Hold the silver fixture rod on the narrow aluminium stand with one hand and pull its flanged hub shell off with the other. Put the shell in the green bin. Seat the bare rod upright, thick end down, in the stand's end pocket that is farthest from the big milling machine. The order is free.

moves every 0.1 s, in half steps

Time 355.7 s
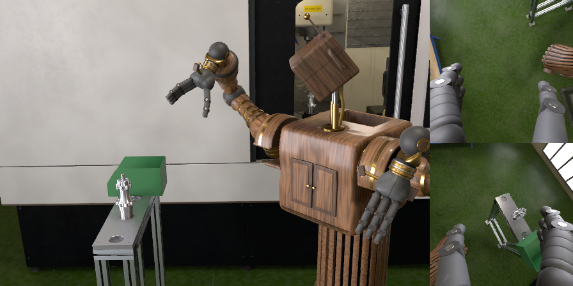C518 R472607686449573454417471547126t500425645i523574647m500574647r477574647e518620775 L590649524458590489539529587126t500576645i523426647m500426647r477426647e689638539

Rt500501500i500499500m500499500r500499500
R496504497500504500500t500509500i500491500m500491500r500491500
R491508492498510500500t500512500i500488500m500488500r500488500
R485516485496518499500t500511500i500489500m500489500r500489500
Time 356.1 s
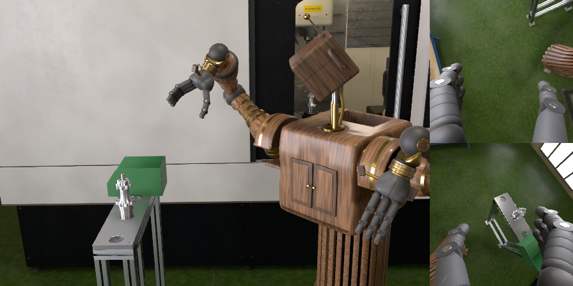C518 R471609685447573457419472551112t500434646i523564647m500564647r477564647e518620775 L590649524458590489539529587126t500576645i523426647m500426647r477426647e689638539

R477526479494524499500t500509499i500490499m500490499r500490499
R470534478494530497500t500507499i500489499m500489499r500489499
R464540477494534497500t500506500i500489500m500489500r500489500
R463548479496536499500t500506500i500488500m500488500r500488500
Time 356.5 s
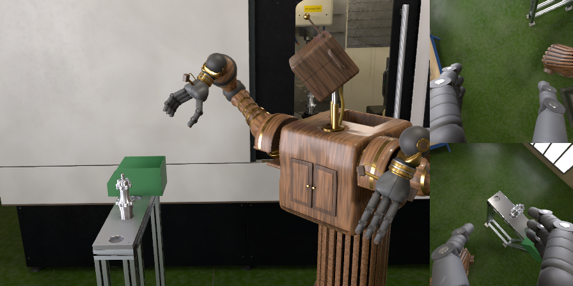C518 R464617680439572467433475570092t500441645i523551647m500551647r477551647e518615773 L590649523458590489539529587126t500576645i523426647m500426647r477426647e689637540

R465552483496534501500t500507500i500494500m500494500r500494500
R464554485496534501500t500508500i500495500m500495500r500495500
R462556487496536501500t500509500i500496500m500496500r500496500
R461560490495536503500i500499500m500499500r500499500
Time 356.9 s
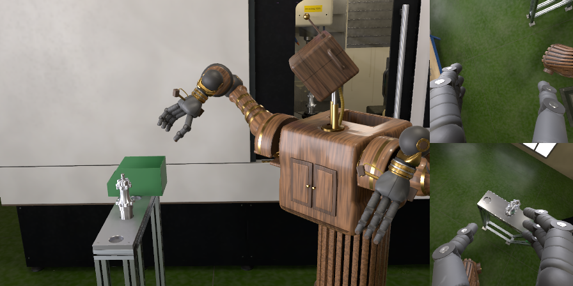C518 R455629677432571482454477586078t500449645i523545647m500545647r477545647e515609769 L590649524458590489539529587126t500576645i523426647m500426647r477426647e689637540

R463564491495536505500t500508500i500494500m500494500r500494500
R460568494495534507500t500502499i500499500m500499500r500499500
R460568496494534509500t500503499i500499500m500499500r500499500
R458572498492534511500t500506500i500497500m500497500r500497500
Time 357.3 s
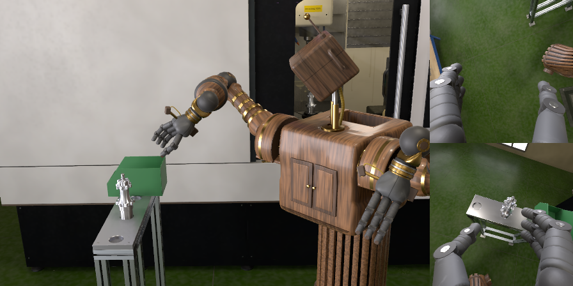C518 R446644676426567498479480596071t500454645i523543647m500543647r477543647e508605763 L590649523458590489539529587126t500576645i523426647m500426647r477426647e689637540

R459574500491532513500t500519498i500490499m500490499r500490499
R459574500491530515500t500501500i500501500m500501500r500501500
R456576504490528519500
R456578506488526520500
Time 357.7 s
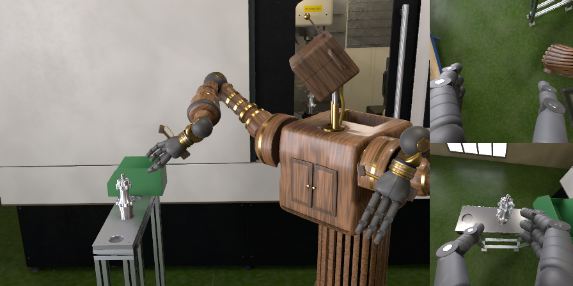C518 R437661677419558510503486599065t500459645i523541647m500541647r477541647e498603753 L590649523458590489539529587126t500576645i523426647m500426647r477426647e689637540

R453580509486526522500
R454576516488522522500i500501500m500501500r500501500
R458568516488518520500
R466552516490514519500
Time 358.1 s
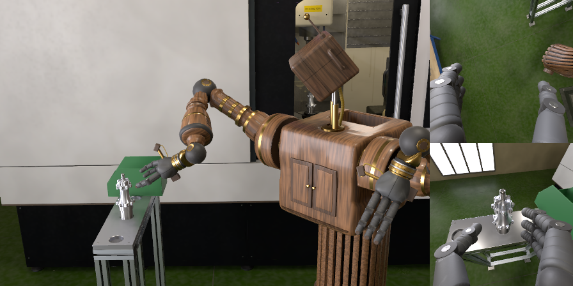C518 R427676680413546519520497598069t500456645i523543647m500543647r477543647e487607745 L590649523458590489539529587126t500576645i523426647m500426647r477426647e689637540

R475536514493510513500
R486520510497506507500
hold
R500500502
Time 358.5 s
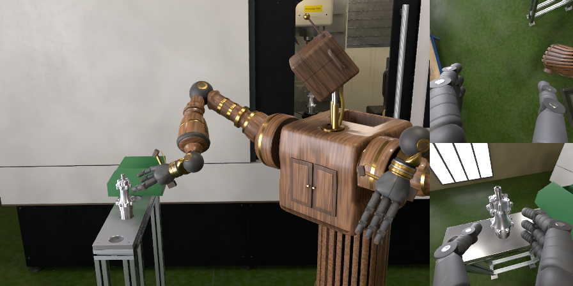C518 R424680681412542521523500597069t500456645i523543647m500543647r477543647e484609741 L590649523458590489539529587126t500576645i523426647m500426647r477426647e689637540

hold
hold
R492504500
R477510504
R464516505
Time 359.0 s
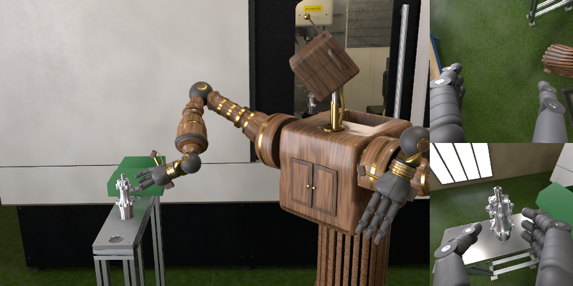C518 R421682682412542521523500597069t500456645i523543647m500543647r477543647e484610741 L590649523458590489539529587126t500576645i523426647m500426647r477426647e689637540

R458520508500498500500t500501500i500499500m500499500r500499500
R460520509t500505500i500495500m500495500r500495500
R468516508
R475512505t500505500i500495500m500495500r500495500
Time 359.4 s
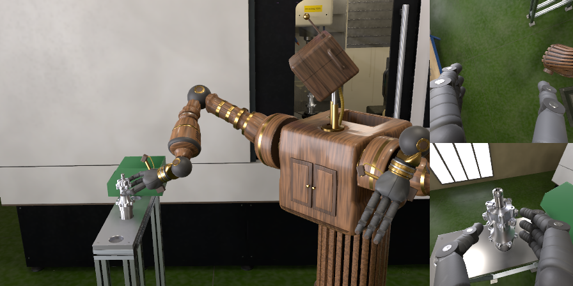C518 R412686684412542521523500597062t500459645i523539647m500539647r477539647e482613741 L590649524458590489539529587126t500576645i523426647m500426647r477426647e689637540

R477510504i500499500m500499500r500499500
R483506503t500510499i500495500m500495500r500495500
Rt500505500i500497500m500497500r500497500
Rt500513498i500492499m500492499r500492499
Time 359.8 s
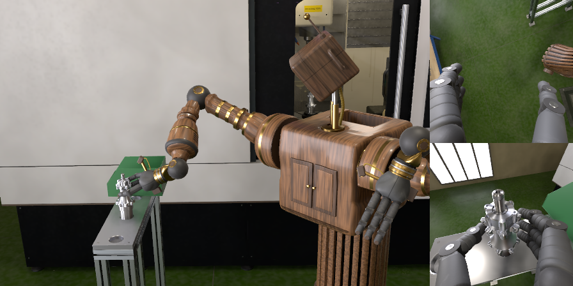C518 R409687684412542520522500597052t500466644i523535647m500535647r477535647e481613740 L590649523458590489539529587126t500576645i523426647m500426647r477426647e689637540

Rt500500501i500499500m500499500r500499500 L502498502
Rt500504500i500495500m500495500r500495500
Rt500503501i500501500m500496500r500496500
hold
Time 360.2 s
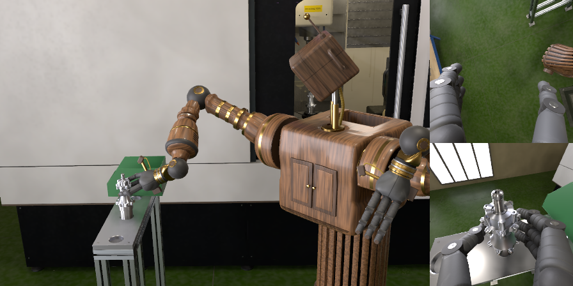C518 R410687684412542520522500597042t500470645i523534647m500530646r477530646e481613740 L590649524458590489539529587126t500576645i523426647m500426647r477426647e689637540

Rt500504500i500501500m500495500r500495500
Rt500505500m500496500r500496500
Rt500505500m500496500r500496500
Rt500505500m500496500r500496500
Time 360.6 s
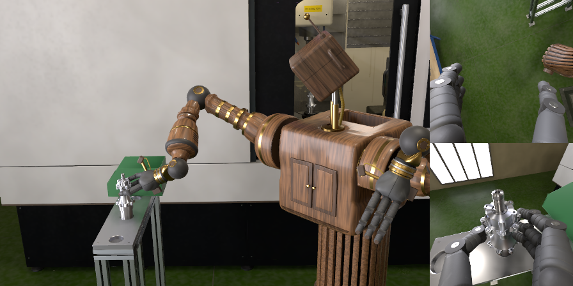C518 R410687684412542520522500597034t500475645i523535647m500526646r477526646e481613740 L590649524458590489539529587126t500576645i523426647m500426647r477426647e689637540

Rt500499500m500496500r500496500
Rt500501500m500501500r500501500
Rt500509497i500495499m500496499r500496499
Rt500518494i500491499m500492498r500492498
Rt500523491i500488498m500488497r500489497
Rr500489497
Rt500522492i500489498m500488497r500488497
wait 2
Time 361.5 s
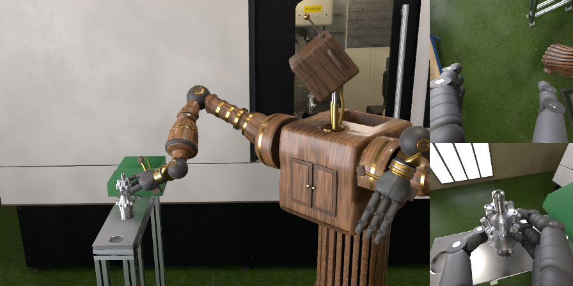C518 R409687684412542520522500597030t500477645i523532646m500525646r477524646e481613740 L590649524458590489539529587126t500576645i523426647m500426647r477426647e689637540

R502488500
R502474500
R500462500
R502454500m500486496
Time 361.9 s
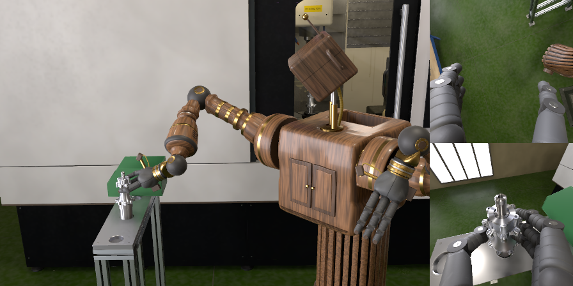C518 R409683684412543520522499597029t500478645i523531646m500525647r477524646e483614742 L589648524458590489539529587126t500576645i523426647m500426647r477426647e689637540

R506454499
R509452498i500490498m500488496r500489497
R509466498
R506482499
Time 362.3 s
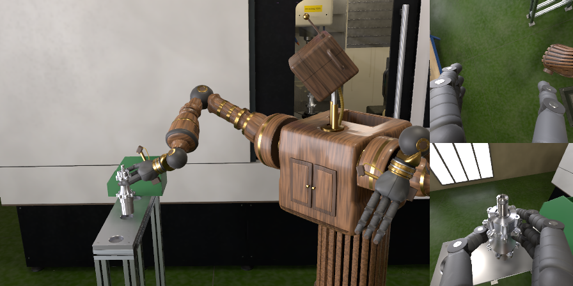C518 R409677684412543520522500597029t500478645i523531646m500525646r477524646e485614746 L590648524458590489539529587126t500576645i523426647m500426647r477426647e689638539

hold
hold
hold
hold
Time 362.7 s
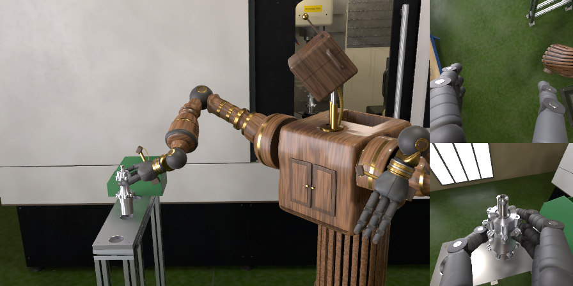C518 R409677684412542520522500597029t500478645i523531646m500525646r477524646e485614746 L589648524458590489539529587126t500576645i523426647m500426647r477426647e689638539

hold
hold
hold
R506488499 L502500498t500499500i500501500m500501500r500501500e497512495
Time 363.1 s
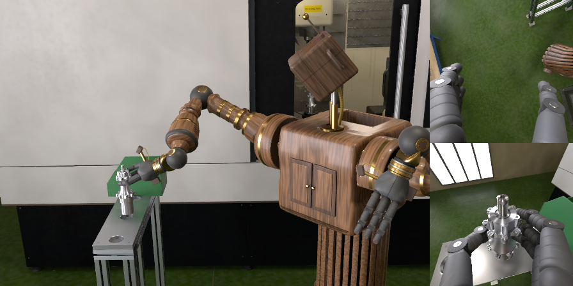C518 R409677684412542520522500597029t500478645i523531646m500525646r477524646e485614746 L590649524458590489539529587126t500576645i523426647m500426647r477426647e689638539

R507472497500498500500 L490502488497498506500t500491500i500509500m500509500r500509500e474552475
R509452494502494498500 L474506475493498513500t500488500i500512500m500512500r500512500e460568466
R509432487505488497500 L457510461488496520500t500489500i500511500m500511500r500511500
R505420483509480496500 L444512451485494526500t500491500i500511500m500511500r500511500
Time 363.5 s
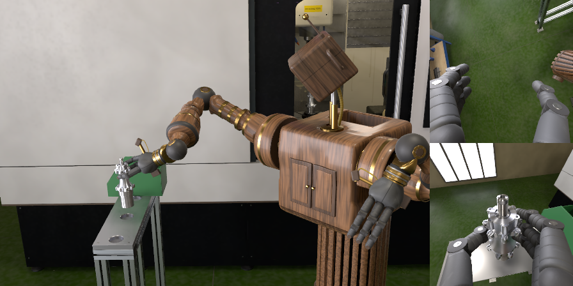C518 R409668682411544516516497599029t500478645i523531646m500525646r477524646e487617750 L581650517449584483534538586108t500564645i523438647m500438647r477438647e683648534

R510418481509476496500 L436510449484494530500t500493500i500511500m500511500r500511500
R516424479505472495500 L431508448483494533500t500494500i500510500m500510500r500510500
R524432468503470496500 L431506448481496535500t500494500i500504500m500504500r500504500
R528442459500468498500 L434504453481496533500t500493500i500503500m500503500r500503500
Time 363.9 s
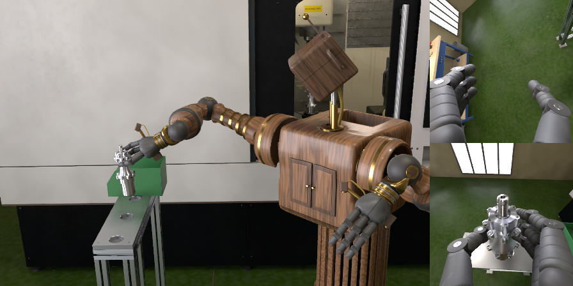C518 R412654676411546499495492600029t500478645i523531646m500525646r477524646e490629758 L566652506432568471520555581092t500557646i523448647m500448647r477448647e678658532

R530452461500472500500e484608501 L450500462485496528500t500500501i500502500m500502500r500502500
R528464461498476500500e474624485 L465500473490498522500t500488501i500510500m500510500r500510500
R525466466498480502500e476592475 L473498481490498519500t500497499i500501500m500501500r500501500
R525468466498480502500e483562474 L473498483490498519500t500489499i500505500m500505500r500505500
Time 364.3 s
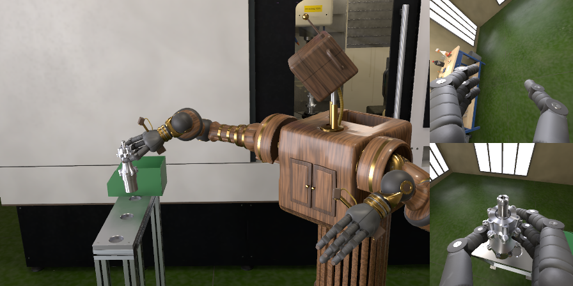C518 R417648668413547483477494597029t500478645i523531646m500525646r477524646e485652756 L557652500423553465509563577080t500551646i523453647m500453647r477453647e673668531

R533464453496476501500e475570459 L467498479490498522500t500501499i500496500m500496500r500496500
R541460437491472502500 L462498474488498528500t500502499
R544456421491468502500 L459496472486496532500
R545452413491464502500 L458496474483496533500
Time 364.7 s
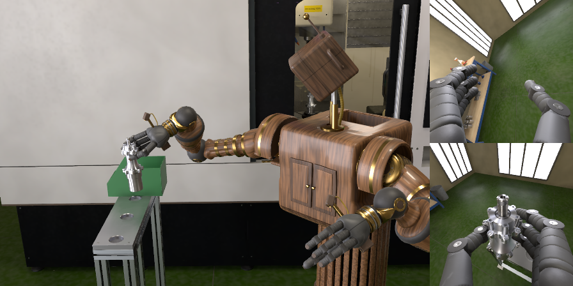C518 R424641653419545461456498590029t500478645i523531646m500525646r477524646e479670742 L547651494415533459494571570084t500552645i523450647m500450647r477450647e667679532

R546448409489464502500 L459494478483496535500
R548446411489464502500 L465492481485496536500
R548444411489464504500 L470490484485496536500
R547444413489466504500 L474490487485496536500
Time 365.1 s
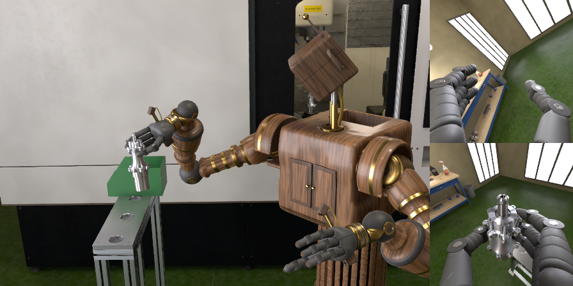C518 R433631633432540438434504575029t500478645i523531646m500525646r477524646e472682713 L538649490411505455473574561084t500552645i523450647m500450647r477450647e658694537

R547444413491468502500 L478492490483494533500
R546444411492468500500 L480494490483494533500
R546444411494468501500 L481494494485494536500
R545444413493468503500 L484494497485494536500
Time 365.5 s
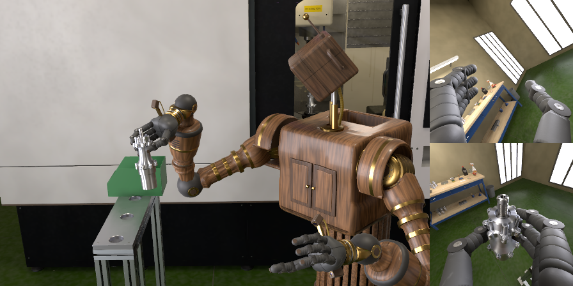C518 R442621612449536422418506557029t500478645i523531646m500525646r477524646e471683683 L533647488415477452452571551084t500552645i523450647m500450647r477450647e647708545

R547446413496468501500 L486496499483492533500
R549448414496468501500 L485496501483492533500
R549448414496468501500 L481498504483492533500
R549452414498468502500 L480502508483492533500
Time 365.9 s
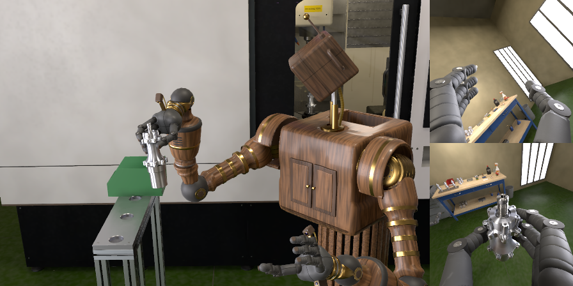C518 R452611592469534411407506535029t500478645i523531646m500525646r477524646e476676660 L529647488427452452433562539084t500552645i523450647m500450647r477450647e633719556

R545458425500474502500 L482502511486494530500
R537468444500480502500 L483502513490496522500
R533472457500484502500 L483500513490498519500
R532474459500484502500 L482500517488498518500
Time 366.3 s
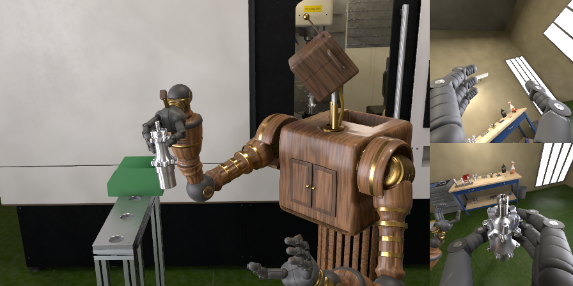C518 R459606578482534408402505520029t500478645i523531646m500525646r477524646e482670646 L524648490438436454422553532084t500552645i523450647m500450647r477450647e620724564

R542470443500480502500 L471502523486496522500
R552470420502474502500t500521491m500489498 L458506529483496527500
R558470409504472503500 L446506536482500531500
R561474408504472503500 L440504546479502533500
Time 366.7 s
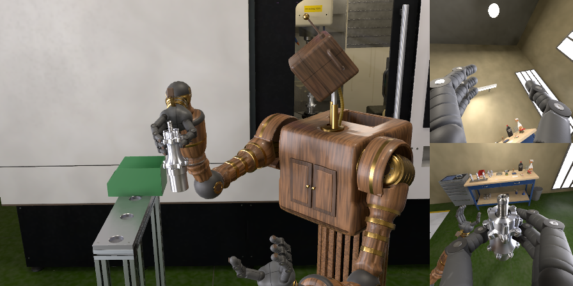C518 R470602560500537407400503501029t500478645i523531646m500525647r477524646e489662635 L514649496454420463411539525084t500552645i523450647m500450647r477450647e603724572

R564480412504472503500 L436500559478502530500
R565484419504474503500 L434496567478506530500
R559490426506478503500 L437492573478508530500
R554494433506480503500 L439490574478508530500
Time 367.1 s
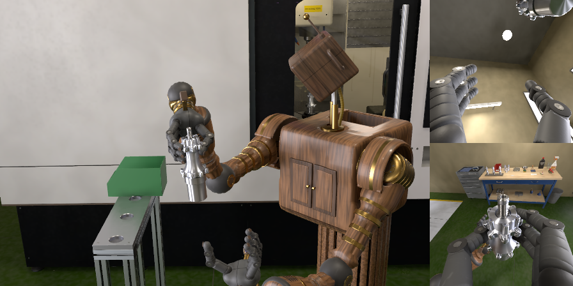C518 R482601541516541410402501483029t500478645i523531646m500525647r477524646e499654625 L499649511473406478405521523084t500552645i523450647m500450647r477450647e584716577

R542496449504484503500 L445490575478510528500
R530494469502490502500 L453490576478512528500
R516492489500496502500 L466490573479510526500
L477488565481508523500
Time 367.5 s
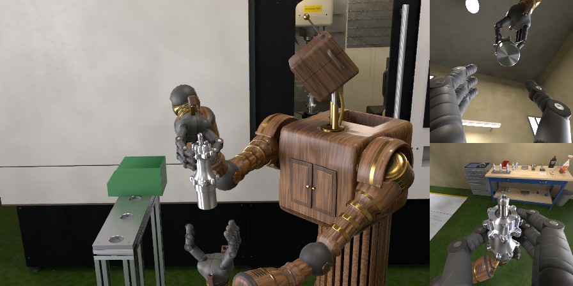C518 R488602533522542412403500476029t500478645i523531646m500525647r477524646e503649622 L489647526492400494404506528084t500552645i523450647m500450647r477450647e568701576

L489490549486506518500
L494490533489506512500
L501494516
hold
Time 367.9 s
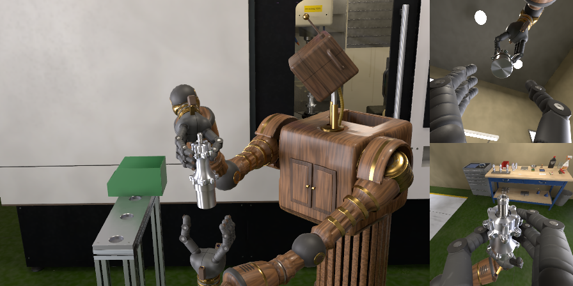C518 R487602533522542412403500476029t500478645i523531646m500525647r477524646e503650622 L488647532499400500405500531084t500552645i523450647m500450647r477450647e562693575

hold
hold
L503496505500500502500
hold
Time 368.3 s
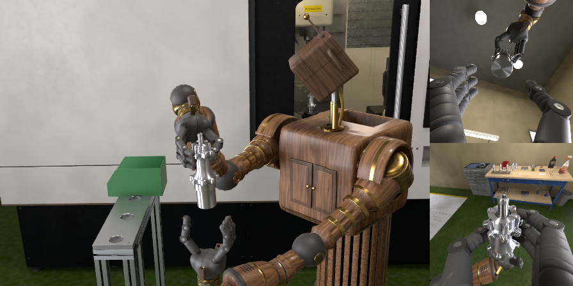C518 R488602534522542412403500476029t500478645i523531646m500525647r477524646e503650622 L488647532500400500405500531084t500552645i523450647m500450647r477450647e562692575

R505490507
R506488509
R508486512
hold
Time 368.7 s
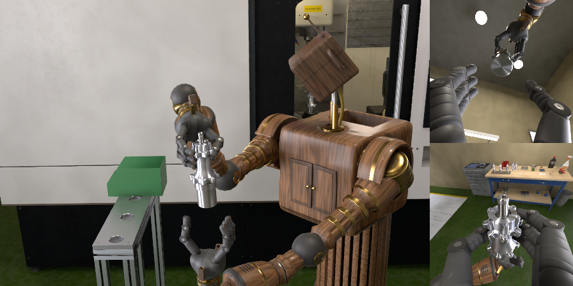C518 R488601534522542412403500476029t500478645i523531646m500525647r477524646e503650622 L488647532500400499405500531084t500552645i523450647m500450647r477450647e562692574

hold
L503496505
hold
L503492505500498500500
L504484509500492498500
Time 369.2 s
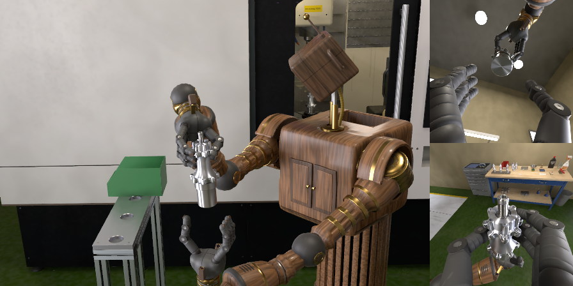C518 R488601534522542412403500476029t500478645i523531646m500525647r477524646e503650622 L488646532500400499405500531084t500552645i523450647m500450647r477450647e562692575

L508476514501486494500
L510470514503480494500
L511462514503480494500t500498500
L510454514503480494500t500490500i500503500m500503500r500503500
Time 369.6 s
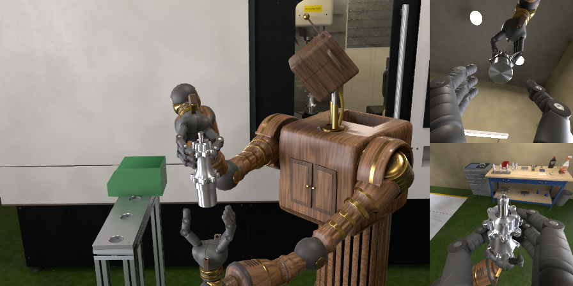C518 R488601534522542412403500476029t500478645i523531646m500525647r477524646e503650622 L489640534496400497402503518084t500552645i523450647m500450647r477450647e565699580

L508448512503484494500t500497500i500501500m500501500r500501500
L503440507501490496500t500493500i500503500m500503500r500503500
L501440504t500485499i500508500m500508500r500508500
L502446502t500499500i500504500m500504500r500504500
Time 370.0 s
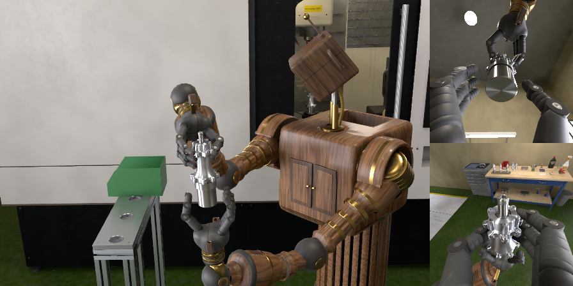C518 R488601534522542412403500476029t500478645i523531646m500525647r477524646e503650622 L489629535493400496401506510073t500544645i523453647m500453647r477453647e565700582

L502458502t500501500i500504500m500504500r500504500
L501464504
L501472504
hold
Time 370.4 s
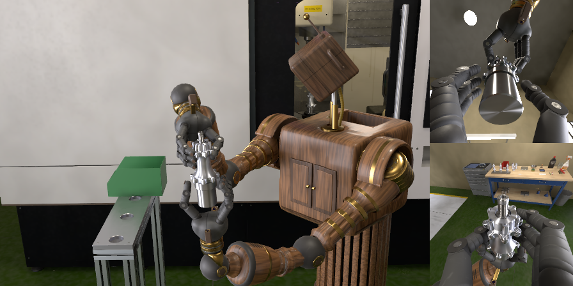C518 R488601534522542412403500476029t500478645i523531646m500525647r477524646e503650622 L488621535493400496401506510070t500544645i523457647m500457647r477457647e563698582

L506492503
L506496503t500498500i500502500m500502500r500502500
Lt500495500i500505500m500505500r500505500
hold
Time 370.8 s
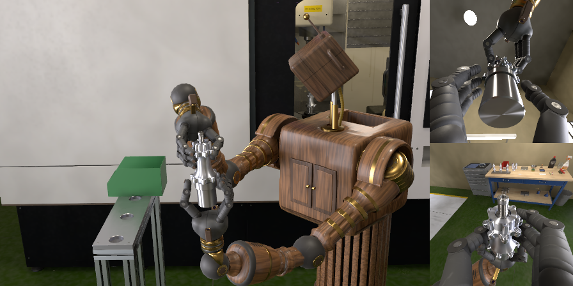C518 R488601534522542412403500476029t500478645i523531646m500525647r477524646e503650622 L488621534493400496401506510067t500543645i523458647m500458647r477458647e563698582

Lt500495500i500505500m500505500r500505500
Lt500495500i500505500m500505500r500505500
Lt500495500i500505500m500505500r500505500
Lt500495500i500505500m500505500r500505500
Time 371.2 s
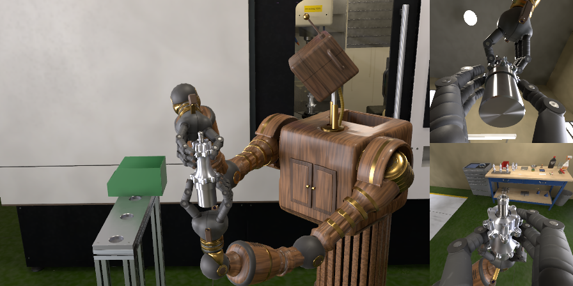C518 R488601534522542412403500476029t500478645i523531646m500525647r477524646e503650622 L488621534493400496401506510057t500538645i523464647m500463647r477464647e563698582

Lt500495500i500505500m500505500r500505500
Lt500495500i500505500m500500499r500505500
Lt500501500i500506500r500506500
Lt500501500i500506500r500506500
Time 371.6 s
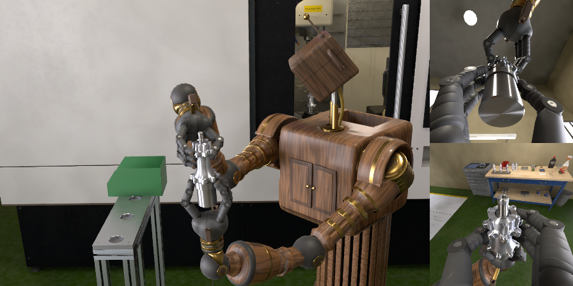C518 R488601534522542412403500476029t500478645i523531646m500525647r477524646e503650622 L488621534493400496401506510054t500535645i523470647m500463647r477470647e563698582

Li500506500r500506500
Li500506500r500506500
Lt500497499i500502499m500501500r500502499
Lt500482496i500509497m500508499r500509497
Lt500469490i500516495m500516498r500516495
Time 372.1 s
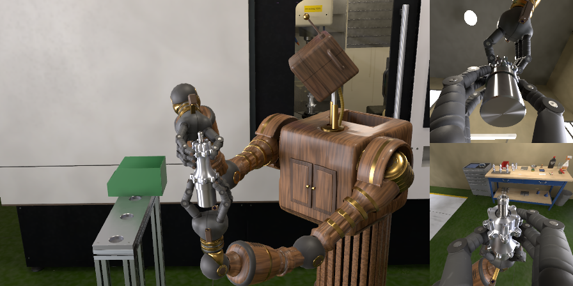C518 R488601534521542412403500476029t500479645i523531646m500525647r477524646e503650622 L488621534494400496401506510053t500535645i523473647m500464646r477473647e563698582

Lt500463486i500520493m500519496r500520493
R505490505500498500500 L503496505500500500500i500521493m500520496r500521493
Rm500488496 Li500522493m500521496r500522493
hold
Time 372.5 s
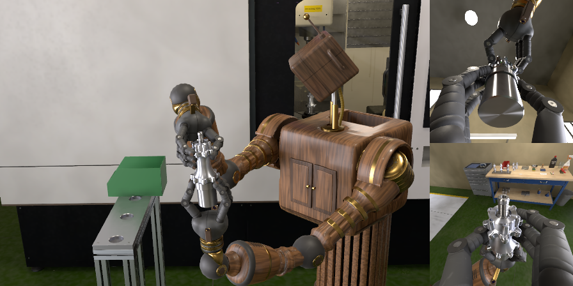C518 R488601534522542412403501476029t500479645i523531646m500525647r477524646e502649622 L488621534494400496401505510051t500533644i523473647m500464646r477472647e563698582

hold
R505496505t500513495i500494499m500493498r500494499
Rt500502499i500499500m500499500r500499500
Rt500499500i500501500m500501500r500501500
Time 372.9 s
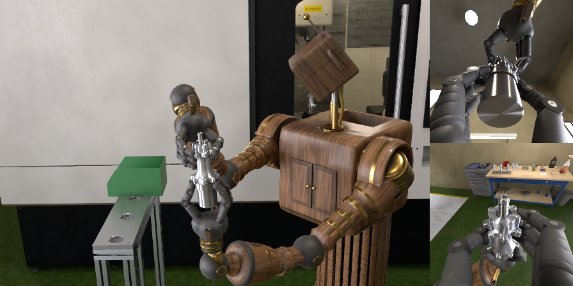C518 R488602534522542412403501476031t500477645i523532647m500526647r477525646e503650622 L488621534494400495401505510051t500533644i523473647m500464647r477472647e563698582

Rt500497500i500502500m500502500r500502500
Rt500496500i500503500m500503500r500503500
Rt500491500i500506500m500506500r500506500
Rt500480500i500516500m500516500r500515500
Rt500476499i500519499m500521499r500515500
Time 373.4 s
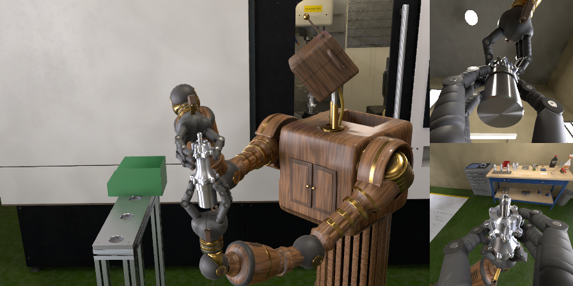C518 R488602534523542412403501476044t500470645i523539647m500531647r477531647e503650622 L488621534494400495401505510051t500533644i523473647m500464647r477472647e563698582

Rt500484500i500511500m500520498
R503500505t500493500i500501500m500512498 Lt500467488i500523492m500522495r500523493
Ri500494500m500501499
Ri500493500m500495501
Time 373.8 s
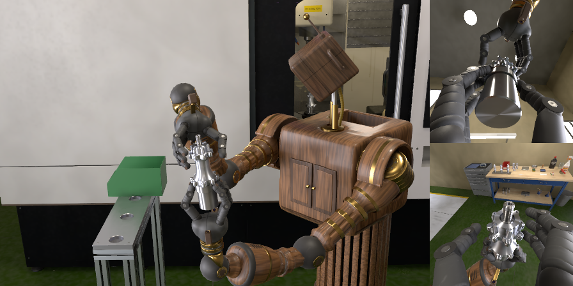C518 R488601534522542412403500476078t500455645i523548647m500551646r477542646e503649622 L488623534493400496401506510051t500532644i523472647m500464647r477472647e563699582

Rm500493501
Rm500494501
R504496511
R499494528
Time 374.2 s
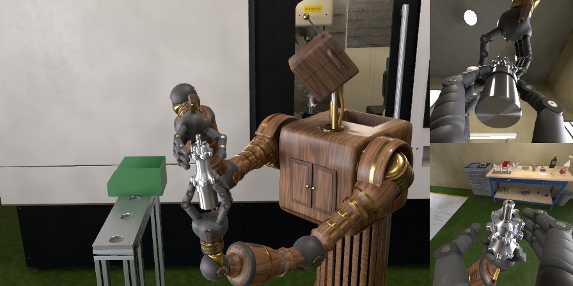C518 R488601535522542412403500475071t500455645i523543647m500544647r477542646e502649622 L488622534493400496401506510051t500532644i523472647m500464647r477472647e563699582

R494484542496500499500
R493464546490500498500
R497446536482500497500t500505500i500495500m500495500r500495500
R505430517477500493500 L503486505497500504500
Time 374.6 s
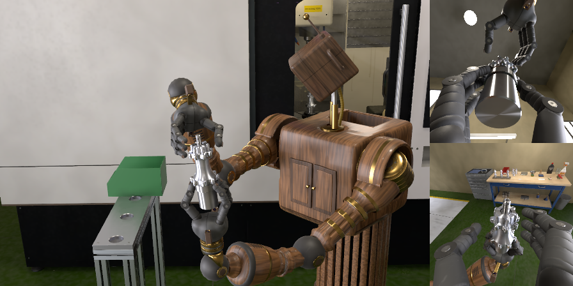C518 R486595542523536409403500476069t500455645i523543647m500542647r477542646e498650625 L488622535493400496401506510051t500532644i523472647m500464647r477472647e563699582

R515422497473500493500i500495500m500495500r500495500 L504486503497500506500
R526420483471500492500t500505500i500495500m500495500r500495500 L502486498497500506500
R533430476473500495500t500505500i500495500m500495500r500495500
R530450473478500496500t500505500i500495500m500495500r500495500 L502486502497500504500
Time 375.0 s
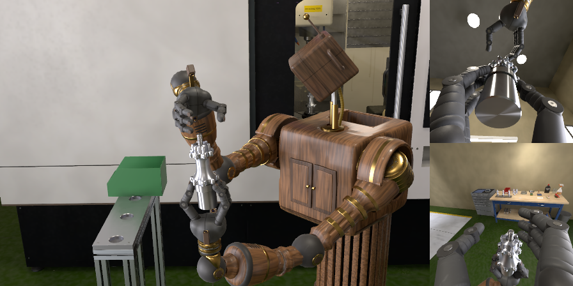C518 R490578539524516404403500476058t500461645i523537647m500536647r477536646e500646624 L488622534497400498401503510051t500532644i523472647m500464647r477472647e562696580

R523470474486500497500t500505500i500495500m500495500r500495500 L501486504497500506500
R519486475492500498500t500505500i500495500m500495500r500495500 L502486502497500506500
R512496482t500505500i500495500m500495500r500495500
R508498491t500505500i500495500m500495500r500495500
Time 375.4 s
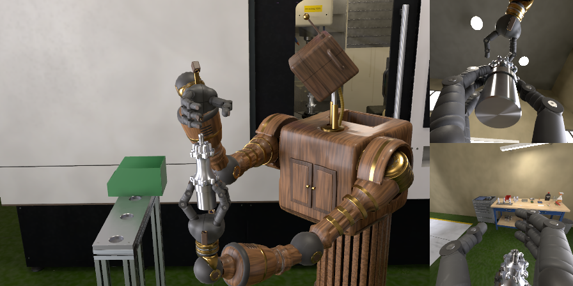C518 R493575532524509403403500476047t500466645i523531647m500531647r477530647e503645622 L488622534500400500400500510051t500532644i523472647m500464647r477472647e561693578

Rt500505500i500495500m500495500r500495500 L503486505t500468489i500524492m500523494r500524492
Rt500505500i500495500m500494500r500495500
Rt500505500i500495500m500494500r500495500
Rt500505500i500495500m500494500r500495500
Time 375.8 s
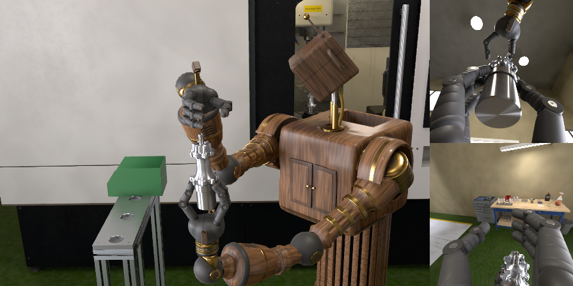C518 R493575532524509403403500476036t500471645i523525647m500525647r477525647e503645622 L488622534500400500400500510051t500532644i523472647m500464647r477472647e561693578

Rt500505500i500495500m500494500r500495500
Rt500505500i500495500m500494500r500495500
Rt500505500i500495500m500494500r500495500
Rt500505500i500495500m500494500r500495500
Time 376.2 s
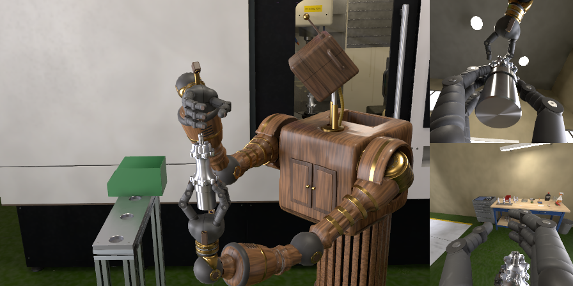C518 R493575532524509403403500476024t500476645i523520647m500518647r477519647e503645622 L488622534500400500400500510051t500532644i523472647m500464647r477472647e561693578

Rt500505500i500495500m500494500r500495500
Rt500505500i500495500m500494500r500495500
Rt500505500i500495500m500494500r500495500
Rt500505500i500495500m500494500r500495500
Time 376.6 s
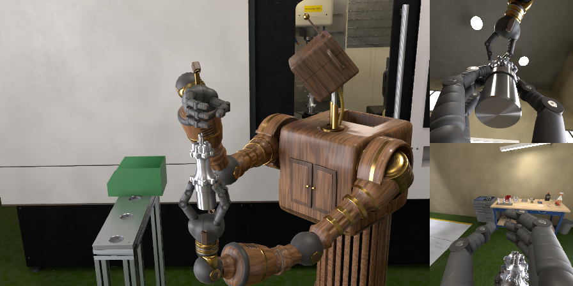C518 R493575532524509403403500476012t500482645i523514647m500511647r477514647e503645622 L488622534500400500400500510051t500532644i523472647m500464647r477472647e561693578

Rt500505500i500495500m500494500r500495500
Rt500505500i500495500m500494500r500495500
Rt500505500i500495500r500495500
Rt500505500i500495500r500495500
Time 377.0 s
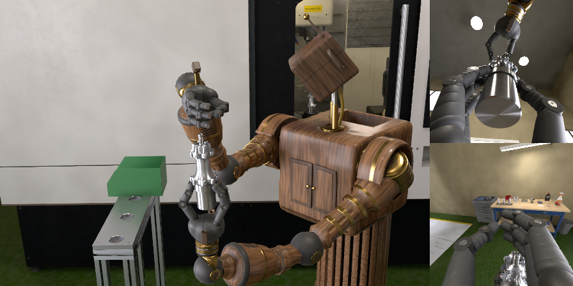C518 R493575532524509403403500476000t500487645i523509647m500505647r477508647e503645622 L488622534500400500400500510051t500532644i523472647m500464647r477472647e561693578

R503500507498500498500t500505500i500495500r500496500
R499502506499500496500t500505500
R497504507499500496500t500502499i500499499m500498499
R497504507499500496500t500510496i500495498m500494497r500495498
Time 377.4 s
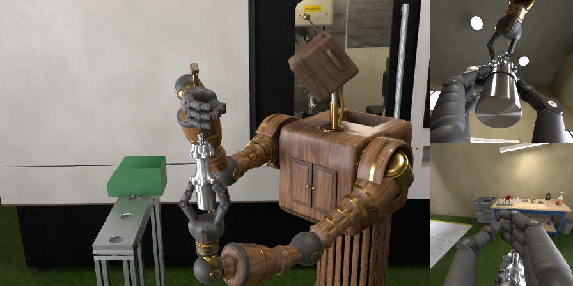C518 R492576532524508403403502476000t500490646i523504647m500505648r477504647e503646622 L488622534500400500400500510051t500532644i523472647m500464647r477472647e561693578

R497506507499500496500t500504498i500498499m500497498r500498499
R499504506499500496500
R501500506
hold
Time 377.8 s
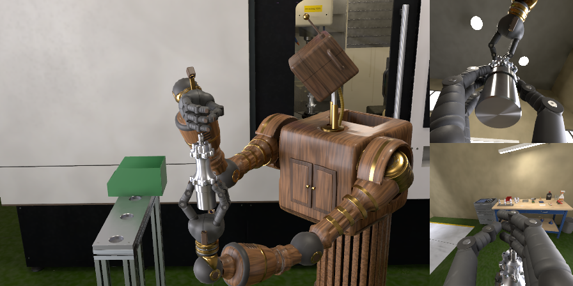C518 R491578533525507403403505476000t500492645i523502646m500506647r477502646e502648622 L488622534500400500400500510051t500532644i523472647m500464647r477472647e561693578

R503498505
hold
hold
R506498503
R506502503 Lt500474493i500519494m500519495r500519494
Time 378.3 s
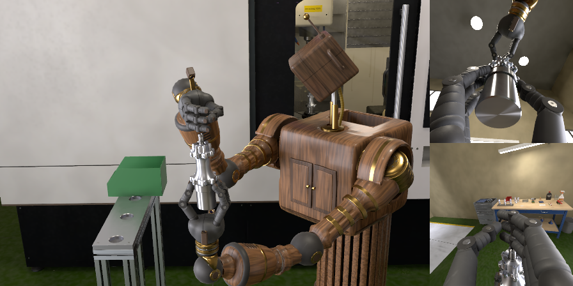C518 R491578532525507403403505476000t500492645i523502646m500506647r477502646e502649622 L488622534500400500400500510051t500532644i523472647m500464647r477472647e561693578

R506506503t500502499 Lt500480496i500516495m500516496r500516496
R506506503m500497499 Lt500484498i500514496m500514497r500514497
R506508503 L503482505t500486498r500513496
R505510505 L503476505t500487498i500512497m500512497r500512497
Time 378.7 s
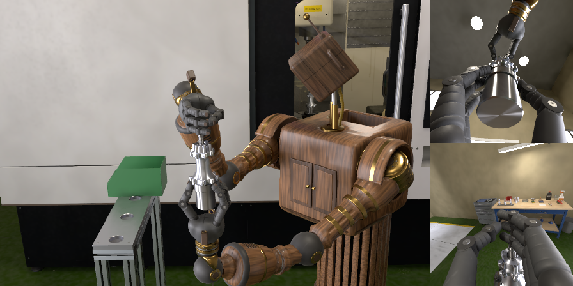C518 R491580532525507403403505476000t500492645i523502646m500506647r477502646e503651622 L488622534500400499400500510052t500534644i523473647m500464646r477473647e561693578

R505512505 L503468505t500485497i500509498m500508499r500509498
R506518503 L503462505t500486497m500507499r500508498
R506526503 L503458505i500508499
R504532501 L505452505t500488498m500507500
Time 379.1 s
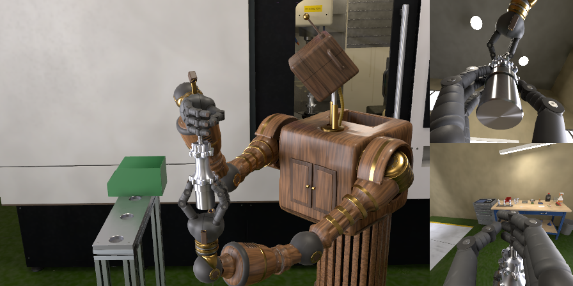C518 R491580533524506403403502476000t500492645i523502646m500506647r477505647e503652622 L487622534499400499400500510052t500534644i523472646m500464646r477472646e561693578

Li500509499r500508499
hold
R504508503 L501474504t500489499i500507499m500505499
R504506503501500496500t500503499m500496499 Lm500505499
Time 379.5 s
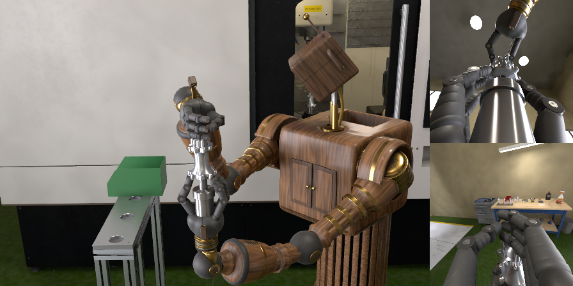C518 R491583532524507403403504476000t500492645i523502646m500506647r477502645e503654622 L487618534499400499400500510051t500534644i523474647m500466647r477474646e560692578

R506502503t500502499i500501501m500497499 Lt500486498i500508498m500506499r500508499
R506490503t500493501i500510502m500506500r500512503 L505476507498500502500t500477494i500512497m500511498r500512497
R503476507t500477501i500521502m500522500r500523503 Lt500473492i500515496m500513498r500514497
R500472522t500467500i500532501m500534499r500535502 L503482505
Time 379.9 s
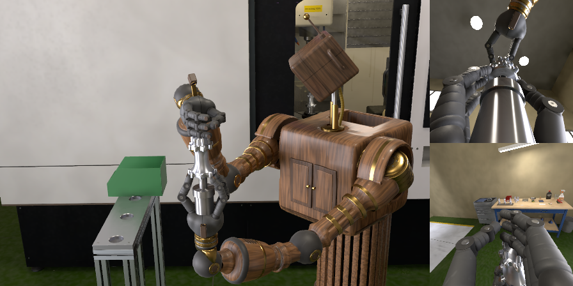C518 R491581533524507403403505476008t500486645i523510647m500512647r477507646e503652622 L487617534500400499400500510051t500534644i523474647m500466646r477474646e560691578

R494476542t500470500r500531501 Lr500514496
R490488561500500500500t500480499i500523499m500519499r500524499 Lm500514497
R486500571504500503500m500509499
R487510559513500507500
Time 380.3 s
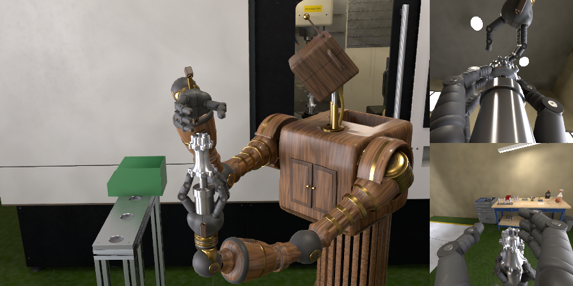C518 R489579544524508403403505476064t500458645i523539647m500540647r477539647e498653626 L487617534500400500400500510050t500534644i523474647m500466647r477474646e560691577

R489514539519498508500
R494516521523498508500
R496516509524498511500
R497514507522500510500
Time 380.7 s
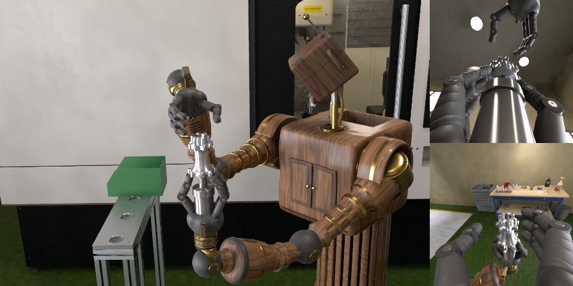C518 R486584548524525406403503476068t500456645i523542647m500542646r477542647e495648628 L487617534500400500400500510050t500534644i523474647m500466647r477474646e560691577

R496516509523500508500
R497520506521500508500
R500524502517500507500
R503526496509500504500
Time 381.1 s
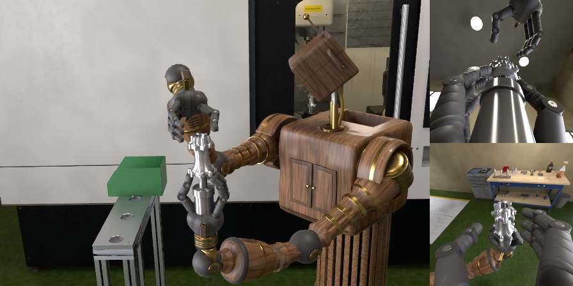C518 R484589549522540411403501476068t500456645i523542647m500542646r477542647e495644628 L487617534500400500400500510050t500534644i523474647m500466647r477474646e560691577

R505524495504500503500
R506514499
R506502503
hold
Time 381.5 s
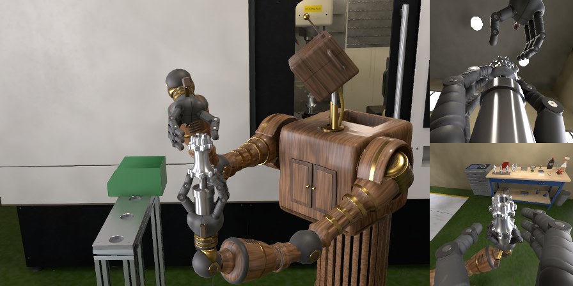C518 R484593547522542412403500476068t500456645i523542647m500542646r477542647e496646627 L487617534500400500400500510050t500534644i523474647m500466647r477474646e560691577

hold
R507502487498500498500
R508510471497500495500t500503500i500497500m500497500r500497500
R509514465495500495500t500506500
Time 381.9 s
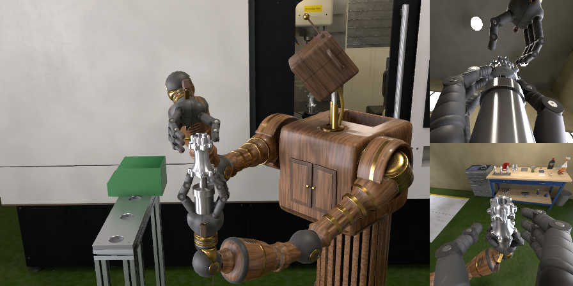C518 R485595544523541412403502476068t500457645i523542647m500542646r477542647e497647626 L487617534500400500400500510050t500534644i523474647m500466647r477474646e560691577

R508512469t500503500
R511508474498500498500t500508499i500496500m500496500r500496500
R512504480t500499500i500499500m500499500r500499500
R508502491t500499500
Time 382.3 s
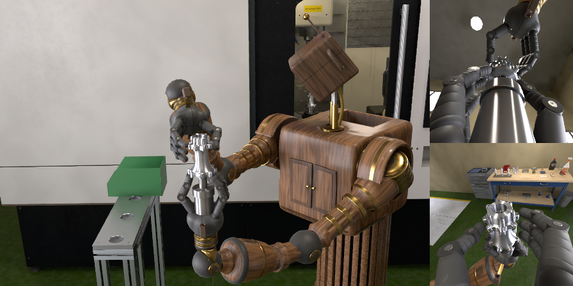C518 R486597537524539411403504476058t500462645i523538647m500538646r477538647e500648624 L487617534500400500400500510050t500534644i523474647m500466647r477474646e560691577

R506498501 L505486505
hold
Rt500504500i500496500m500496500r500496500
Rt500505500i500495500m500495500r500495500
Rr500495500
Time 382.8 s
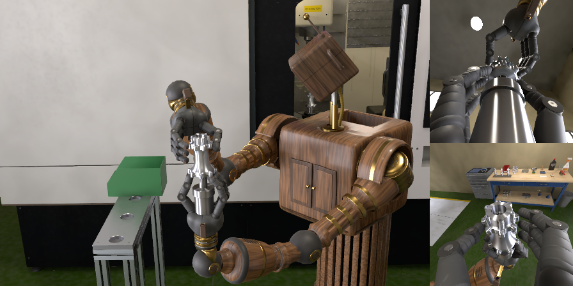C518 R486598536524539411403503476056t500462645i523536647m500536646r477536647e500648624 L487617534500400500400500510050t500534644i523474647m500466647r477474646e560691577

Rt500505500i500495500m500495500r500495500
Rt500505500i500495500m500495500r500495500
Rt500505500i500500499m500495500r500495500
Rt500502500i500501500m500495500r500495500
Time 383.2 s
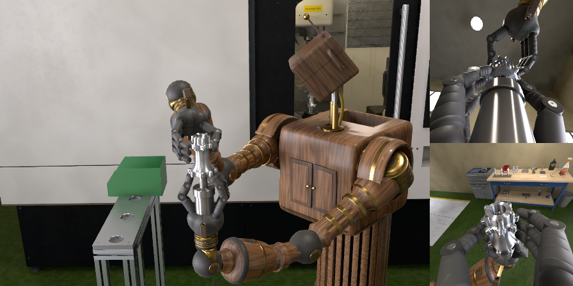C518 R486598536524539411403503476047t500467645i523534647m500531647r477531647e500648624 L487617534500400500400500510050t500534644i523474647m500466647r477474647e560691577

Rt500499500m500495500r500495500
Rt500499500m500495500r500495500
Rm500495500r500495500
Rm500495500r500495500
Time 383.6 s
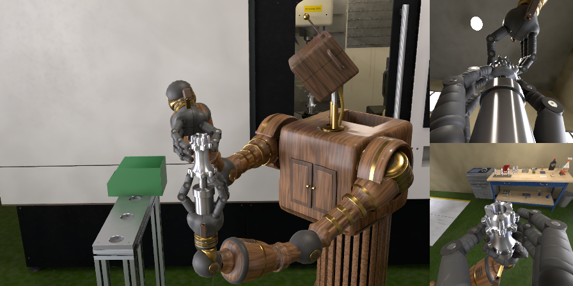C518 R486598536524539411403503476041t500467645i523535647m500525646r477525647e500648624 L487617534500400500400500510050t500534644i523474647m500466647r477474647e560691577

Rm500495500r500495500
Rm500501500r500495500
Rm500501500r500495500
Rt500502500m500499500r500499500
Rt500510498i500495499m500494499r500496498
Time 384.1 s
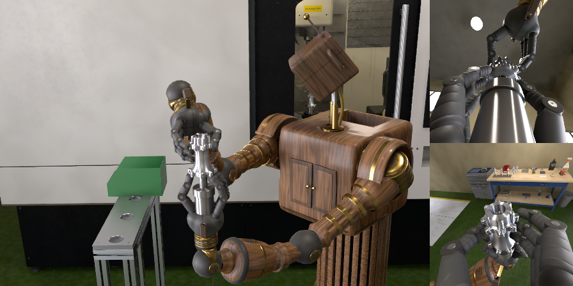C518 R486598536523539411403503476041t500466645i523535647m500525647r477521647e500648624 L487617534500400500400500510050t500534644i523474647m500466647r477474646e560691577

Rt500518495i500490498m500490497r500492497
Rt500522493i500488497m500488496r500489496
Rr500490497
Rt500518495i500487498m500487497r500488497
hold
Ri500488498
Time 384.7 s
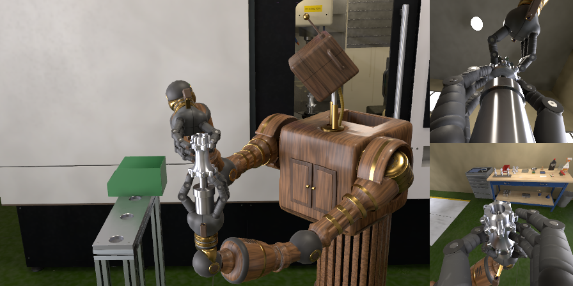C518 R486598536523539411403503476030t500474644i523532647m500521647r477518646e500648624 L487617534500400500401500510050t500534644i523474647m500466647r477474647e560691577

Rt500518494
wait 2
R505482505
R505468505
R505454505
R505450507
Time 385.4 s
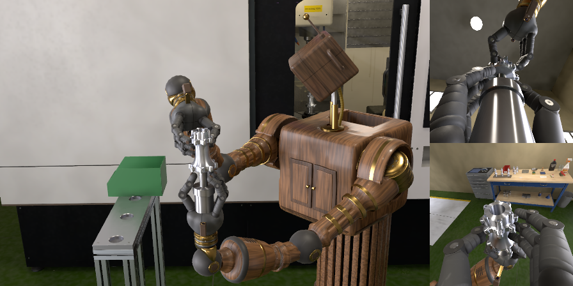C518 R486593536524539411403503475030t500473644i523531647m500521647r477517646e500643624 L487617534499400500401501510028t500521641i523485644m500476645r477484644e560691577

R503458507 Lt500488496r500504499
R501456504 Li500501499m500500501
R499448506
R501444506498500500500 Li500499500
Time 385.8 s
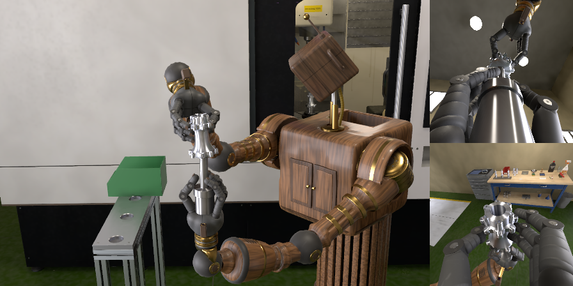C518 R485584536524539411403504476030t500473644i523530647m500521647r477516646e499633626 L487617534499400500400501510024t500520641i523489642m500478645r477488642e560691577

R503440507m500488496r500492497
R503442505
R505450505
R505464505
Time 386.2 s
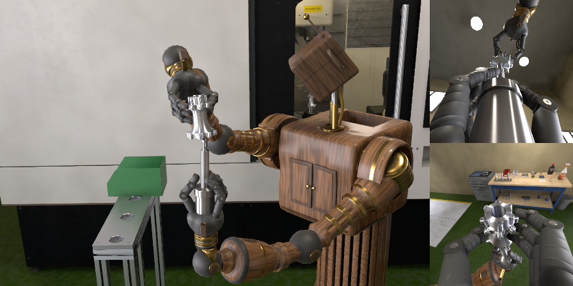C518 R485573536524539411403504475030t500473644i523530646m500521647r477516646e500620628 L487617534500400500400500510023t500519641i523488643m500478645r477488642e560691577

R503480505
hold
hold
hold
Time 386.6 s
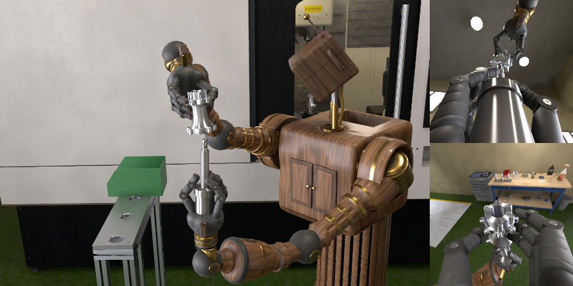C518 R485571536524539411403503476030t500473644i523530646m500521647r477516646e500618629 L487617534500400500400500510023t500519641i523488643m500478645r477488642e560691577

R505494505
R505486505e500490500 L505480505e500490500
R505472505e500478500 L505466505e500478500
R505458507e500464500 L505452505m500501499e498462500
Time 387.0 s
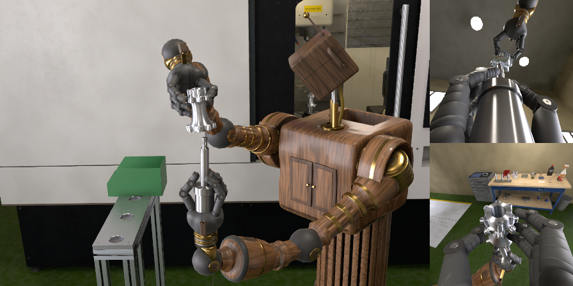C518 R485568536524539411403503476030t500473644i523530646m500521647r477516646e501615629 L487615534500400500400500510023t500519641i523488643m500478645r477488642e560689577

R507448507e502452502 L505434505e498452500
R507440507e503440505 L505424505e496450499
R505446505e504448503 L505434505e496454499
R505454505e500458500 L503448505e500458500
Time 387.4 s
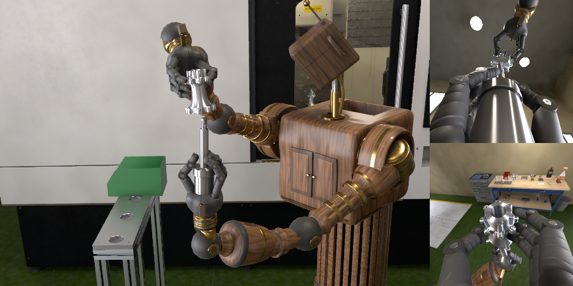C518 R485557536524539411403503476030t500473644i523530646m500521647r477516646e501604630 L487603534500400500400500510022t500519641i523488643m500479644r477488642e560679577

R503458505e498464498 L504454503e500460500
R503456505e500462500 L504450503e500458500
R505456505i500491498r500494498e500460500 L503448505e500458500
R507456505e500460500 L505448505e498458500
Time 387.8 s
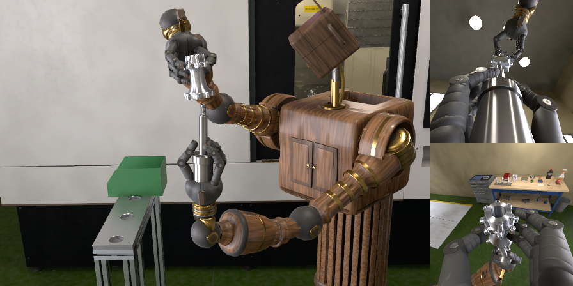C518 R485549536524539411403503476030t500473644i523530646m500521647r477516646e501595630 L487594534500400500400500510022t500519641i523488643m500479644r477488642e560670577

R507456507e500460500 L505450505e500458500
R505462507e498468498 L505456505e500460500
R505476505e497484495 L505468505e502468502
R504490503
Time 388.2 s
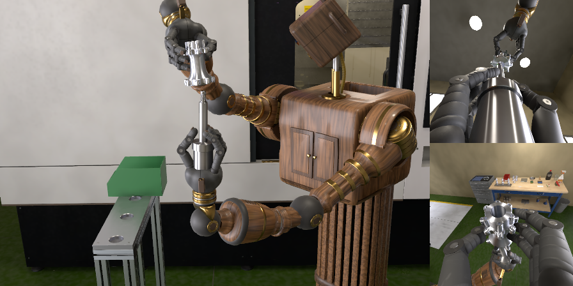C518 R485542537524539411403503476030t500473644i523530646m500521647r477516646e501589629 L488587534500400500400500510022t500519641i523488643m500479644r477488642e560662577

hold
hold
L503486505
hold
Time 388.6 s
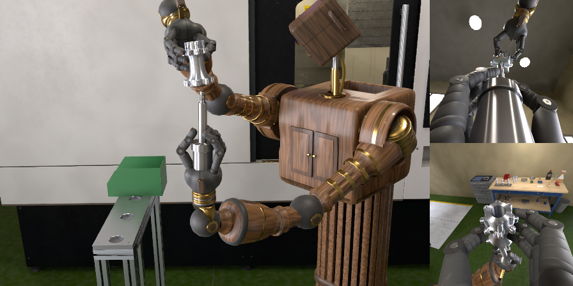C518 R485542536524539411403503476030t500473644i523530646m500521647r477516646e501589629 L487588534500400500400500510022t500519641i523488643m500479644r477488642e560662577

R503492517
R494490533
R478490551500504498500
R457494563501510496500
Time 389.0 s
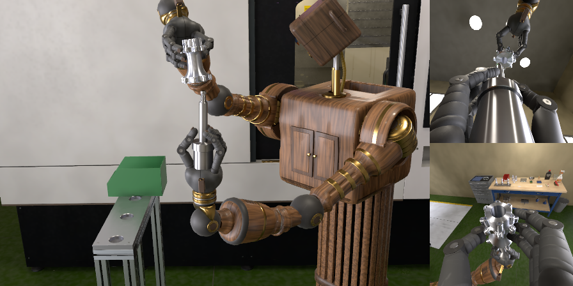C518 R482541541523539411403504477030t500473644i523530646m500521647r477516646e498591631 L488587534500400500400500510022t500519641i523488643m500479644r477488642e560662577

R437502571500518492500
R427510573500524488500
R421516572501528484500
R423520571501530484500
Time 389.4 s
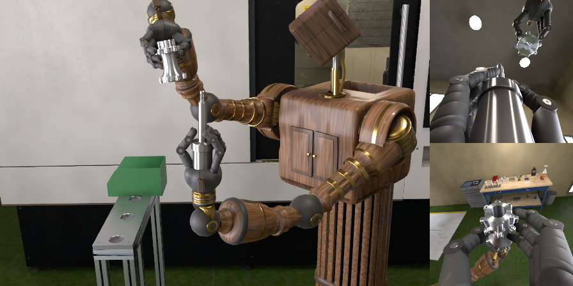C518 R466544556510538408401513494030t500473644i523530646m500521647r477516646e489598637 L487587534500400500400500510022t500519641i523488643m500479644r477488642e560662577

R425524571503532484500
R429526574503532484500
R430528576501532484500
R432532577501532484500
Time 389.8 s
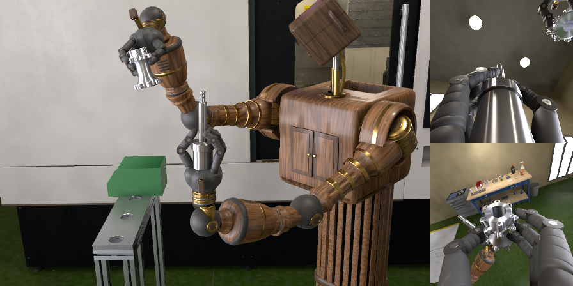C518 R448551571493539408405525518030t500473644i523530646m500521647r477516646e480607644 L487587534500400500400500510022t500519641i523488643m500479644r477488642e560662577

R434536579501532482500
R436538579501532482500
R440540578501532482500
R444542579501532482500 Lt500491497
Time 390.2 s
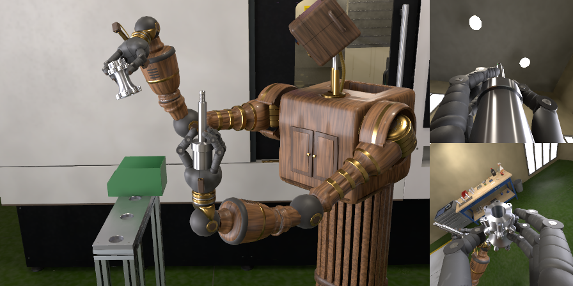C518 R433560587476542412416537540030t500473644i523530646m500521647r477516646e473615654 L487587534500400500400500510022t500519641i523488643m500479644r477488642e560662577

R446544581501534482500
R448544582501534482500
R452546582501532482500
R454548583501532484500
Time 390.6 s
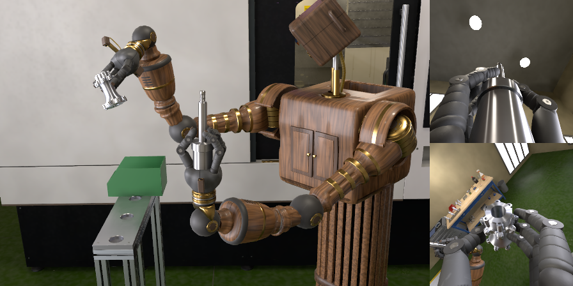C518 R420571605461547421435547560030t500474644i523530646m500521647r477516646e468624666 L487587534500400500400500510022t500519642i523488643m500479644r477488642e560662577

R457550583501534484500
R459552584501534482500m500487495
R463552585503534482500
R465552585503534482500
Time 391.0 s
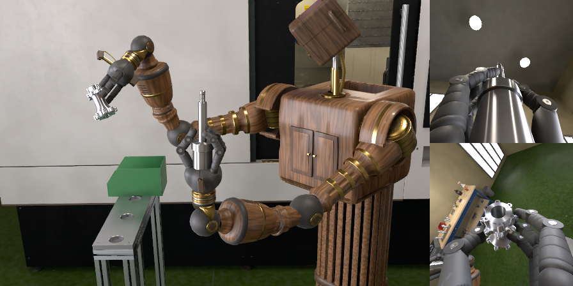C518 R409584622449554433459553574030t500474644i523530646m500521646r477516646e466632679 L487587534500400500400500510022t500519642i523488643m500479644r477488642e560662577

R467552585503534484500
R471554586503534484500
R473556586503534484500
R475556587503534484500
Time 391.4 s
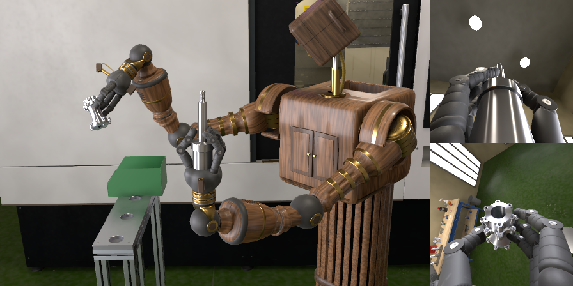C518 R401597641441562449486555582030t500474644i523529646m500521646r477516646e465638693 L487587534500400500400500510022t500519642i523488643m500479644r477488642e560662577

R479556588503534482500
R481556588505534483500
R483554590505534485500
R487554591507534485500
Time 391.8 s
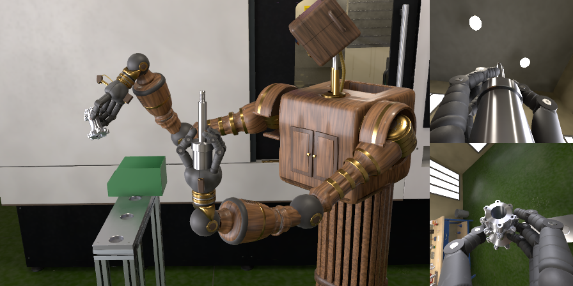C518 R396610660438571466514552584030t500474644i523529646m500521646r477516646e467642708 L487587534500400500400500510022t500519642i523488643m500479644r477488642e560662577

R488556591507534485500
R491556590507534485500
R494554593507534483500
R496554593509534483500
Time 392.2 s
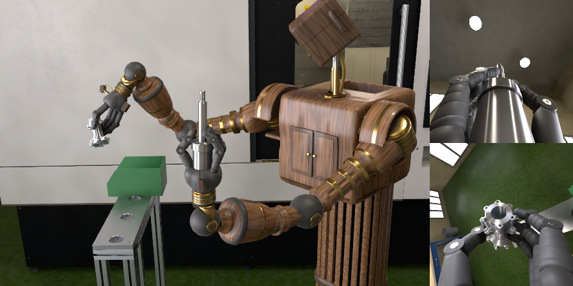C518 R393624679441580486541544579030t500474644i523529646m500521646r477516646e470643722 L487587534500400500400500510022t500519642i523488643m500479644r477488642e560662577

R498554593511534484500
R502554594511534484500
R506550595509532485500
R508550595511532484500
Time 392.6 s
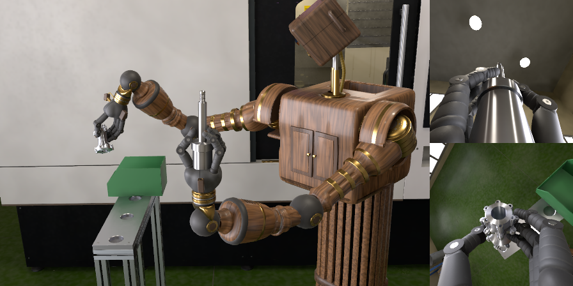C518 R392637700450586506565532569030t500474644i523529646m500521646r477516646e475641735 L487587534500400500400500510022t500519642i523488643m500479644r477488642e560662577

R510548598511532484500
R514548596511532484500
R518544597513532484500
R520542596514532482500
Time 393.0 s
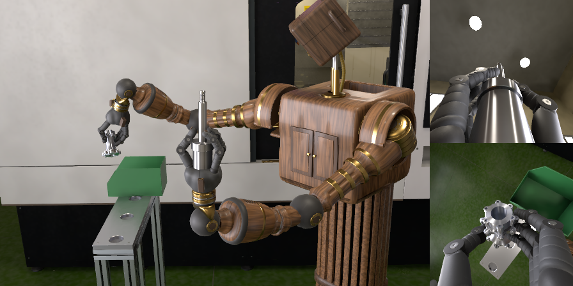C518 R394648721465590525583517553030t500474644i523529646m500521646r477516646e479638744 L487587534500400500400500510022t500519642i523488643m500479644r477488642e560662577

R524540596514532482500
R528538597514530482500
R529536593513528484500
R530538585511526484500
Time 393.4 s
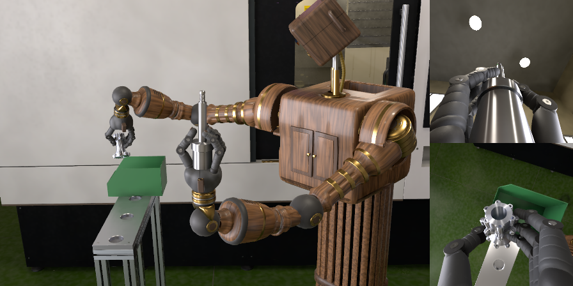C518 R399658742484590540594501534030t500474644i523529646m500521646r477516646e483633751 L487587534500400500400500510022t500519642i523488643m500479644r477488642e560662577

R526544568511522488500
R517556540505512493500
R508564520
R504568511
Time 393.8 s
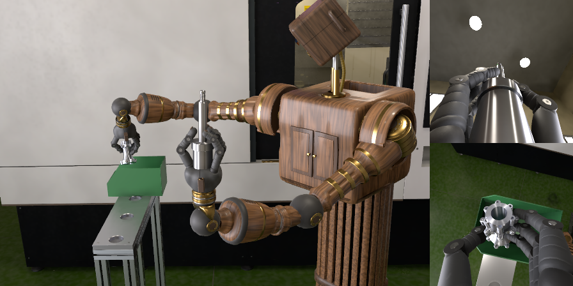C518 R402670752495589545597494524030t500474644i523529646m500521646r477516646e486631755 L487587534500400500400500510022t500519642i523488643m500479644r477488642e560662577

R502566509
R502568509
R502564509
R502554509
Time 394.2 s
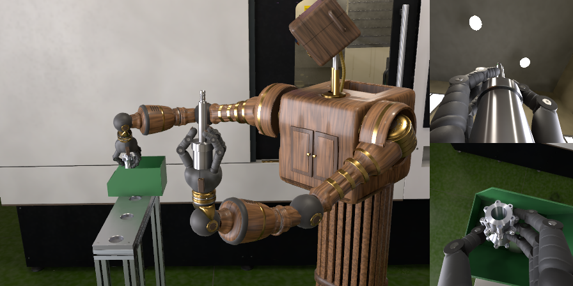C518 R402686753495589545597494524030t500474644i523529646m500521646r477515646e487635755 L487587534500400500400500510022t500519642i523488643m500479644r477488642e560662577

R503542507
R503532505
R505522505
R504518503
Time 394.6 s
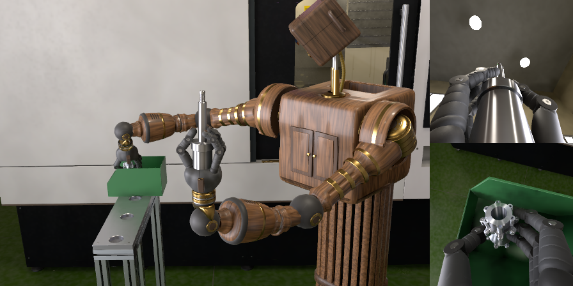C518 R402694754495589545597494524030t500474644i523529646m500521646r477515646e488640754 L487587534500400500400500510022t500519642i523488643m500479644r477488642e560662577

R503512505
R504506503
Ri500493499m500485495
hold
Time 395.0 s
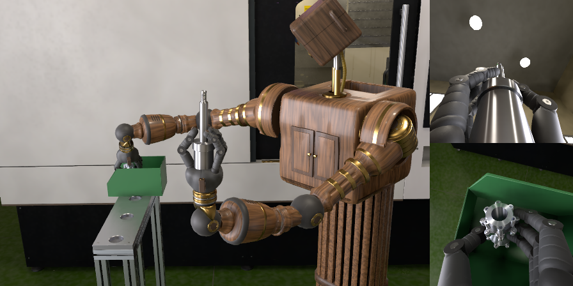C518 R402695754494589545597494524029t500475644i523529646m500522646r477516646e488641754 L488587534500400500400500510022t500519642i523488643m500479644r477488642e560662577

hold
R501508504
R501512504t500513496i500495499m500488497r500495499
Rt500504499i500498500m500496499r500498500
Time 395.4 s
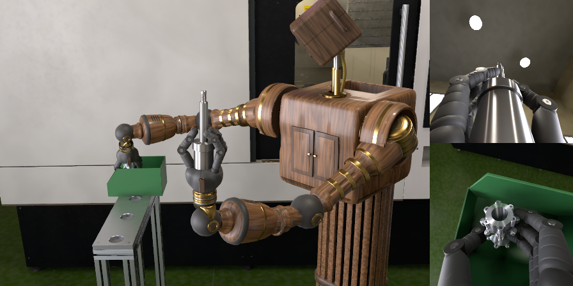C518 R402696754494589546597494524030t500475644i523528646m500522646r477516646e488642754 L488587534500400500400500510022t500519642i523488643m500479644r477488642e560662577

Rt500499500i500501500m500501500r500501500
Rt500498500i500502500m500502500r500502500 Lt500491497m500501499
Rt500496500i500503500m500503500r500504500
Rt500496500i500504500m500503500r500504500
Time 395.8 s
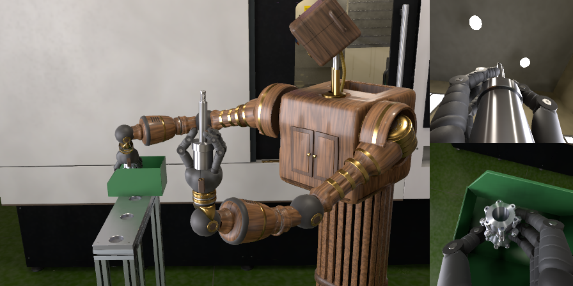C518 R402697754494589545597494524035t500472644i523531646m500525647r477519646e488642754 L487587534500400500400500510022t500519642i523488643m500480644r477488642e560662577

Rt500486501i500512500m500514500r500520500
Rt500483501i500513500m500516500r500526500
Rt500482501i500509500m500514500r500520500
Rt500489500i500503500r500509500
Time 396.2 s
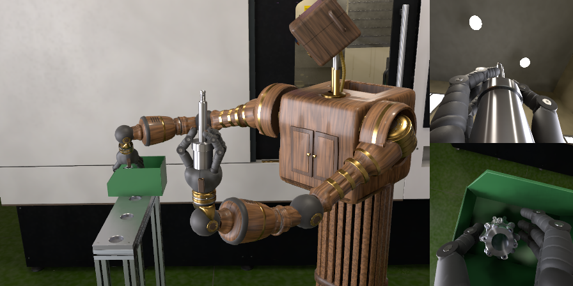C518 R402697754494589545597494524063t500458645i523542647m500539647r477540647e488642754 L487587534500400500400500510022t500519642i523488643m500480643r477488642e560662577

Rt500498500
hold
Rt500503500
hold
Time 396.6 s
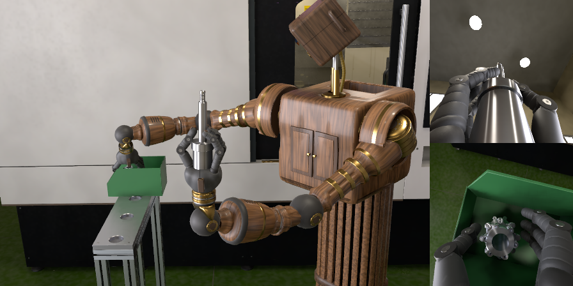C518 R402697754494589545597494524068t500456645i523542647m500542647r477542647e488642754 L487587534500400500400500510022t500519642i523488643m500480643r477488642e560662577

hold
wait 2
R502500500
hold
hold
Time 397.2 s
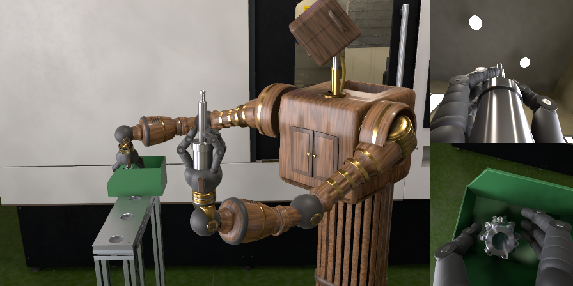C518 R402697754495589545597494524068t500456645i523542647m500542647r477542647e488643753 L487587534500400500400500510022t500519642i523488643m500480643r477488642e560662577

hold
R504478503
R504458503
R504444503
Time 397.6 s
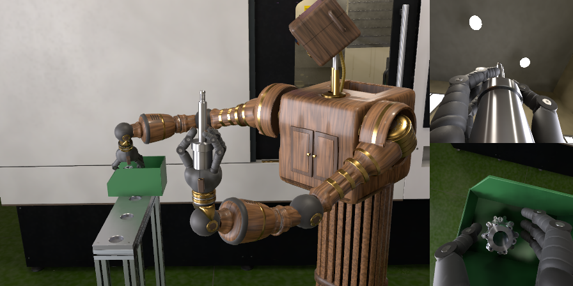C518 R402693754494589545597494524068t500456645i523542647m500542647r477542647e487640754 L487587534500400500400500510022t500519642i523488643m500480643r477488642e560662577

R504434501
R505424495
R504418489t500504500i500496500m500496500r500496500
R501416474500496502500t500510500i500490500m500495500r500495500
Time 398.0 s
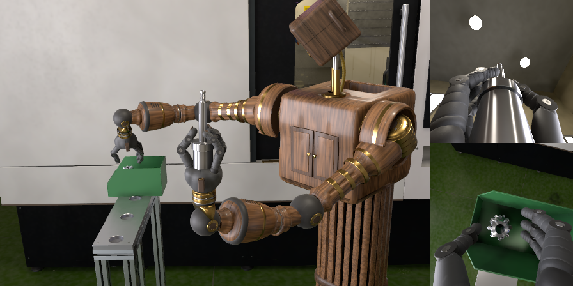C518 R402678752494589545597494524067t500457645i523542647m500541647r477542647e486632756 L487587534500400500400500510022t500519642i523488643m500480643r477488642e560662577

R498420459499490506500t500505500i500495500m500495500r500495500
R491438441496480509500t500505500i500495500m500495500r500495500
R485456428496470511500t500505500i500496500m500495500r500495500
R485468420495466513500t500504500m500495500r500495500
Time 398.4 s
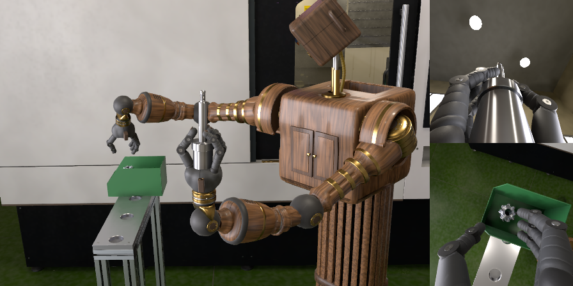C518 R400664740482589542593500538055t500463645i523535647m500535647r477536647e484633753 L487587534500400500400500510022t500519642i523488643m500480643r477488642e560662577

R488470416495466515500t500506499m500497499r500497499
R494468415495466515500t500502500m500498500r500498500
R496466416495466515500
R500466414493466515500
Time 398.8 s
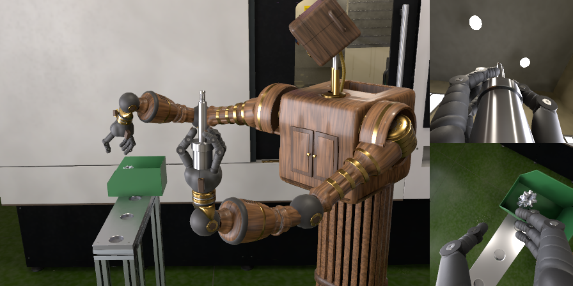C518 R397657720463587532579512560048t500467645i523532647m500532647r477532646e483637750 L487587534500400500400500510022t500519642i523488643m500480643r477488642e560662577

R504466413493466513500
R508464414493466515500
R513464413493466515500
R519462414495466515500
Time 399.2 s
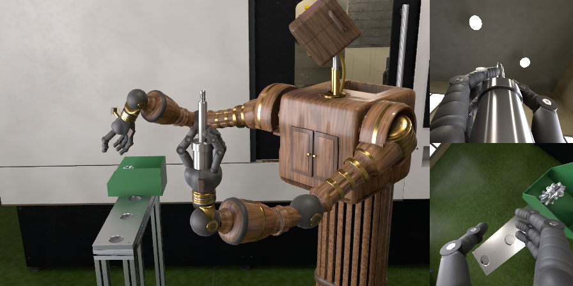C518 R398650700448584517560522577048t500467645i523532647m500532647r477532647e481641746 L487587534500400500400500510022t500519642i523488643m500480643r477488642e560662577

R521460414495466515500
R524460415493466517500
R529460414493468517500
R533458415493468515500
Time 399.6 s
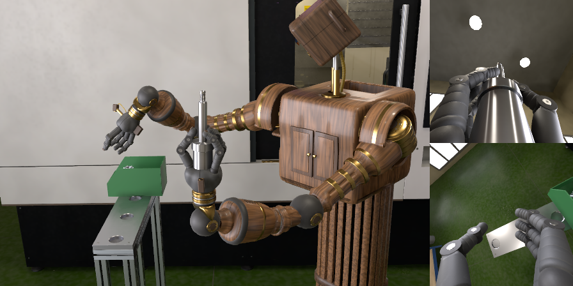C518 R402641681436577499535531588048t500467645i523532647m500532647r477532647e479646740 L487587534500400500400500510022t500519642i523488643m500480643r477488642e560662577

R534456417493466515500
R536454417493466517500
R540454418493468517500
R544454421493468517500
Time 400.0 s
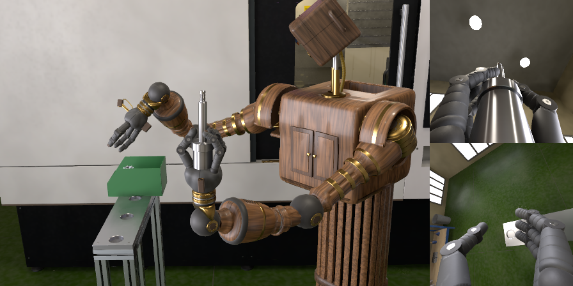C518 R409632661430568478509538592048t500467645i523532647m500532647r477532647e476652730 L487587534500400500400500510022t500519642i523488643m500480643r477488642e560662577

R545452423493468517500
R547450424491466517500
R547450426491466517500
R549452428493468517500
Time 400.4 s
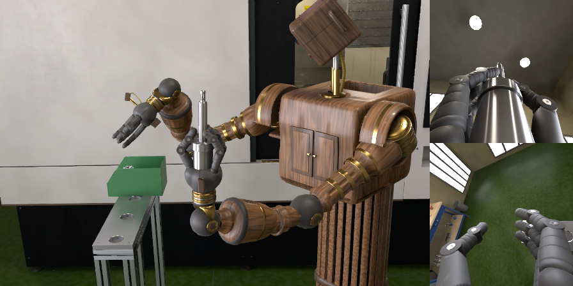C518 R419622643430558457481543589048t500467645i523532647m500532647r477532647e474656718 L487587534500400500400500510022t500519642i523488643m500480643r477488642e560662577

R550450428492468519500
R552450429492468519500
R552450431493466517500
R552448433493466517500
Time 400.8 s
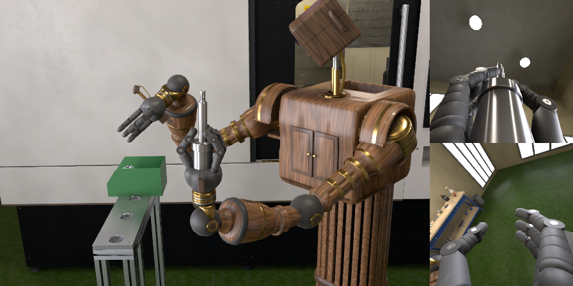C518 R429611627436546438455542578048t500467645i523532647m500532647r477532647e473660703 L487587534500400500400500510022t500519642i523488643m500480643r477488642e560662577

R552448433495468517500
R552450433495468517500
R550452432495466517500
R549454434495466517500
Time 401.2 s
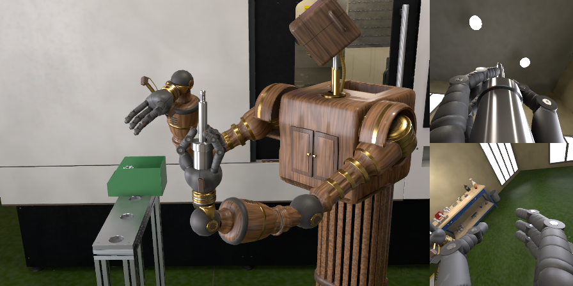C518 R440600611448536422432538563048t500467645i523532647m500532647r477532647e474660684 L487587534500400500400500510022t500519642i523488643m500480643r477488642e560662577

R551454436495468517500
R551454436495468517500
R551456436495466515500
R551458436495466515500
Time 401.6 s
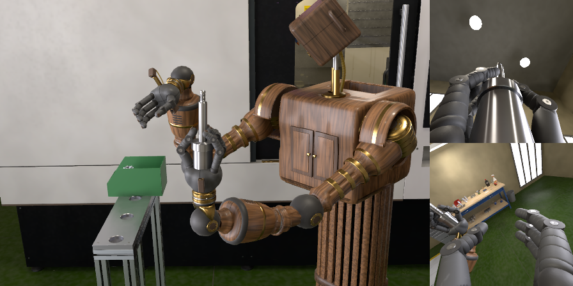C518 R451591596465528410414530542048t500467645i523532647m500532647r477532647e477658668 L487587534500400500400500510022t500519642i523488643m500480643r477488642e560662577

R551458436495468517500
R553460437495468517500
R555462437495466517500
R557464438495466517500
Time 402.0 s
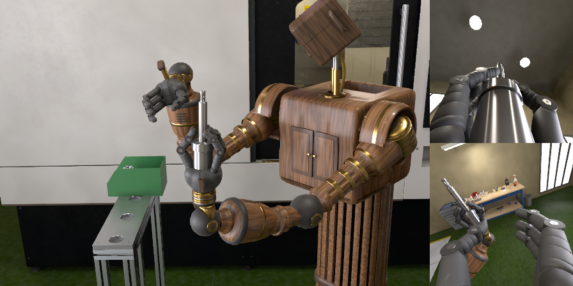C518 R462583580486522403404519519048t500467645i523532647m500532647r477532647e483653653 L487587534500400500400500510022t500519642i523488643m500480643r477488642e560662577

R557464438494468519500
R558466440492468519500
R560470440493468517500
R560472442493470517500
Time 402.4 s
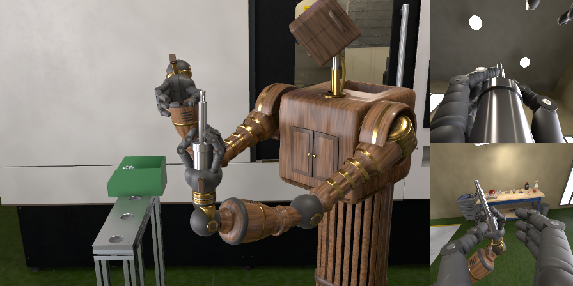C518 R474576566507517402400506494048t500467645i523532647m500532647r477532647e489648640 L487587534500400500400500510022t500519642i523488643m500480643r477488642e560662577

R558474444493472515500
R549480448494478511500
R536490452497486507500
R524496460497492504500
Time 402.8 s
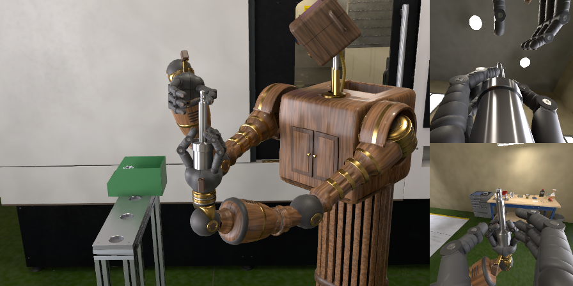C518 R484572553522515404403497477048t500467645i523532647m500532647r477532647e496643632 L487587534500400500400500510022t500519642i523488643m500480643r477488642e560662577

R516500469
R509500485
hold
hold
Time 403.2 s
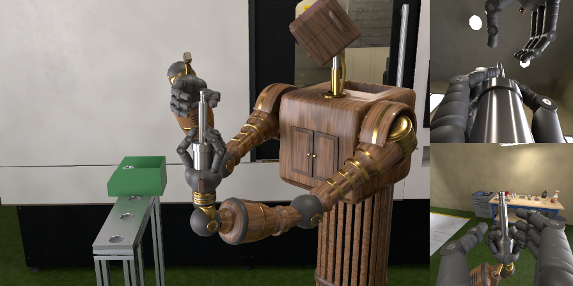C518 R486573548523514404403496476048t500467645i523532647m500532647r477532647e499642629 L487587534500400500400500510022t500519642i523488643m500480643r477488642e560662577

hold
hold
hold
R505496505
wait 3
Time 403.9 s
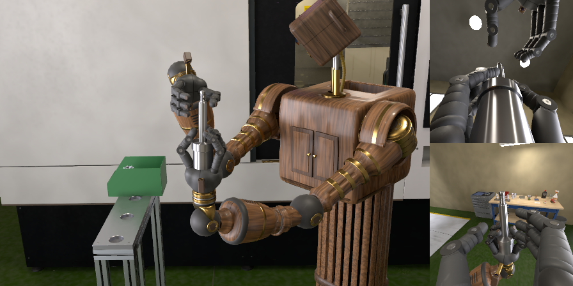C518 R486573549523514404403496476048t500467645i523532647m500532647r477532647e499642629 L487587534500400500400500510022t500519642i523488643m500480643r477488642e560662577

R504498491502500500500
R505500474t500504500i500496500m500496500r500496500
R508500469502500500500t500505499i500497499m500497499r500497499
R508500469502500500500t500503500i500497500m500497500r500497500
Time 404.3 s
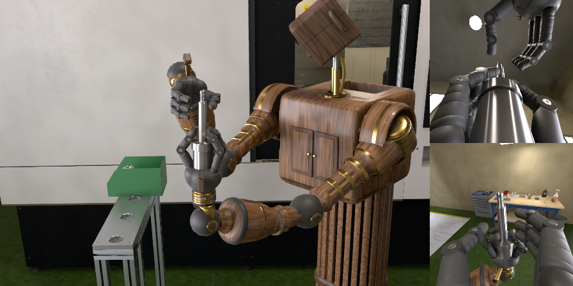C518 R486573544523516404403497476044t500469645i523530647m500530647r477530647e500641627 L487587534500400500400500510022t500519642i523488643m500480643r477488642e560662577

R509500473t500506499i500497500m500497500r500497500
R508500479t500513497i500493499m500493499r500493499
R507500483t500503500i500498500m500498500r500499500
R509500485t500497501i500501500m500501500
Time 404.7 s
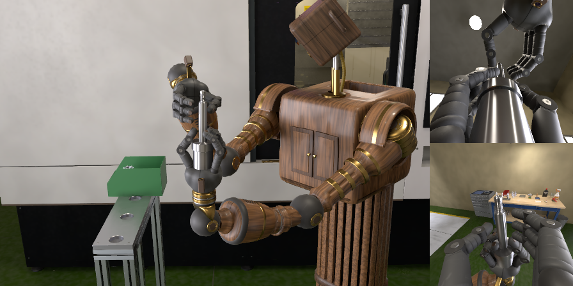C518 R487574538523516404403497476030t500477643i523525646m500525646r477525646e503639625 L487587534500400500400500510022t500519642i523488643m500480643r477488642e560662577

R507500493
hold
hold
R503496505t500504500i500496500m500496500r500496500
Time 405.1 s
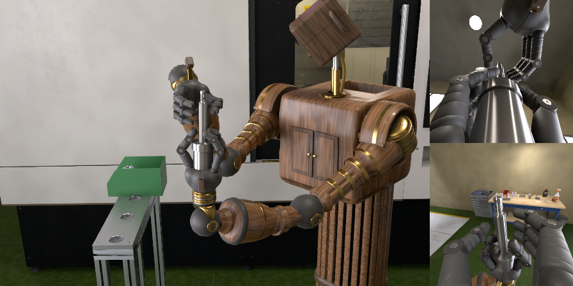C518 R488574536523516404403497476039t500471645i523528646m500528646r477527646e504639624 L487587534500400500400500510022t500519642i523488643m500480643r477488642e560662577

R503496505502500500500t500505500
Ri500496500m500496500r500496500
Rt500505500i500496500m500496500r500496500
Rt500505500i500496500m500496500r500496500
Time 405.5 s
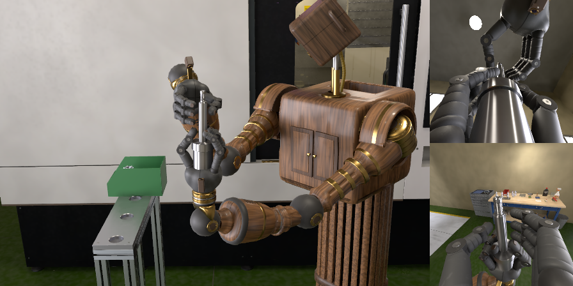C518 R488574536523517404403497476029t500477645i523523646m500523646r477523646e504638624 L487587534500400500400500510022t500519642i523488643m500480643r477488642e560662577

Rt500505500i500496500m500496500r500496500
Rt500505500i500496500m500496500r500496500
Rt500505500i500496500m500496500r500496500
Rt500505500i500496500m500496500r500496500
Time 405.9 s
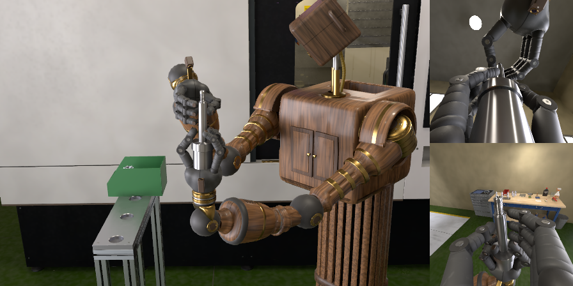C518 R488574536523517404403497476019t500481645i523518646m500518646r477518646e504638624 L487587534500400500400500510022t500520642i523488643m500480643r477488642e560662577

Rt500499500i500496500m500496500r500496500
Ri500496500m500496500r500496500
Ri500496500m500501500r500496500
Ri500495500m500501500r500495500
Rt500502499i500501500m500499500r500501500
Rt500510497i500497499m500495499r500497499 Lt500490496m500500501
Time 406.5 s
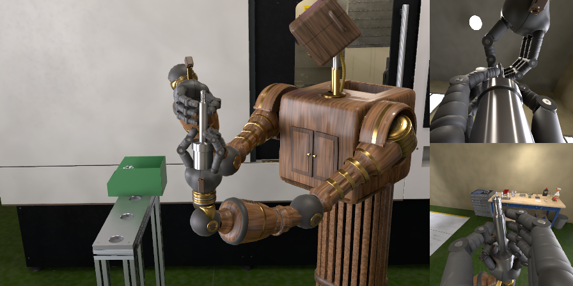C518 R488574536523517404403497476019t500480645i523515647m500516646r477515647e504638624 L487587534500400500400500510022t500519642i523488643m500480643r477488642e560662577

Rt500517493i500494497m500491497r500494497
Rt500521491i500490496m500490496r500490496
Ri500490496r500490496
Ri500490496m500490497r500490496
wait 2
L505496505t500495498
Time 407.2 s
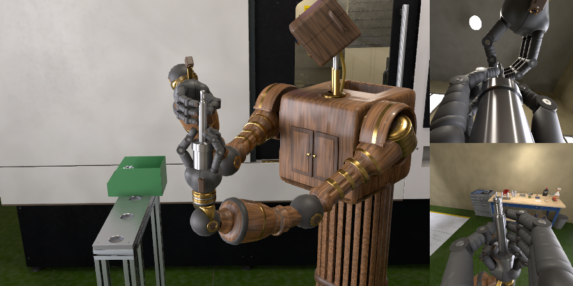C518 R488574536523517404403497476014t500482644i523514646m500514646r477514646e504638624 L487587534500400500400500510022t500519642i523488643m500479644r477488642e560662577

Lt500501500
L504494503t500501500i500498500m500498500r500498500
Lt500502500i500497500m500497500r500497500
Lt500502500i500495500m500495500r500495500
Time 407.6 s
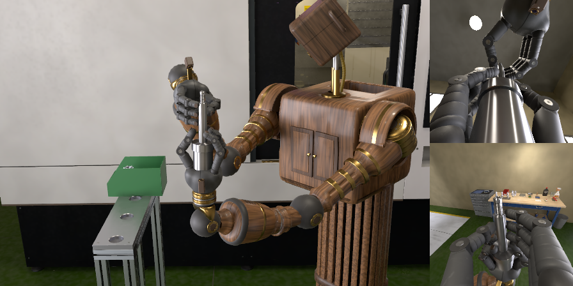C518 R488575536523517404403497476014t500482644i523514646m500515646r477514646e504638624 L487588534500400500400500510028t500523642i523486643m500478644r477486642e560662577

Lt500508501i500487502m500490501r500487502
Lt500520502i500477503m500478501r500478503
Lt500531502i500472504m500469501r500472504
Lt500531500i500478502m500470499r500478502
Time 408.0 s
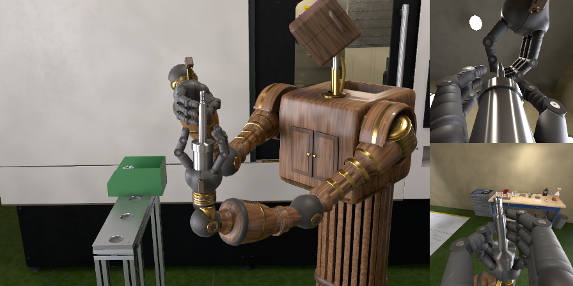C518 R488574536523517404403497476014t500482644i523514646m500515646r477514646e504638624 L487588534500400500400500510072t500544645i523463646m500454646r477463646e560662577

L503492505t500526498i500487501m500476498
Lt500517498i500494500r500494500
Lm500493499
Lt500489502i500503500m500504501r500503500
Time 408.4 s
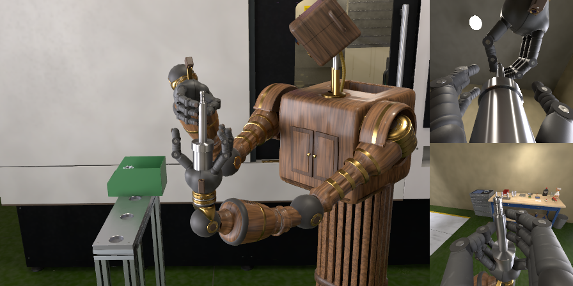C518 R488574536523517404403497476014t500482644i523514646m500515646r477514646e504638624 L487588534500400500400500510109t500564643i523454647m500437645r477454647e560662577

Lt500474502i500508500m500513503r500509500
Lt500463499i500514499m500519502r500514499
Lt500465496i500514498m500521501r500514498
Lt500478497i500510499m500516500r500509499
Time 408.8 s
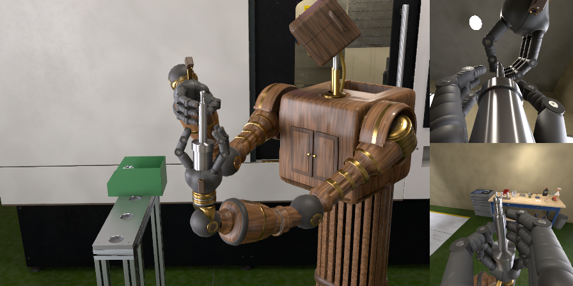C518 R488575536523517404403497476014t500482644i523514646m500515646r477514646e504638624 L487588534500400500400500510055t500530643i523468645m500457647r477468645e560662577

R505490505 Lt500495500i500503500m500505500r500503500
R505480505 Lt500510502i500496501m500496500r500496501
R505470505 Lt500514502i500493501m500492500r500494501
R505466505 Lt500513502i500493501m500492500r500493501
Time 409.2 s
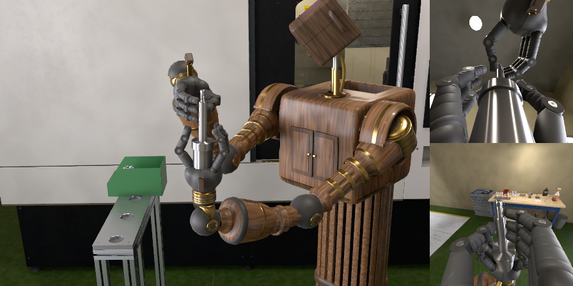C518 R488571536523517404403497476009t500487643i523511645m500513646r477511645e503636624 L487587534500400500400500510063t500536644i523465646m500456647r477465646e560662577

R505468505 Lt500509501m500494500
R502478502t500507497i500497499m500495498r500496499 Lt500507500i500496500m500495499r500496500
R502484502t500499502i500502502m500498500r500501502 Li500497500m500496500r500497500
Rt500499502i500501502m500497500r500501502 Lt500504500i500497500
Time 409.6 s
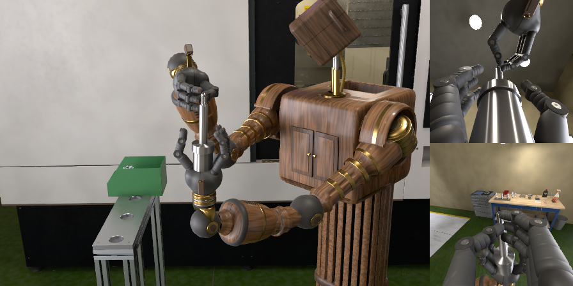C518 R488567536523517404403497476000t500496640i523506644m500510645r477505643e502632624 L487588534500400499400500510076t500544645i523461647m500450647r477461646e560663578

Rt500501501i500500501m500496499r500501501 Lm500498500r500498500
Rt500503500i500498500m500495499r500499501
R506498503t500499501i500500501m500498499r500501501 Lt500501500m500499500
Rt500495502i500503501m500499500r500503501 Lt500496500i500502500m500503500r500502500
Rt500495502 Lt500487499i500506499m500507500r500506499
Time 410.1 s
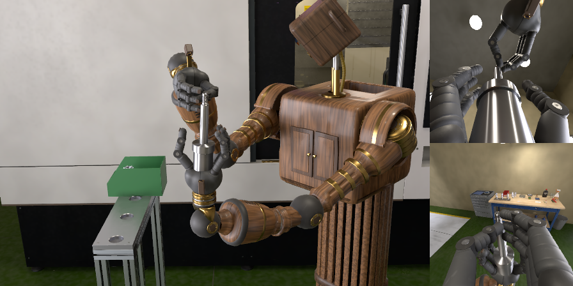C518 R488567536523517404403497476000t500494641i523507645m500510646r477507645e502632624 L487588534500400499400500510077t500545645i523460647m500451647r477460646e560662578

Rt500498502i500500501m500497500r500500501 Lt500478497i500511499m500512500r500511499
Ri500498500m500497499r500498500 Lt500479497i500510499m500511500r500510499
Rt500501501m500497499 Lt500478495i500515498m500516498r500515498
Rt500502500i500497499m500496499r500497499 Lt500484496i500514498m500516497r500514498
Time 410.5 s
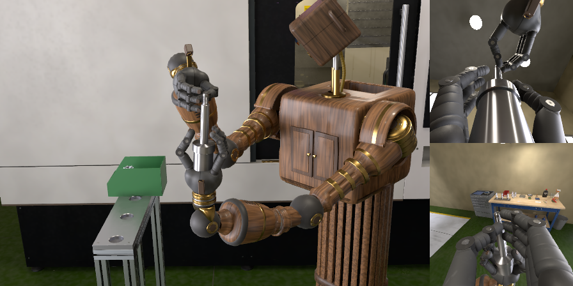C518 R488567537523517404403497476000t500494642i523506645m500509646r477506645e502632624 L487588534500400499400500510039t500523642i523474645m500466646r477474645e560662578

Rt500503499r500497499
Rt500503499i500497499m500495498r500497499 Lt500495499
Rt500504498m500494498r500497499 Lt500496500i500502500m500501500r500502500
R502498513t500501500i500502501m500498499r500502501
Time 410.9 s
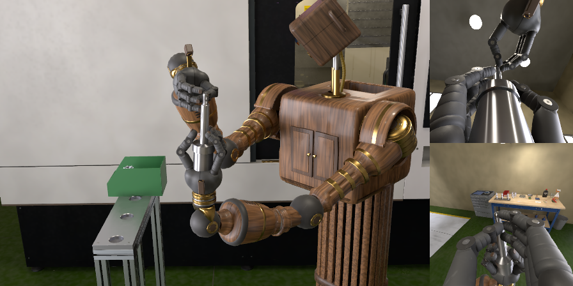C518 R488567537523517404403497476000t500495642i523504645m500508646r477503644e502632624 L487588534500400499400500510027t500520641i523481644m500474644r477482644e560662578

R497498526t500484503i500517503m500513501r500517503
R494498544t500467504i500531503m500528501r500528503 L503488505498504500500
R491502557t500462503i500534501m500534500r500533502 L503488505498510500500
R488510561504500501500t500469500i500526499 L503488505498518500500
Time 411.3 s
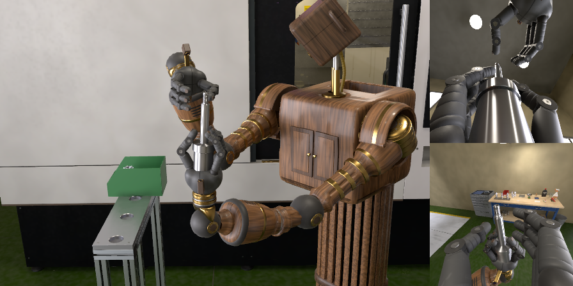C518 R485568546523517404403497476050t500467646i523533648m500535648r477531648e498635627 L487588534500400500401500515028t500519641i523481644m500474644r477482644e560662577

R490522553508500502500t500482499i500516499r500518499 L503490505498526500500
R492530541510500502500 L504490503496530499500
R494538529512500500500i500503500 L504490501496532499500
R498542520514500501500 L506488501498532500500
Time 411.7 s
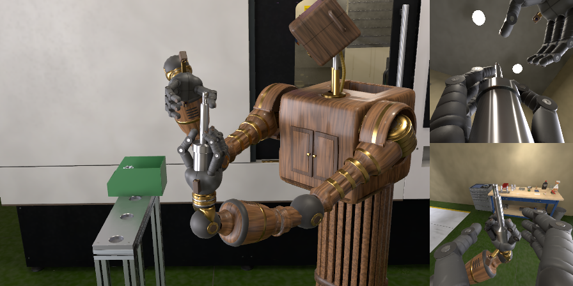C518 R483576553522525406403499476071t500455645i523544647m500544647r477544647e495639631 L487588534500400502407501537028t500519641i523481644m500474644r477482644e560662576

R499544516514500501500 L506488503498534500500
R500542512512500502500 L504488503496534499500
R500538508508500502500 L503490505496532499500
R501532504506500501500 L503490505496532499500
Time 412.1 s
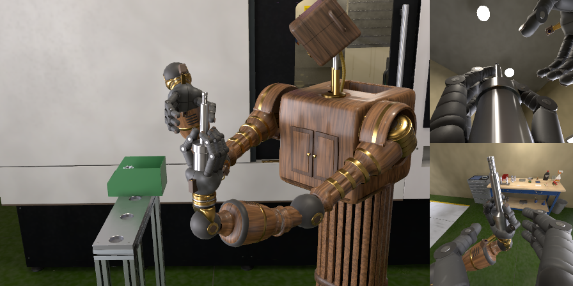C518 R482586555522532408403500477072t500455645i523544647m500544647r477544647e495644632 L487588534500400504419502559028t500519641i523481644m500474644r477482644e560661576

R504528501504500501500 L504490503496534499500
R504524499 L504488503496534499500
R505522497 L506488503498534500500
R506514499 L505488505498534500500
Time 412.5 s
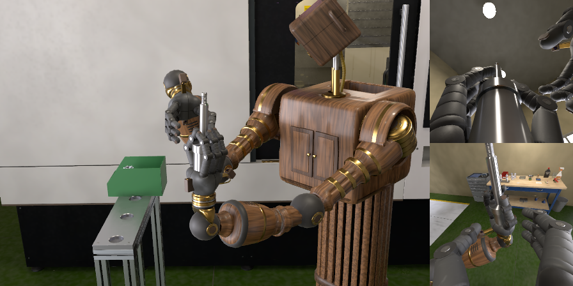C518 R482591554522534408403500477072t500455645i523544647m500544647r477544647e497648633 L487588534501400506438504578028t500519641i523481644m500474644r477482644e560660575

L503488505496532501500
L503488505496532501500
L503488505496534499500
L503490505496532499500
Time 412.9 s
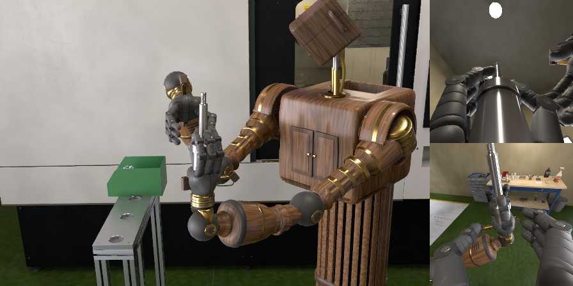C518 R482592554522534408403500477072t500455645i523544647m500544647r477544647e498649633 L487588534502400508459506591028t500519641i523481644m500474644r477482644e559658573

L504488503496530499500
L504488503498526500500
L503488505498518500500
L503490507498510500500
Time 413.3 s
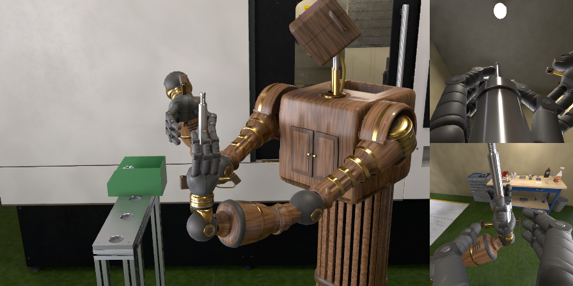C518 R482592554522534408403500477072t500455645i523544647m500544647r477544647e498649633 L487588534503400509475507597028t500519641i523481644m500474644r477482644e559657573

R503498505
Lt500497499m500501499
L506488503500500502500
hold
hold
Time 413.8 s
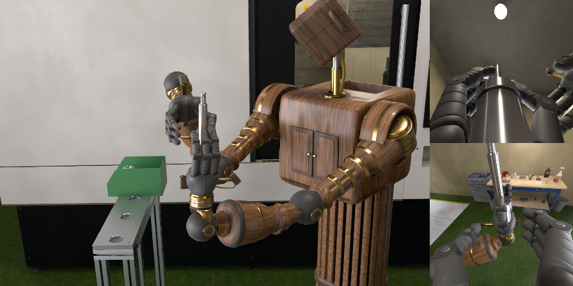C518 R482592554522534408403500477072t500455645i523544647m500544647r477544647e498649633 L487588534504400508476507597027t500520641i523481644m500475644r477482644e559656573

R506502491
R509506475500500502500
R512510468499500504500
R515510466499500504500
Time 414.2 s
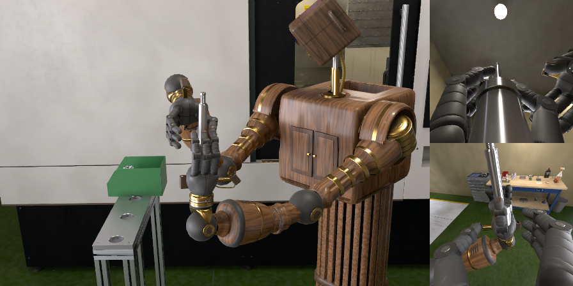C518 R483593549522534408403498476072t500455645i523544647m500544647r477544647e501649630 L487588534504400508476507597027t500520641i523481644m500475644r477482644e559656573

R513510466497500504500
R510510467497500504500t500501500
R512510472t500506500i500497500m500497500r500497500
R511508474t500502500i500498500m500498500r500498500
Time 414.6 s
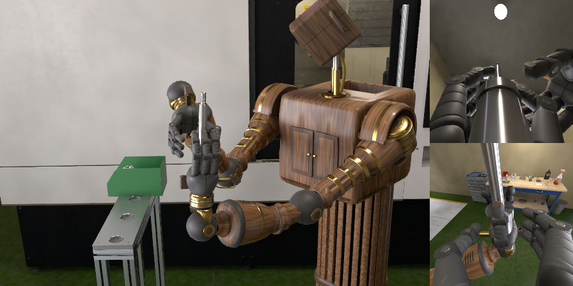C518 R485596541521533408403496476071t500456645i523543647m500544647r477544647e505649627 L487588534504400508476507597027t500520641i523481644m500475644r477482644e559656573

R510506478500500502500t500508500i500496500m500496500r500496500
R508504479t500499500i500500499m500499500r500499500
R510504481i500501500
R509504485i500501500m500501500
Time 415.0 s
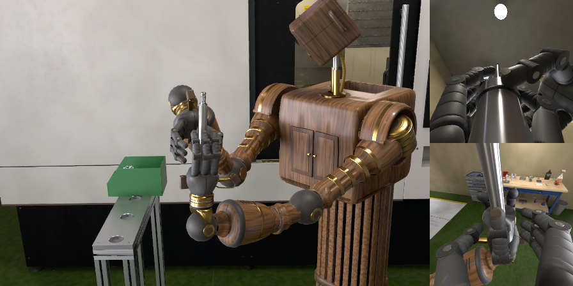C518 R486598535521534408403496476065t500458645i523541646m500541647r477541647e508649625 L487588534504400508476507597027t500520641i523481644m500475644r477482644e559656573

R505502493
hold
hold
Rt500504500i500496500m500496500r500496500
Rt500505500i500495500m500495500r500495500
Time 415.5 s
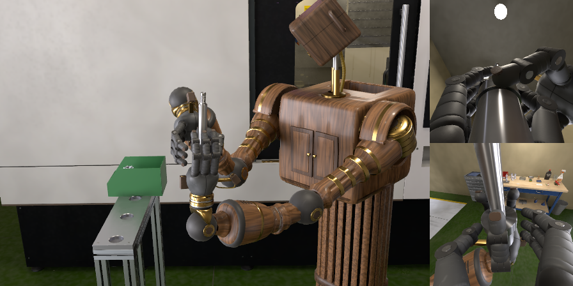C518 R486599534521534408403496476067t500457645i523541647m500541647r477541647e509649624 L487588534504400508476507597027t500520641i523481644m500475644r477482644e559656573

Rt500505500i500495500m500495500
Rt500505500i500495500m500495500r500495500
Rt500505500i500495500m500495500r500495500
Rt500505500i500495500m500495500r500495500
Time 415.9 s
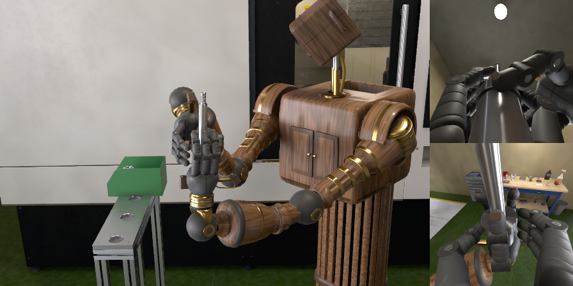C518 R486599534521534408403496476055t500463645i523535647m500535647r477535647e509649624 L487588534504400508476507597027t500520641i523481644m500475644r477482644e559656573

Rt500505500i500495500m500495500r500495500
Rt500505500i500495500m500495500r500495500
Rt500505500i500495500m500495500r500495500
Rt500499500i500499500m500495500r500494500
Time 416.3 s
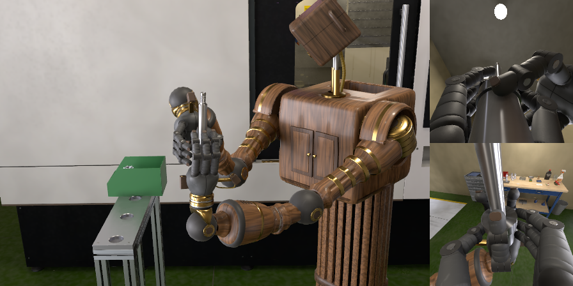C518 R486599534521534408403496476046t500467645i523531647m500530647r477530647e509649624 L487588534504400508476507597027t500520641i523481644m500475644r477482644e559656573

Rt500499500m500495500r500494500
Rt500506499i500497499m500498499r500498499
Rt500516496i500492498m500494498r500494498
Rt500526493i500488497m500490497r500490497
Rt500526492i500486497m500488497r500487497
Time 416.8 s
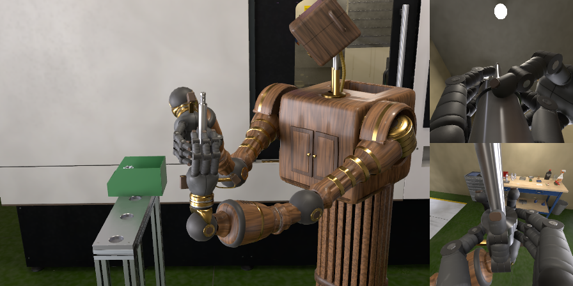C518 R486599534521534408403496476042t500469645i523530646m500528646r477528647e509649624 L487588534504400508476507597027t500520641i523481644m500475644r477482644e559656573

Rm500487497
Ri500485497r500486497
Rt500525492
Ri500486497
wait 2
Lt500498500
Lt500499500
Lt500502500i500498500m500498500r500498500
Lt500503500i500497500m500497500r500497500
Lt500504500i500495500m500495500r500495500
Lt500510501i500489501m500490501r500489501
Lt500522502i500480502m500478502r500480502
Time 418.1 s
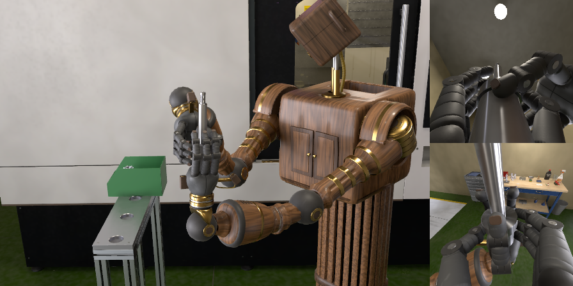C518 R486599534521534408403495476042t500469645i523530647m500528646r477528647e509649624 L487588534504400508476507597037t500525642i523476644m500471644r477477644e559656573

Lt500530502i500478502m500473502r500478502
Lt500530500i500483501m500473500r500483501
Lt500524499m500479499r500490501
Li500495500
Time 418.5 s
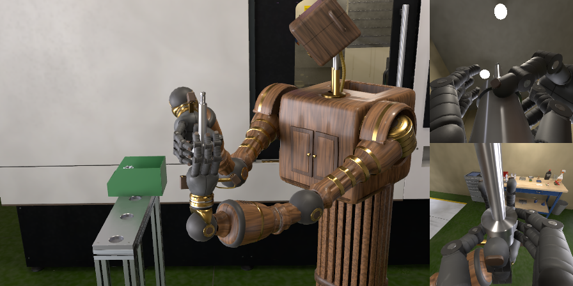C518 R486599534521533408403495476042t500469645i523530647m500528646r477528647e509649624 L487588534504400508476507597097t500555644i523455646m500441646r477455646e559656573

Lm500494499r500498500
R503492505 Lt500489502i500504500m500504501r500504500
R503486505 Lt500474501i500509500m500513502r500509500
R505480505 Lt500465499i500514499m500519502r500514499
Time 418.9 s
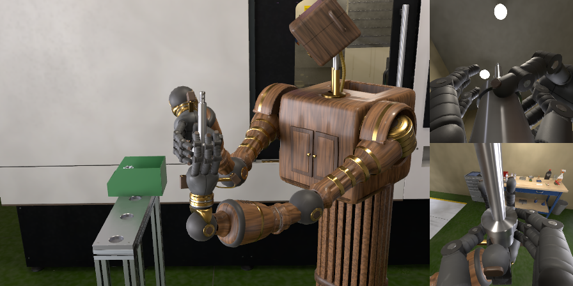C518 R486598534521534408403496476042t500469645i523530647m500528646r477528647e509648624 L487588534504400509476507597095t500553645i523457646m500440646r477457647e559656572

R505474507 Lt500470497i500512499m500518501r500512499
R505472507 L503496505t500482497m500514500
R507470507 Lt500497500i500502500m500503500r500502500
R507468507 Lt500508501i500497500m500497500r500497500
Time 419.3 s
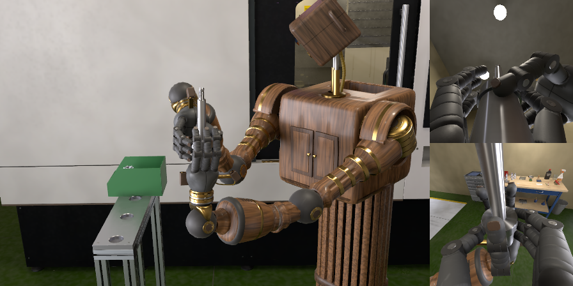C518 R486596534521534408403496476042t500469645i523530647m500528646r477527647e508646624 L488586534505401509476508597053t500528643i523468646m500457647r477468646e558655572

R507466507 Lt500511502i500495501m500493500r500495501
R507468507 Lt500511502i500494501m500493500r500494501
R504470509 Lt500509502i500495501m500494500r500495501
R501490506 Lt500506500i500495500m500507499r500495500
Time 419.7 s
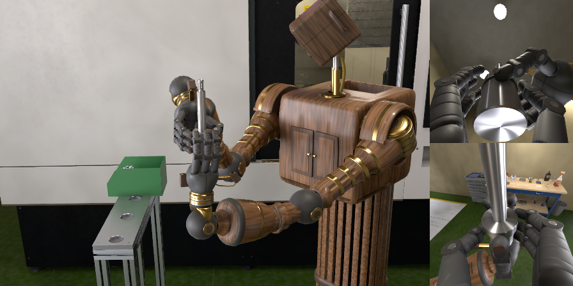C518 R487591535521534408403495476042t500469645i523530647m500528646r477527647e507643623 L488587534504400509476508597072t500540645i523462647m500450647r477462647e559656572

R501494506498500500500 Lt500509500i500491500m500503500r500491500
R503498505
Li500494500m500499500r500494500
hold
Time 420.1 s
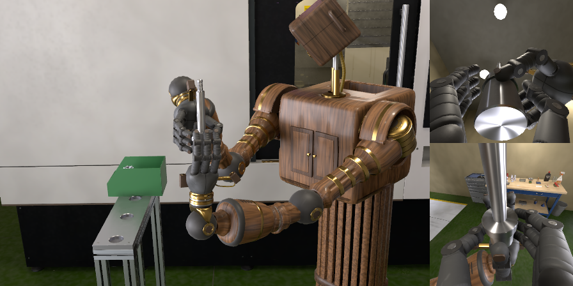C518 R487591535521533408403496476042t500469645i523530647m500528646r477527647e507643623 L487587534504400509476507597076t500547645i523454647m500453647r477454647e559656573

hold
L507494507
R503492505 L509494508
hold
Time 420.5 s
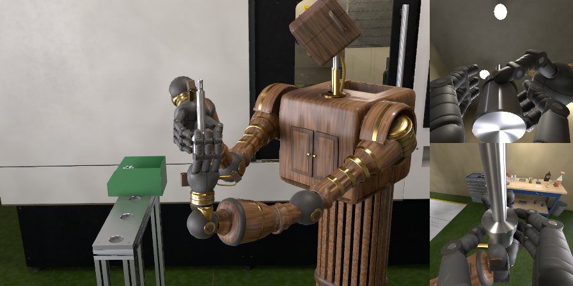C518 R487591534521533408403496476042t500469645i523530647m500528646r477527647e507643623 L488587534504400509476507597077t500548645i523454647m500453647r477454647e559657573

hold
hold
R505482505 L504510503
R505470507 L502524502
R504464509 L502538500
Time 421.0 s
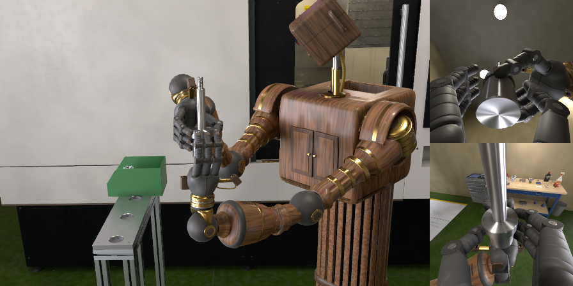C518 R487589534521533408403495476042t500469645i523530647m500528646r477527647e506641623 L488590534504400509476507597077t500548645i523454647m500453647r477454647e559657573

R504466509 L502546500
R504466509 L502548500
R502468511 L502544498
R493474517500502500500 L502536498
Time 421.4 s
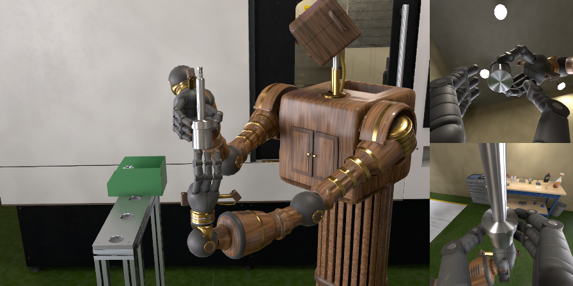C518 R487584535521533408403496476042t500469645i523530647m500528646r477527647e505637623 L487601533504400508476507597077t500548645i523454647m500453647r477454647e560657572

R481480527500504500500 L502524502
R464490540500506500500 L503510505
R449496553500506500500
R439502564502508498500
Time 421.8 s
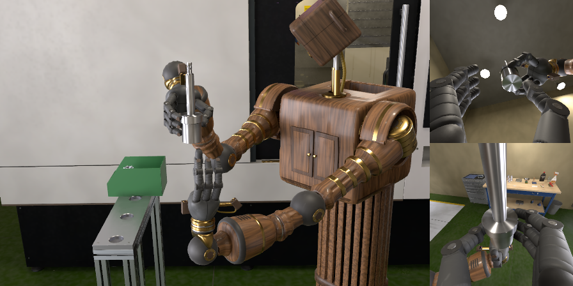C518 R479582542518534408402496480042t500469645i523530647m500528646r477527647e498637627 L488604533504400509476507597077t500548645i523454647m500453647r477454647e559656571

R431504570502510498500
R429508572502510500500
R430510570502510500500
R433514571502510498500
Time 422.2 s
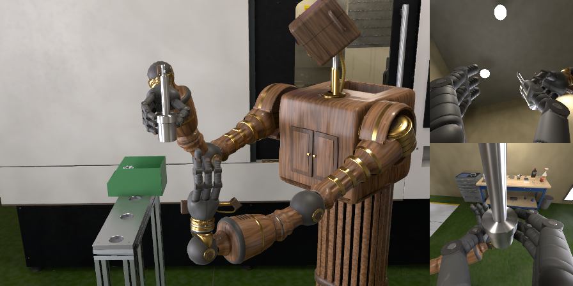C518 R463586557511535407401497487042t500469645i523530647m500528646r477527647e488640639 L487604533504400509476507597077t500548645i523454647m500453647r477454647e559656571

R437522571502512498500
R443532573502512500500
R446538571500512500500
R452544570500512500500
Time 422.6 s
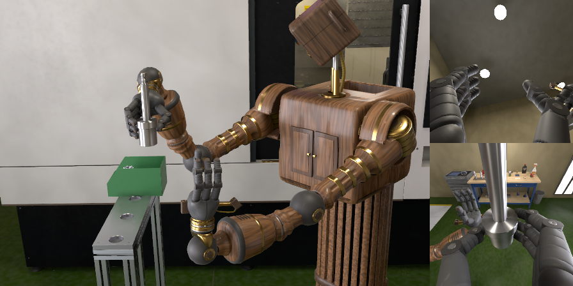C518 R448594572503537407400498496042t500469645i523530647m500528646r477527647e480647653 L487604533504400509476508597077t500548645i523454647m500453647r477454647e559656571

R456550569502512500500
R462558568500512500500
R467562565500512500500
R469564565500510500500
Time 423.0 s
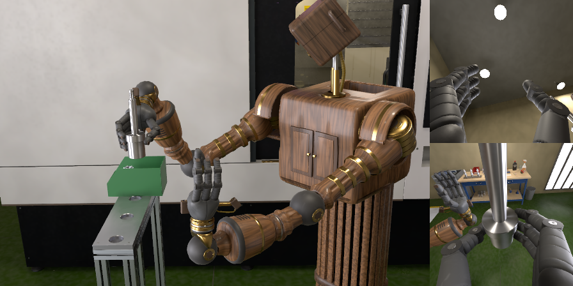C518 R439608586494537407400498505042t500469645i523530647m500528646r477527647e476658671 L487604533504400509476508597077t500548645i523454647m500453647r477454647e559656571

R469564565500510500500
R469566563500512500500
R469564563500512500500
R469564563500512500500
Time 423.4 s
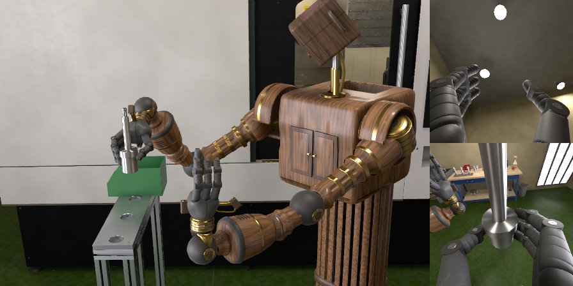C518 R431624599486537408401498514042t500469645i523530647m500528646r477527647e477667694 L487604533504400509476508597077t500548645i523454647m500453647r477454647e559656571

R469564563500512500500
R469564563500512500500
R469564563500512502500
R469564563500512502500
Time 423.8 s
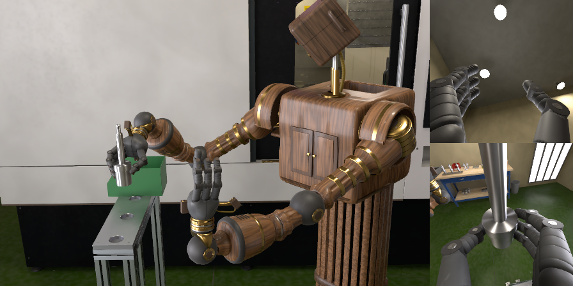C518 R423640613478538410403498523042t500469645i523530647m500528646r477527647e481668717 L487604533504400509476508597077t500548645i523454647m500453647r477454647e559656571

R469564563498512500500
R469564563498512500500
R469564563500512500500
R472566560500512500500
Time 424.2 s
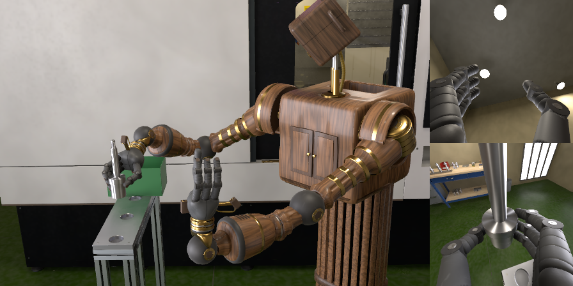C518 R415656626470537412405498531042t500469645i523530647m500528646r477527647e487664737 L487604533504400509476508597077t500548645i523454647m500453647r477454647e559656571

R473570554500512502500
R479568545500510502500
R485562538500508500500
R490554529500506500500
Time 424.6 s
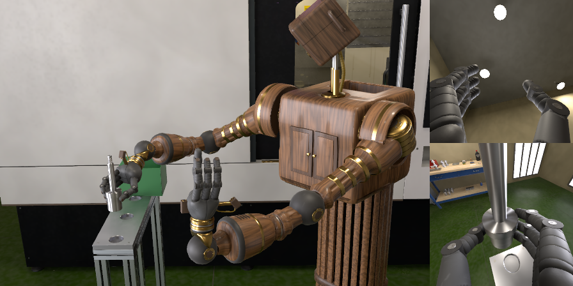C518 R409672636464537415408498538042t500469645i523530647m500528646r477527647e492662745 L487604533504400509476508597077t500548645i523454647m500453647r477454647e559656571

R493550523500506500500
R499550518500506500500
R499550516
R502552513500504500500
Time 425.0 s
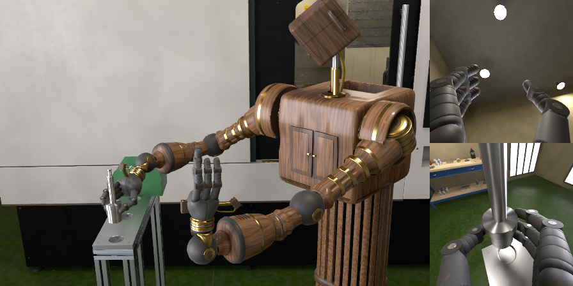C518 R407685640461537416409498542042t500469645i523530647m500528646r477527647e495666746 L487604533504400509476508597077t500548645i523454647m500453647r477454647e559656571

R502550511
R504540509500504500500
R505526507
R506508503
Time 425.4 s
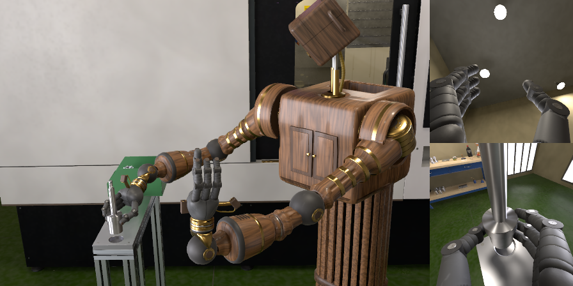C518 R407696642459538417410498544042t500469645i523530647m500528646r477527647e498672744 L487604533504400509476508597077t500548645i523454647m500453647r477454647e559656571

hold
R504490501
hold
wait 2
R504492501500500502500 L504498499
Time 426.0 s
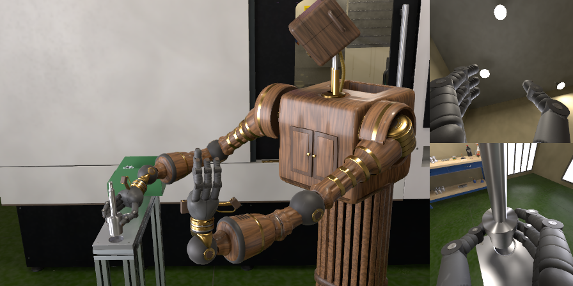C518 R407696642459538417410498544042t500469645i523530647m500528646r477527647e499672744 L487604533504400509476508597077t500548645i523454647m500453647r477454647e559656571

R504490499
hold
hold
hold
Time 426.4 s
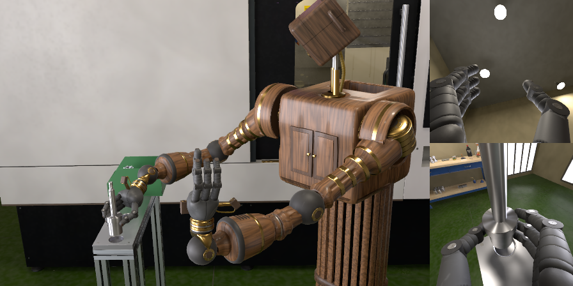C518 R407696641458537417410498544042t500469645i523530647m500528646r477527647e499672743 L487604533504400509476508597077t500548645i523454647m500453647r477454647e559656571

R503502505
R502512509
R502514509
R501512506 L506498499
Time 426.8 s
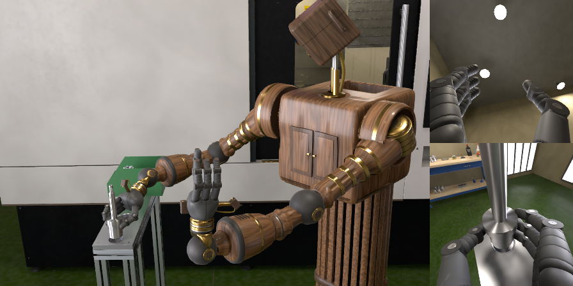C518 R406700643458537417410498544042t500469645i523530647m500528646r477527647e499674743 L487604533504400509476508597077t500548645i523454647m500453647r477454647e559656571

R501510504
R504506503
R506502501 L506496501
R506504501
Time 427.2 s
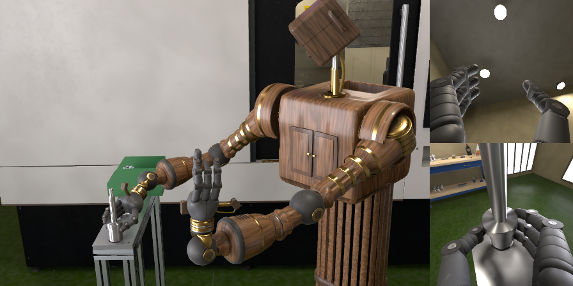C518 R406703643458537417410498544042t500469645i523530647m500528646r477527647e500675741 L487604533504400509476508597077t500548645i523454647m500453647r477454647e559656571

R504504503
R504504503
R504502501
R506504501
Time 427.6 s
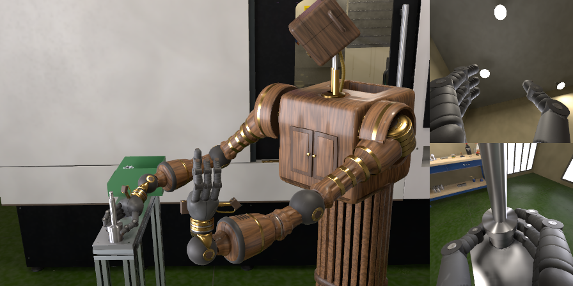C518 R406706643458537417410498544042t500469645i523530647m500528646r477527647e501677740 L487604533504400509476508597077t500548645i523454647m500453647r477454647e559656571

R506504501
R506504503
R504500503
hold
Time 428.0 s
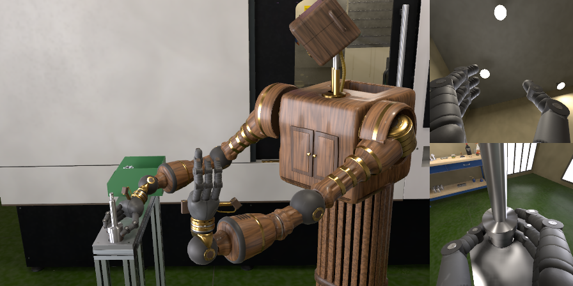C518 R406707643458537417410497544042t500469645i523530647m500528646r477527647e501678739 L488604533504400509476508597077t500548645i523454647m500453647r477454647e559655571

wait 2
R504504501t500513497i500493499m500493499r500494499
Rt500501500i500499500m500499500r500500501
Rt500498500i500501500m500501500r500502500
Rt500497500i500502500m500502500r500503500
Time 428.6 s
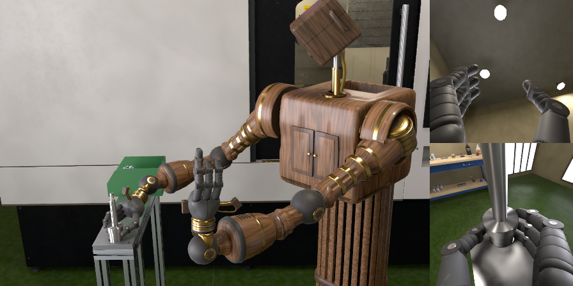C518 R406707643458537417410497544046t500467645i523533647m500530647r477528647e501678739 L488604533504400509476508597077t500548645i523454647m500453647r477454647e559655571

Rt500496500i500503500m500503500r500504500
Rt500492500i500507500m500508500r500511500
Rt500487500i500513499m500516499r500520499
Rt500489500i500510499m500513500r500521499
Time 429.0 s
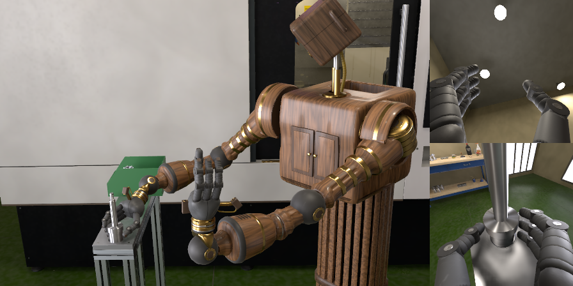C518 R407707643458537417410497544064t500459645i523541647m500540647r477540647e501678739 L488604533504400509476507597077t500548645i523454647m500453647r477454647e559656571

Rm500508500r500518499
Rr500512499
hold
Rr500504499
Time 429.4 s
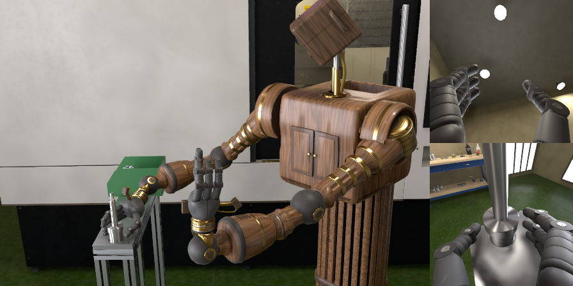C518 R407707643458537417410497544074t500454645i523545646m500545647r477552646e501678739 L488604533504400509476507597077t500548645i523454647m500453647r477454647e559656571

R502496509r500501500
R510488522r500499500
R514480533r500495501
R519476538r500493501
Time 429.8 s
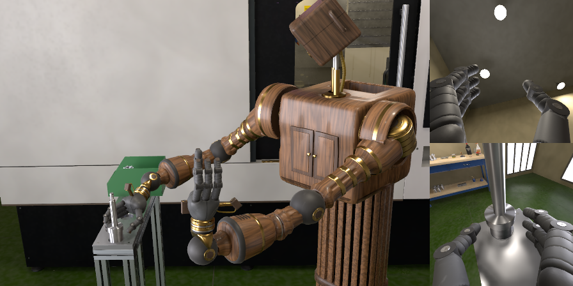C518 R409705648458537417410497544074t500454645i523545646m500545647r477551646e502673746 L487604533504400509476508597077t500548645i523454647m500453647r477454647e559655571

R521472539r500493501
R519470536504498499500
R517470530511494496500
R512470521518490493500
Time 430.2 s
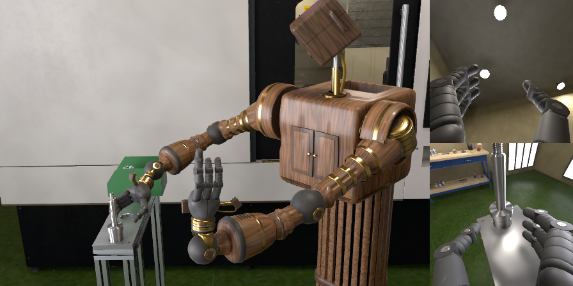C518 R413698655461543418409497541074t500454645i523545646m500545647r477546647e499656757 L488604533504400509476508597077t500548645i523454647m500453647r477454647e559655571

R507470516520490490500
R505470515522488490500
R507470516524488492500
R508472514522488492500
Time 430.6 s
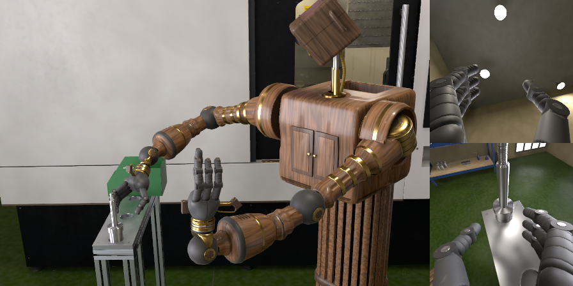C518 R414693659471559424406496533074t500454645i523545646m500545647r477545647e493640760 L488604533504400509476508597077t500548645i523454647m500453647r477454647e559656571

R508476512520490492500
R504480511516492493500
R503486507509494496500
hold
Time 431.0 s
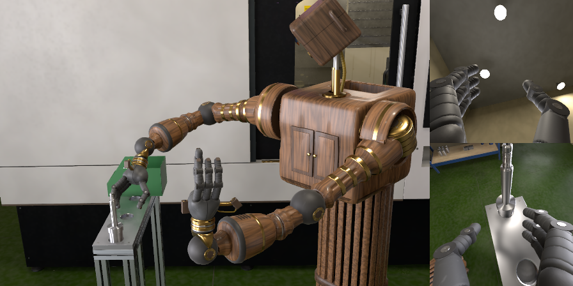C518 R415689660478566429404498528074t500454645i523545646m500545647r477545647e490635759 L488604533504400509476507597077t500548645i523454647m500453647r477454647e559656571

hold
hold
hold
R500500500
R498502500
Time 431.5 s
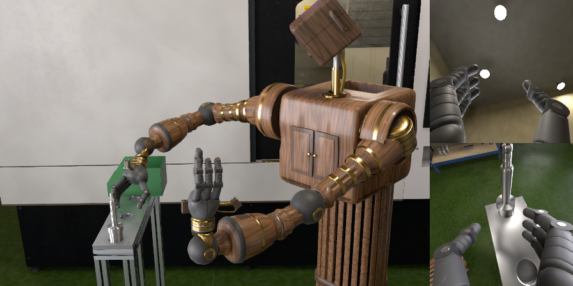C518 R415689660478566429404498528074t500454645i523545646m500545647r477545647e490635759 L488604533504400509476508597077t500548645i523454647m500453647r477454647e559655571

R498502500
hold
hold
hold
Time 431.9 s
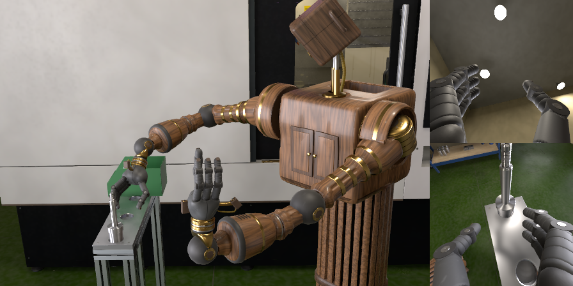C518 R415690660478566429404498528074t500454645i523545646m500545647r477545647e491637759 L488604533504400509476508597077t500548645i523454647m500453647r477454647e559656571

hold
hold
hold
hold
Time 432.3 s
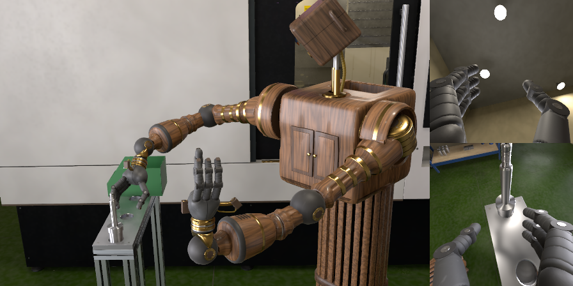C518 R415690660478566429404498528074t500454645i523545646m500545647r477545647e491637759 L488604533504400509476508597077t500548645i523454647m500453647r477454647e559656571

hold
hold
hold
hold
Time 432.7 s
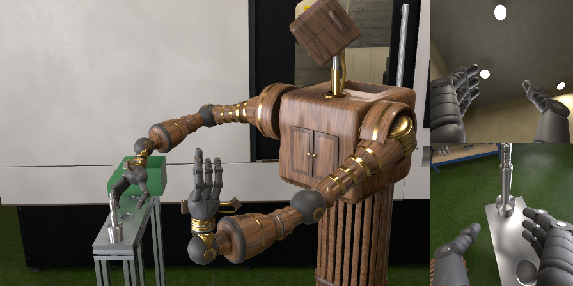C518 R415690660478566429404498528074t500454645i523545646m500545647r477545647e491637759 L488604533504400509476508597077t500548645i523454647m500453647r477454647e559656571

done
